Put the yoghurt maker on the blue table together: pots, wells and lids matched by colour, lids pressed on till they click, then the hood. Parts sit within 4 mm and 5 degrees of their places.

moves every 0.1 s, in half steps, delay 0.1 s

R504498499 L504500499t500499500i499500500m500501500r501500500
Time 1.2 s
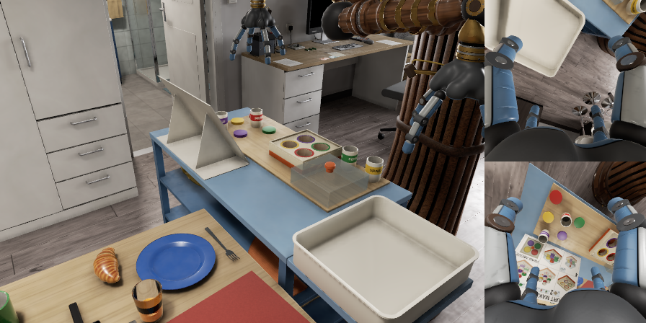C529 R515594642500600500532500405195t500390679i609500679m500609679r391500679e558535737 L616595442500600500468500595195t500610679i610500679m500390679r390500679e571546533

Rt500506500i494500500m500494500r506500500 L494502487499502504500t500494500i494500500m500506500r506500500e500476500
Rt500512500i489500500m500489500r511500500 L477506467495504510500t500488500i488500500m500512500r512500500e503450495
Rt500511500i489500500m500489500r511500500 L466508452494506513500t500489500i488500500m500512500r512500500e505464482
Rt500509500i489500500m500489500r511500500 L462508447492506515500t500491500i489500500m500511500r511500500e506488473
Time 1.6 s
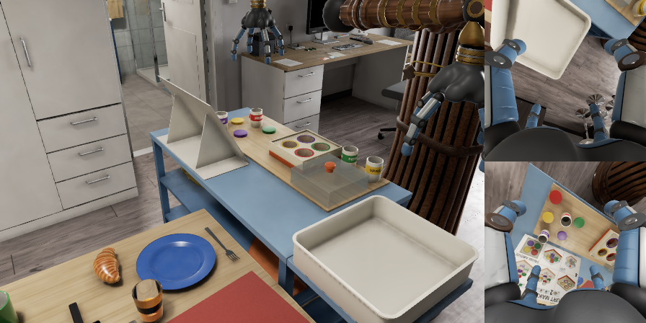C529 R515594642500600500532500405178t500401679i599500679m500599679r401500679e558535737 L611596436494600497471501596178t500599679i599500679m500401679r401500679e572538530

Rt500506500i489500500m500489500r511500500 L458512442491506518500t500494500i489500500m500511500r511500500e505496475
Rt500505500i489500500m500489500r511500500 L457516438489508518500t500495500i489500500m500511500r511500500e506498473
Rt500505500i489500500m500489500r511500500 L454514435489508518500t500495500i489500500m500511500r511500500
Rt500507500i489500500m500489500r511500500 L453516433490508520500t500493500i489500500m500511500r511500500
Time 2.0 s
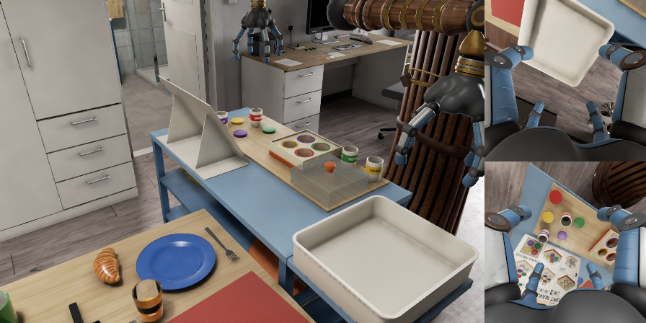C529 R515594642500600500532500405158t500409679i586500679m500586679r414500679e558536737 L600600422482598492476504597157t500591679i586500679m500414679r414500679e573537523

Rt500508500i489500500m500489500r511500500 L451518434488508521500t500492500i489500500m500511500r511500500
Rt500508500i489500500m500489500r511500500 L451522434488508521500t500491500i488500500m500512500r512500500e510504465
Rt500508500i489500500m500489500r511500500 L451524432488508523500t500491500i488500500m500512500r512500500e512502460
Rt500509500i489500500m500489500r511500500 L451524432488508523500t500491500i488500500m500512500r512500500e512518460
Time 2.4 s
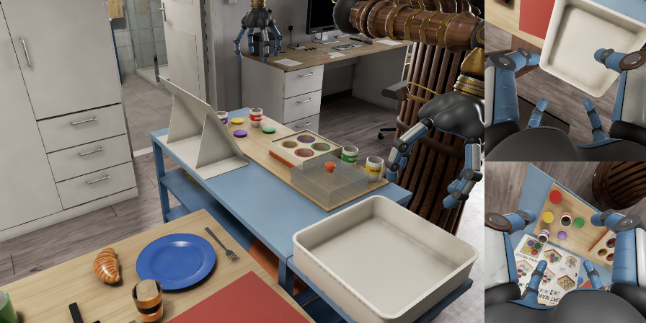C529 R515594642500600500532500405135t500418679i573500679m500573679r427500679e558536737 L588604407466593486481508598133t500581679i572500679m500428679r428500679e576537514

Rt500509500i488500500m500488500r512500500 L451524434488508521500t500491500i488500500m500512500r512500500e512534460
Rt500509500i488500500m500488500r512500500 L455524437490508520500t500491500i488500500m500512500r512500500
Rt500509500i488500500m500488500r512500500 L455526439490508520500t500490500i488500500m500512500r512500500
Rt500511500i487500500m500487500r513500500 L458526442489506518500t500488500i488500500m500512500r512500500
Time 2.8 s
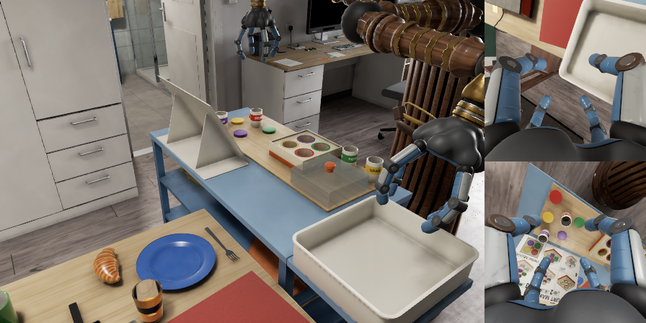C529 R515594642500600500532500405110t500430679i559500679m500559679r441500679e558535737 L576610392453586483486512598107t500569679i558500679m500442679r442500679e580543504

Rt500512500i489500500m500489500r511500500 L460524448491506518500t500488500i489500500m500511500r511500500
Rt500512500i494500500m500494500r506500500 L465522450490506516500t500488500i494500500m500506500r506500500
Rt500513500i496500500m500496500r504500500 L477516467493504511500t500487500i496500500m500504500r504500500e513510475
Rt500502499i497500499m500497499r503500499 L492506488496500506500t500497499i495500499m500505499r505500499
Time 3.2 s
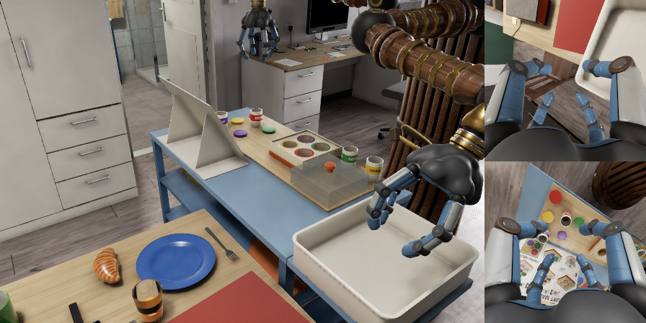C529 R515594642500600500532500405085t500445679i549500679m500549679r451500679e558535737 L568614382444580481489516598082t500553679i548500679m500452679r452500679e584546496

Rt500506498i488500497m500488497r512500497 Lt500491497i484500495m500516495r516500495
Rt500504500i499500500m500499500r501500500 Lt500496500i499500500m500501500r501500500
Rt500506499i494500498m500494498r506500498 Lt500493499i494500498m500506498r506500498
Rt500512497i487500495m500487495r513500495 Lt500488497i489500496m500511496r511500496
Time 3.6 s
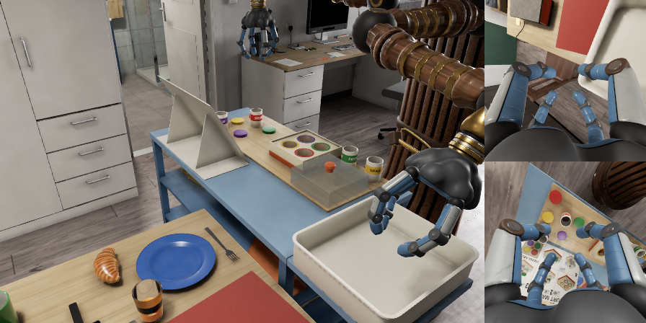C529 R515594642500600500532500405073t500451678i544500678m500544678r456500678e558535737 L567614382443580479488517598068t500546678i541500677m500459677r459500677e583546496

Rt500501501i504500501m500504501r496500501 Lt500500501i506500501m500494501r494500501
R504498501 L504500499
Rt500495502 L506498500
L504498501
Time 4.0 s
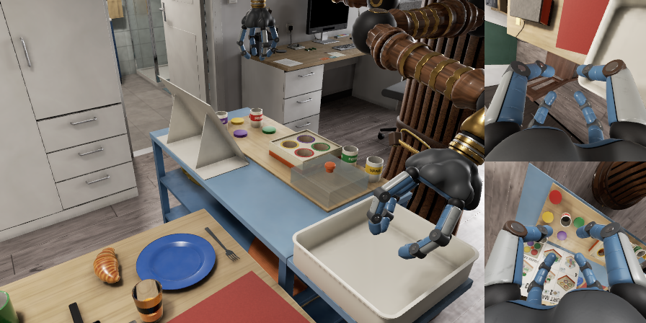C529 R515594642500600500532500405074t500453679i546500679m500546679r454500679e558535737 L568614381443580479488517598071t500546679i545500678m500455678r455500678e584546496

Lt500501500
hold
hold
Le499538504
Le501568504
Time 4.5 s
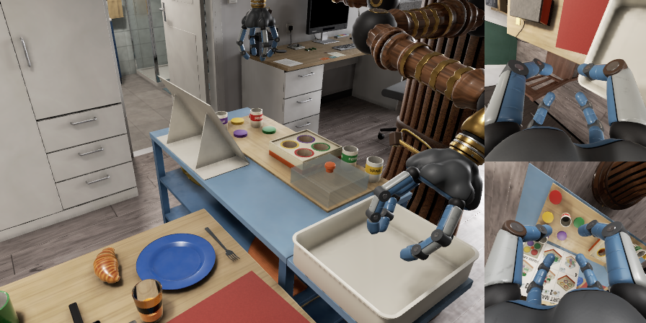C529 R515594642500600500532500405076t500452679i547500679m500547679r453500679e558535737 L568614381443580479488517598074t500547679i547500678m500453678r453500678e583549497

R502498499 L503500501e505576503
Le509578501
Le514576498
Le517570495
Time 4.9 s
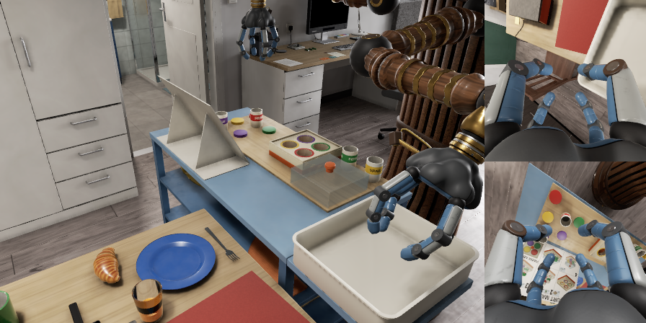C529 R515594642500600500532500405076t500452679i547500679m500547679r453500679e558535737 L568614381444580479488517598074t500547679i547500678m500453678r453500678e585565497

Le521570493
Le523568493
Le527564491
Le529562491
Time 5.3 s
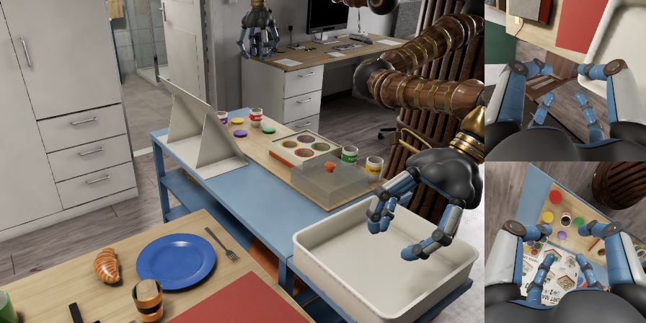C529 R515594642500600500532500405076t500452679i547500679m500547679r453500679e558535737 L568614381444580479488517598074t500547679i547500678m500453678r453500678e590580496

Le532558488
Le534556487
Le536554487
Le537550486
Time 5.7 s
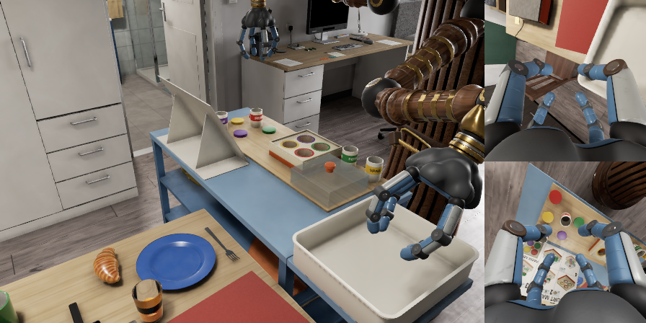C529 R515594642500600500532500405076t500452679i547500679m500547679r453500679e558535737 L568614381444580479488517598074t500547679i547500678m500453678r453500678e597592494

Le539546485
Le541544483
Le543542482
Le543538482
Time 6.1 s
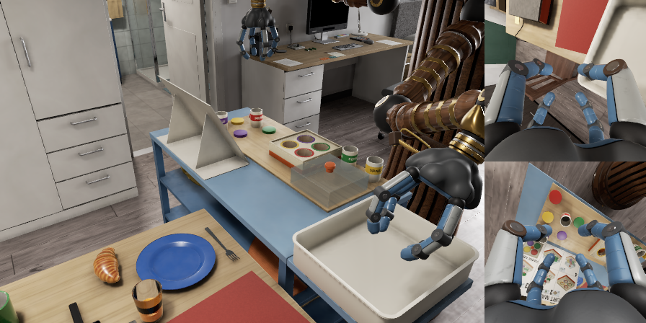C529 R515594642500600500532500405076t500452679i547500679m500547679r453500679e558535737 L568614381444580479488517598074t500547679i547500678m500453678r453500678e606602490

Le543534482
Le543532482
Le544528480
Le544526480
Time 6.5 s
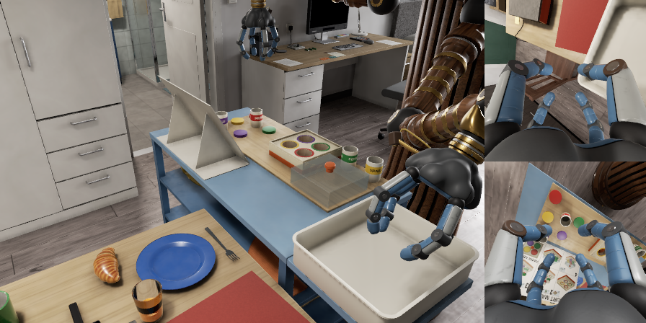C529 R515594642500600500532500405076t500452679i547500679m500547679r453500679e558535737 L568614381444580479488517598074t500547679i547500678m500453678r453500678e616609486

Le544522480
Le544520480
Le544518480
Le546516479
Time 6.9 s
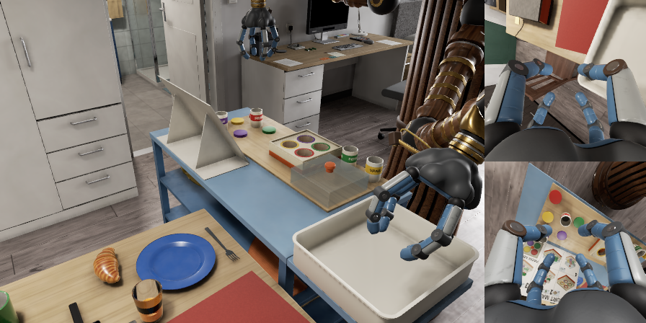C529 R515594642500600500532500405076t500452679i547500679m500547679r453500679e558535737 L568614381444580479488517598074t500547679i547500678m500453678r453500678e626614482

Le546512479
Le544510480
Le543508478
Le543508478
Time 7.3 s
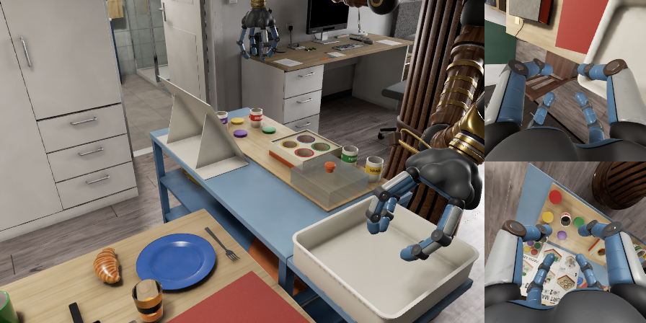C529 R515594642500600500532500405076t500452679i547500679m500547679r453500679e558535737 L568614381444580479488517598074t500547679i547500678m500453678r453500678e636617477

Le543504478
L503498501
Le511500494
hold
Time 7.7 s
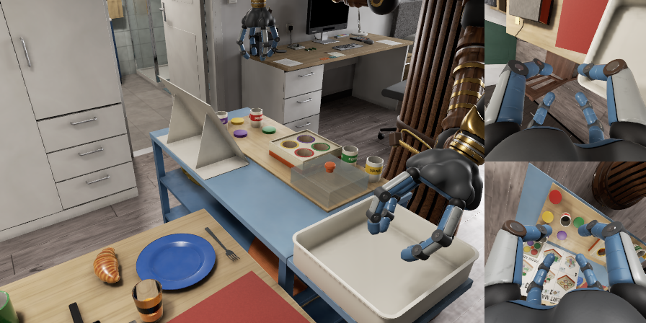C529 R515594642500600500532500405076t500452679i547500679m500547679r453500679e558535737 L568615381443580479488517598074t500547679i547500678m500453678r453500678e643618474

hold
L502496506
L510498526504502499500
L518498549509504495500
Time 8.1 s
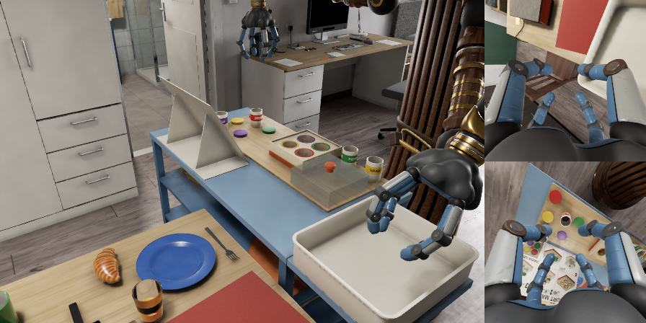C529 R515594642500600500532500405076t500452679i547500679m500547679r453500679e558535737 L569615384443580481489516598074t500547679i547500678m500453678r453500678e643619475

L520500561510504493500
L521500567510506493500
L523500570510506493500
L522500569510506491500e522514503
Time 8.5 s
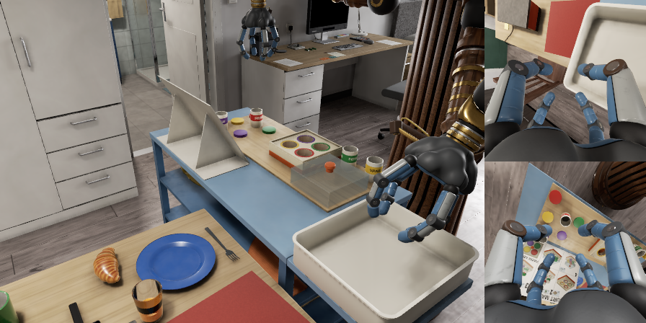C529 R515594642500600500532500405076t500452679i547500679m500547679r453500679e558535736 L573615398447584488493510599074t500547679i547500678m500453678r453500678e644623479

L520500563510506491500e558508484
L522500554508504493500e575502472
L521502552508504493500e576498469
L521504560508506493500e578494469
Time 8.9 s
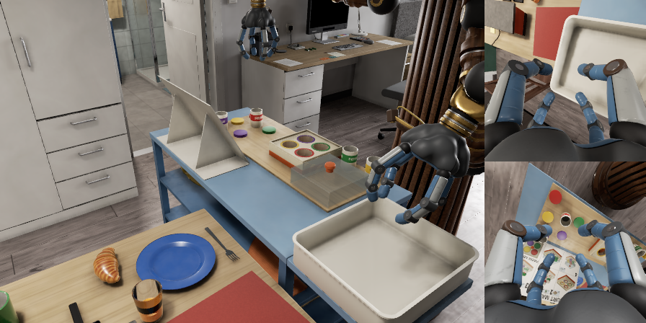C529 R515594642500600500532500405076t500452679i547500679m500547679r453500679e558535737 L577615411452588493496505600074t500547679i547500678m500453678r453500678e659625475

L525502572510508491500e581490470
L528502581510510491500e579484471
L527502584510510491500e575482472
L529504585509508489500e567478474
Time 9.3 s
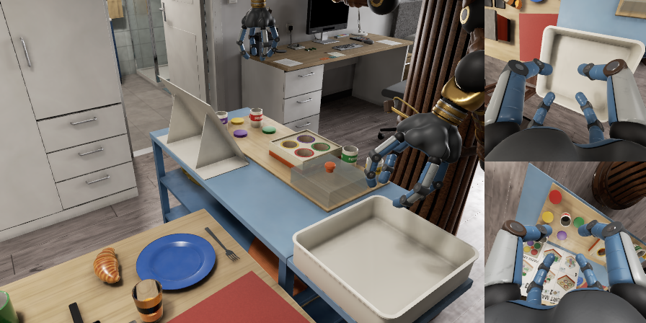C529 R515594642500600500532500405076t500452679i547500679m500547679r453500679e558535736 L582616428459591500502501600074t500547679i547500678m500453678r453500678e676623469

L530504587508508487500e558476477
L530502587506510487500e552472477
L528504588505510488500e548466474
L528504588504508486500e548456468
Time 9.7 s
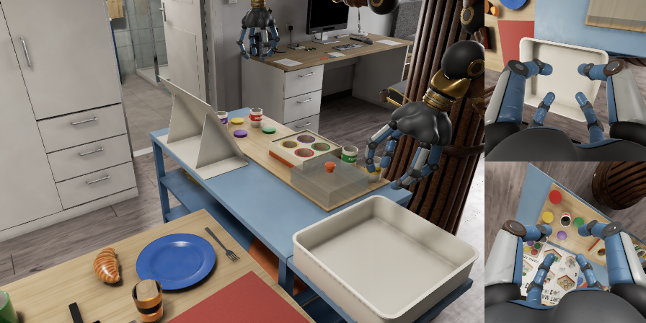C529 R515594642500600500532500405076t500452679i547500679m500547679r453500679e558535736 L589618448468594504507498600074t500547679i547500678m500453678r453500678e689618465

L527502586504508486500e546444460
L527502584502508487500e543434457
L527504584502508487500e536424455
L528504581501508485500e523420455
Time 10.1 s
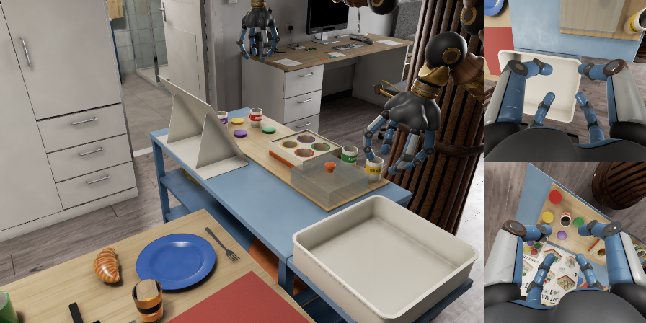C529 R515594642500600500532500405076t500452679i547500679m500547679r453500679e558535736 L594619467478597505512497599074t500547679i547500678m500453678r453500678e699604456

L528504579500506485500e509420457
L525504578500506485500e497418459
L524504576500506485500e487412460
L523504572498506488500e478408463
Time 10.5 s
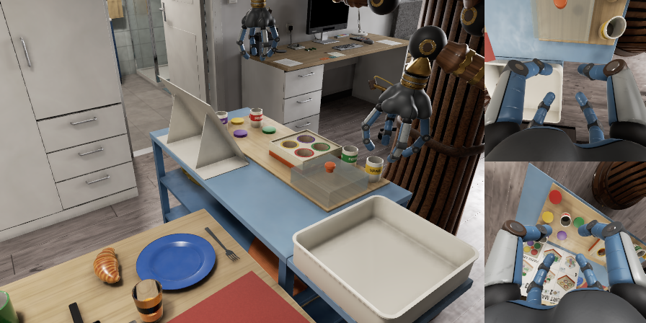C529 R515594642500600500532500405076t500452679i547500679m500547679r453500679e558535736 L600621484489599504516498599074t500547679i547500678m500453678r453500678e700585447

L522504569496506489500e468404464
L521504565496506489500e458398467
L520502561498504488500e450418476
L513500540499502492500
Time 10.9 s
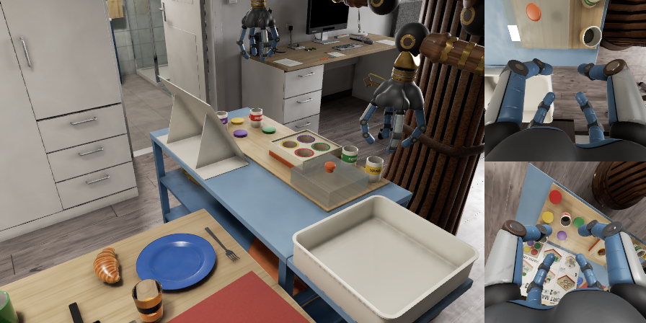C529 R515594642500600500532500405076t500452679i547500679m500547679r453500679e558535736 L605622498498600500519500598074t500547679i547500678m500453678r453500678e691565440

hold
hold
hold
R484498495500504500500t500501500i499500500m500499500r501500500
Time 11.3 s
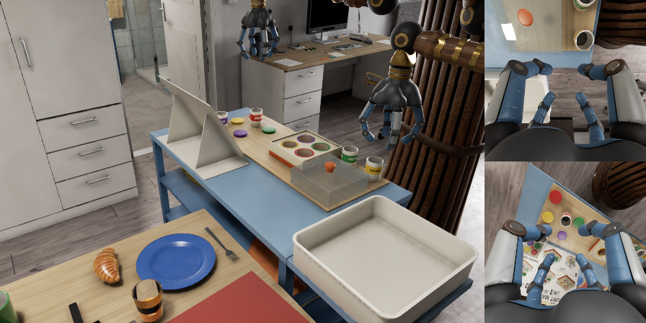C529 R515594642500600500532500405076t500452679i547500679m500547679r453500679e558535736 L605622500500600500520500598074t500547679i547500678m500453678r453500678e690564440

R461500489501508502500
R441500481501518502500
R427500475500528500500e466492454 L501500502
R424500474500534500500e465492448
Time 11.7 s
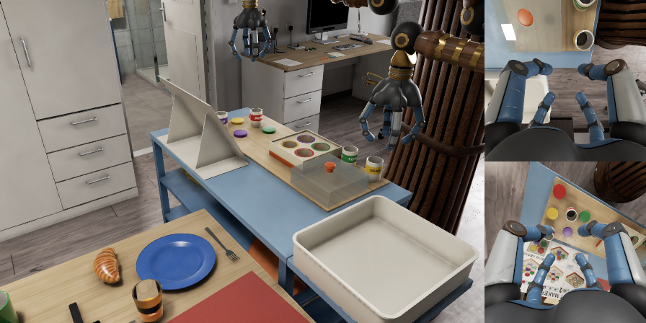C529 R502594638501600500518500402074t500453679i546500679m500546679r454500679e552535729 L605622500500600500520500598074t500547679i547500678m500453678r453500678e690564440

R429502476501536502500e466494448
R432516478499534503500
R433532480499532503500
R439560482499526503500
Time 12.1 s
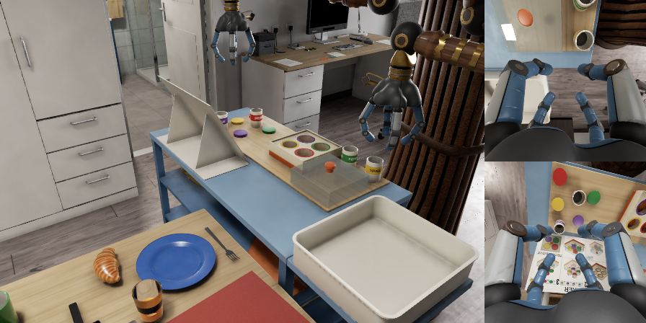C529 R486598633501600500492500400074t500453679i546500679m500546679r454500679e545536718 L605622500500600500520500598074t500547679i547500678m500453678r453500678e690564440

R449584485501520504500e476540459
R463598489501514504500e481548468
R474600491499508504500e489554478
R486606494e492556482
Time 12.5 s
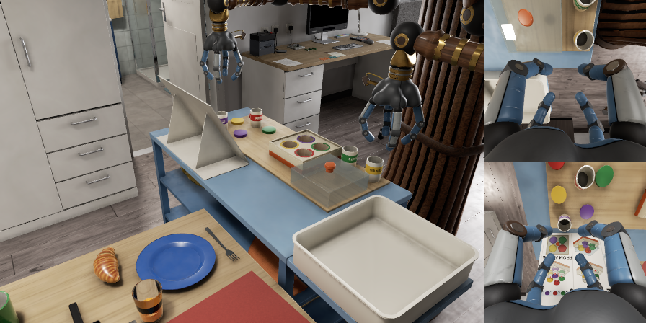C529 R477618629501600501481501402074t500453679i546500679m500546679r454500679e542546711 L605622500500600500520500598074t500547679i547500678m500453678r453500678e690564440

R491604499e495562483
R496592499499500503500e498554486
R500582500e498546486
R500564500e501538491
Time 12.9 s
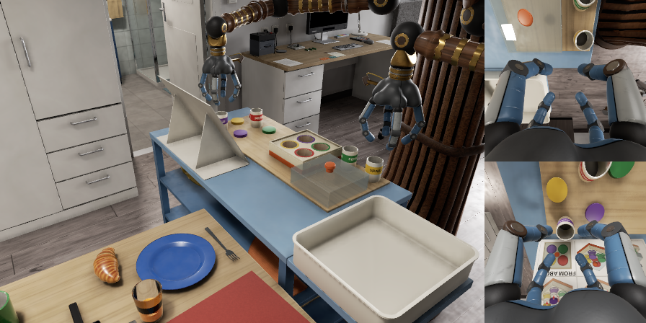C529 R475640629500600500480501402074t500453679i546500679m500546679r454500679e541558709 L605622500500600500520500598074t500547679i547500678m500453678r453500678e690564440

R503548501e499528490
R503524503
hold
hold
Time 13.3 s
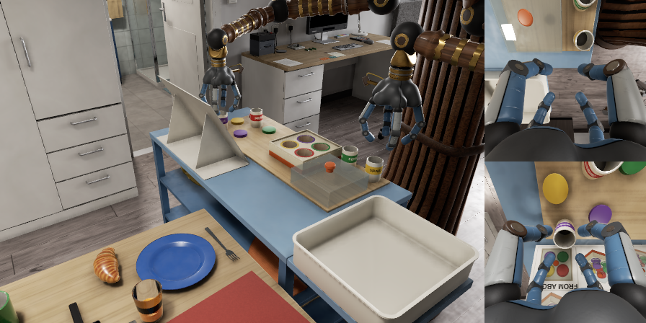C529 R475646629500600500480500402074t500453679i546500679m500546679r454500679e542561708 L605622500500600500520500598074t500547679i547500678m500453678r453500678e690564440

hold
R502498514
R505496528
R507496534
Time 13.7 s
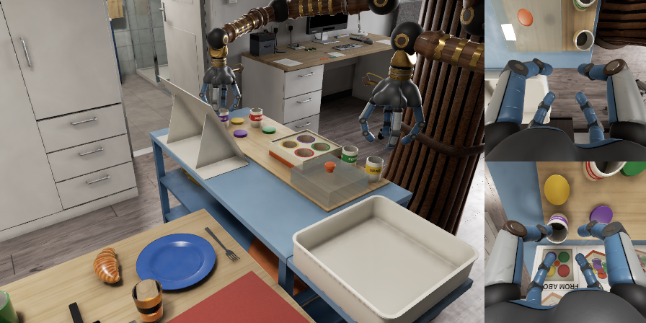C529 R475646632500600500480500402074t500453679i546500679m500546679r454500679e543561711 L605622500500600500520500598074t500547679i547500678m500453678r453500678e690564440

R506498532
R504498520
hold
hold
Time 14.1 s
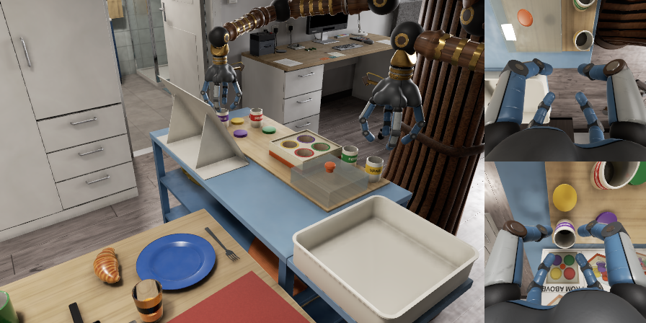C529 R476646636500600500480500402074t500453679i546500679m500546679r454500679e544561714 L605622500500600500520500598074t500547679i547500678m500453678r453500678e690564440

R502500499
R503502501t500503500i497500500m500497500r503500500
R503514501t500502499i496500499m500496499r504500499
R503528503t500508497i488500496m500488496r512500496
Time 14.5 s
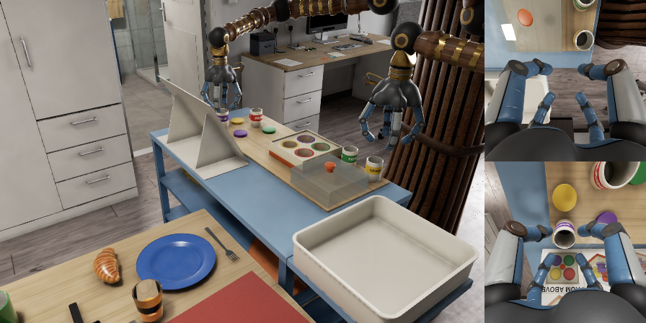C529 R476647636500600500480500402070t500455679i544500679m500544679r456500679e544562714 L605622500500600500520500598074t500547679i547500678m500453678r453500678e690564440

R503536503t500504500i496500500m500496500r504500500
R501534502t500503500i495500499m500495499r505500499e496516487
R502524499t500509498i487500496m500487496r513500496
R503514501500500500500t500498501i502500501m500502501r498500501
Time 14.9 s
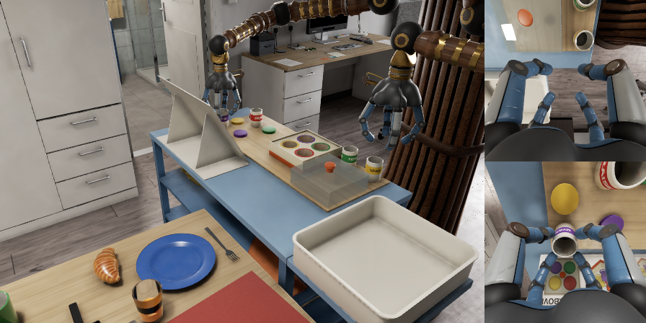C529 R476655636500600500480500402055t500461677i536500677m500536677r464500677e545566713 L605622500500600500520500598074t500547679i547500678m500453678r453500678e690564440

Rt500504499i495500499m500495499r505500499
Rt500496502i508500503m500509503r492500503
Ri505500502m500506502
Rt500502501i499500502m500500502r496500502
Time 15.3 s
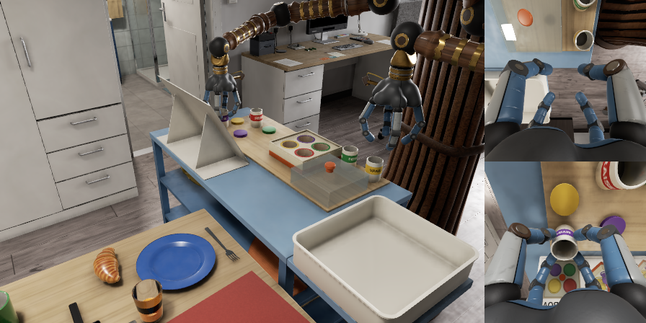C529 R476656636500600500480500402058t500460678i539500678m500538678r461500678e545566713 L605622500500600500520500598074t500547679i547500678m500453678r453500678e690564440

Ri496500501m500497501r499500501
Rt500505500i495500500
Rt500504501i495500500m500495500
Rt500500499i498500499m500499499r502500499
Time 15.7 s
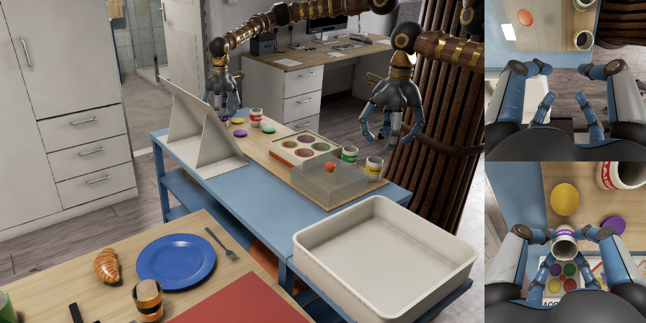C529 R476656636500600500480500402051t500465679i535500679m500535679r460500679e545566713 L605622500500600500520500598074t500547679i547500678m500453678r453500678e690564440

Rt500507497i487500495m500488495r514500495
Rt500514493i477500489m500478490r524500490
Rt500519491i473500486m500472486r528500487
Rm501474487r525500488
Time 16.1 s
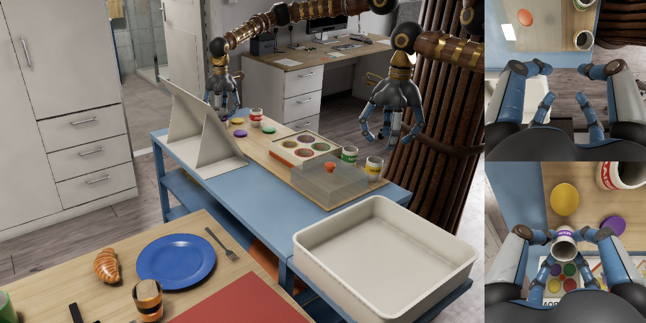C529 R476656636500600500480500402046t500467678i531500678m500532677r466500677e545566713 L605622500500600500520500598074t500547679i547500678m500453678r453500678e690564440

Rt500518491
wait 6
R504478501
R511458494
R529444480
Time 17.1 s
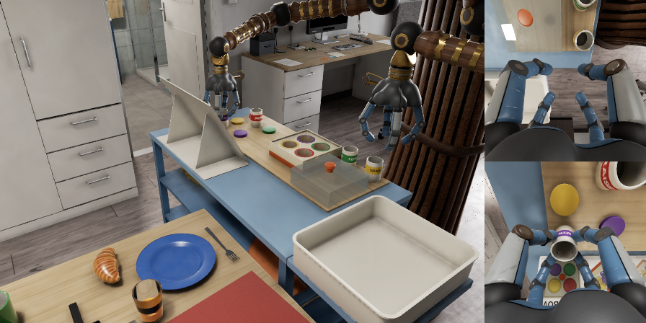C529 R476653636500600500480500402045t500467678i531500678m500532677r466500677e545564714 L605622500500600500520500598074t500547679i547500678m500453678r453500678e690564440

R552440465e497470503
R568448451e496472499
R578460443e493484490
R584472440e491492484
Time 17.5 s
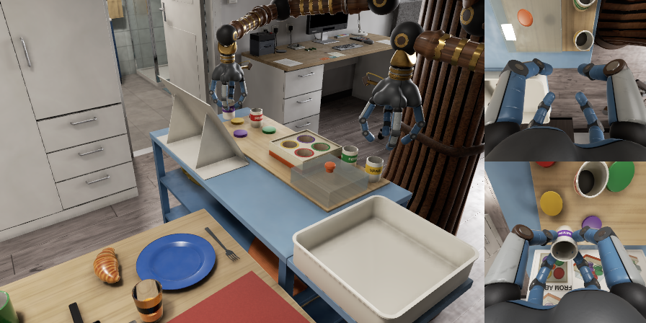C529 R488641627499600500480500402045t500467678i531500678m500532677r466500677e544559715 L605622500500600500520500598074t500547679i547500678m500453678r453500678e690564440

R584480440e489496478
R585488439i474499486r524499488e487500473
R585492439e486504469
R585494439e487512464
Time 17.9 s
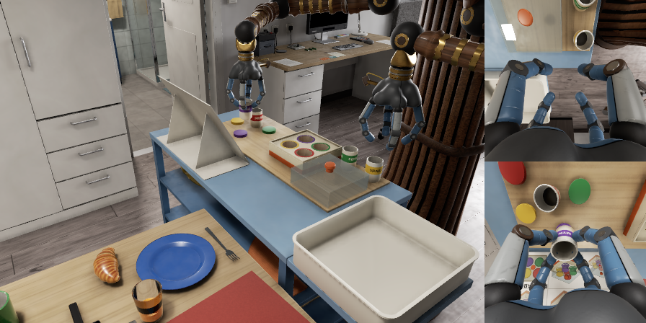C529 R507637613499600500480500402045t500467678i531500678m500532677r466500677e542558710 L605622500500600500520500598074t500547679i547500678m500453678r453500678e690564440

R587496438e485512459
R587498438e483510453
R586500441e483508453
R585498439e482508445
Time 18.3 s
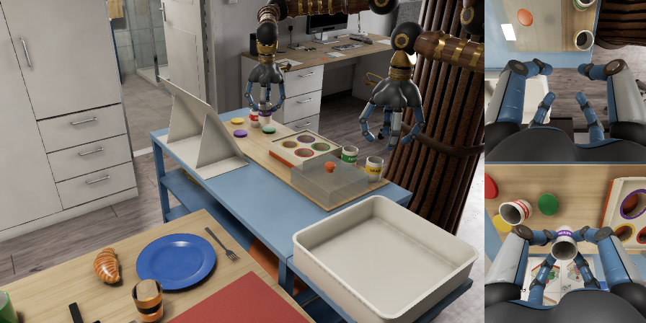C529 R526637599499600500480500402045t500467678i531500678m500532677r466500677e539560701 L605622500500600500520500598074t500547679i547500678m500453678r453500678e690564440

R585500439e483512440
R585500439e484512436
R584502442e486516431
R577506446e489518434
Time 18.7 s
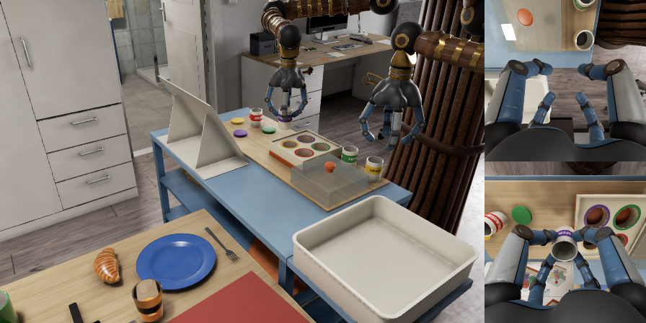C529 R545637585499600501480501402045t500467678i531500678m500532677r466500677e535562686 L605622500500600500520500598074t500547679i547500678m500453678r453500678e690564440

R569510453m502475488r525499488e492516442
R549514470e497516457
R528514483e500516473
R513508494e501512489
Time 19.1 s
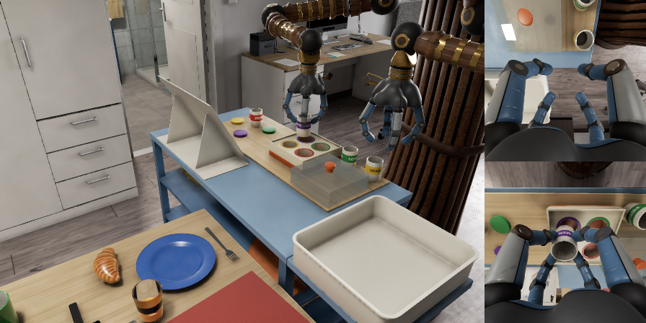C529 R557640576500600501480501402045t500467678i531500678m500531678r466500677e534565676 L605622500500600500520500598074t500547679i547500678m500453678r453500678e690564440

Re500504500
R501498504
hold
hold
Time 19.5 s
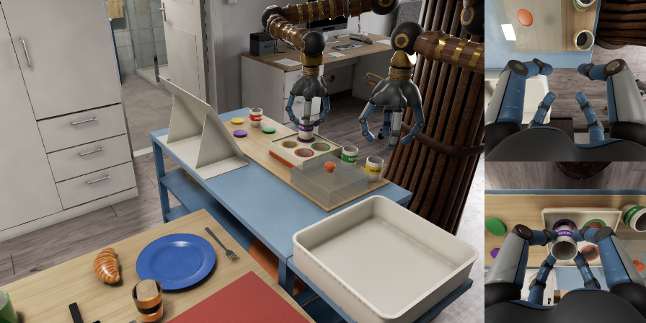C529 R558641575500600500480500402045t500467678i531500678m500531678r466500677e534565676 L605622500500600500520500598074t500547679i547500678m500453678r453500678e690564440

R503502503
R504506505
R503508503
R501508504
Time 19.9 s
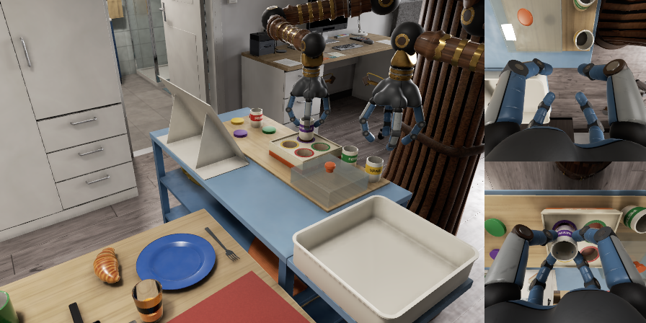C529 R559642575500600500480500402045t500467678i531500678m500531678r466500677e534566676 L605622500500600500520500598074t500547679i547500678m500453678r453500678e690564440

R501510504
R501510502i474499486r525498487
R501508502
R501508502
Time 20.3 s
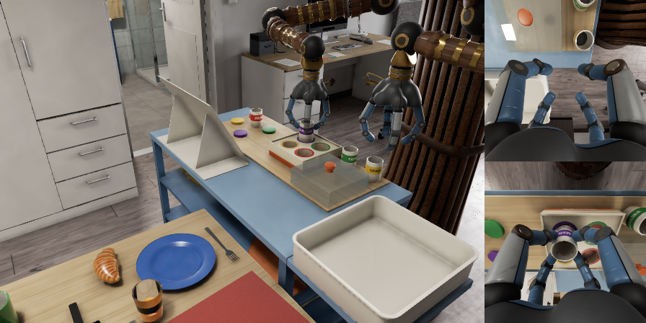C529 R559645575500600500480500402045t500466678i531499678m500531678r466500677e534568676 L605622500500600500520500598074t500547679i547500678m500453678r453500678e690564440

R501510502
R503510503
R503510503
R501510504
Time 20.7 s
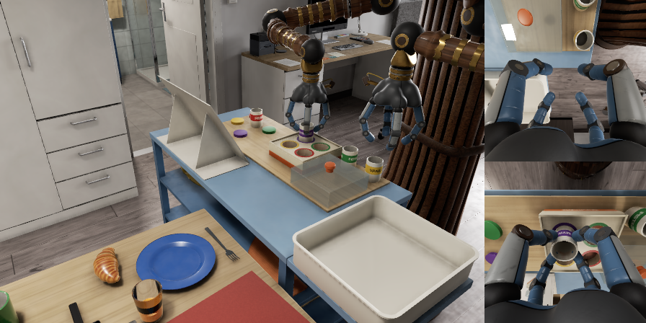C529 R559647575500600500480500402045t500466678i531499678m500531678r466500677e535569676 L605622500500600500520500598074t500547679i547500678m500453678r453500678e690564440

R501508502
R501508502
R501508504
R501508504
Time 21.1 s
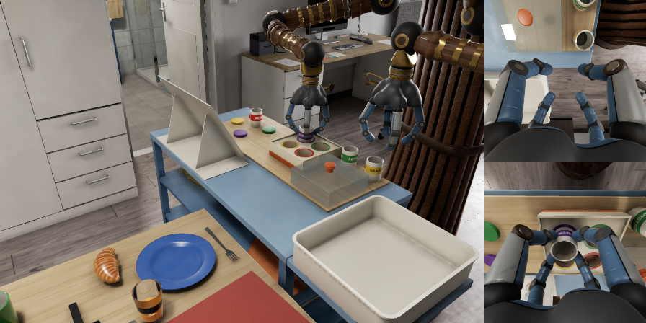C529 R559650575500600500480500402045t500466678i531499678m500531678r466500677e535571676 L605622500500600500520500598074t500547679i547500678m500453678r453500678e690564440

hold
R503500501
hold
hold
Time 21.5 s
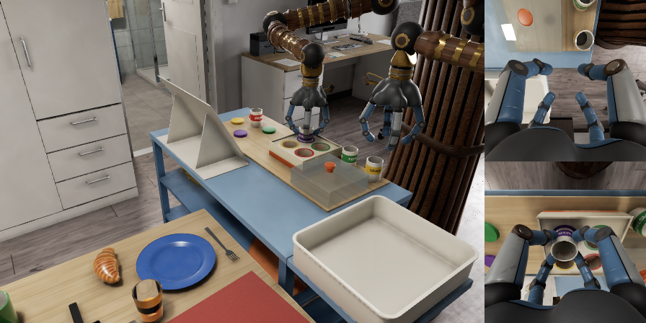C529 R559650575500600501480501402045t500466678i531499678m500531678r466500677e535571676 L605622500500600500520500598074t500547679i547500678m500453678r453500678e690564440

Rt500514493i480499490m501482491r519498491
Rt500505498i493500497m500493497r507499497
Rt500499500i501500500m500501500r499500500
Rt500499500i501500500m500501500r499500500
R501502504t500498500i501500500m500502500r499500500
Rt500498500i502500500m500502500r498500500
Rt500495500i507500500m500507500r495500500
Ri509500500m500507500r493500501
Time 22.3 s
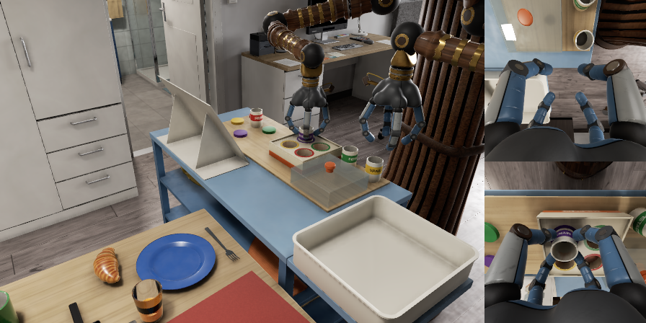C529 R559651575500600500480500402052t500463678i534499678m500535678r463500677e535571676 L605622500500600500520500598074t500547679i547500678m500453678r453500678e690564440

Ri507501500r495500501
Rt500498501m500503501r498500501
R503496501t500496501i504500501m500505501r497500501
R501480502t500494501i505500501m500506501r496500501e496486501
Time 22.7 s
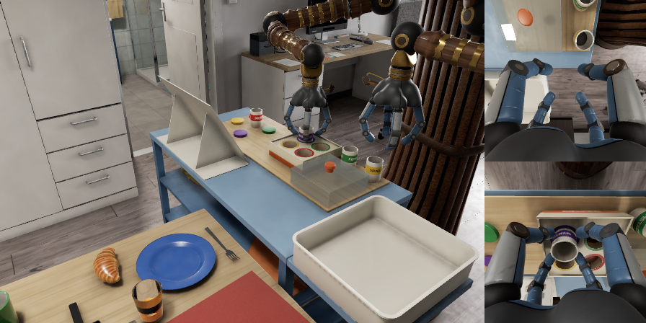C529 R559651575500600500480500402063t500458679i542500678m500541678r458500678e535571676 L605622500500600500520500598074t500547679i547500678m500453678r453500678e690564440

R498462507i504500500e495476504
R488454521r497500500e497474522
R474456538e500474540
R458468560e506476565
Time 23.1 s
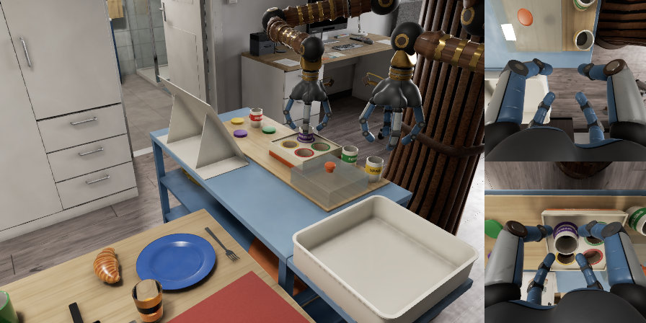C529 R557643578500600500480500402074t500453679i546500679m500547679r454500679e535565681 L605622500500600501520500598074t500547679i547500678m500453678r453500678e690564440

R445482578e514482584
R440494587e520488590
R438498587e524488587
R439500585500500500500e527486584
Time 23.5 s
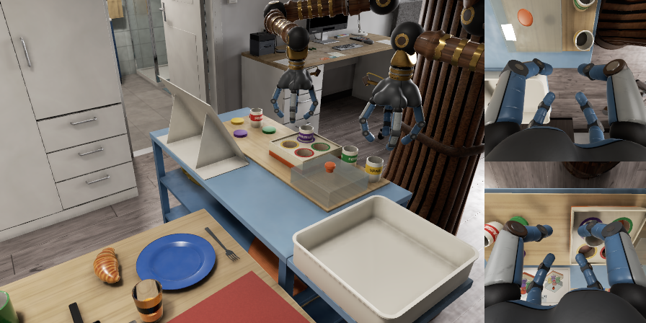C529 R544640595500600500480500402074t500453679i546500679m500547679r453500679e539562702 L605622500500600500520500598074t500547679i547500678m500453678r453500678e690564440

R439498585
R439500585
R439502585
R439504585e532490559
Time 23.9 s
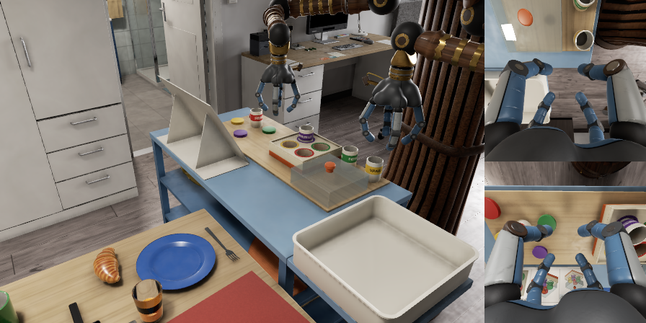C529 R530640614500600499481499402074t500453679i546500679m500547679r453500679e547560719 L605622500500600500520500598074t500547679i547500678m500453678r453500678e690564440

R439506585e529486550
R445510578
R454516567
R468520546
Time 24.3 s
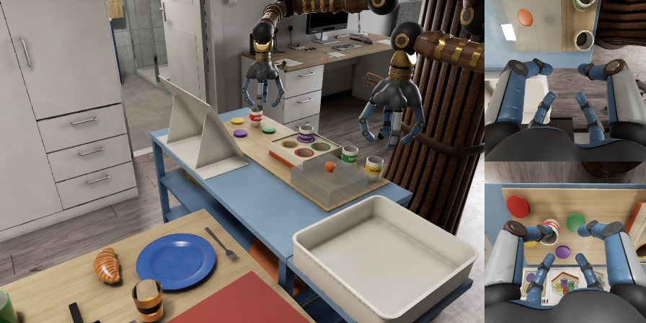C529 R517642631501600499481499402074t500453679i546500679m500547679r453500679e554559730 L605622500500600500520500598074t500547679i547500678m500453678r453500678e690564440

R483520526
R493512511
hold
hold
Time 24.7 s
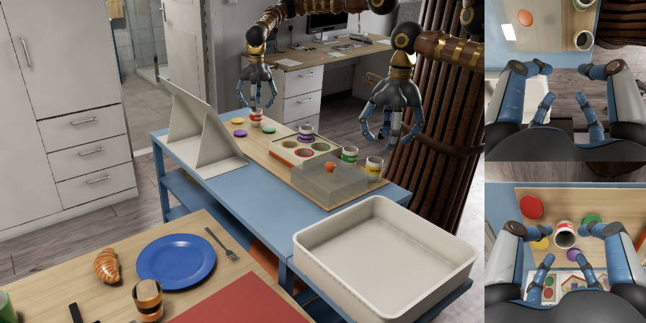C529 R513646636500600500480500402074t500453679i546500679m500547679r453500679e555561731 L605622500500600500520500598074t500547679i547500678m500453678r453500678e690564440

hold
R503514501t500504500i498500500m500496500r503500500
R503532501t500504499i497500499m500496499r504500499
R502538499t500510497i487500497m500486496r513500496e497518490
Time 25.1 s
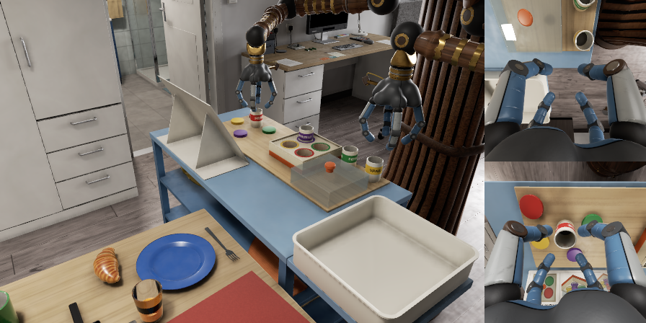C529 R513648636500600500480500402071t500455679i546500679m500545679r454500679e555563731 L605622500500600500520500598074t500547679i547500678m500453678r453500678e690564440

R503534501t500503500i497500500m500496500r504500500
R503524501t500500501i501500500m500499500r499500500
R504514501t500506498i493500498m500492497r508500498
R503506501t500500501i500500501m500502501r499500501
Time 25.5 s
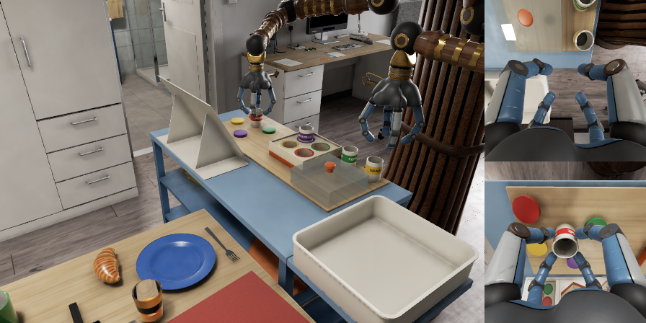C529 R513655636500600500480500402060t500459679i541500678m500539678r460500678e555566730 L605622500500600500520500598074t500547679i547500678m500453678r453500678e690564440

Rt500499501
Ri504500502
Rt500502500i500500501m500499501r501500501
Rt500506499i496500500m500495500r504500500
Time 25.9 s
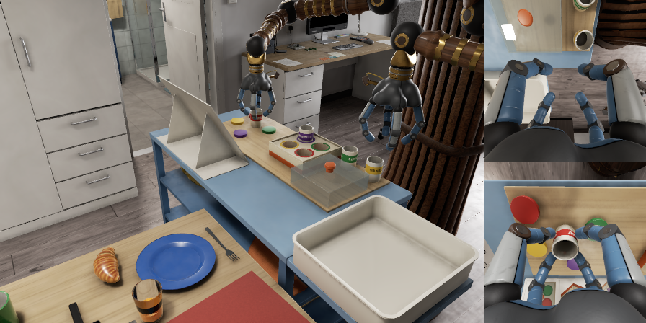C529 R513655636500600500480500402061t500460679i540500678m500540679r460500679e555566730 L605622500500600500520500598074t500547679i547500678m500453678r453500678e690564440

Rt500506500i496500500
Rt500505500i495500500m500495500r505500500
Rt500499500i496500500m500496500r504500500
Ri496500500m500499500r504500500
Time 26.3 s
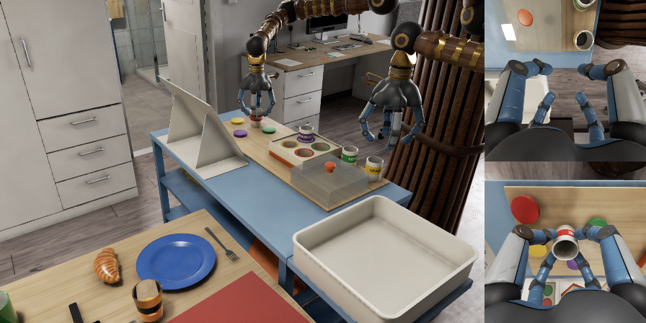C529 R513655636500600500480500402050t500466679i536500679m500535679r465500679e555566730 L605622500500600500520500598074t500547679i547500678m500453678r453500678e690564440

Rt500508497i491500496m500489495r509500496
Rt500516494i481500491m500479490r519501491
Rt500521490i472500485m500471485r527501485
hold
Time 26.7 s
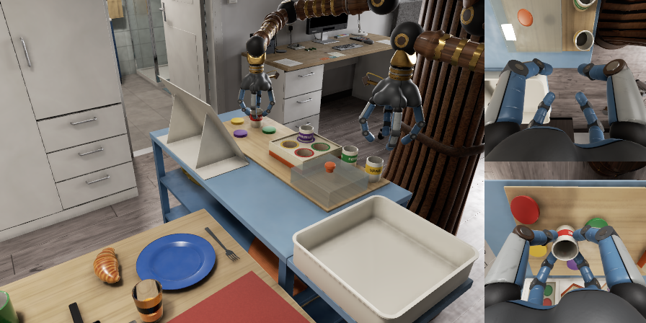C529 R513655636500600500480500402046t500468678i533500678m500533678r467500678e555566730 L605622500500600500520500598074t500547679i547500678m500453678r453500678e690564440

Rt500518491i475500487m500473486r525500487
hold
hold
R503480497
R506462492
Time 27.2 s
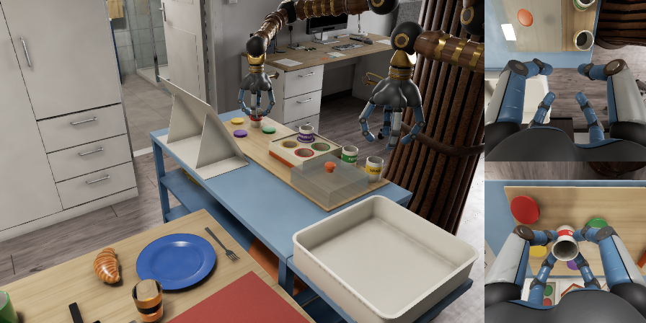C529 R513654636500600500480500402046t500468678i533500678m500533678r468500678e555565730 L605622500500600500520500598074t500547679i547500678m500453678r453500678e690564440

R514448472
R525440452e470468465
R533446433
R537458419
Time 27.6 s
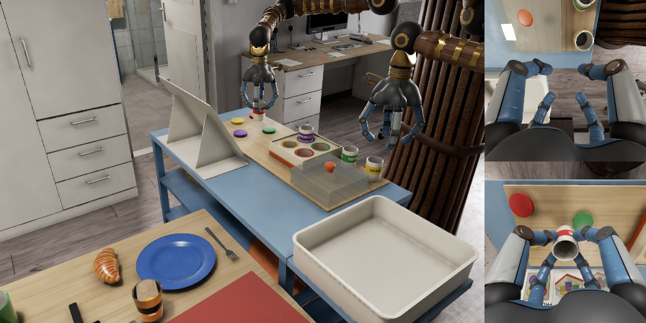C529 R518642626500600500480500402046t500468678i533500678m500533678r468500678e550560725 L605622500500600500520500598074t500547679i547500678m500453678r453500678e690565440

R540472414
R543480411500500500500e459494425
R543486411
R543490411
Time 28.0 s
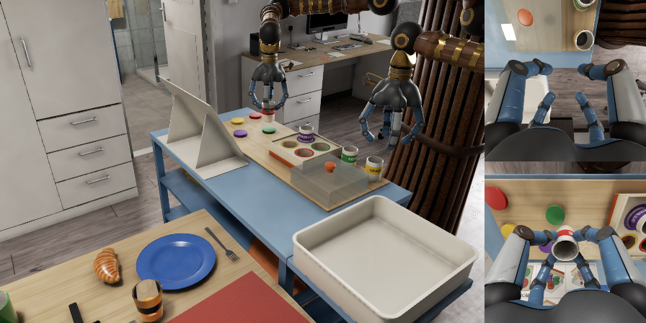C529 R527637606500600500480500402046t500468678i533500678m500533678r468500678e541558709 L605622500500600500520500598074t500547679i547500678m500453678r453500678e690564440

R543494411
R543496411e473504408
R543498411r524501488e476500411
R543498411e481508407
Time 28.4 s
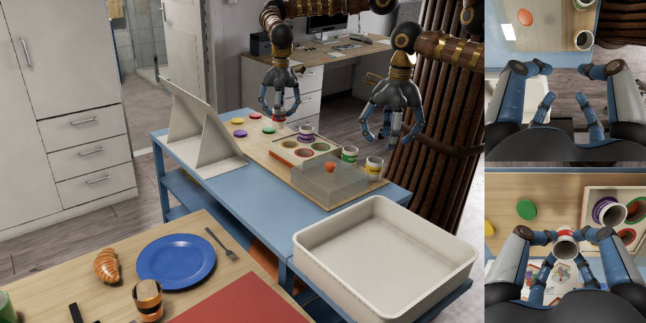C529 R536637585500600501480501402046t500468678i533500678m500533678r468500678e535559689 L605622500500600500520500598074t500547679i547500678m500453678r453500678e690564440

R543498413e485510408
R543498413e489504407
R542500413
R542502413
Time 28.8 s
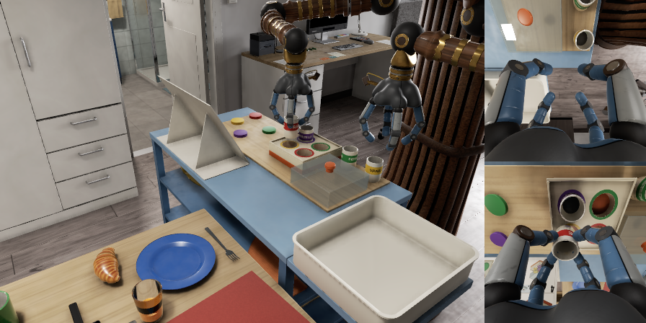C529 R545637565500600501480501402046t500468678i533500678m500533678r468500678e533561668 L605622500500600500520500598074t500547679i547500678m500453678r453500678e690564440

R538506421
R533510433e505506425
R523514455
R513514475
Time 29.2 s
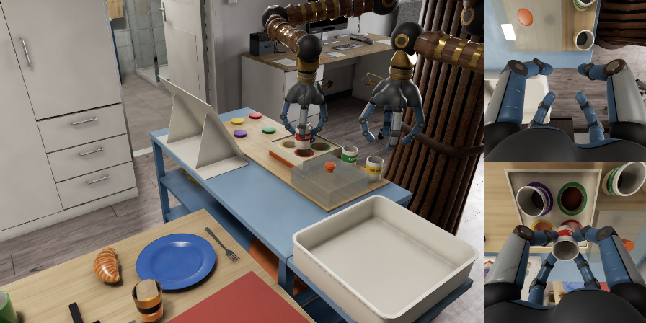C529 R552640549500600501480501402046t500468678i533500678m500533678r468500678e534563651 L605622500500600500520500598074t500547679i547500678m500453678r453500678e689564440

R506506492
R503500501
hold
hold
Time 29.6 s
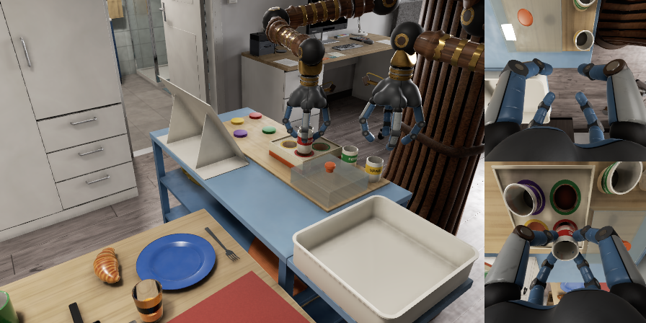C529 R553641548500600500480500402046t500468678i533500678m500533678r468500678e534564650 L605622500500600500520500598074t500547679i547500678m500453678r453500678e689564440

hold
R503502501
R501506504
R501508504
R501508504
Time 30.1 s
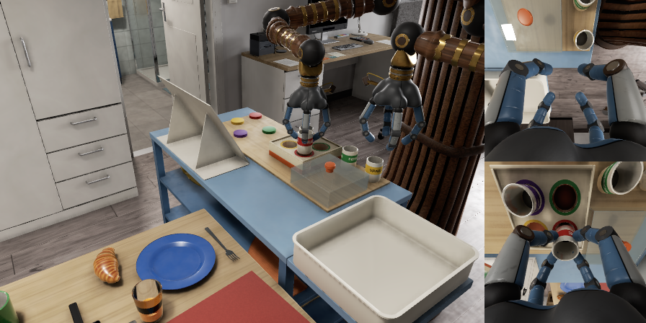C529 R553642548500600500480500402046t500468678i533500678m500533678r468500678e534565650 L605622500500600500520500598074t500547679i547500678m500453678r453500678e690564440

R503508503
R501508504
R501508502
R501510502
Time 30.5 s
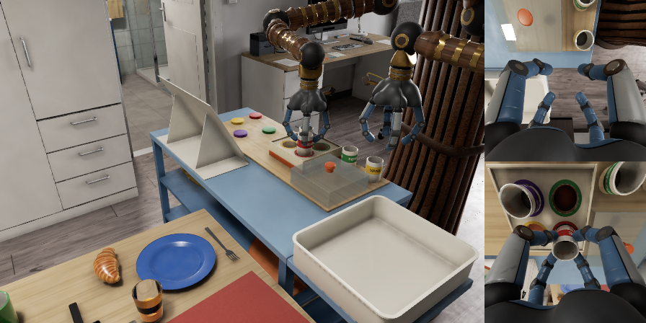C529 R553644548500600500480500402046t500468678i533500678m500533678r468500678e534566650 L605622500500600500520500598074t500547679i547500678m500453678r453500678e690564440

R501510502
R501508504
R503508503
R503508503
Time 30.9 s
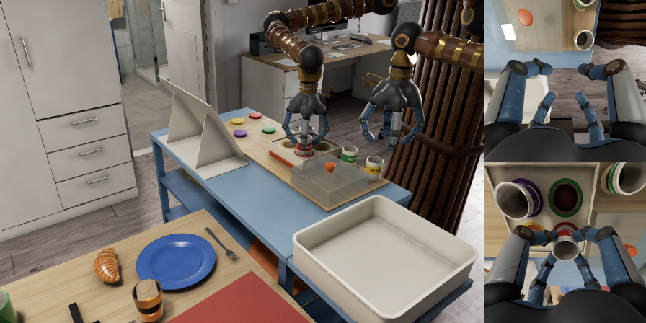C529 R553647548500600500480500402046t500468678i533500678m500533678r468500678e535568650 L605622500500600500520500598074t500547679i547500678m500453678r453500678e690564440

R503508501
R501508502
R501510504
R501508504t500519491i476501488m501473486r523502489
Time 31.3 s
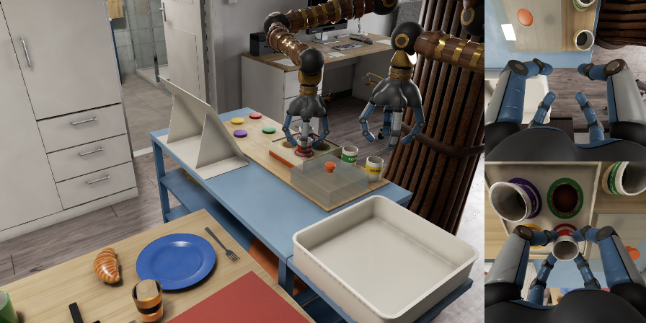C529 R553649548500600500480500402046t500468678i533500678m500533678r468500678e535569650 L605622500500600500520500598074t500547679i547500678m500453678r453500678e690564440

hold
R501500502
hold
hold
R501498502
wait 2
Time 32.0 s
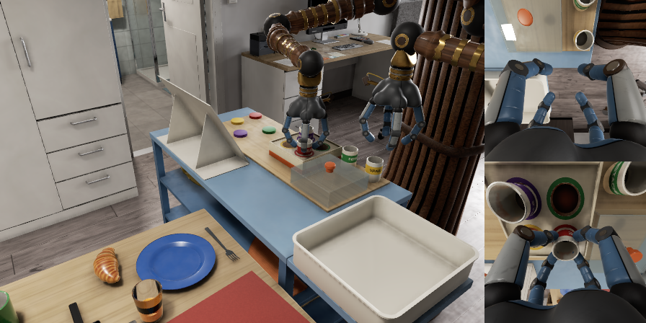C529 R553650548500600500480500402046t500468678i533501678m500534678r467500678e535569650 L605622500500600500520500598074t500547679i547500678m500453678r453500678e690564440

hold
Rt500511495i485500494m501483493r514501494
Rt500502499i497500499m500497499r503500499
Rt500499500i501500500m500501500r499500500
Rt500499500i501500500m500501500r499500500
Rt500498500i502500500m500501500r498500500
Rt500498500i502500500m500502500r498500500
Rt500494500i505500500m500505500r495500500
Rm500505500r495500500
Ri504499500
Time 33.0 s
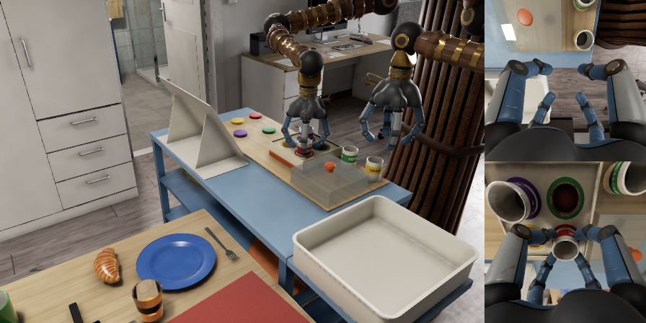C529 R553650548500600500480500402059t500461678i539501678m500539679r462500678e535569650 L605622500500600500520500598074t500547679i547500678m500453678r453500678e690564440

hold
R501492504t500495501i505499501m500505500r495500501
R501478504t500494501i505500501m500505500r494500501
R501458508i504500500 L501498508
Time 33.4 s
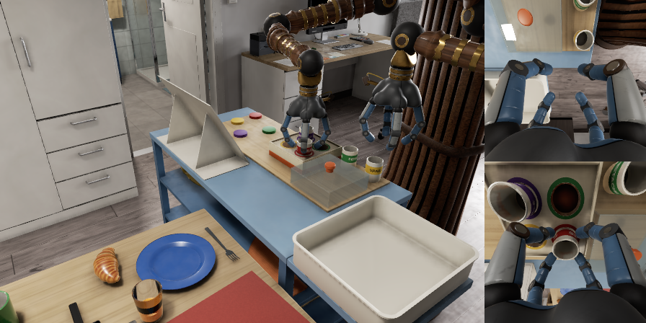C529 R553648548500600500480500402068t500456679i543500679m500544679r457500679e535568651 L605622500500600500520500598074t500547679i547500678m500453678r453500678e690564440

R495434518t500498500 L495498523
R488420533i501500500e490454526 L487498544
R479420553 L480498569
R474432569 L475498586
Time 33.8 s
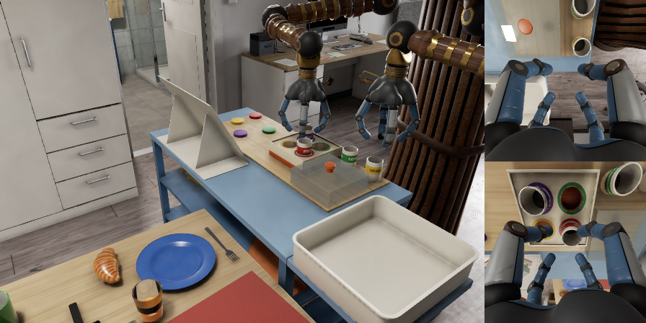C529 R550632555499600500480500402072t500454679i545500679m500546679r454500679e533560658 L602622508500600500520500598074t500547679i547500678m500453678r453500678e679565440

R469448579 L471498593
R467460586e500478580 L472504595e383506521
R464472591e504480585 L473516593e390508525
R465480593e509488587 L477532585e403528533
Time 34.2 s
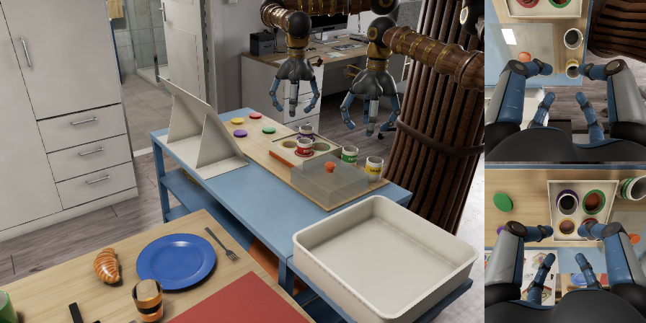C529 R542623573500600499480499402072t500454679i546500679m500546679r454500679e533555678 L595624529500600500520500598074t500547679i547500678m500453678r453500678e653567444

R465488593e514494588 L481552571e425542535
R463492594e519496586 L486566555e452546528
R463496594e523500585 L494572533e478546524
R465498593e527500584 L497564518e498538513
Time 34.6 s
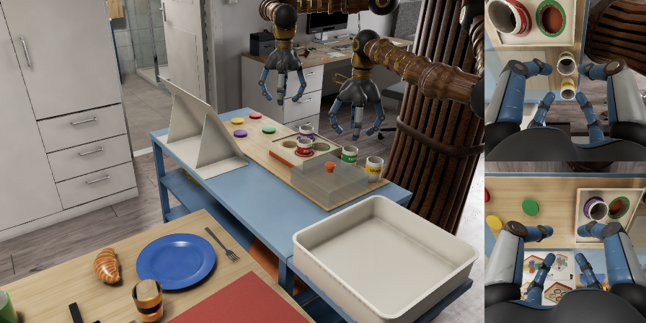C529 R533621594500600499480499402072t500454679i546500679m500546679r454500679e537554699 L592638541500600500520500598074t500547679i547500678m500453678r453500678e641576450

R465498593e531498583 L501546508
R462498592e532498574 L503528501
R464500591e535502569 L502512499
R465500589e536502566
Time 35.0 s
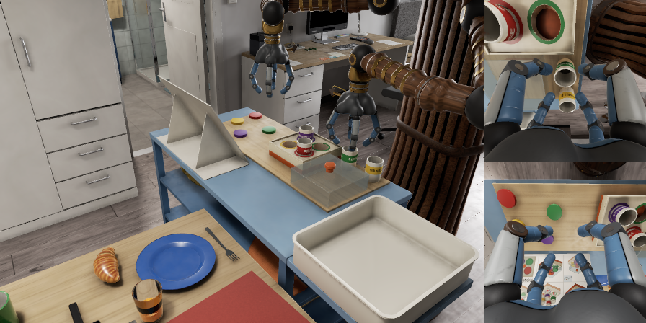C529 R525621615500600499481499402072t500454679i546500679m500546679r454500679e545554718 L592645542500600500520500598074t500547679i547500678m500453678r453500678e642580451

R469500581e532496555
R473498567
R482496548 L502498499
R490498528
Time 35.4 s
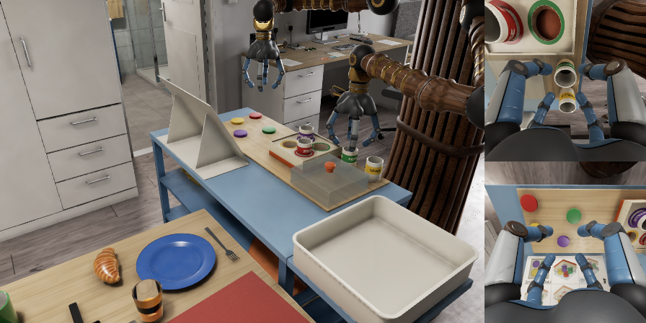C529 R519621630500600499481499402072t500454679i546500679m500546679r454500679e552553729 L591645542500600500520500598074t500547679i547500678m500453678r453500678e642580451

R497500511
hold
hold
hold
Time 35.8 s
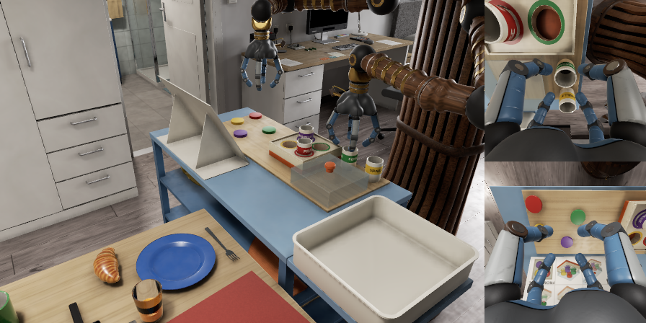C529 R518621631500600500480500402072t500454679i546500679m500546679r454500679e553553730 L591645542500600500520500598074t500547679i547500678m500453678r453500678e642580451

hold
hold
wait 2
L504516499t500496500i497500501m500503501r503500501
L504530501t500497499i497500499m500503499r503500499
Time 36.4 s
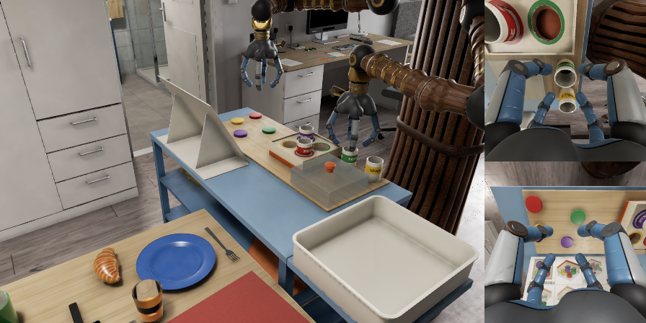C529 R518621632500600500480500402072t500454679i546500679m500546679r454500679e553553730 L591647542500600500520500598073t500546679i546500679m500454679r454500679e643581451

R504498499 L504536501t500490497i487500496m500513496r513500496
L502534499t500497500i496500500m500504500r503500500
L503524501500500500500t500496499i494500499m500506499r506500499
L503514501t500490496i486500495m500514495r514500495
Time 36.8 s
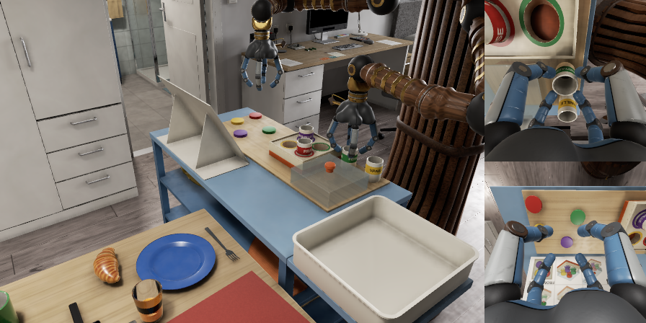C529 R518621631500600500480500402072t500454679i546500679m500546679r454500679e553553730 L592654542500600500520500598059t500540678i539500678m500461678r460500678e644585452

Lt500500501i500500501m500500501r500500501
L502500499t500496499i494500498m500506498r506500498
Lt500504502i502500502m500497502r497500502
L502500499t500494498i490500497m500510497r510500497
Lt500488495i481500492m500519492r519500492
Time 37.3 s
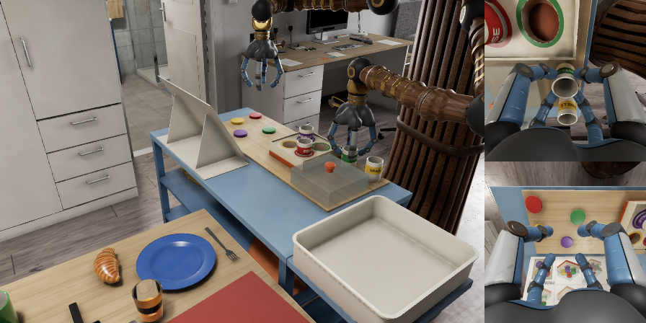C529 R518621631500600500480500402072t500454679i546500679m500546679r454500679e553553730 L592655542500600500520500598046t500534676i533501676m500468676r467501676e644585452

Lt500485493i477500489m500523489r523500489
hold
Lm500520490
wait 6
L502482499
L501462502e485478499
L497444505e476468497
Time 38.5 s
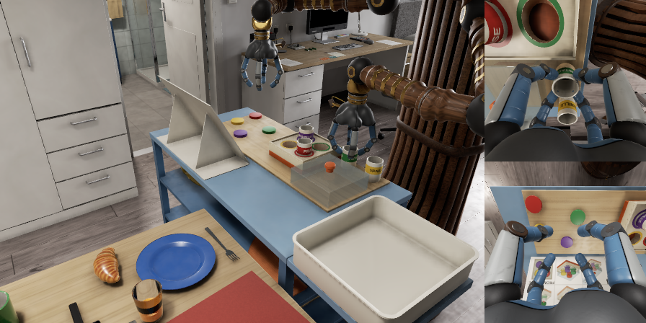C529 R518621631500600500480500402072t500454679i546500679m500546679r454500679e553553730 L592652542500600500520500598046t500534676i533501676m500468676r467501676e643583452

L490432507e468468504
L477436520e452474513
L462452531e435482527
L444472543e422488538
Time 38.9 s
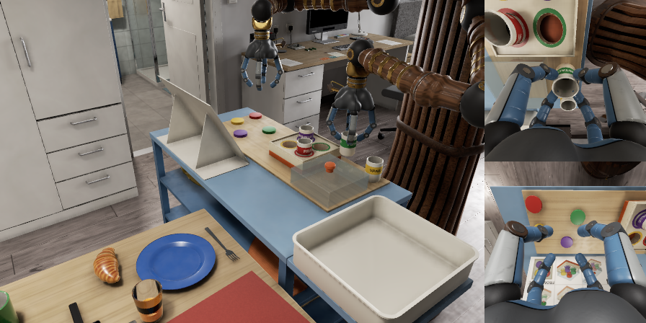C529 R518621631500600500480500402072t500454679i546500679m500546679r454500679e553553730 L587639545500600500520500598046t500534676i533501676m500468676r467501676e633577454

L435488552e417494548
L438502549e427500548
L448510542
L469514527
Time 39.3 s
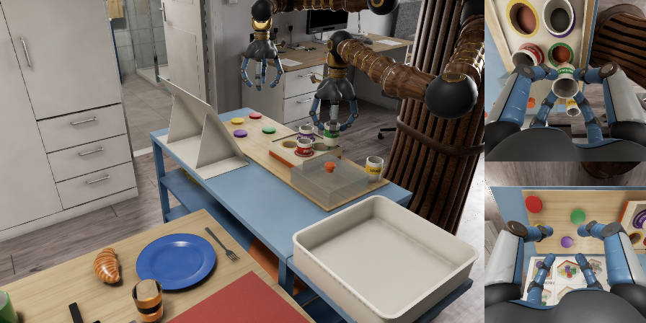C529 R518621631500600500480500402072t500454679i546500679m500546679r454500679e553553730 L573637556501600500520500598046t500534676i533501676m500468676r467501676e617577464

L485518513
L497512503
hold
hold
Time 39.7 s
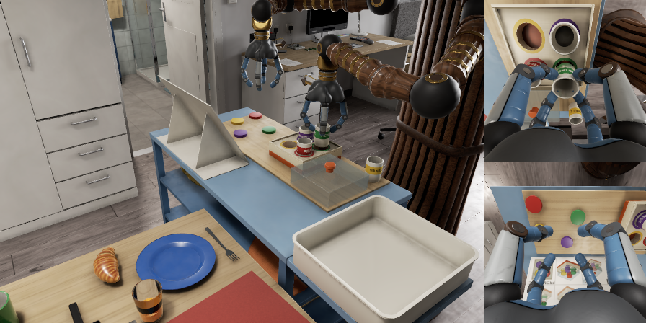C529 R518621631500600500480500402072t500454679i546500679m500546679r454500679e553553730 L570640559500600500520500598046t500534676i533501676m500468676r467501676e616578466

hold
L502500499
L499502498
L499506498
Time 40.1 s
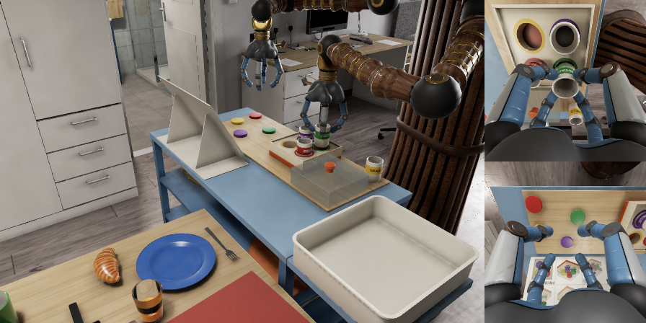C529 R518621632500600500480500402072t500454679i546500679m500546679r454500679e553553730 L569641559500600500520500598046t500534676i533501676m500468676r467501676e616579466

L502508499
L504508499
L504508499
L502510499
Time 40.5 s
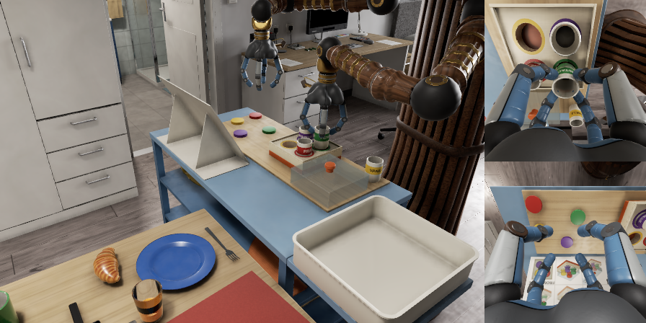C529 R518621631500600500480500402072t500454679i546500679m500546679r454500679e553553730 L569643559500600500520500598046t500534676i533501676m500468676r467501676e616580466

L502510499
L504510499
L504510499
L502508499
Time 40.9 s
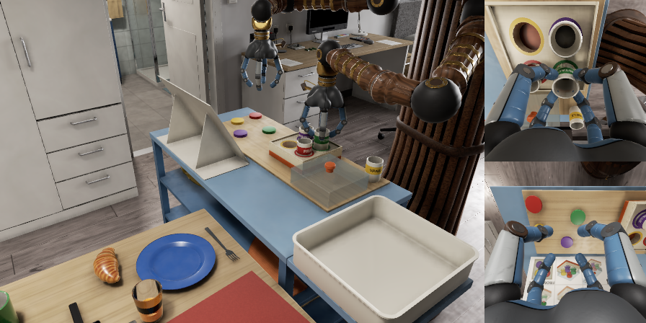C529 R518621631500600500480500402072t500454679i546500679m500546679r454500679e553553730 L569646559500600500520500598046t500534676i533501676m500468676r467501676e617581466

L502508499e497498503
L502510499
L502510499
L504508499i478499489r522498489
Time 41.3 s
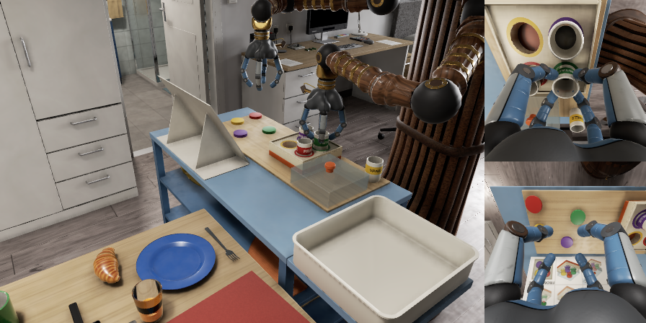C529 R518621631500600500480500402072t500454679i546500679m500546679r454500679e553553730 L569648559500600500520500598046t500534676i533501676m500468676r467501676e617582466

L504508499
L504508499
L502504499
hold
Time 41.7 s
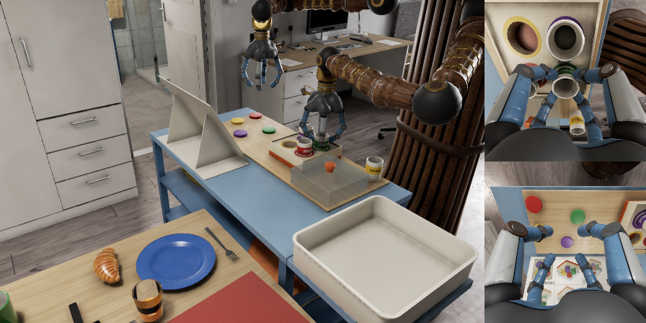C529 R518621631500600500480500402072t500454679i546500679m500546679r454500679e553553730 L569650559500600500520500598046t500534676i532500676m500468676r467500676e617583466

L502502499
hold
L502498499
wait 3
Lt500490496i481499491m500517492r519499491
Lt500496498i492500497m500508497r508500497
Lt500501500i501500500m500499500r499500500
Lt500501500
Lt500501500i501500500m500498500r499500500
Lt500502500i502500500m500498500r498500500
Lt500505500i505500500m500495500r495500500
Lt500507501i509500501m500492501r492500501
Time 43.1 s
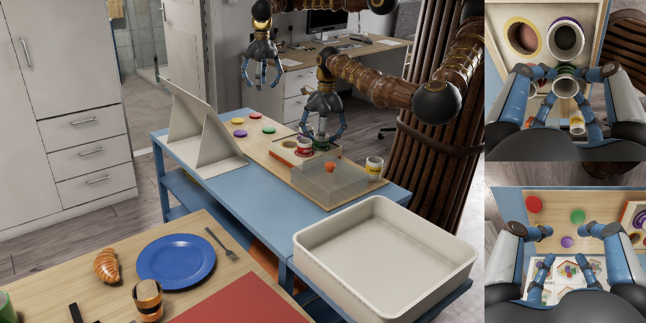C529 R518621631500600500480500402072t500454679i546500679m500546679r454500679e553553730 L569650559500600500520500598054t500538677i536500677m500464676r464500677e617583466

Lt500506502m500492502r492500502
Lt500504502i506500502m500494502
Lt500504501i505500501m500495501r495500501
L504486499m500496501
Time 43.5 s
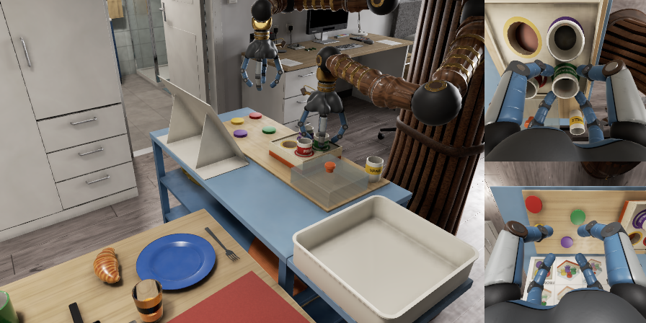C529 R518621631500600500480500402072t500454679i546500679m500546679r454500679e553553730 L569650559500600500520500598068t500544679i544500678m500456678r456500678e617583466

L505470496
L516458484
L531456471
L550466453e548480459
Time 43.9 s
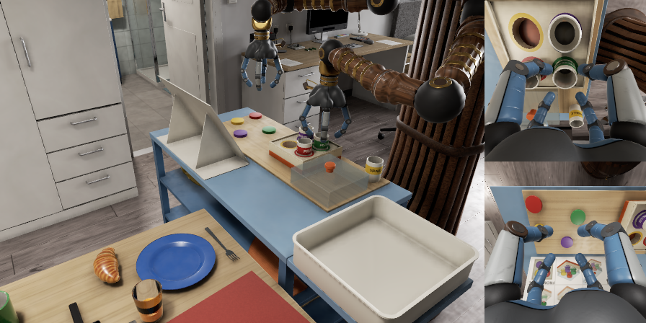C529 R518621632500600500480500402072t500454679i546500679m500546679r454500679e553553730 L572641556500600500520500598073t500546679i547500678m500454679r453500679e620580463

L569482434e575480446
L577492425
L577498425499498498500
L577502425
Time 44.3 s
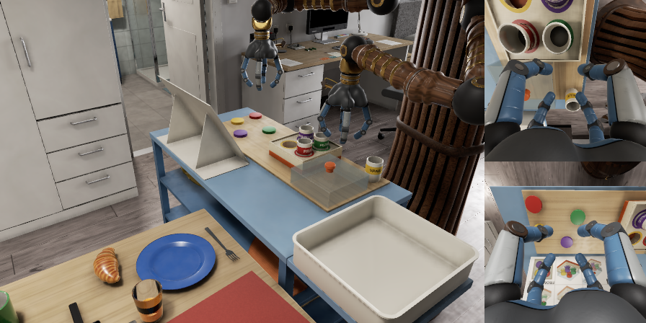C529 R518621631500600500480500402072t500454679i546500679m500546679r454500679e553553730 L588639540499600500519500598073t500546679i547500678m500454679r453500679e641577451

L577506425e617488458
L570512431e615484465
L563516440
L545520458
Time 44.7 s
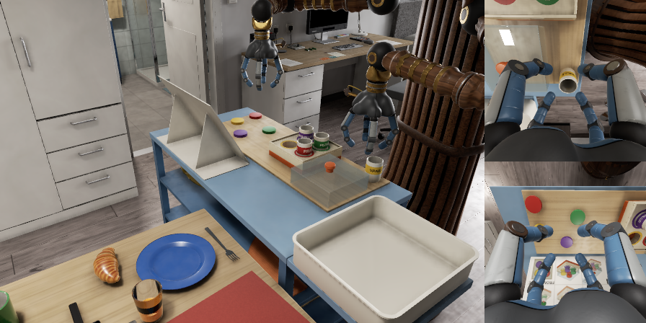C529 R518621631500600500480500402072t500454679i546500679m500546679r454500679e553553730 L604642525500600500519500598073t500546679i547500678m500454679r453500679e668575443

L526524477
L510518491
hold
hold
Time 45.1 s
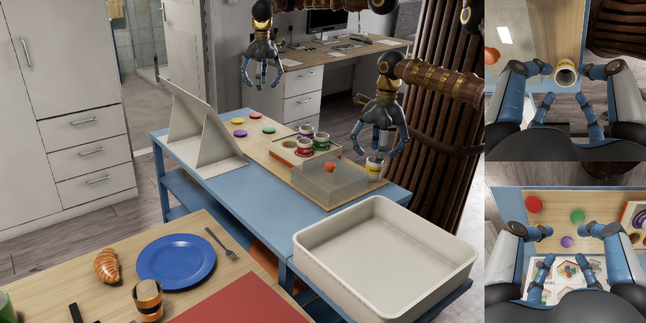C529 R518621631500600500480500402072t500454679i546500679m500546679r454500679e553553730 L607645522500600500519500598073t500546679i547500678m500454679r453500679e674576443

hold
L504514501t500499500i499500500m500502500r501500500
L504530501t500496500i496500500m500505500r504500500
L503536501m500505500
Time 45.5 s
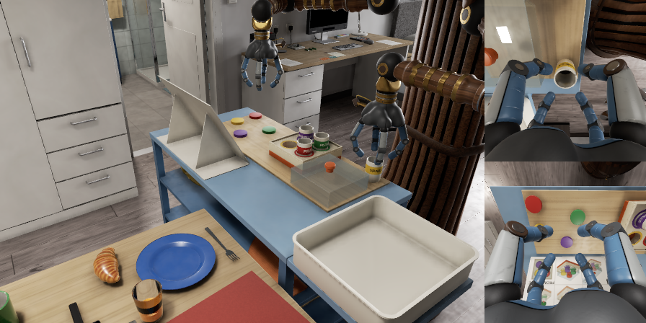C529 R518621631500600500480500402072t500454679i546500679m500546679r454500679e553553730 L607649522500600500519500598070t500545678i546500678m500455679r454500678e675578443

L503534501t500496501i496500501m500504500r504500501
L502526499t500499500i498500500m500503499r502500500
L502514499t500492497i488500496m500513495r512500496
L503504501t500498499i497500499m500503499r503500499
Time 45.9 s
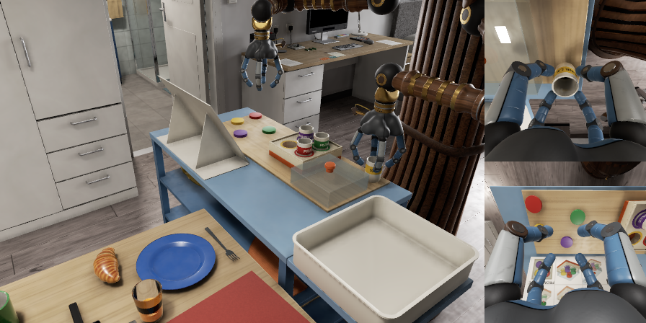C529 R518621631500600500480500402072t500454679i546500679m500546679r454500679e553553730 L607655521500600500519500598059t500540678i540500678m500462678r460500678e676581444

Lt500500501i500500501m500498501r500500501
L503500501m500493503
Lt500500501i500500501m500499502r500500501
Lt500495500i496500500m500504500r505500500
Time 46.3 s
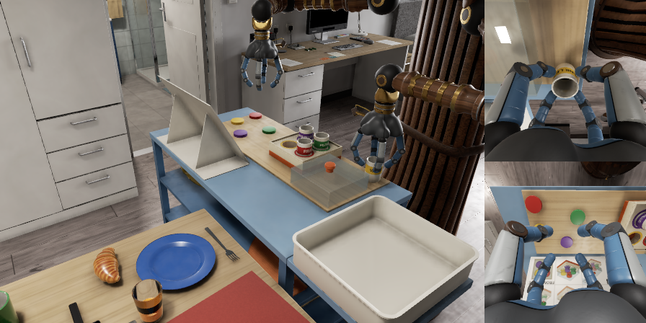C529 R518621631500600500480500402072t500454679i546500679m500546679r454500679e553553730 L607655522500600500519500598060t500540679i540500679m500460679r460500679e676581444

Li495500500m500505500
Lt500495500i495500500m500506500r505500500
L502498499500502500500t500496500i495500500m500505500r504500500
Lt500495498i493500497m500507497r507500497
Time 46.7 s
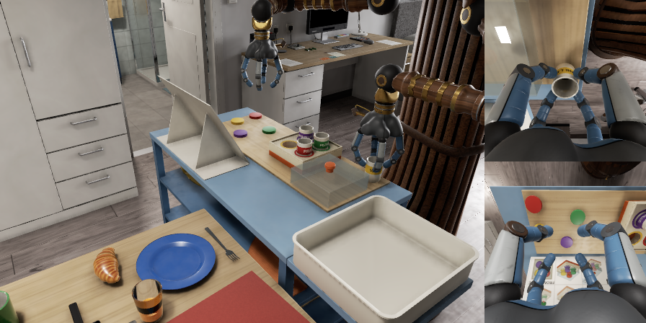C529 R518621631500600500480500402072t500454679i546500679m500546679r454500679e553553730 L607655522500600500520500598050t500535679i535500679m500466679r465500679e676581444

Lt500488494i482500491m500517491r518500491
Lt500483491i476500487m500524487r525500487
Lt500484492i478500489m500522489r522500489
Lt500483491i475500487m500525487r525500487
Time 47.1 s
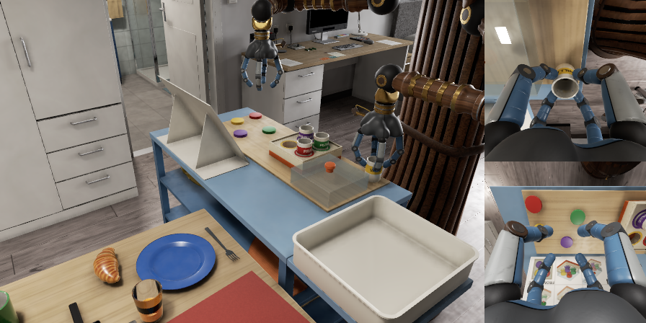C529 R518621631500600500480500402072t500454679i546500679m500546679r454500679e553553730 L607655521500600500520500598046t500533678i533500678m500467678r467500678e676581444

Lt500482491r526500487
Li474500487m501526487
hold
L501496502r526499486
L501478502e490486495
L499456504e483476493
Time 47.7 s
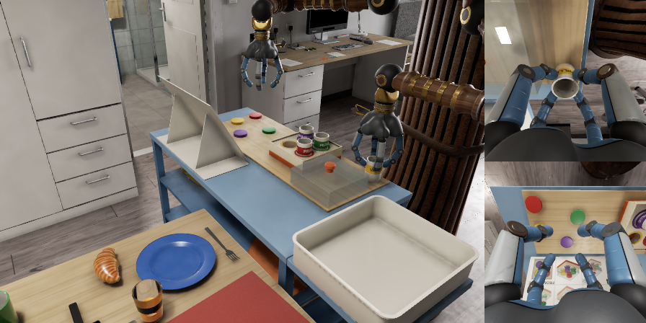C529 R518621631500600500480500402072t500454679i546500679m500546679r454500679e553553730 L607653522500600500520500598046t500533678i533500678m500467678r468500678e675580444

L487432511e464470493
L473416519e440466496
L455416531e409468506
L438426543e389472515
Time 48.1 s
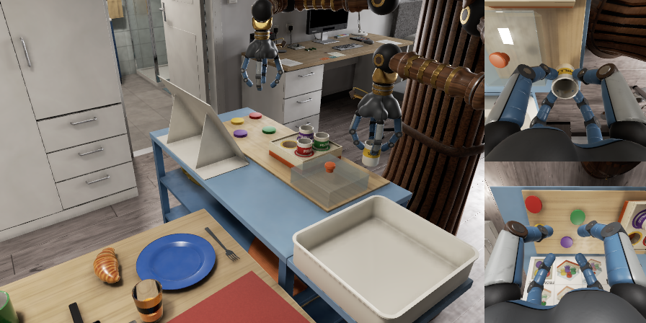C529 R518621631500600500480500402072t500454679i546500679m500546679r454500679e553553730 L601636526500600500520500598046t500533678i533500678m500467678r468500677e663573443

L424444552500500500500e378474524
L416462558
L413476562
L412486560
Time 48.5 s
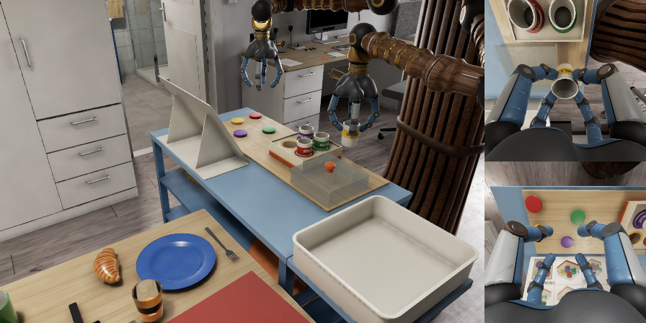C529 R518621631500600500480500402072t500454679i546500679m500546679r454500679e553553730 L582627538501600500520500598046t500533678i533500678m500467678r468500677e636568450

L412492560e399496553
L412496560e406492555
L412498560e412492560
L412500560e419496562
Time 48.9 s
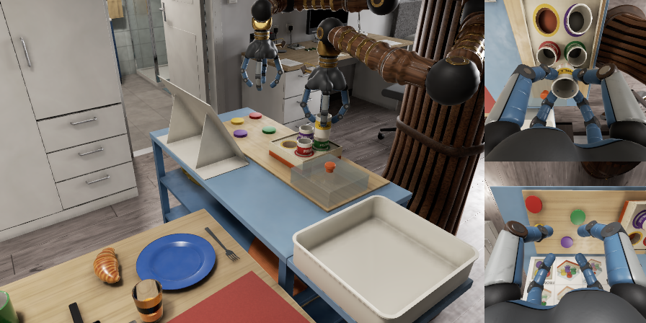C529 R518621631500600500480500402072t500454679i546500679m500546679r454500679e553553730 L562626551501600500520500598046t500533678i533500678m500467678r468500677e615567463

L415510557e428500563
L420520553e439506559
L439540540e457518549
L462556525e479532532
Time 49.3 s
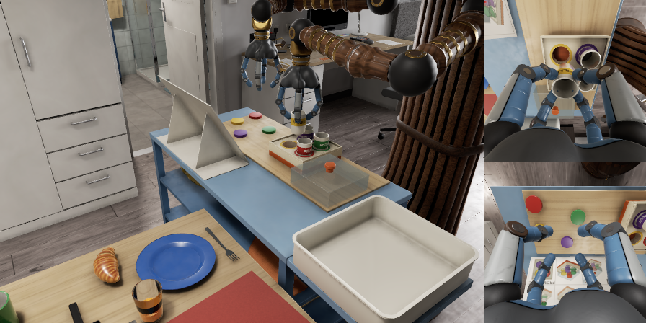C529 R518621632500600500480500402072t500454679i546500679m500546679r454500679e553553730 L545631563502600500520500598046t500533678i533500678m500467678r468500677e601568476

L480554511e493530517
L494540502e502524506
L501520497e503512501
L503504497
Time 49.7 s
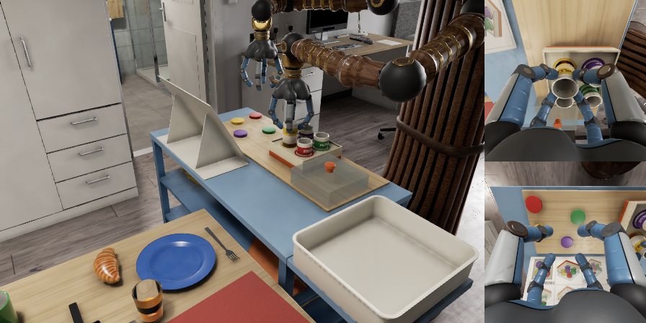C529 R518621631500600500480500402072t500454679i546500679m500546679r454500679e553553730 L542640565501600500520500598046t500533678i533500678m500467678r468500677e600572479

hold
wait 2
Li474501487r526500487
hold
L503500497
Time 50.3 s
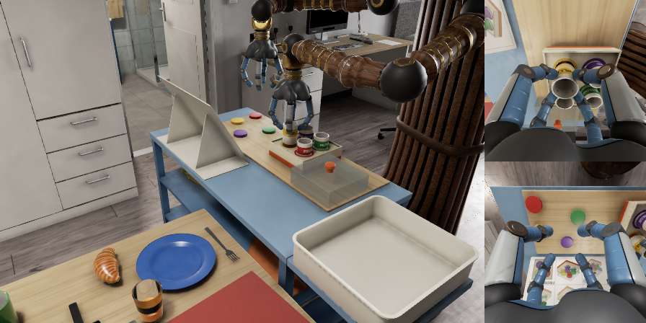C529 R518621632500600500480500402072t500454679i546500679m500546679r454500679e553553730 L542640565500600500520500598046t500533678i533500678m500467678r468500678e600572478

hold
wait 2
L504500499
L504504499
L502506499
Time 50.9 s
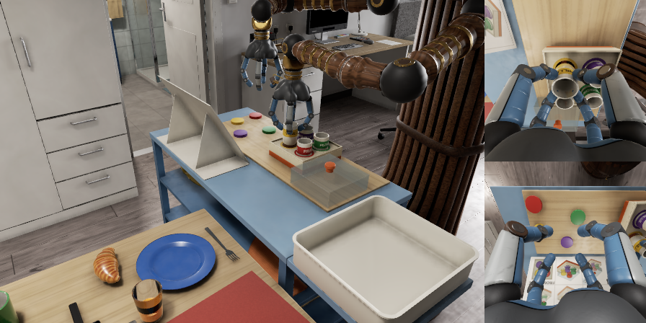C529 R518621632500600500480500402072t500454679i546500679m500546679r454500679e553553730 L542641564500600500520500598046t500533678i533500678m500467678r468500678e600573478

L502508499
L504508499
L504510499
L504510499
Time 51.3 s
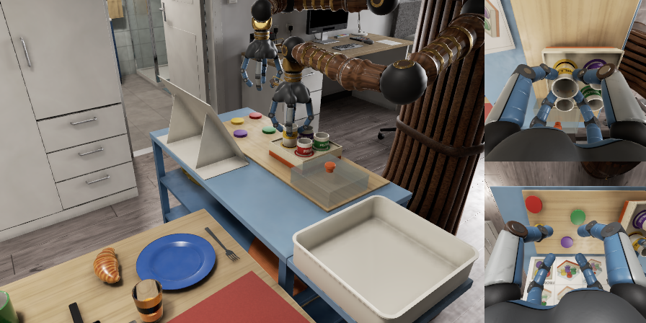C529 R518621632500600500480500402072t500454679i546500679m500546679r454500679e553553730 L542643564500600500520500598046t500533678i533500678m500467678r468500678e601574478

L502508499
L502508499
L502508499
L502508499
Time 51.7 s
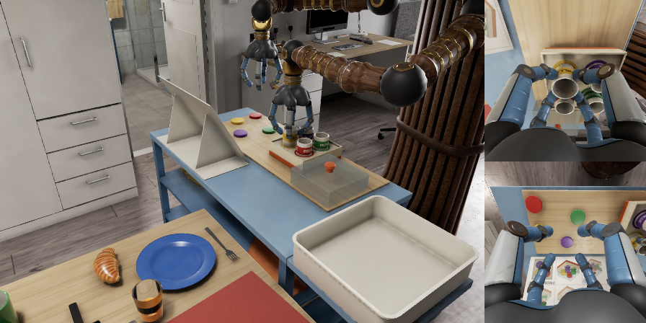C529 R518621632500600500480500402072t500454679i546500679m500546679r454500679e553553730 L542646565500600500520500598046t500533678i533500678m500467678r468500678e601576479

L504508499
L504508499
L504508499
L504510499
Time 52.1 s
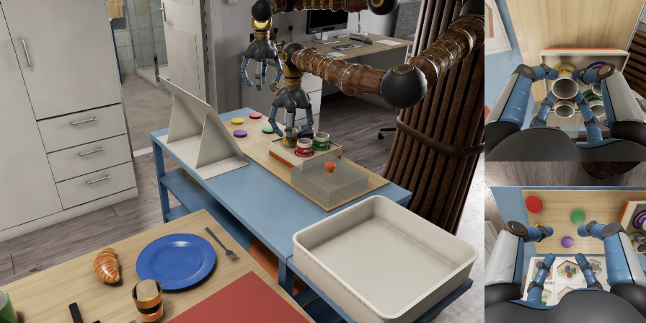C529 R518621632500600500480500402072t500454679i546500679m500546679r454500679e553553730 L542648564500600500520500598046t500533678i533500678m500467678r468500678e601577479

L502510499
L502506499
hold
L503500497
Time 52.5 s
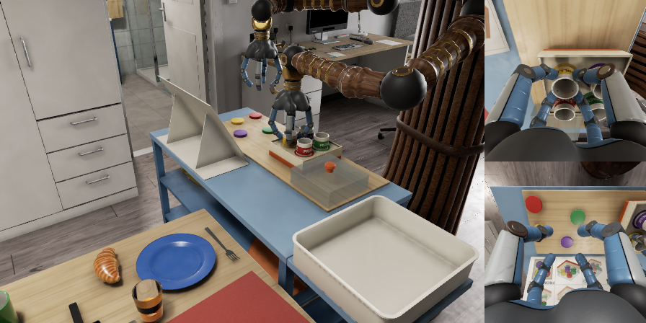C529 R518621632500600500480500402072t500454679i546500679m500546679r454500679e553553730 L542650565500600500520500598046t500533678i533500678m500467678r468500677e601578479

Le498496501
hold
hold
Lt500491496i486501494m500514494r514500494
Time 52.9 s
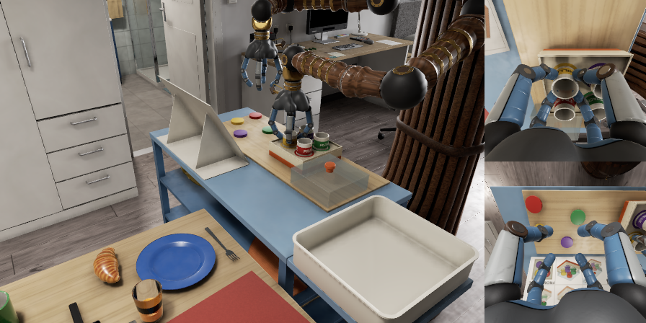C529 R518621632500600500480500402072t500454679i546500679m500546679r454500679e553553730 L542650564500600500520500598049t500535678i534500678m500466678r466500678e601577479

Lt500501500i499500500m500501500r501500500
Li501500500m500499500r499500500
Lt500501500i501500500m500498500r499500500
Lt500501500i502500500m500498500r498500500
Lt500502500i502500500m500498500r498500500
L502500499t500506500i506500500m500494500r494500500
hold
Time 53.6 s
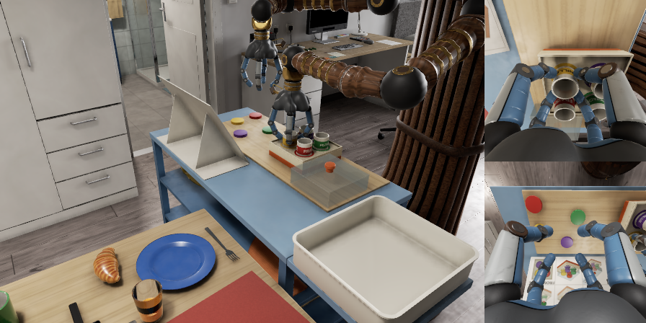C529 R518621632500600500480500402072t500454679i546500679m500546679r454500679e553553730 L542650564500600500520500598054t500537678i537500678m500463678r463500678e601577479

Lr495500501
Lm500498501
R508498491t500498500i502500500m500502500r498500500 L504488499t500505501i505500501m500495501r494500501
R520498479 L503472497
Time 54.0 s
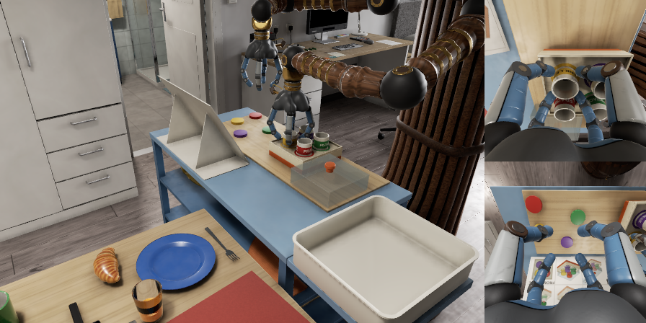C529 R518621631500600500480500402072t500454679i546500679m500546679r454500679e553553730 L542649564500600500520500598064t500542678i542500678m500458679r458500679e601577479

R528504470 L510450491m500496500
R529512466 L518430484t500501500e503462482
R528534468 L529420472e512454471
R522564476 L543424459500500500500
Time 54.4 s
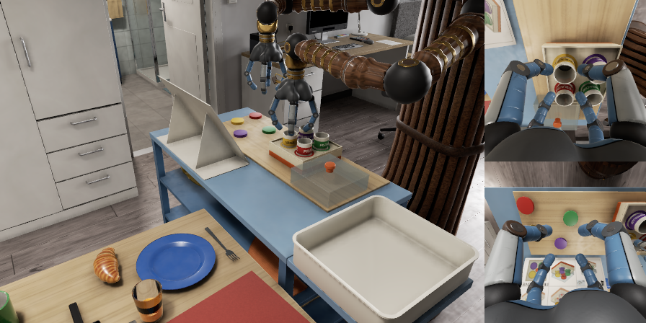C529 R524625624500600500480500402076t500453679i547500679m500548679r452500679e550556725 L545635561499600500520500598071t500545679i545500679m500455679r454500679e603570474

R516586484e497548484 L553436449
R512596490e500548487 L562450438
R508594493 L567462432
R505582496 L570474431
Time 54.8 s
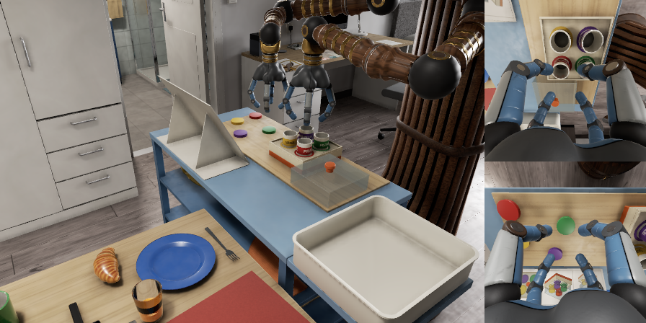C529 R526646622500600500480500402076t500452679i548500679m500548679r452500679e550567723 L558624548499600500520500598071t500545679i545500679m500454679r454500679e616565462

R504566499 L572482429e581494445
R502550499 L574490428e588494447
R504530501 L575496428e594498451
L575498428e599504456
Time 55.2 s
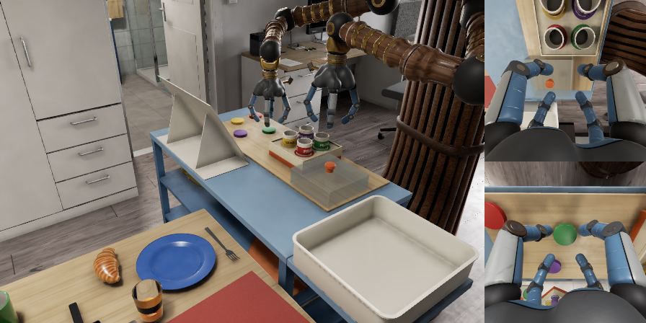C529 R526658621500600500480500402076t500452679i548500679m500548679r452500679e552574722 L574621532499600500520500598071t500545679i545500679m500454679r454500679e636564449

L574498428e603502461
L572500429e607500466
L572500429e612500470
L572500429
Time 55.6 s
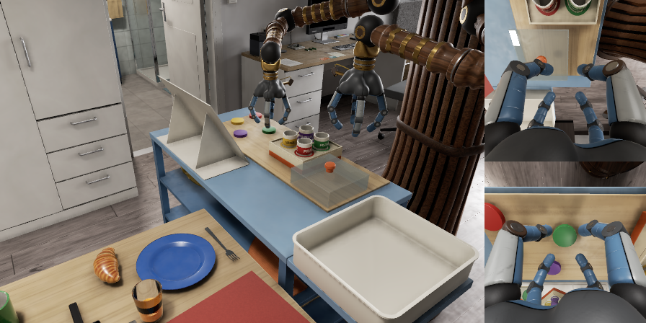C529 R527658621500600500480500402076t500452679i548500679m500548679r452500679e552574722 L590621516499600500520500598071t500545679i545500679m500454679r454500679e662565441

L568500432
L563500440
L550500453
R501500502 L534498468
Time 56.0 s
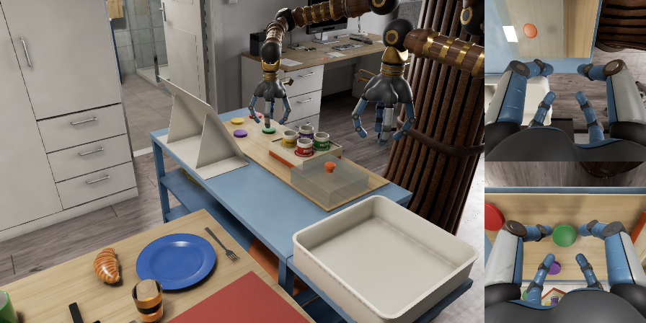C529 R527658621500600500480500402076t500452679i548500679m500548679r452500679e552574722 L603621503499600500520500598071t500545679i545500679m500454679r454500679e686566440

L520498483
hold
hold
hold
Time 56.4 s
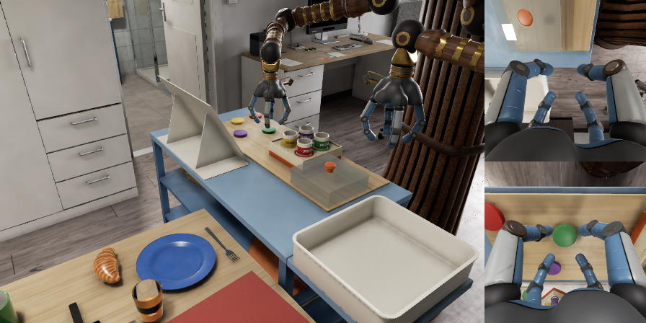C529 R526658621500600500480500402076t500452679i548500679m500548679r452500679e552574722 L606621500500600500520500598071t500545679i545500679m500454679r454500679e690565440

hold
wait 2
R501498502 L501498504
hold
hold
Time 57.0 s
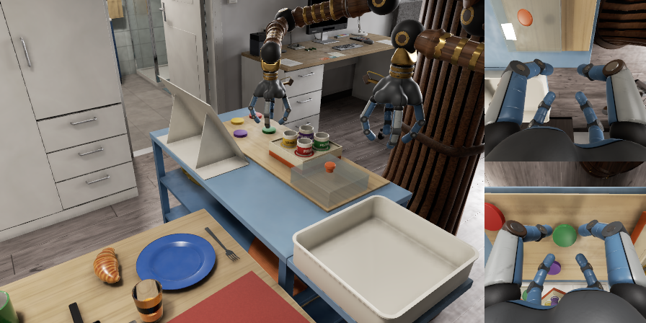C529 R526658621500600500480500402076t500452679i548500679m500548679r452500679e552574722 L606621500500600500520500598071t500545679i545500679m500454679r454500679e689565440

R501500502
hold
R503502501t500501500i499500500m500499500r501500500
R503514501t500504499i494500498m500494498r506500498
R501530504t500502500i497500500m500497500r503500500
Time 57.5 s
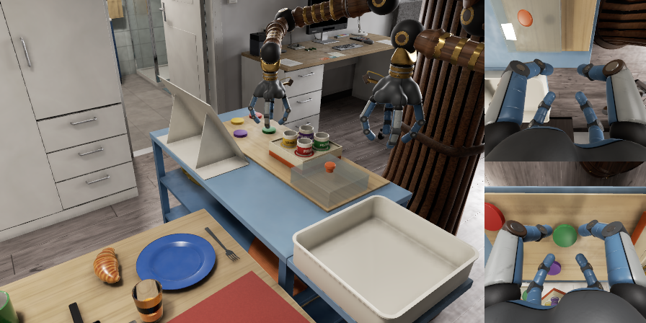C529 R526660622500600500480500402073t500454679i546500679m500546679r454500679e552575722 L606621500500600500520500598071t500545679i545500679m500454679r454500679e689565440

R501538504t500503499i495500499m500496499r505500499
R503536501t500508498i489500497m500489497r511500497
R502526499t500502500i498500500m500498500r502500500
R501516502t500505499i493500498m500493498r507500498
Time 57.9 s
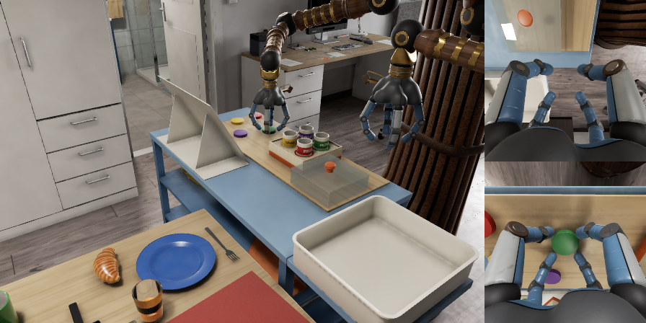C529 R526667622500600500480500402058t500460677i538500677m500538677r462500677e553579721 L605621501500600500520500598071t500545679i545500679m500454679r454500679e689565440

Rt500496501i506500502m500506502r494500502
Rt500499502i504500502m500501502r499499502
Rt500501502m500504502r497499502
Rr497500501
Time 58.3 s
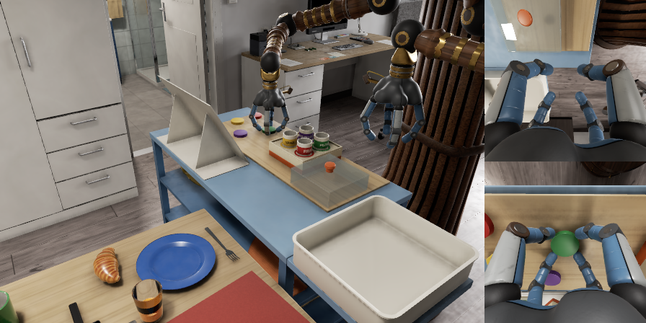C529 R526668622500600500480500402060t500460678i540500678m500539678r461500678e553579721 L606621500500600500520500598071t500545679i545500679m500454679r454500679e689565440

R503506501t500504501i502500501
Rt500505500
Rt500506498i492500498m500492498r509500498
Rt500512495i482500494m500482494r520500494
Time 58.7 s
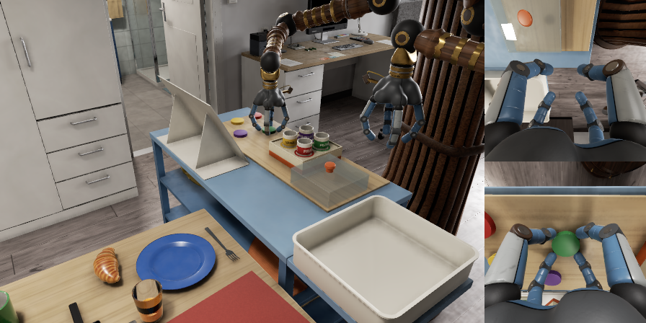C529 R526667622500600501480501402057t500464679i541500678m500540678r460500678e553579721 L606621501500600500520500598071t500545679i545500679m500454679r454500679e689565440

Rt500515493i476500490m500475490r526500490
Ri480500491r521500490
Rm500478491r520500491
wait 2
R503484501
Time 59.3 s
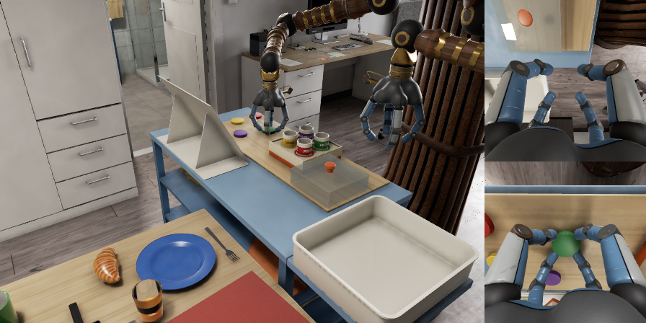C529 R526668622500600500480500402053t500465678i537500678m500538678r464500678e553579721 L606621500500600500520500598071t500545679i545500679m500454679r454500679e689565440

R506460498e491476499
R511432488e483462493
R519412475 Le496494499
R532414456
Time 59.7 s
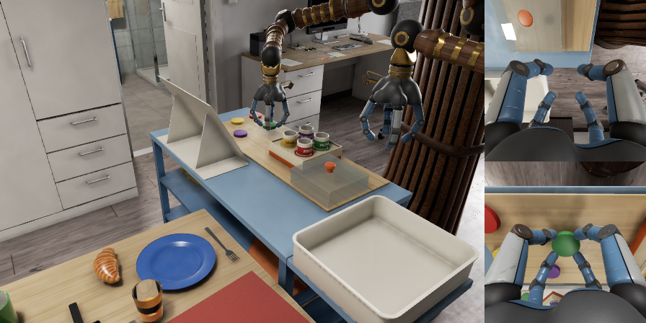C529 R528657620500600500480500402053t500465678i537500678m500538678r464500678e550572720 L605621501500600500520500598071t500545679i545500679m500454679r454500679e689565440

R544424440
R554444426
R558460418e461492418
R562476413e462496407
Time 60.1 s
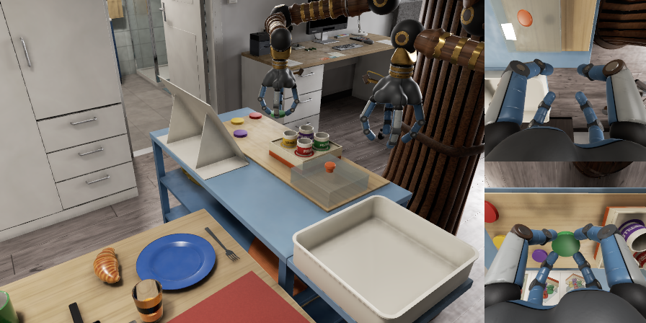C529 R538642605500600500480500402053t500465678i537500678m500538678r464500678e542568707 L606621500500600500520500598071t500545679i545500679m500454679r454500679e689565440

R564486410e467504403
R564494412e473510404
R564498412e478512400
R564500412e484512396
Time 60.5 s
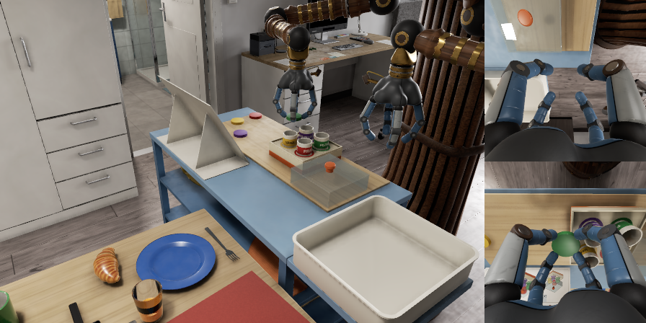C529 R551639585500600501480501402053t500465678i537500678m500538678r464500678e536569685 L606621500500600500520500598071t500545679i545500679m500454679r454500679e689565440

R563502415e490512396
R558502420e496512403
R551504429e502514413
R539506450e503510438
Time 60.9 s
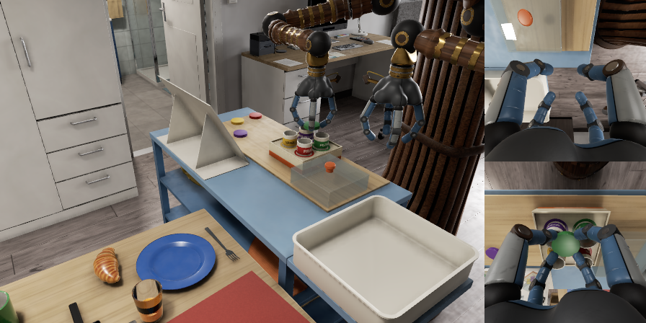C529 R565640566500600501480501402053t500465678i537500678m500538678r464500678e535572663 L606621500500600500520500598071t500545679i545500679m500454679r454500679e689565440

R526506469
R513504488
Rm499478490r520499491
hold
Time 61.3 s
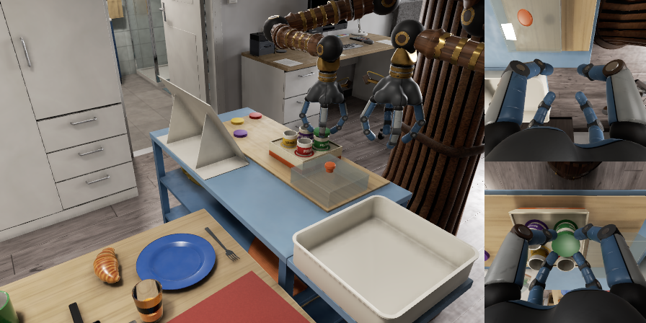C529 R569641559500600500480500402053t500465678i537500678m500538678r464500678e535573657 L606621500500600500520500598071t500545679i545500679m500454679r454500679e689565440

hold
R503502503
R503506503
R503512503
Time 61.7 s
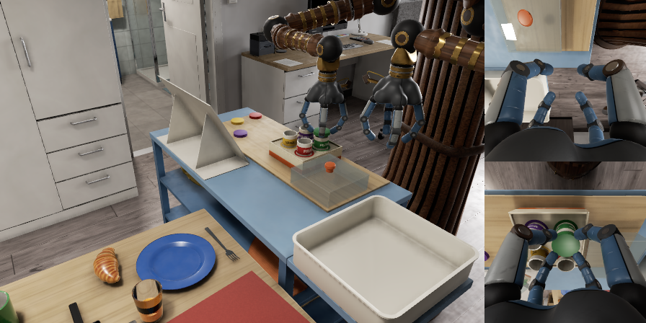C529 R570642559500600500480500402053t500465678i537500677m500538678r464500678e535573658 L606621500500600500520500598071t500545679i545500679m500454679r454500679e689565440

R501518504
R501518502
R501516502
R501514504
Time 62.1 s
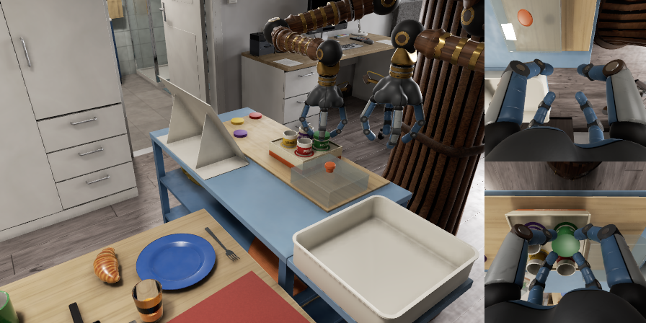C529 R569645559500600500480500402053t500465678i537500677m500537678r464499678e536575658 L606621500500600500520500598071t500545679i545500679m500454679r454500679e689565440

R501516504
hold
R501514502
hold
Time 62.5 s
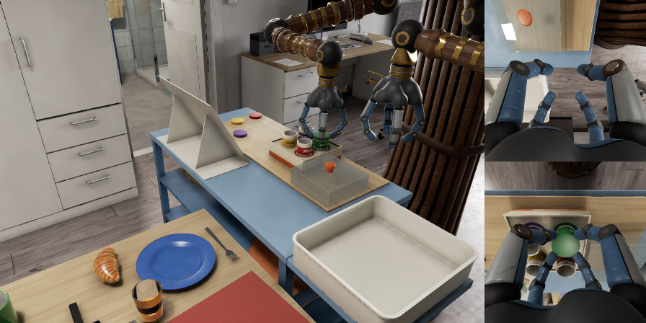C529 R569646559500600500480500402053t500464678i537500677m500537677r464499677e536576658 L606621500500600500520500598071t500545679i545500679m500454679r454500679e689565440

R501514504
R501512504t500511495i484500494m500484494r516501494
R501506504t500504498i495500498m500494498r506500498
R501498504t500499500i501500500m500501500r499500500
R501498504t500499500i501500500m500501500r499500500 L501498504
R503498503t500498500i501500500m500501500r498500500
R503498503t500498500i502500500m500502500r498500500
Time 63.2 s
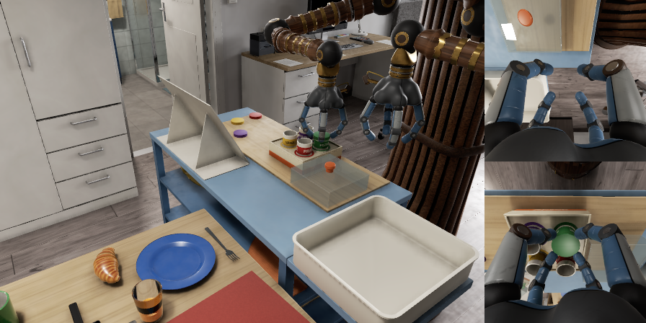C529 R569646559500600500480500402057t500463678i539500678m500539678r462499678e536576658 L605621500500600500520500598071t500545679i545500679m500454679r454500679e689565440

Rt500494500i505500500m500505500r495500500
Rt500494501i506500501m500507501r494500501
Ri504500501m500505501
Rm500502501
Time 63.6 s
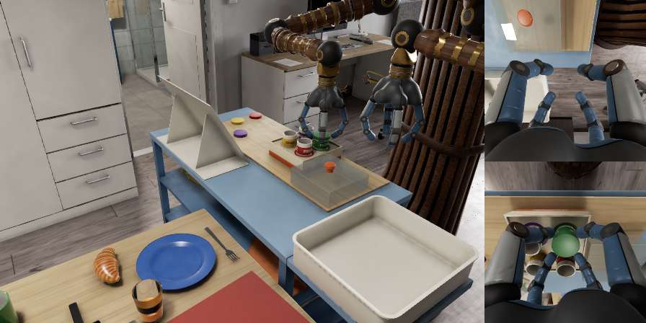C529 R570646560500600500480500402068t500457679i544500678m500545678r457499678e536576658 L606621500500600500520500598071t500545679i545500679m500454679r454500679e689565440

R499496503t500496500i503500500m500502500r496501500
R494484508i503500500m500502500
R486470515e493478517
R464466531
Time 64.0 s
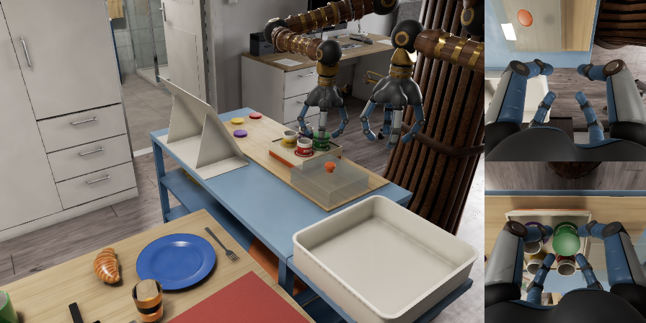C529 R568643560500600500480500402075t500453679i547500678m500547679r453500678e535573660 L606621500500600500520500598071t500545679i545500679m500454679r454500679e689565440

R441468546
R428474557
R421482561e500480571
R421488563
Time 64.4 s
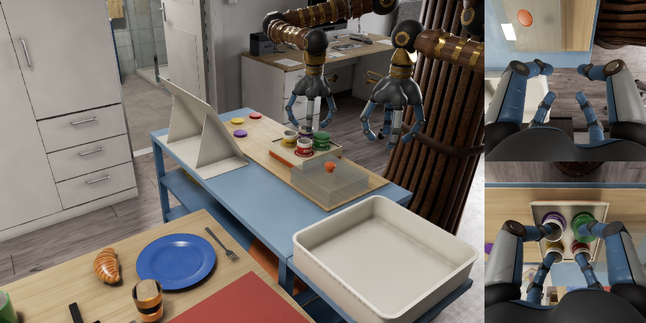C529 R555637570500600500480500402076t500452679i547500678m500547679r453500678e534569675 L606621501500600500520500598071t500545679i545500679m500454679r454500679e689565440

R421492563
R421494561
R421496561e509486554
R421500561e510488551
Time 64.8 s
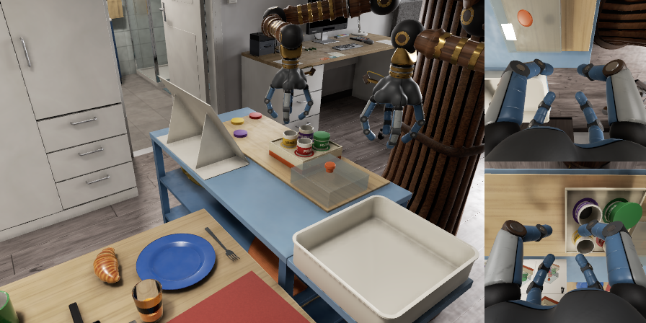C529 R537636584500600500481500402076t500452679i547500678m500547679r453500678e536566690 L606621500500600500520500598071t500545679i545500679m500454679r454500679e689565440

R421502563e511490547
R421506563
R421510561
R423518560
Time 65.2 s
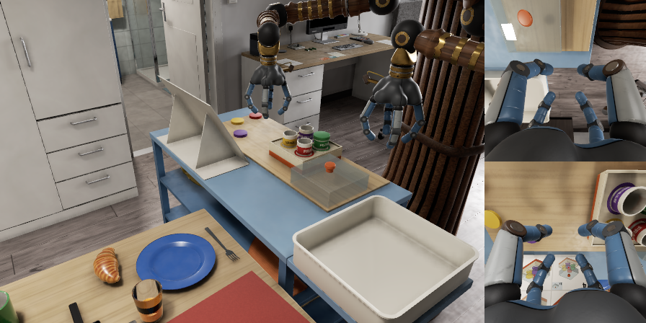C529 R518637597501600500481500402076t500452679i547500678m500547679r453500678e539565701 L606621501500600500520500598071t500545679i545500679m500454679r454500679e689565440

R427526559e510504526
R431540554e507506517
R436550550
R453560538
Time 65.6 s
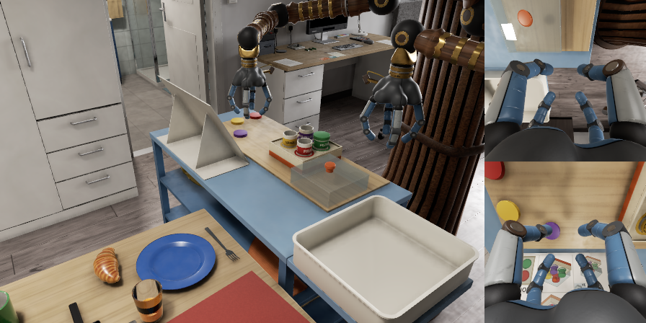C529 R502644609501600500480500402076t500452679i547500678m500547679r453500678e542568706 L606621501500600500520500598071t500545679i545500679m500454679r454500679e689565440

R473562526
R487552512501500502500
R497536505
R500518500
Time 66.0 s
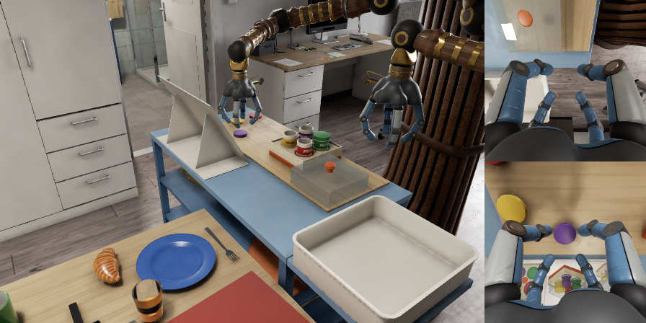C529 R496657614501600500481500402076t500452679i547500678m500547679r453500678e543574706 L605621501500600500520500598071t500545679i545500679m500454679r454500679e689565440

hold
hold
hold
R503514503t500502500i498500500m500498500r502500500
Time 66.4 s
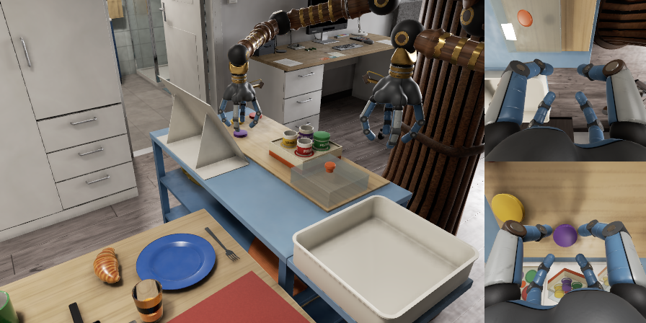C529 R495658614500600500481500402076t500452679i547500678m500547679r453500678e543574706 L606621501500600500520500598071t500545679i545500679m500454679r454500679e689565440

R503532501t500503499i496500499m500496499r504500499e502512493
R503538501t500502500i499500500m500498500r501500500e501516491
R503536501t500502500i498500500m500497500r502500500e501518491
R503526501t500508498i490500497m500489497r510500497
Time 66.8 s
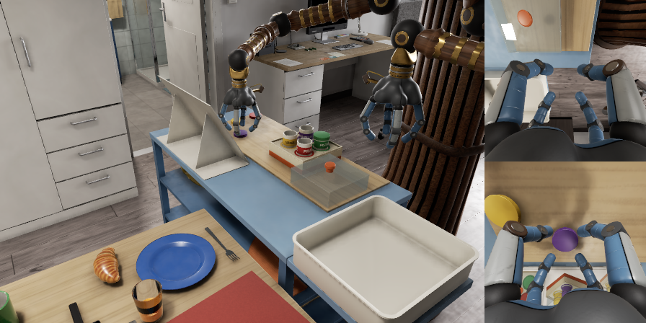C529 R496665614500600500481500402071t500455679i545500678m500545678r455500678e544578705 L606621501500600500520500598071t500545679i545500679m500454679r454500679e689565440

R501514502t500501500i499500500m500499500r500500501
R501506502t500506498i492500498m500492498r508500498
R503504501t500496502i504500502m500505502r496500502
Rt500499502i501500502m500502502r499500502
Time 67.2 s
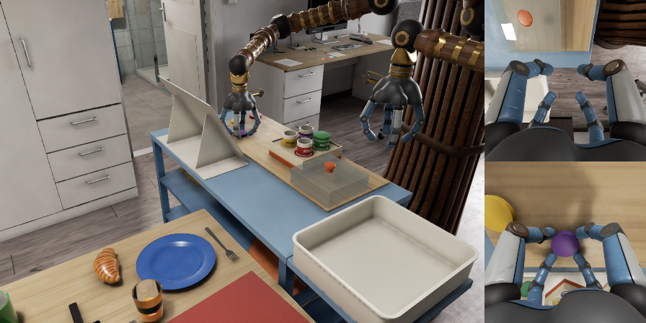C529 R496668614500600500480500402059t500460677i539500677m500538677r461500677e544578705 L606621501500600500520500598071t500545679i545500679m500454679r454500679e689565440

Rt500501502i499500502m500499502r501500502
Rt500502501
Rt500504501i497500501m500497501r504500501
Rt500505500i495500500m500496500r505500500
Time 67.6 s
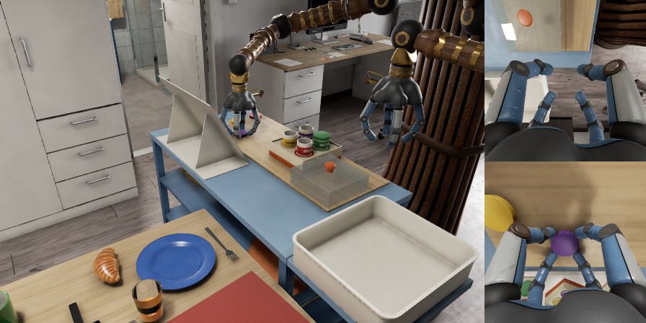C529 R496667614500600500480500402057t500462679i539500679m500538679r462500679e544578705 L606621501500600500520500598071t500545679i545500679m500454679r454500679e689565440

Rt500503499i496501499m500496499r504500499
Rt500508496i488500495m500487495r512500495
Rt500514493i479500490m500479490r521500490
Rt500516492i478500489m500477489r523500489
Rt500515493i478500490m500478490r522500490
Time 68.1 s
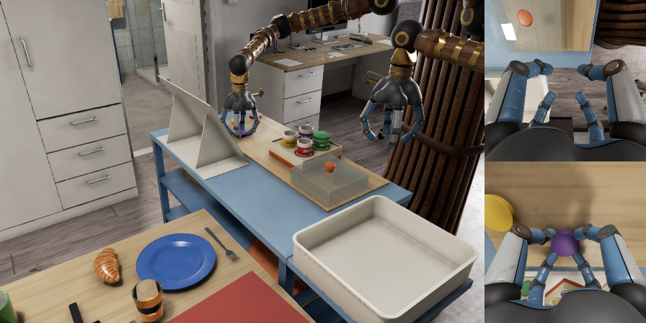C529 R495668614500600500481500402053t500464678i536500678m500536678r464500678e544578705 L606621501500600500520500598071t500545679i545500679m500454679r454500679e689565440

Rt500514494i479500491
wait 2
R504486501
R506462500
R515432495
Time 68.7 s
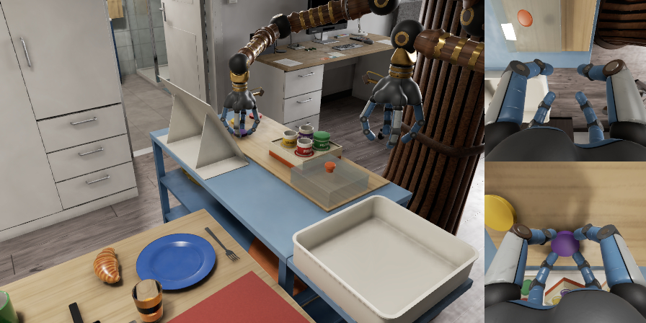C529 R496664614500600500480500402053t500464678i536500678m500536678r464500678e544577705 L605621501500600500520500598071t500545679i545500679m500454679r454500679e689565440

R527412487e490458503
R545412475e489458499
R562422463e489468491
R576442455e488480481
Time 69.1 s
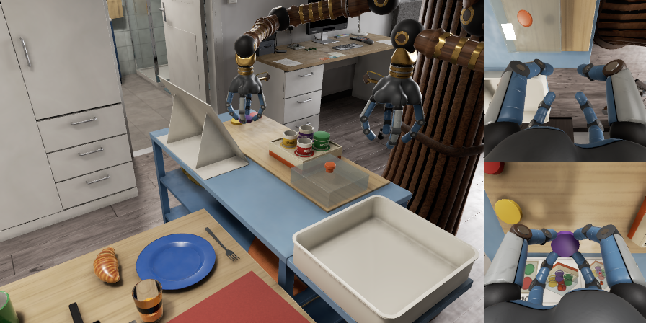C529 R505646608499600500480500402053t500464678i536500678m500536678r464500678e542569706 L606621501500600500520500598071t500545679i545500679m500454679r454500679e689565440

R583458450e487490473
R590476446e486500463
R594486445e486506456
R594494445e486506456
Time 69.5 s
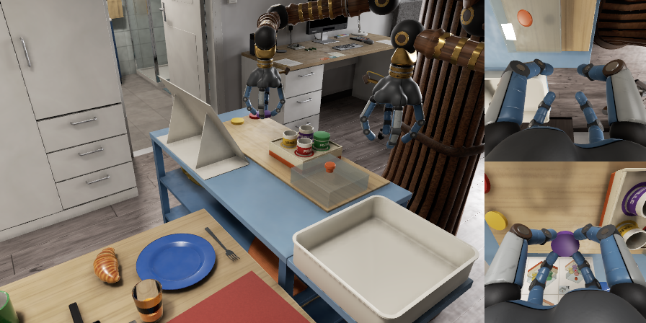C529 R525639596499600500480500402053t500464678i536500678m500536678r464500678e539567700 L606621501500600500520500598071t500545679i545500679m500454679r454500679e689565440

R594498445
R594500445
R592502447
R585504452e491516440
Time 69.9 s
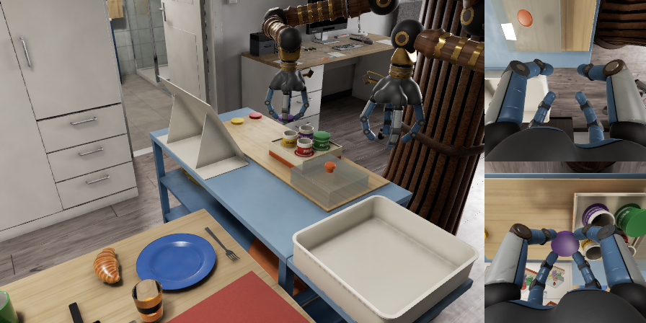C529 R545639584500600500480500402053t500464678i536500678m500536678r464500678e537570687 L606621500500600500520500598071t500545679i545500679m500454679r454500679e689565440

R576504457e492512444
R557506469e495508458
R536508482e498508473
R517504493e500508487
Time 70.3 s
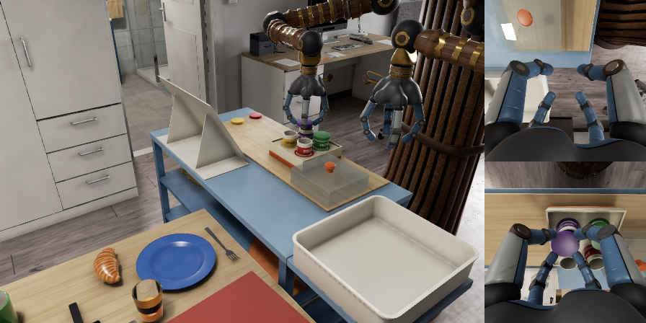C529 R558641576500600501480501402053t500464678i536500678m500536678r464500678e535572677 L606621500500600500520500598071t500545679i545500679m500454679r454500679e689565440

hold
hold
hold
R501502504
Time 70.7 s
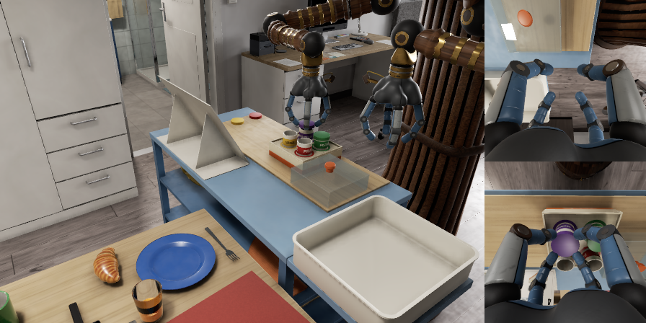C529 R558641576500600500480500402053t500464678i536500678m500536678r464500678e536572677 L606621501500600500520500598071t500545679i545500679m500454679r454500679e689565440

R501508504498500501500
R501512504
R503516503
R503518501
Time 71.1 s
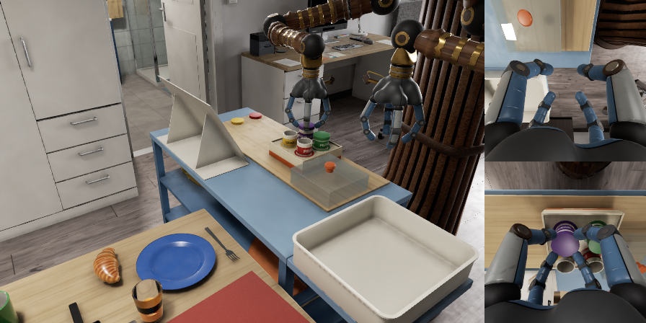C529 R559644576500600500480500402053t500464678i536500678m500536678r464500678e536574678 L606621500500600500520500598071t500545679i545500679m500454679r454500679e689565440

R501518502
R501514502
R501516502
hold
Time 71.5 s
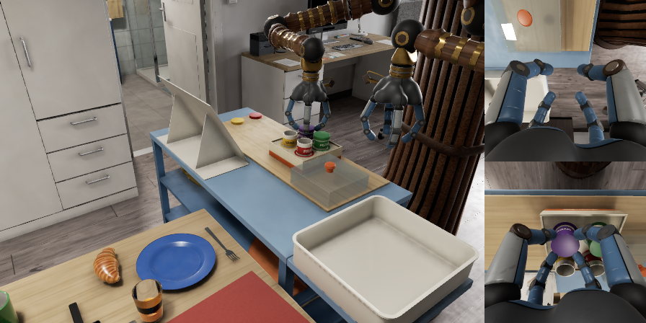C529 R558646576500600500480499402053t500464678i536500678m500536678r464500678e536575678 L606621501500600500520500598071t500545679i545500679m500454679r454500679e689565440

hold
R501506504t500511495i484500493m500484493r516500493
R501498504t500504499i494500498m500494498r506500498
R501498502t500499500i501500500m500501500r499500500
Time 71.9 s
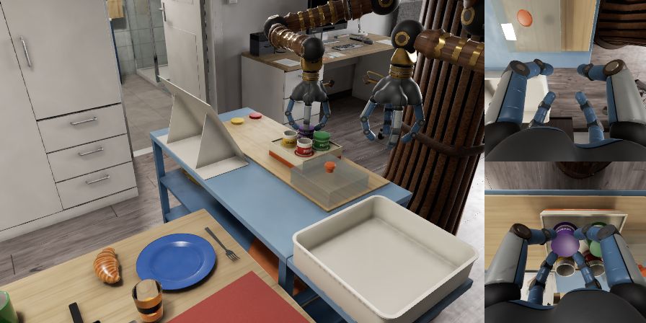C529 R558646576500600500481500402054t500463678i537500678m500536678r464500678e536575678 L606621500500600500520500598071t500545679i545500679m500454679r454500679e689565440

Rt500499500i501500500m500501500r499500500
R503498503t500498500i501500500m500502500r498500500
Rt500498500i502500500m500502500r498500500
Rt500495500i505500500m500505500r495500500
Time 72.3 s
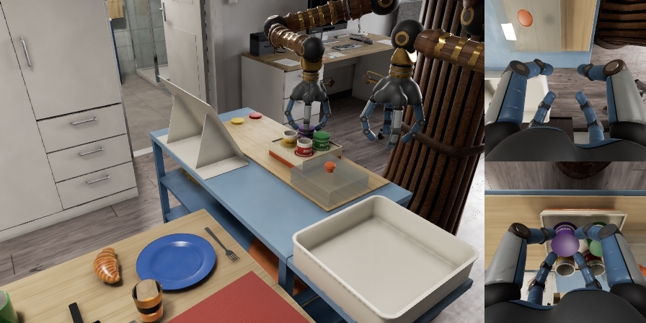C529 R559645576500600500480500402059t500461678i539500678m500539678r461500678e536575678 L606621500500600500520500598071t500545679i545500679m500454679r454500679e689565440

Rt500495500i506500500m500505500r495500500
hold
R501496502t500497501i503500501m500504501r496500501
R496482508t500496501i504500501m500504501r496500501
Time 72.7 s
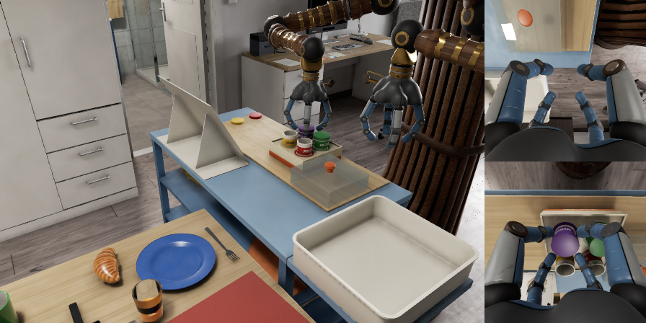C529 R558645576500600500480500402069t500456679i544500678m500544678r456500678e536575678 L606621500500600500520500598071t500545679i545500679m500454679r454500679e689565440

R490468516t500497500
R471464534e498472534
R451468556
R438480570m500501500r499500500
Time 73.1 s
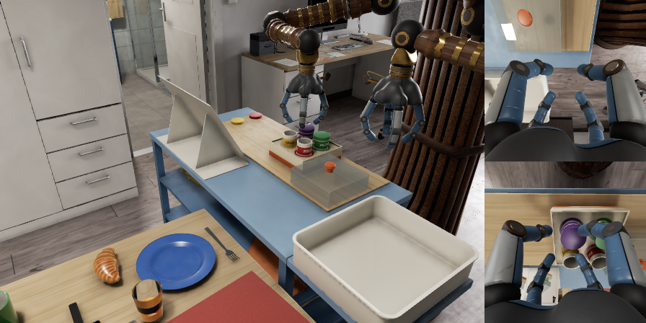C529 R552638583500600499481499402075t500453679i547500679m500547679r453500679e536570686 L606621500500600500520500598071t500545679i545500679m500454679r454500679e689565440

R433494578
R429498581e520486576
R429498579e521482571
R430498577e523486566
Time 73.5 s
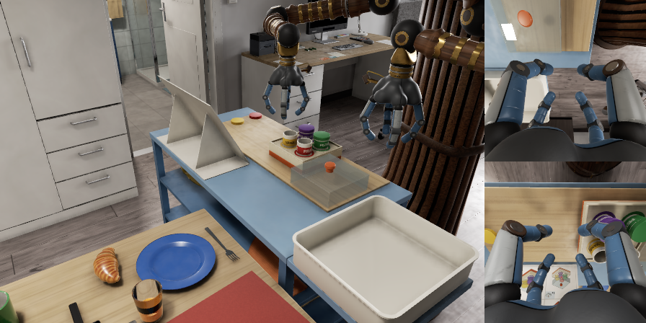C529 R536637600500600499481499402075t500453679i547500679m500547679r453500679e541567705 L606621501500600500520500598071t500545679i545500679m500454679r454500679e689565440

R431500579e525492559
R431500579e524490555
R429502579e525492551
R431504579e525496545
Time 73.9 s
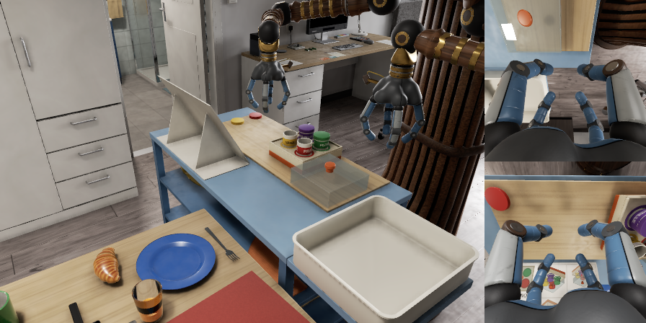C529 R520638617500600499481499402075t500453679i547500679m500548679r452500679e547566718 L606621501500600500520500598071t500545679i545500679m500454679r454500679e689565440

R431508579e524496541
R433514578e519494532
R432518576
R435530571
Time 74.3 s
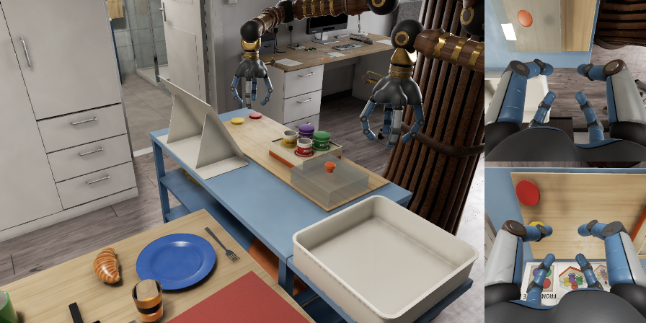C529 R504641634501600499481499402075t500453679i547500679m500548679r452500679e553565727 L606621501500600500520500598071t500545679i545500679m500454679r454500679e689565440

R442544567
R453554555
R468560538e503524495
R483554520e499520492
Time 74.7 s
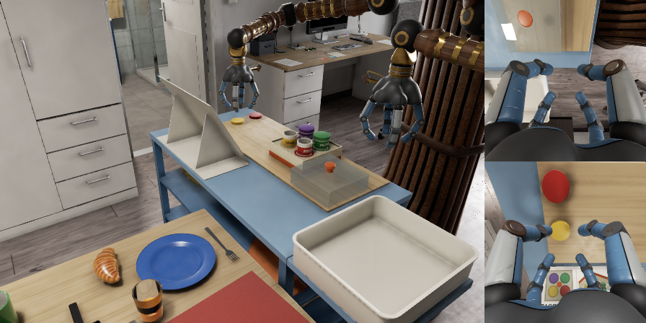C529 R493653646501600499481499402075t500453679i547500679m500548679r452500679e556570729 L605621501500600500520500598071t500545679i545500679m500454679r454500679e689565440

R496538506
R503518501
hold
R502498499
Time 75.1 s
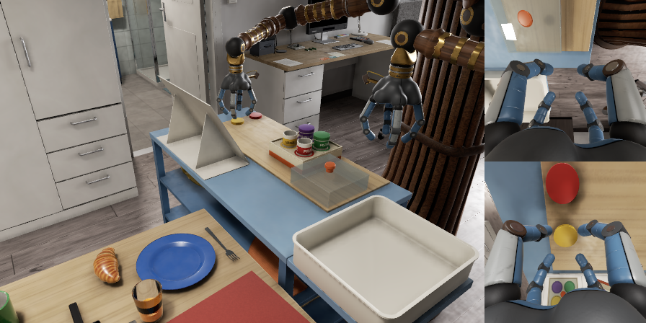C529 R492658647500600499481499402075t500453679i547500679m500548679r452500679e556572729 L606621501500600500520500598071t500545679i545500679m500454679r454500679e689565440

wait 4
R502498499
hold
hold
R503516501t500502501i498500500m500498500r502500500
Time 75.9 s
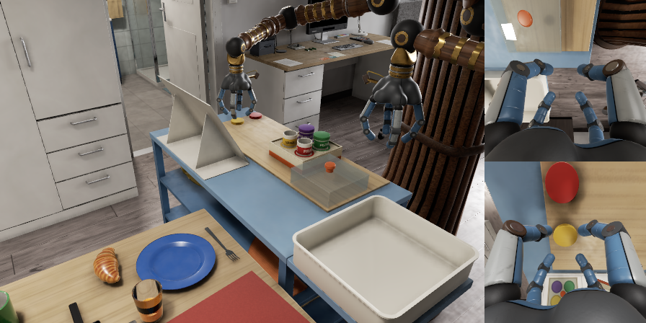C529 R492658647500600499480499402075t500453679i547500679m500548679r452500679e556573729 L606621501500600500520500598071t500545679i545500679m500454679r454500679e689565440

R504532501t500503499i494500498m500494498r506500498
R504538501t500501500i497500500m500497500r503500500
R503536501t500504499i495500499m500495499r505500499
R502526499t500508498i489500497m500489497r511500497
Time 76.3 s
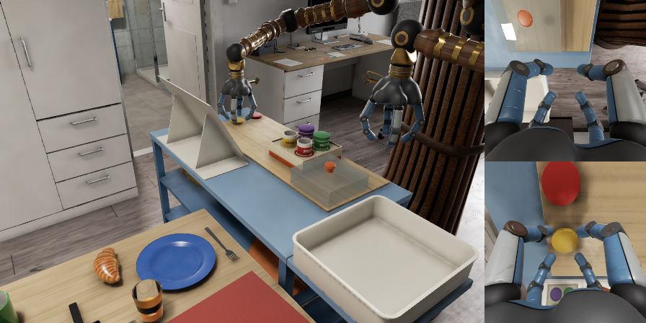C529 R492666647500600499480500402069t500455678i543500678m500544678r456500678e557577728 L605621501500600500520500598071t500545679i545500679m500454679r454500679e689565440

R500514500t500501500i498500500m500498500r502500500
R503506501t500498501i503500501m500503501r497500501
R503504501t500495502i506500502m500507502r494500502
R503504501500500500500t500495502i507501502r494500502
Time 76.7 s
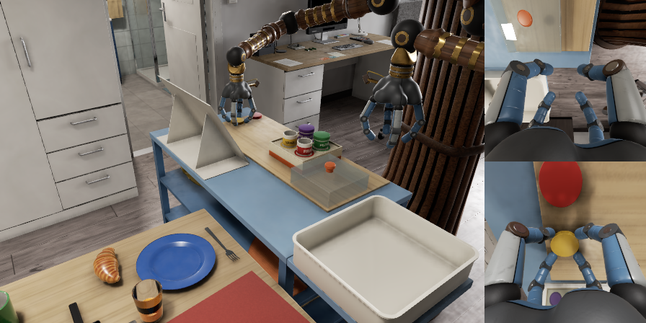C529 R492668647500600500480500402062t500459678i540500678m500541678r460500678e557578727 L606621501500600500520500598071t500545679i545500679m500454679r454500679e689565440

Rt500499502i501501502m500500502r499500502
Rt500503501i498500501m500497501r503500501
Ri497500501
R501508502t500505500i495500500m500495500r505500500
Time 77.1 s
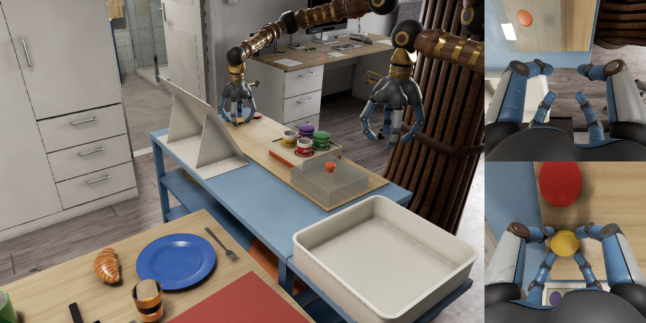C529 R492667647500600500480500402061t500460679i540500679m500541679r460500679e557578727 L606621501500600500520500598071t500545679i545500679m500454679r454500679e689565440

Rt500505500i495500500m500495500r505500500
Rt500505500i495500500m500495500r505500500
Rt500505498i492500497m500492497r508500497
Rt500511495i483500493m500483493r517500493
Rt500515492i478500489m500478489r522500489
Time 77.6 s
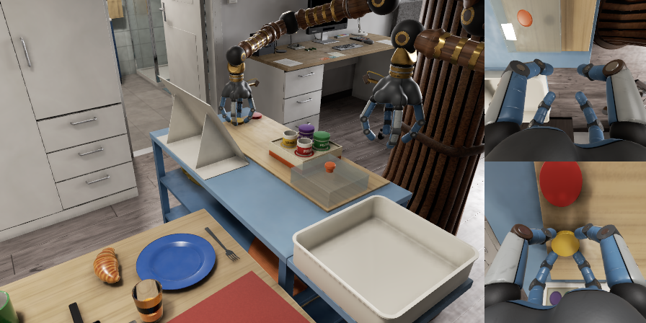C529 R492667647500600500480500402055t500463679i538500679m500537679r463500679e556578727 L606621501500600500520500598071t500545679i545500679m500454679r454500679e689565440

Ri478500490m500478490
Rr522500490
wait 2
R504486499e492488496
R505464496e492476501
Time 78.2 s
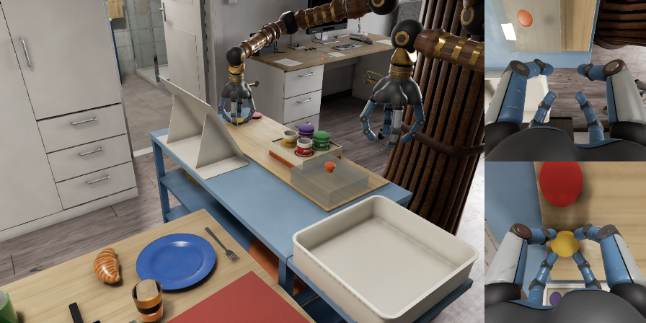C529 R492667647500600500480500402053t500464678i537500678m500536678r464500678e556577727 L606621501500600500520500598071t500545679i545500679m500454679r454500679e689565440

R510436486e489468499
R521418472e486464496
R532418454e481466487
R541428437e474474473
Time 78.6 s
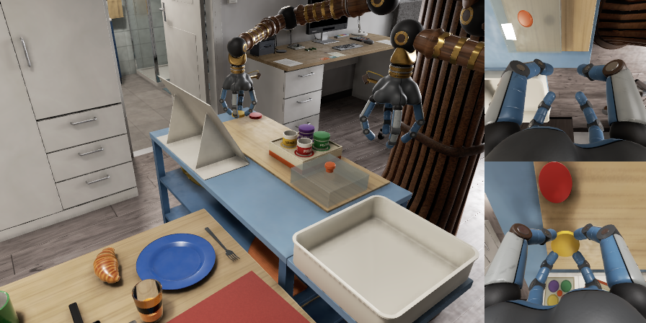C529 R495653642499600500480499402053t500464678i537500678m500536678r464500678e554569728 L606621501500600500520500598071t500545679i545500679m500454679r454500679e689565440

R545444425e468478460
R550458419
R553472416
R556480413e466496440
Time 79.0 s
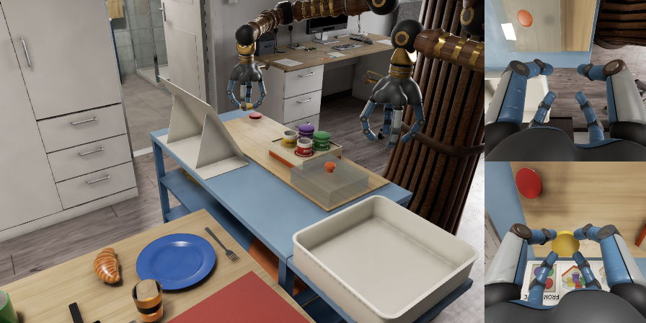C529 R505642625499600500480500402053t500464678i537500678m500536678r464500678e548566719 L605621501500600500520500598071t500545679i545500679m500454679r454500679e689565440

R555488411
R556492413
R556496413
R555498411e472508421
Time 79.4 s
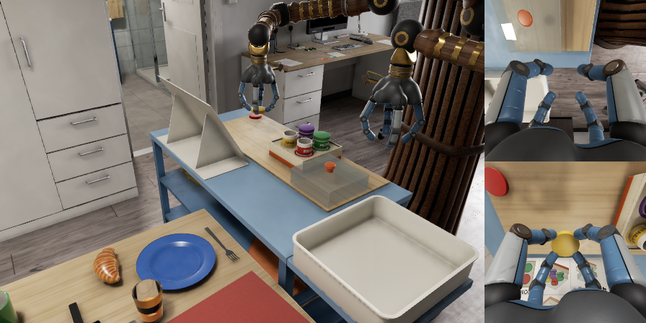C529 R517639605500600500480500402053t500464678i537500678m500536678r464500678e541567704 L606621501500600500520500598071t500545679i545500679m500454679r454500679e689565440

R555500411e474504420
R556502413e478508417
R556502413e481510416
R554500413e485510414
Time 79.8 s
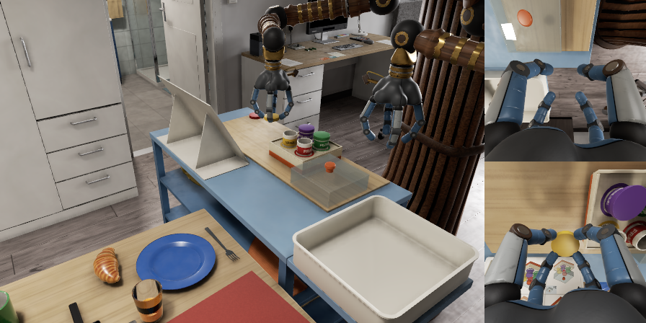C529 R530640585500600500480500402053t500464678i537500678m500536678r464500678e536568686 L606621500500600500520500598071t500545679i545500679m500454679r454500679e689565440

R550502421e490510417
R546504433e494508428
R533504452
R522506470
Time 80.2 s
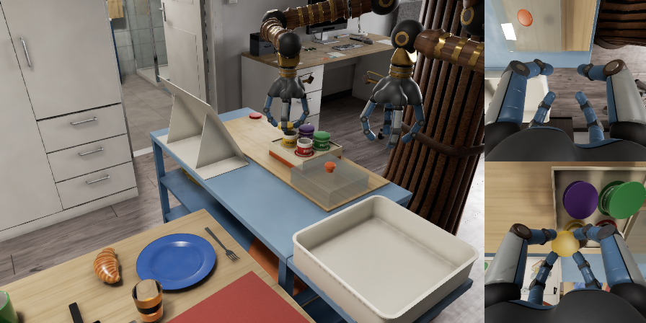C529 R540641567500600501480501402053t500464678i537500678m500536678r464500678e534569670 L606621500500600500520500598071t500545679i545500679m500454679r454500679e689565440

R512502486
R504500499
hold
hold
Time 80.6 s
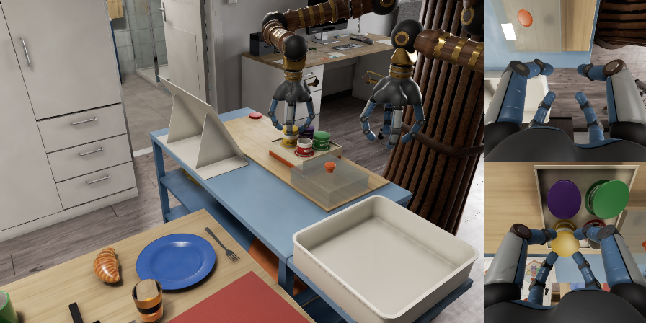C529 R542641564500600500480500402053t500464678i537500678m500536678r464500678e534570668 L606621501500600500520500598071t500545679i545500679m500454679r454500679e689565440

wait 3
R501498504
hold
hold
R501500504
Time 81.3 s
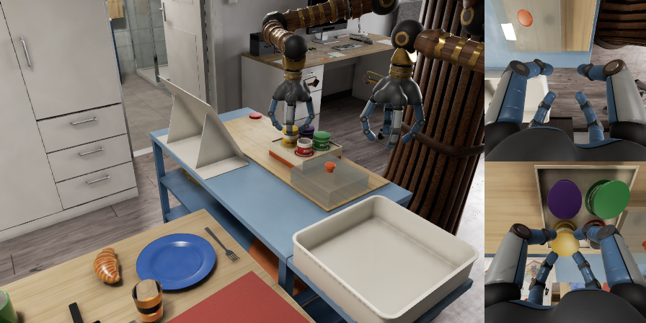C529 R542641564500600500480500402053t500464678i537500678m500536678r464500678e534570669 L606621500500600500520500598071t500545679i545500679m500454679r454500679e689565440

hold
R501500504
R501504504
R501510504
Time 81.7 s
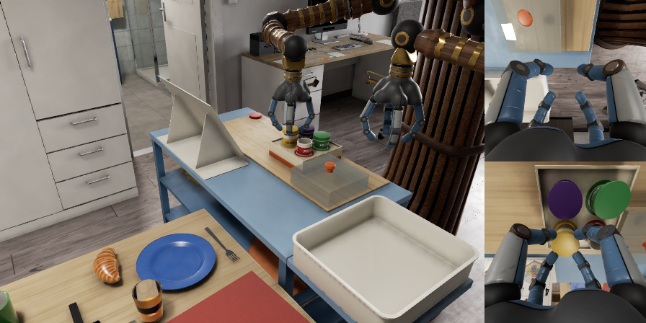C529 R542642565500600500481500402053t500464678i537500678m500536678r464500678e534571669 L606621500500600500520500598071t500545679i545500679m500454679r454500679e689565440

R501514504
R501516502
R501516502
R501516502
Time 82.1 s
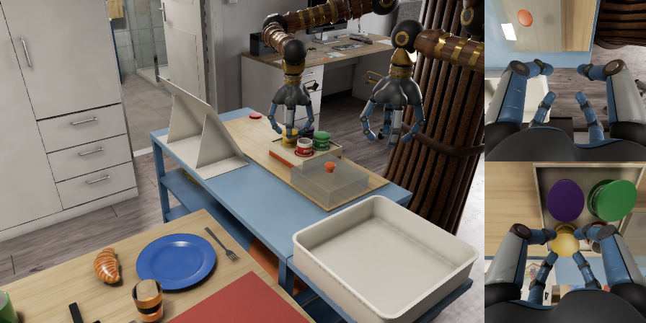C529 R542645565500600500480500402053t500464678i537500678m500536678r464500678e535573669 L606621500500600500520500598071t500545679i545500679m500454679r454500679e689565440

R501516504
R501516504
hold
hold
R501506504t500507498i489500496m500489496r511500496
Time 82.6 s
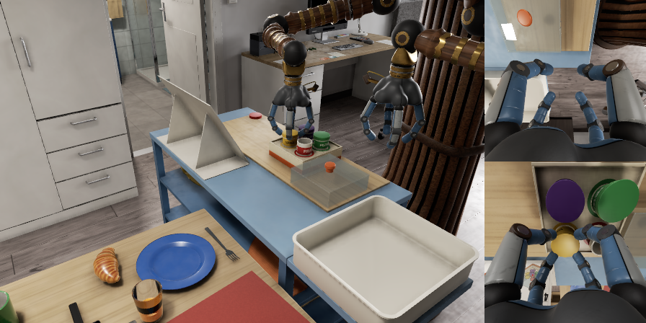C529 R542646565500600500480500402053t500464678i537500678m500536678r464500678e535573669 L606621501500600500520500598071t500545679i545500679m500454679r454500679e689565440

R501498504t500500501i499500500m500500501r500500501
R501498504t500499500i501500500m500501500r499500500
Rt500499500i501500500m500501500r498500500
Rt500498499i501500499m500502499r498500499
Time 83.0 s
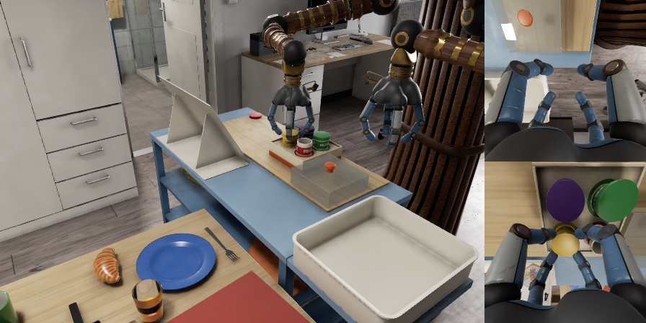C529 R542646565500600500480500402057t500462678i539500678m500538679r462500678e535573669 L606621500500600500520500598071t500545679i545500679m500454679r454500679e689565440

Rt500497500i502500500m500502500r497500500
Rt500494500i506500500m500506500r494500500
hold
hold
R501494504t500497500i503500500m500504500r496500500
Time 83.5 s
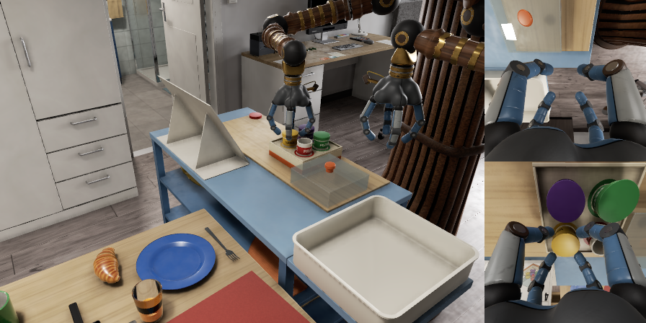C529 R542646565500600500480500402068t500456678i544500678m500544678r457500678e535573669 L606621500500600500520500598071t500545679i545500679m500454679r454500679e689565440

R501480508t500497500i503500500m500504500r496500500e496484501
R496466520
R488462548
R480468576
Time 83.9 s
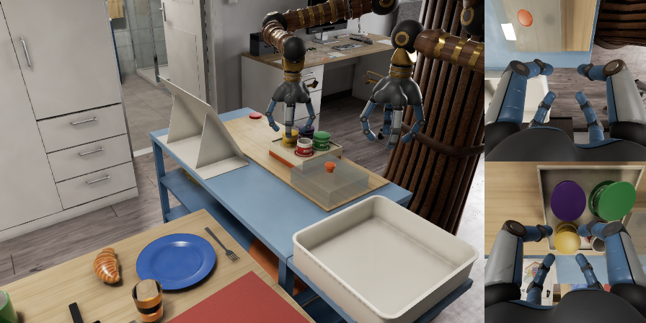C529 R541641568500600500480500402075t500453678i547500678m500548678r453500678e535570675 L606621500500600500520500598071t500545679i545500679m500454679r454500679e689565440

R474482596e510488585
R471494606e517488598
R471498606
R471498606
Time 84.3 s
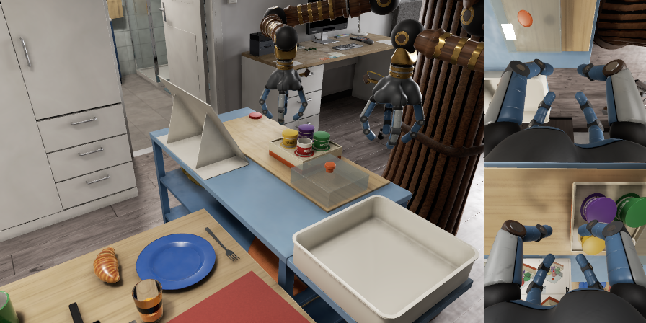C529 R535637589500600499480499402076t500453678i547500678m500548679r452500678e539568697 L606621501500600500520500598071t500545679i545500679m500454679r454500679e689565440

R471500606
R471500606e536490587
R471500606e539488584
R471502606e543488581
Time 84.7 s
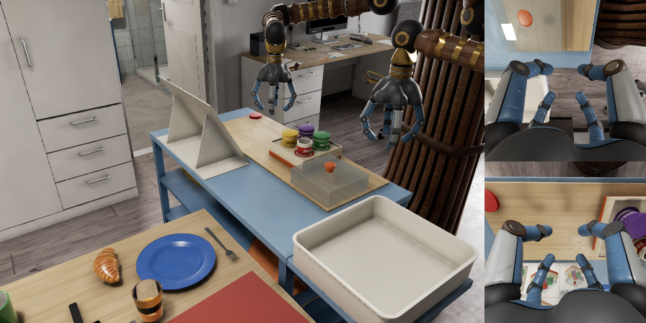C529 R528637612500600499481499402076t500453678i547500678m500548679r452500678e548566718 L606621501500600500520500598071t500545679i545500679m500454679r454500679e689565440

R471504606
R471506606
R471514606
R472520603e547494556
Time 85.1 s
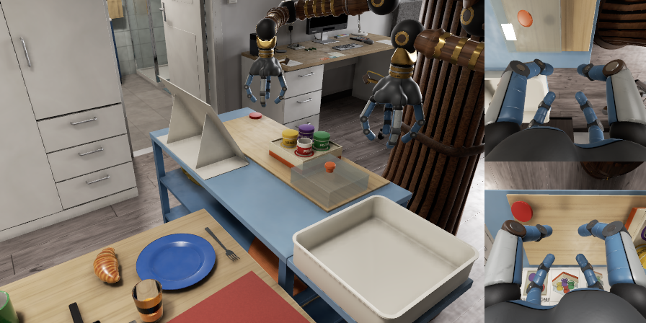C529 R521639636500600499481499402076t500453678i547500678m500548679r452500678e560566736 L606621501500600500520500598071t500545679i545500679m500454679r454500679e689565440

R473530599
R473540593
R480554576
R486562555
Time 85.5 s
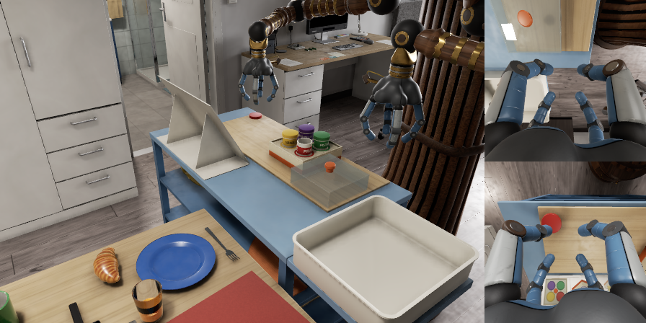C529 R514647657500600499481499402076t500453678i547500678m500548678r452500678e571569746 L606621501500600500520500598071t500545679i545500679m500454679r454500679e689565440

R493554530
R499538511e501514496
R503520503
hold
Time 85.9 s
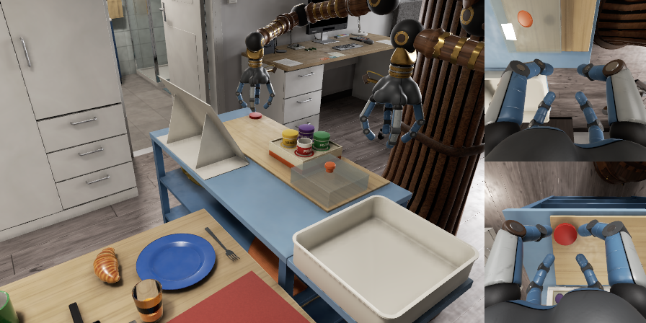C529 R513658663500600500481500402076t500453678i547500678m500548678r452500678e573572747 L605621501500600500520500598071t500545679i545500679m500454679r454500679e689565440

hold
hold
hold
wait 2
R501498497
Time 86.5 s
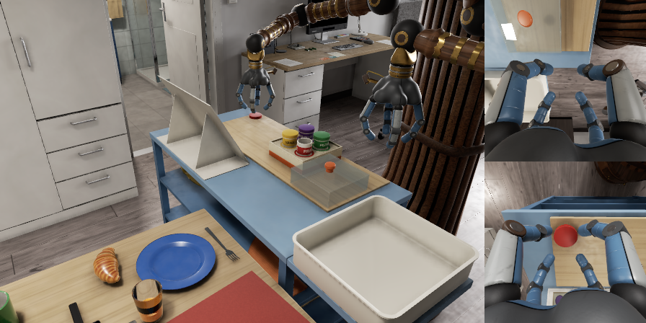C529 R513658663500600500480500402076t500453678i547500678m500548678r452500678e573572747 L605621501500600500520500598071t500545679i545500679m500454679r454500679e689565440

hold
hold
hold
R503516501i499500500m500499500r501500500
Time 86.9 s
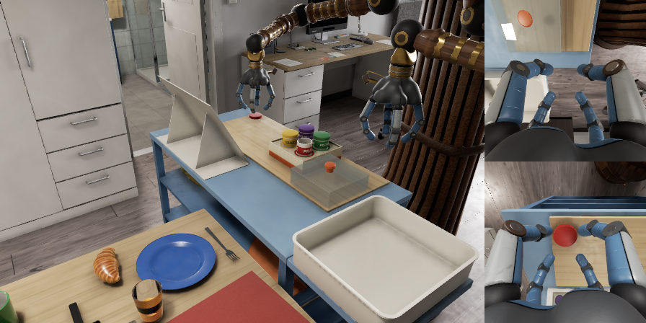C529 R513658663500600500480500402076t500453678i547500678m500548678r452500678e573572747 L605621501500600500520500598071t500545679i545500679m500454679r454500679e689565440

R503532501t500505499i492500498m500492498r508500498
R503538501t500504500i496500500m500496500r504500500
R503534501t500504500i494500499m500494499r506500499
R503526501t500499501i501500501m500501501r499500501
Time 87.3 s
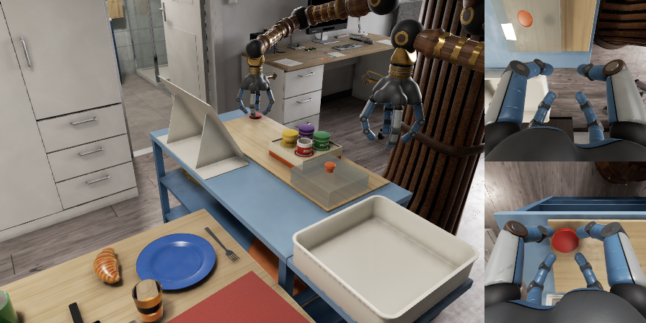C529 R513666663500600500480500402067t500457678i542500678m500543678r457500678e573577746 L605621501500600500520500598071t500545679i545500679m500454679r454500679e689565440

R502516499t500502499i496500499m500496499r504500499
R502506499t500499501i502500501m500502501r498500501
R502506499500500500500t500504501i497500501m500497501r503500501
Rt500509501m500493501
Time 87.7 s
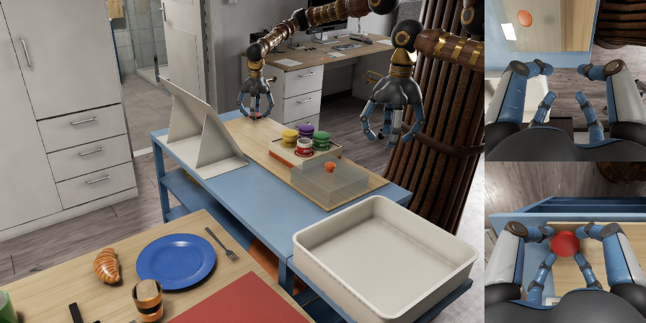C529 R513668663500600500480500402065t500457678i541500678m500542678r459500678e573578746 L606621501500600500520500598071t500545679i545500679m500454679r454500679e689565440

Rt500504501i497500501m500497501r503500501
Rt500505500i496501500m500496500r504500500
Rt500501500i495501500m500501500r505500500
Rt500504499i496500499m500496499r504500499
Rt500510496i488500495m500487495r512500495
Rt500515493i479500491m500478491r520500491
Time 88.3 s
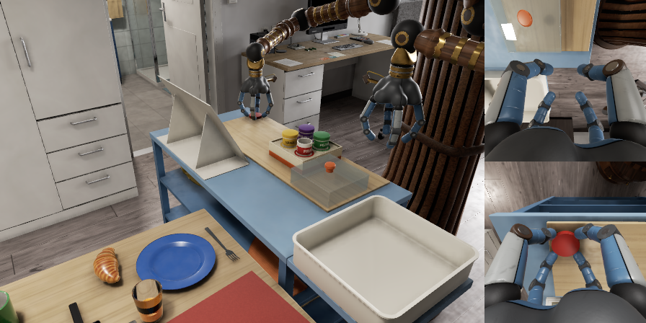C529 R513667663500600500480500402057t500463679i538500679m500539679r462500679e573578746 L606621501500600500520500598071t500545679i545500679m500454679r454500679e689565440

Rt500516493i477500490m500476490r522500490
hold
hold
R504486499m500478491
R504462494e492478501
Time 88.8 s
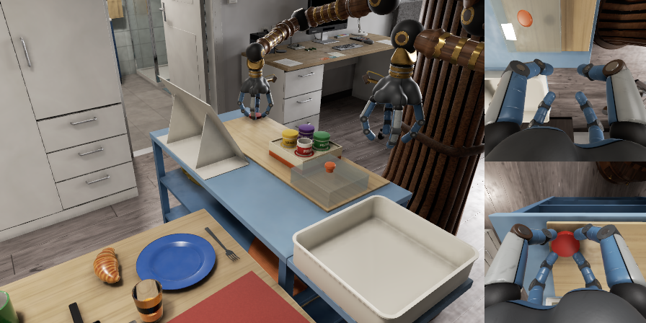C529 R513667663500600500480500402053t500464678i536500678m500537678r464500678e573578746 L606621501500600500520500598071t500545679i545500679m500454679r454500679e689565440

R509434482e485464500
R514418466e476462491
R520418445e466468479
R527428426e455474466
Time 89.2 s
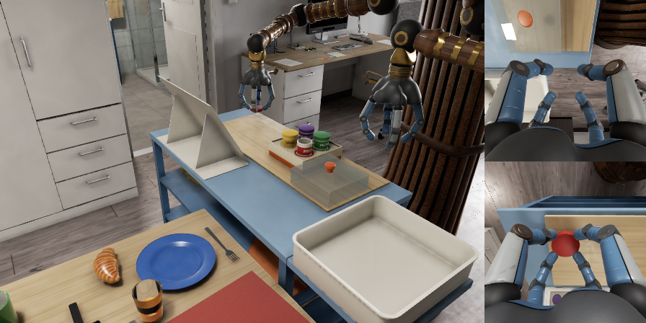C529 R515653657500600500480500402053t500464678i536500678m500537678r464500678e569570745 L606621501500600500520500598071t500545679i545500679m500454679r454500679e689565440

R529444415e450484455
R533456407e447492446
R535468405e443494434
R536476402
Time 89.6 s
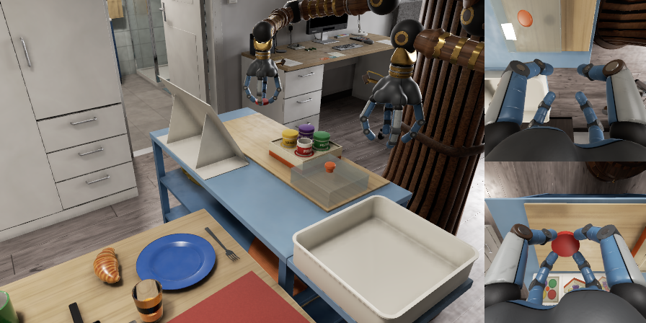C529 R522641638500600500480500402053t500464678i536500678m500537678r464500678e557566733 L605621501500600500520500598071t500545679i545500679m500454679r454500679e689565440

R536482402
R535488400
R535492400e451506413
R537496400e454502410
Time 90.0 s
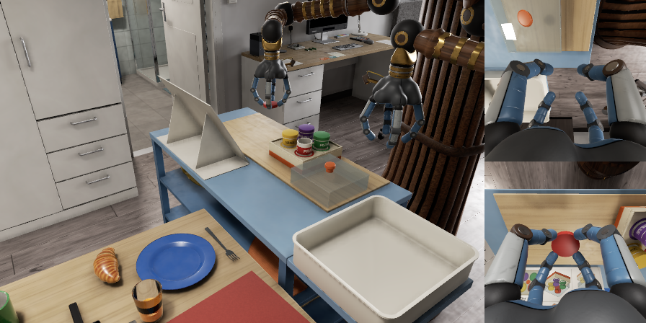C529 R529638615500600501480501402053t500464678i536500678m500537678r464500678e546568715 L606621501500600500520500598071t500545679i545500679m500454679r454500679e689565440

R537498400e459506406
R536498402e465508404
R536500402e470510400
R536500402e475508401
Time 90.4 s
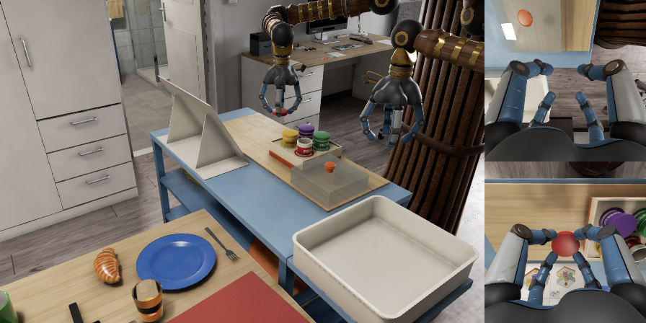C529 R537637593500600501480501402053t500464678i536500678m500537678r464500678e538569694 L606621500500600500520500598071t500545679i545500679m500454679r454500679e689565440

R536500402e480508399
R536500402e486508397
R536502402e490506398
R535504405i479499491m501477490r521501491e497506398
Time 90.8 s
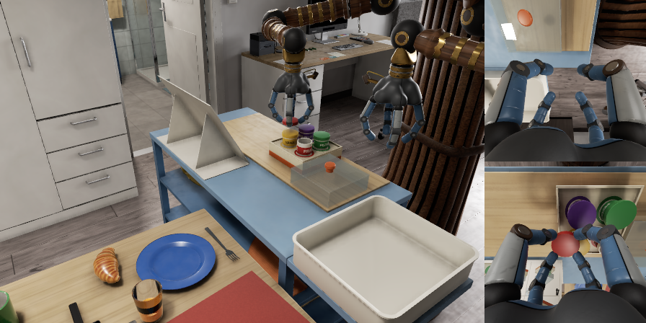C529 R545638570500600501480501402053t500464678i536500678m500537678r464500678e534570670 L606621500500600500520500598071t500545679i545500679m500454679r454500679e689565440

R533506412e502506407
R530508423e505506418
R523512447
R513512469
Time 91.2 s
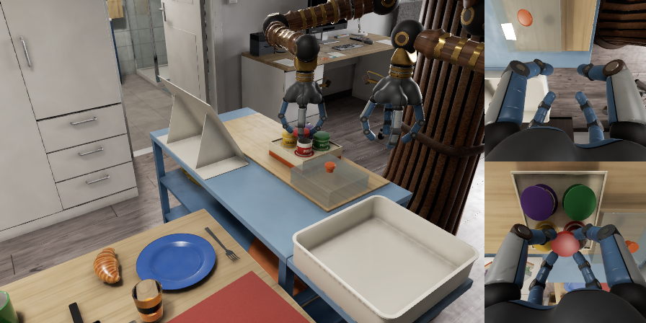C529 R552640551500600501480501402053t500464678i537499678m501537678r464500678e535571652 L606621500500600500520500598071t500545679i545500679m500454679r454500679e689565440

R506506487
hold
hold
hold
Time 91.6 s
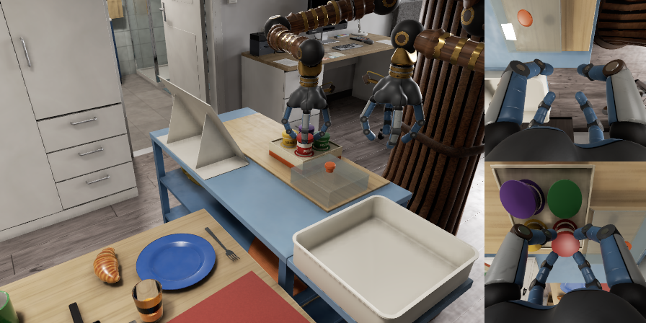C529 R553641548500600500480500402053t500464678i537499678m501537678r464500678e536571650 L606621501500600500520500598071t500545679i545500679m500454679r454500679e689565440

hold
hold
hold
Ri478500490m499477490r520499491
R501498504
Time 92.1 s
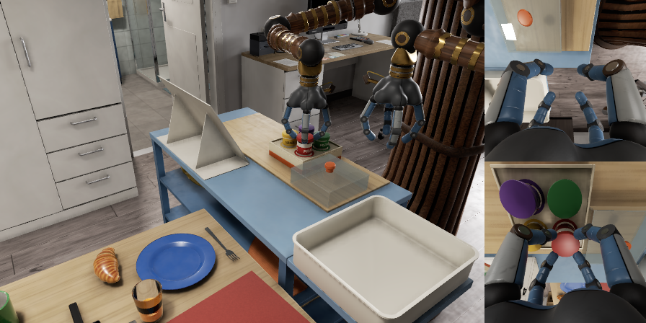C529 R553641548500600500480500402053t500464678i537499678m501537678r464500678e536572651 L606621500500600500520500598071t500545679i545500679m500454679r454500679e689565440

hold
R501500504
hold
hold
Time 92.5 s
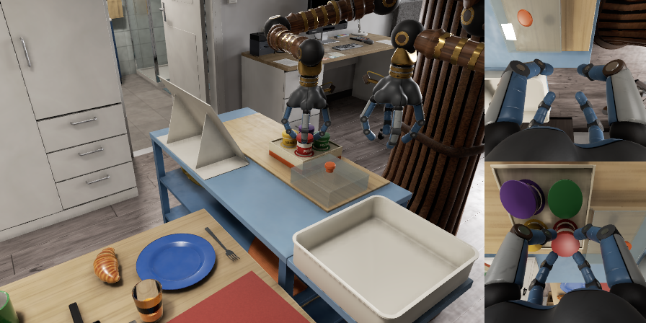C529 R553642548500600500480500402053t500464678i537500678m500537678r464500678e536572651 L606621500500600500520500598071t500545679i545500679m500454679r454500679e689565440

R501504504
R501510504
R501514504
R503516501
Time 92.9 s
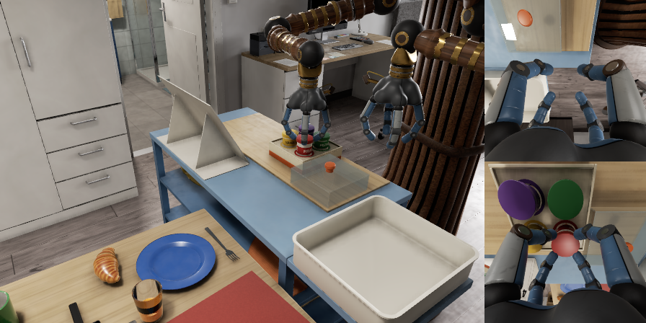C529 R552644548500600500480500402053t500464678i537500678m500537678r464500678e536573651 L606621500500600500520500598071t500545679i545500679m500454679r454500679e689565440

R503518501
R501516504
R501516504
R501518504
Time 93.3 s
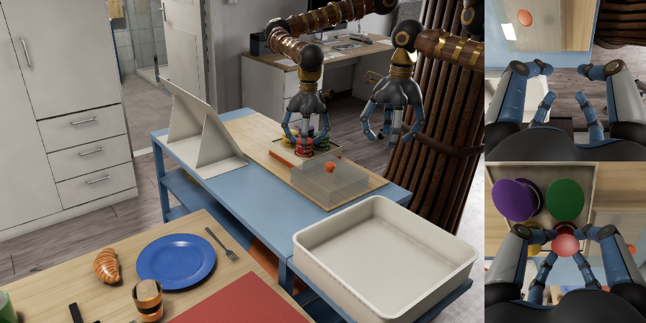C529 R553646548500600500480500402053t500464678i536500678m500537678r464500678e536574651 L606621501500600500520500598071t500545679i545500679m500454679r454500679e689565440

hold
hold
R501506504t500508497i489500496m500489496r511500496
R501498504t500501500i500500501m500499500r501500500e499494496
R501498504t500499500i501500500m500501500r499500500
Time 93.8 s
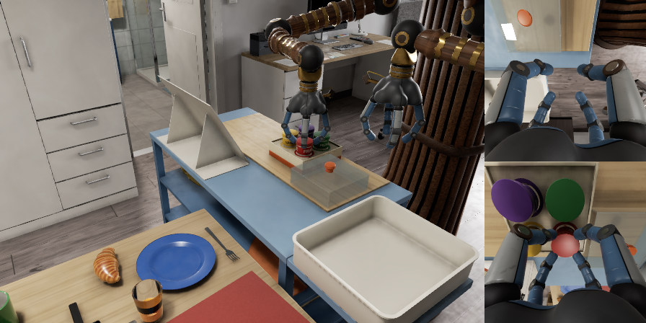C529 R553646548500600500480500402054t500464678i537500678m500537678r463500678e536574651 L606621500500600500520500598071t500545679i545500679m500454679r454500679e689565440

Rt500498500i501500500m500501500r498500500
Rt500498499i501500499m500502499
Rt500498500i502500500m500502500r498500500
Rt500495500i506500500m500506500r495500500
Rr495500501
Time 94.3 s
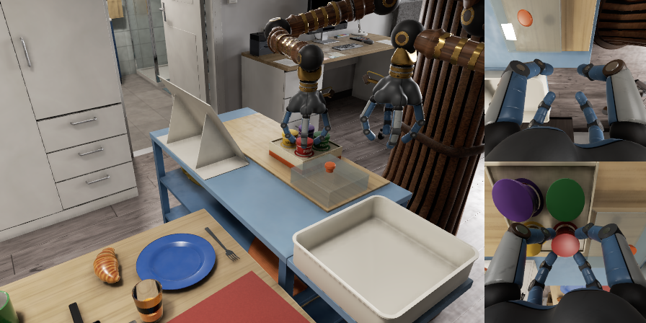C529 R553646548500600500480500402060t500460678i540500678m500540678r461500678e536574651 L606621500500600500520500598071t500545679i545500679m500454679r454500679e689565440

Rm500504501
R503494503t500497501i503500501m500503501r496500501 Lt500497500i497500500m500503500r504500500
R501478504t500495500i504500500m500504500r495500500 Lt500495500i494500500m500505500r506500500
R497458509m500503500 L499498504t500495500m500505500
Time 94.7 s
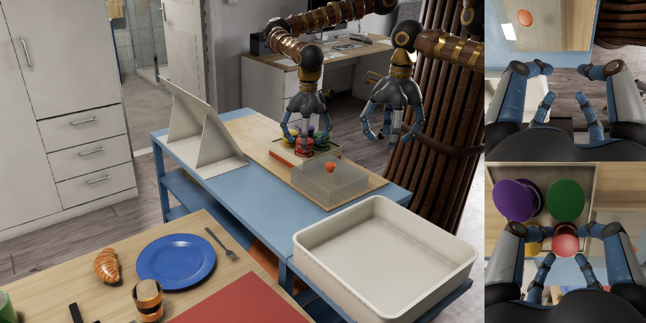C529 R553645548500600500480500402070t500455679i545500679m500545679r455500679e536573651 L606621500500600500520500598069t500544679i544500679m500456679r456500679e689565440

R491436526 L483498507t500495500i495500500m500505500r505500500
R484422543i501500500e488456533 L464498513t500497499i495500498m500504498r505500498
R475428567 L438498522t500491497i487500495m500513495r514500495
R466442584 L417500529t500498499i497500499m500503499r503500499
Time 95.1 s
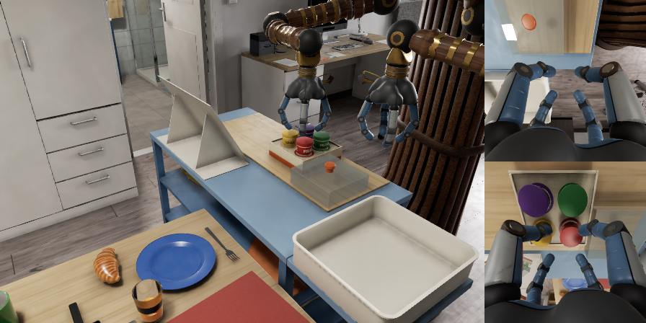C529 R550630555500600500480500402077t500452679i548500678m500548679r452500679e533565660 L600621502500600500520500598057t500538678i537500678m500462678r462500678e678565440

R463460594 L405502532t500495498i493500498m500507498r507500498e390496510
R462470598e503482589 L405508532t500504502i506500503m500495503r494500503e395498515
R461480601e509486594 L415526529e410512520
R463488600e515494594 L428546525e428526523
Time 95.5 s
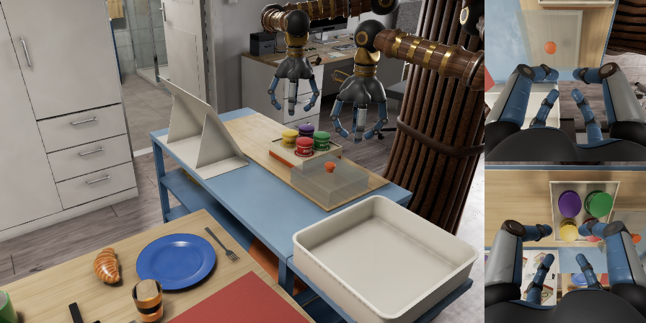C529 R541622575500600499480499402077t500452679i548500678m500548679r452500679e534562682 L579623508501600500520500598050t500535678i533500677m500466677r466500678e656565443

R463494600e519500593 L451562518e454536521
R461496603e525500591 L472568511e478538516
R461498603e529500590 L487558504e493532511
R461498601e532498588 L497540503
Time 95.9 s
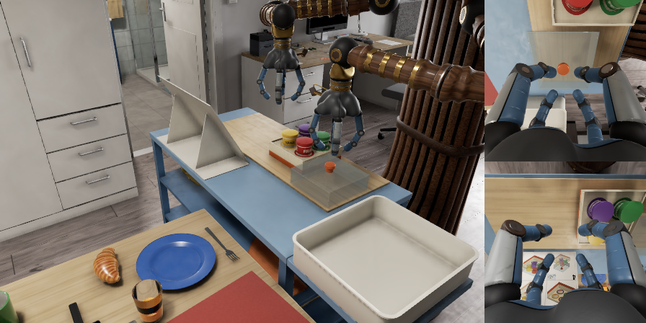C529 R532621598500600499481499402077t500452679i548500678m500548679r452500679e540561704 L568637512501600500520500598055t500538679i537500679m500463679r463500679e649572446

R461500601e536502579 L503518501
R462500598e538502574
R464498591e536494566
R469500581
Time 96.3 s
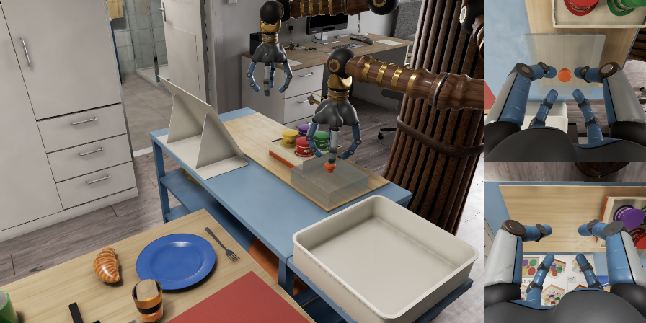C529 R523621620500600499481499402077t500452679i548500678m500548679r452500679e549561723 L568640512500600500520500598055t500538679i537500679m500463679r463500679e650573446

R478498562
R486498540
R493500519 L502500499
hold
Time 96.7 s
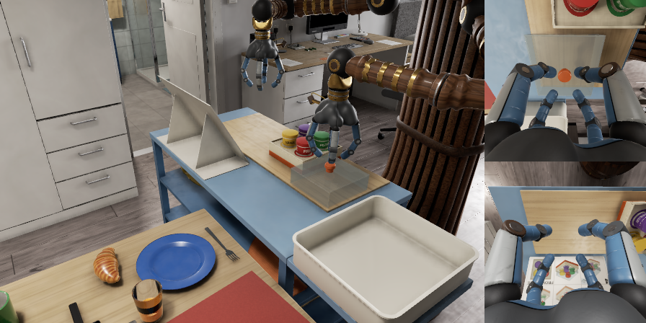C529 R518621632500600499480500402077t500452679i548500678m500548679r452500679e554562730 L568641512500600500520500598055t500538679i537500679m500463679r463500679e650574446

R502498499
hold
hold
hold
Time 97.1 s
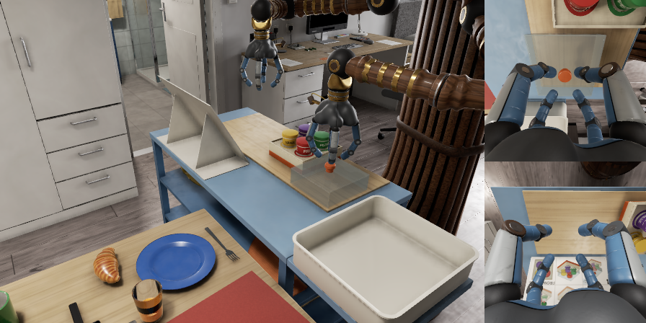C529 R518621632500600500480500402077t500452679i548500678m500548679r452500679e554561730 L568641512500600500520500598055t500538679i537500679m500463679r463500679e650574446

R504498499
hold
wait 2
L502514499t500495500i495500500m500504500r504500500
L502532499t500495498i493500497m500507497r507500497
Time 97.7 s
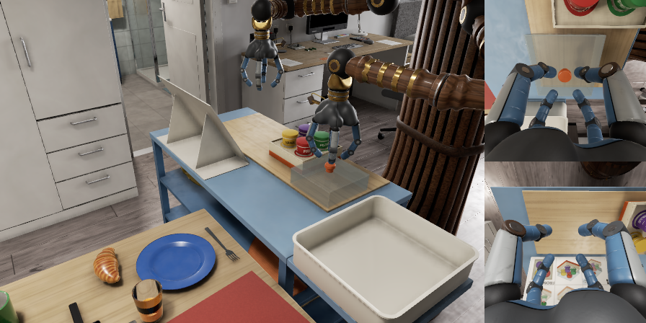C529 R518621632500600500480500402077t500452679i548500678m500548679r452500679e553561729 L568641512500600500520500598055t500538679i537500679m500463679r463500679e650574447

L502538499t500498500i498500500m500502500r503500500
L502534499t500499500i499500500m500501500r501500500
L502524499500500500500t500493497i490500496m500510496r510500496
L503516501t500499501i499500501m500500501r501500501
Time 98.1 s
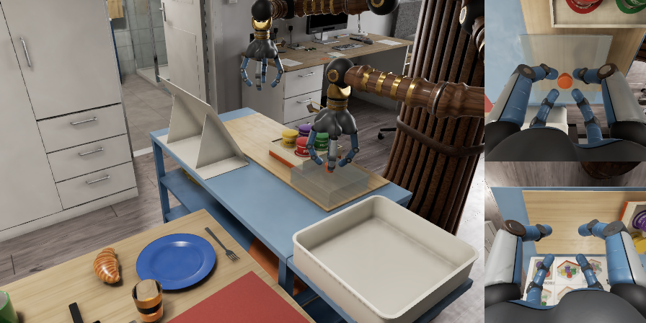C529 R518621632500600500480500402077t500452679i548500678m500548679r452500679e553561729 L568649511500600500520500598048t500534678i533500678m500466678r467500679e651579448

Lt500499499i498500499m500502499r503500499
Lt500493497i489500495m500510496r511500495
Lt500497501i498500501m500502501r502500501
Lt500494502i495500502m500505502r505500502
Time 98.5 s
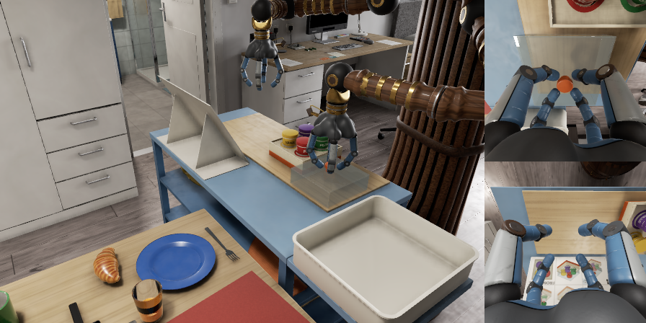C529 R518621632500600500480500402077t500452679i548500678m500548679r452500679e554561729 L568651512500600500520500598033t500527676i525500675m500475675r476500675e651579448

Lt500494503i508499503m500492503r493499503
Lt500492501i502499501m500498501r499500501
Lt500496497i492500496m500508496r509500496
Lt500491492i478500489m500522489r522500489
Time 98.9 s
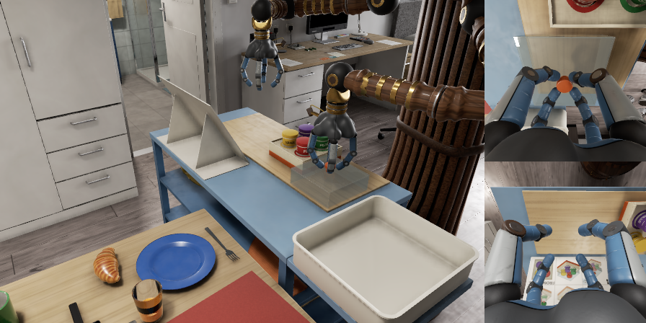C529 R518621632500600500480500402077t500452679i548500678m500548679r452500679e553561729 L568650512500600500520500598031t500521679i529500678m500471678r472500679e651579448

Lt500485487i470500482m500531482r530500482
Lt500484489i474499485m500527484r526499484
hold
Lt500485491
Lm500525485
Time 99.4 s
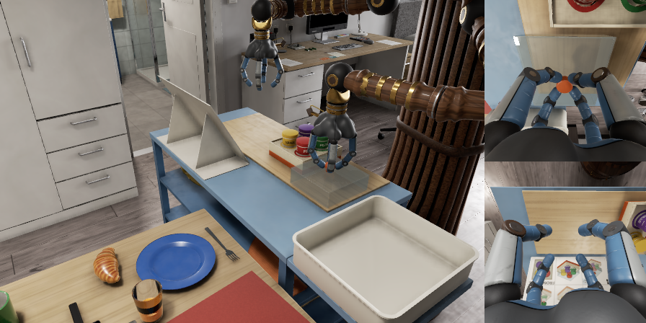C529 R518621632500600500480500402077t500452679i548500678m500548679r452500679e554561729 L568651511500600500520500598027t500521676i523501676m500475677r477502677e651579448

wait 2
L503480501e493486498
L501458502e490474495
L500432506e484466495
L500414515e476460497
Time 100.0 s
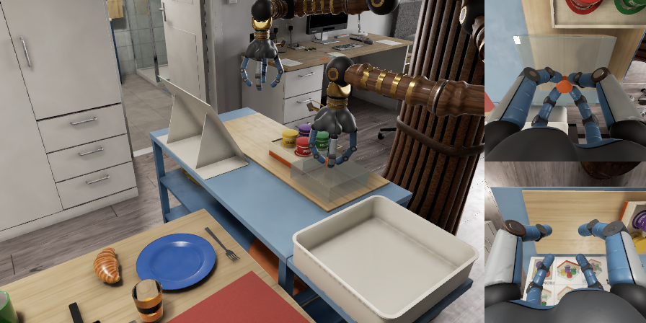C529 R518621632500600500480500402077t500452679i548500678m500548679r452500679e554561729 L568642512500600500520500598027t500521676i523501676m500475677r477502677e649574447

L496406527e463454501
L492408540e450456508
L487420559t500486492i475500485e436462516
L483436573e424470526
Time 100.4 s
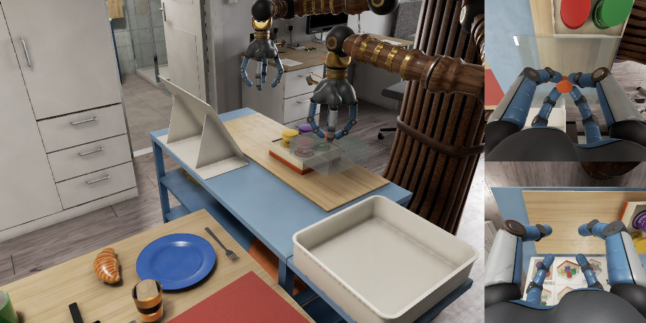C529 R518621632500600500480500402077t500452679i548500678m500548679r452500679e553561729 L566623521500600500520500598027t500521676i523501676m500475677r477502677e639565448

L481458586e415480538
L480476595e412486545
L479492599e413496551
L479508597e419508555
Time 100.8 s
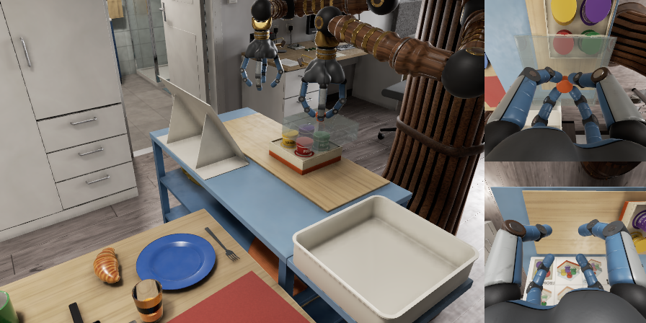C529 R518621632500600500480500402077t500452679i548500678m500548679r452500679e553561729 L561617541500600500520500598027t500522676i523502676m500475677r477502677e620561458

L481526592e428518557
L483540585e438524556
L489552562e459532543
L495560537501498502500t500487492m499526485r526499484e479534528
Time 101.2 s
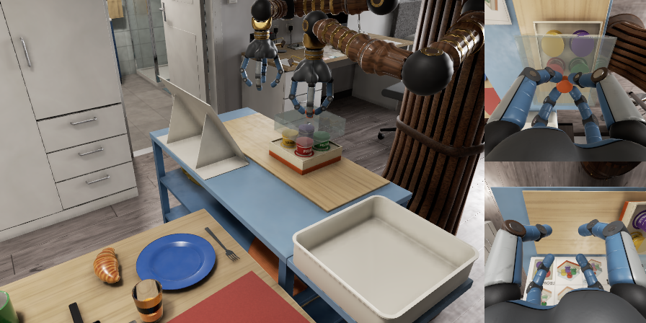C529 R518621632500600500480500402077t500452679i548500678m500548679r452500679e553561729 L556626560501600499520501598027t500522676i523502676m500475677r477502677e606566470

L499552517
L501534504503500501500
L504516499
hold
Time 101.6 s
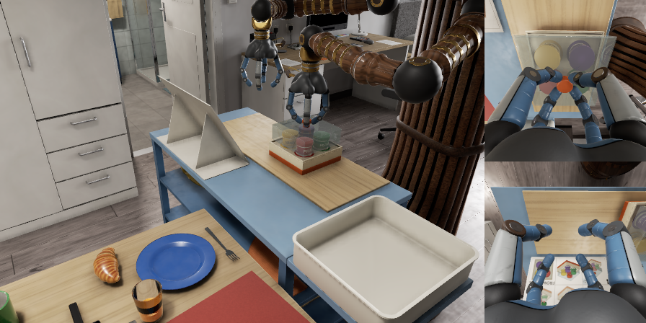C529 R518621632500600500480500402077t500452679i548500678m500548679r452500679e554561729 L556635562501600500519500598027t500522677i523502676m500476677r477502677e606571471

hold
hold
hold
L501498497
L503498495
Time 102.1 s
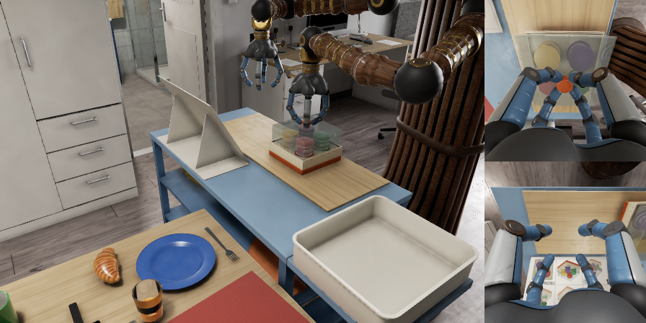C529 R518621632500600500480500402077t500452679i548500678m500548679r452500679e554561729 L556634562500600500519500598027t500522677i523502676m500476677r477502677e606571471

hold
Li474500484m499525485r526499483
hold
hold
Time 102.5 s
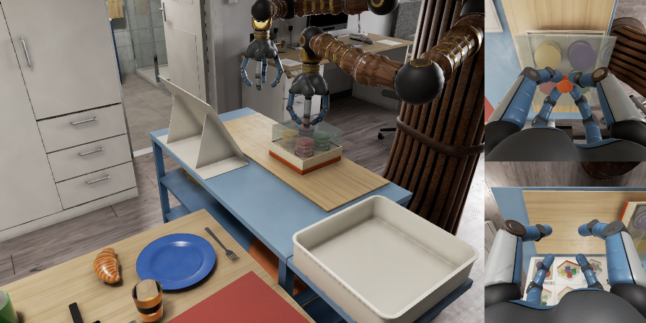C529 R518621632500600500480500402077t500452679i548500678m500548679r452500679e554561729 L556635562500600500519500598027t500522677i523502676m500476677r477503677e607571471

L502498499
L502502499
L504506499
L504508499
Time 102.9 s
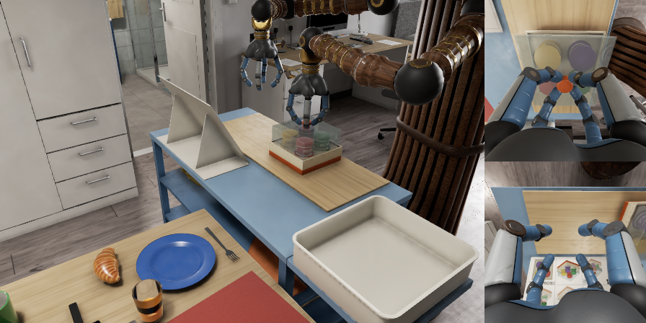C529 R518621632500600500480500402077t500452679i548500678m500548679r452500679e554561729 L556636562500600500519500598027t500522677i523502676m500476677r477503676e607572471

L504506499
L502506499t500487493i474500484r526499484
L501506497
L503506497
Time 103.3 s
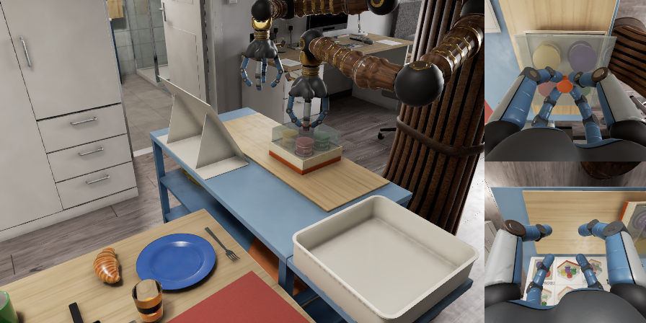C529 R518621632500600500480500402077t500452679i548500678m500548679r452500679e554561729 L555638562500600500519500598027t500523677i523503676m500476677r477503677e607573471

L504504499
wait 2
L502500499t500490495i480500489m499518490r520499489
Lt500497499i493500497m500506497r507500497
Lt500501500i501500500m500499500r499500500
Lt500501500i501500500m500499500
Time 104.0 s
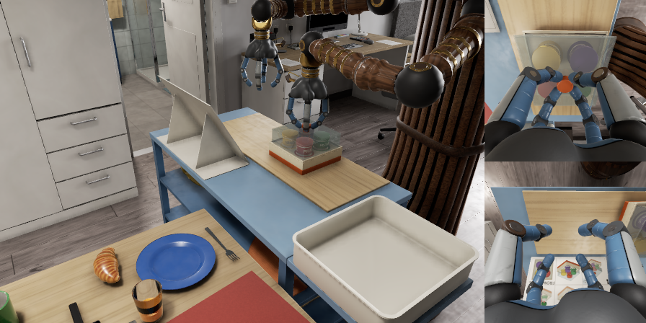C529 R518621632500600500480500402077t500452679i548500678m500548679r452500679e554561729 L556638562500600500519500598030t500524677i525503677m500475677r476503677e607573471

Lt500502500i502500500m500499500r499500500
Lt500502500i502500500m500498500r498500500
Lt500506500i505500500m500495500r494499500
Lt500507501i507498501m500492501r492498501
Lt500506501m500494501r493498501
Li504498502
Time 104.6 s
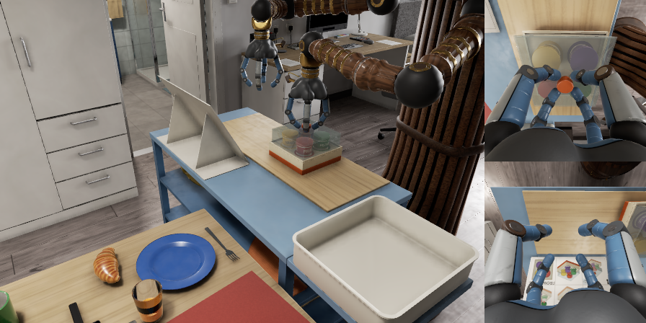C529 R518621632500600500480500402077t500452679i548500678m500548679r452500679e554561729 L555639562500600500519500598043t500531678i530502677m500469678r469502678e607573471

L504496499t500504501i505499501m500496501r496499501
L504478499t500509501i509499501m500491501r491499501
L505456496t500514501i514499501m500486501r486499501e495476497
L509430495t500517500i517500500m500483500r483499500e494460494
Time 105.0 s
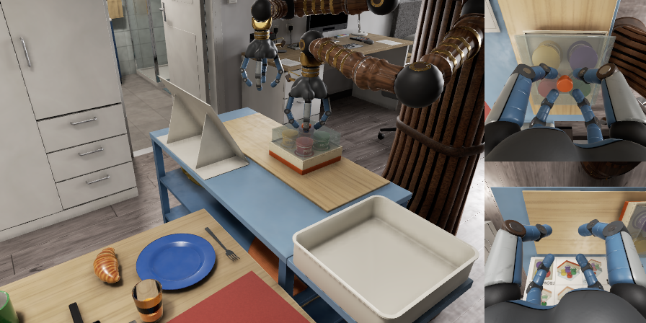C529 R518621632500600500480500402077t500452679i548500678m500548679r452500679e554561729 L556635562500600500519500598057t500538679i538500679m500462679r462501679e607571471

L517410493t500514499i515500500m500486500r486500500e495450491
L533406485m500491500r491500500e504452486
L548412478t500503500e519450473
L568438470e535432459
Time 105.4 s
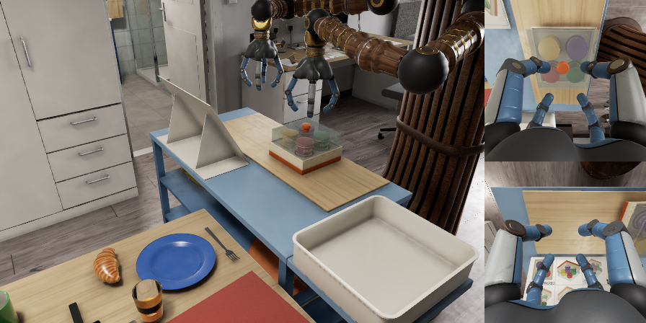C529 R518621632500600500480500402077t500452679i548500678m500548679r452500679e554561729 L561616560499600500519500598088t500554679i554500679m500447679r447500679e608559467

L583466463e549444455
L588486459499500498500e559480454
L583494463
L562500472
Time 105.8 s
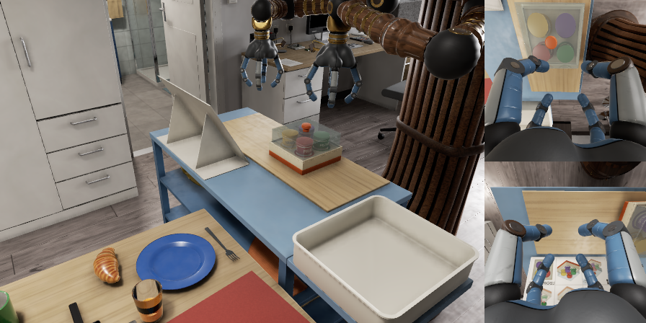C529 R518621632500600500480500402077t500452679i548500678m500548679r452500679e554561729 L578609552499600500519500598089t500555679i555500679m500446679r446500679e621552456

L543502482
L522500491
hold
hold
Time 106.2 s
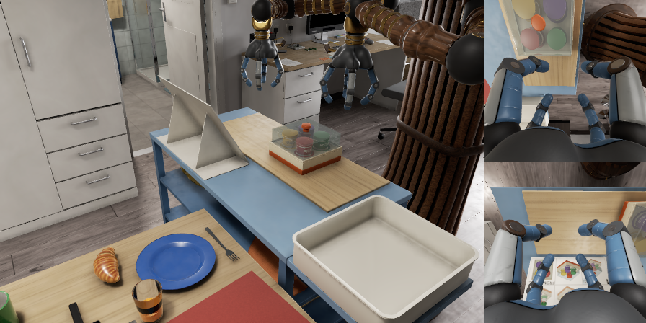C529 R518621632500600500480500402077t500452679i548500678m500548679r452500679e554561729 L585610548499600500519500598089t500555679i555500679m500446679r446500679e626553454

hold
hold
hold
hold
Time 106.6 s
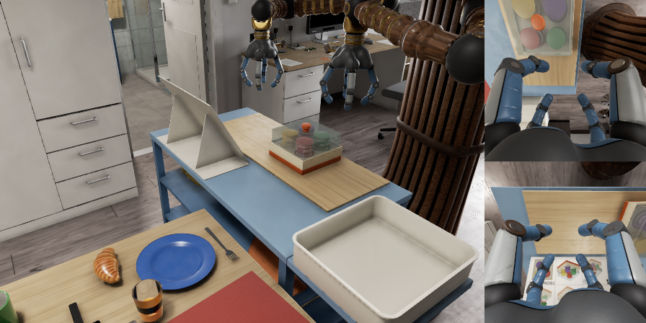C529 R518621632500600500480500402077t500452679i548500678m500548679r452500679e554561729 L585610548500600500519500598089t500555679i555500679m500446679r446500679e625553454

hold
hold
hold
hold
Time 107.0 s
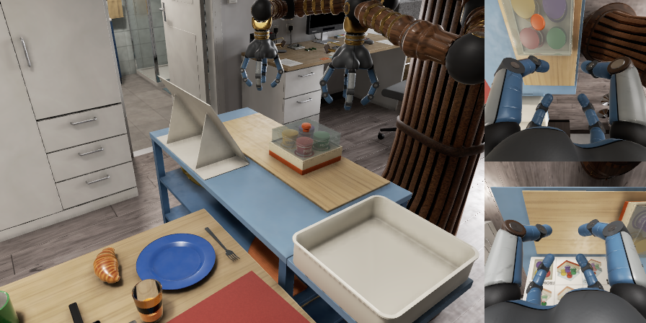C529 R518621632500600500480500402077t500452679i548500678m500548679r452500679e554561729 L585610548500600500519500598089t500555679i555500679m500446679r446500679e625553454

hold
hold
hold
hold
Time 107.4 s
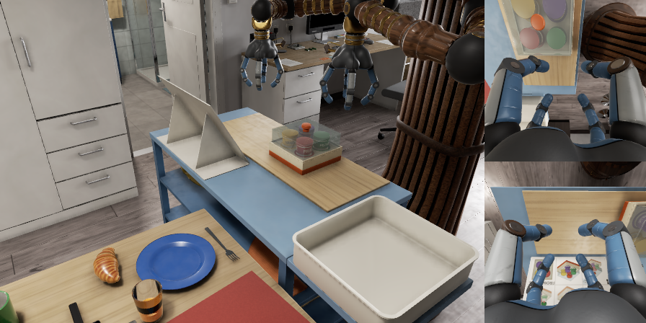C529 R518621632500600500480500402077t500452679i548500678m500548679r452500679e554561729 L585610548500600500519500598089t500555679i555500679m500446679r446500679e625553454

done
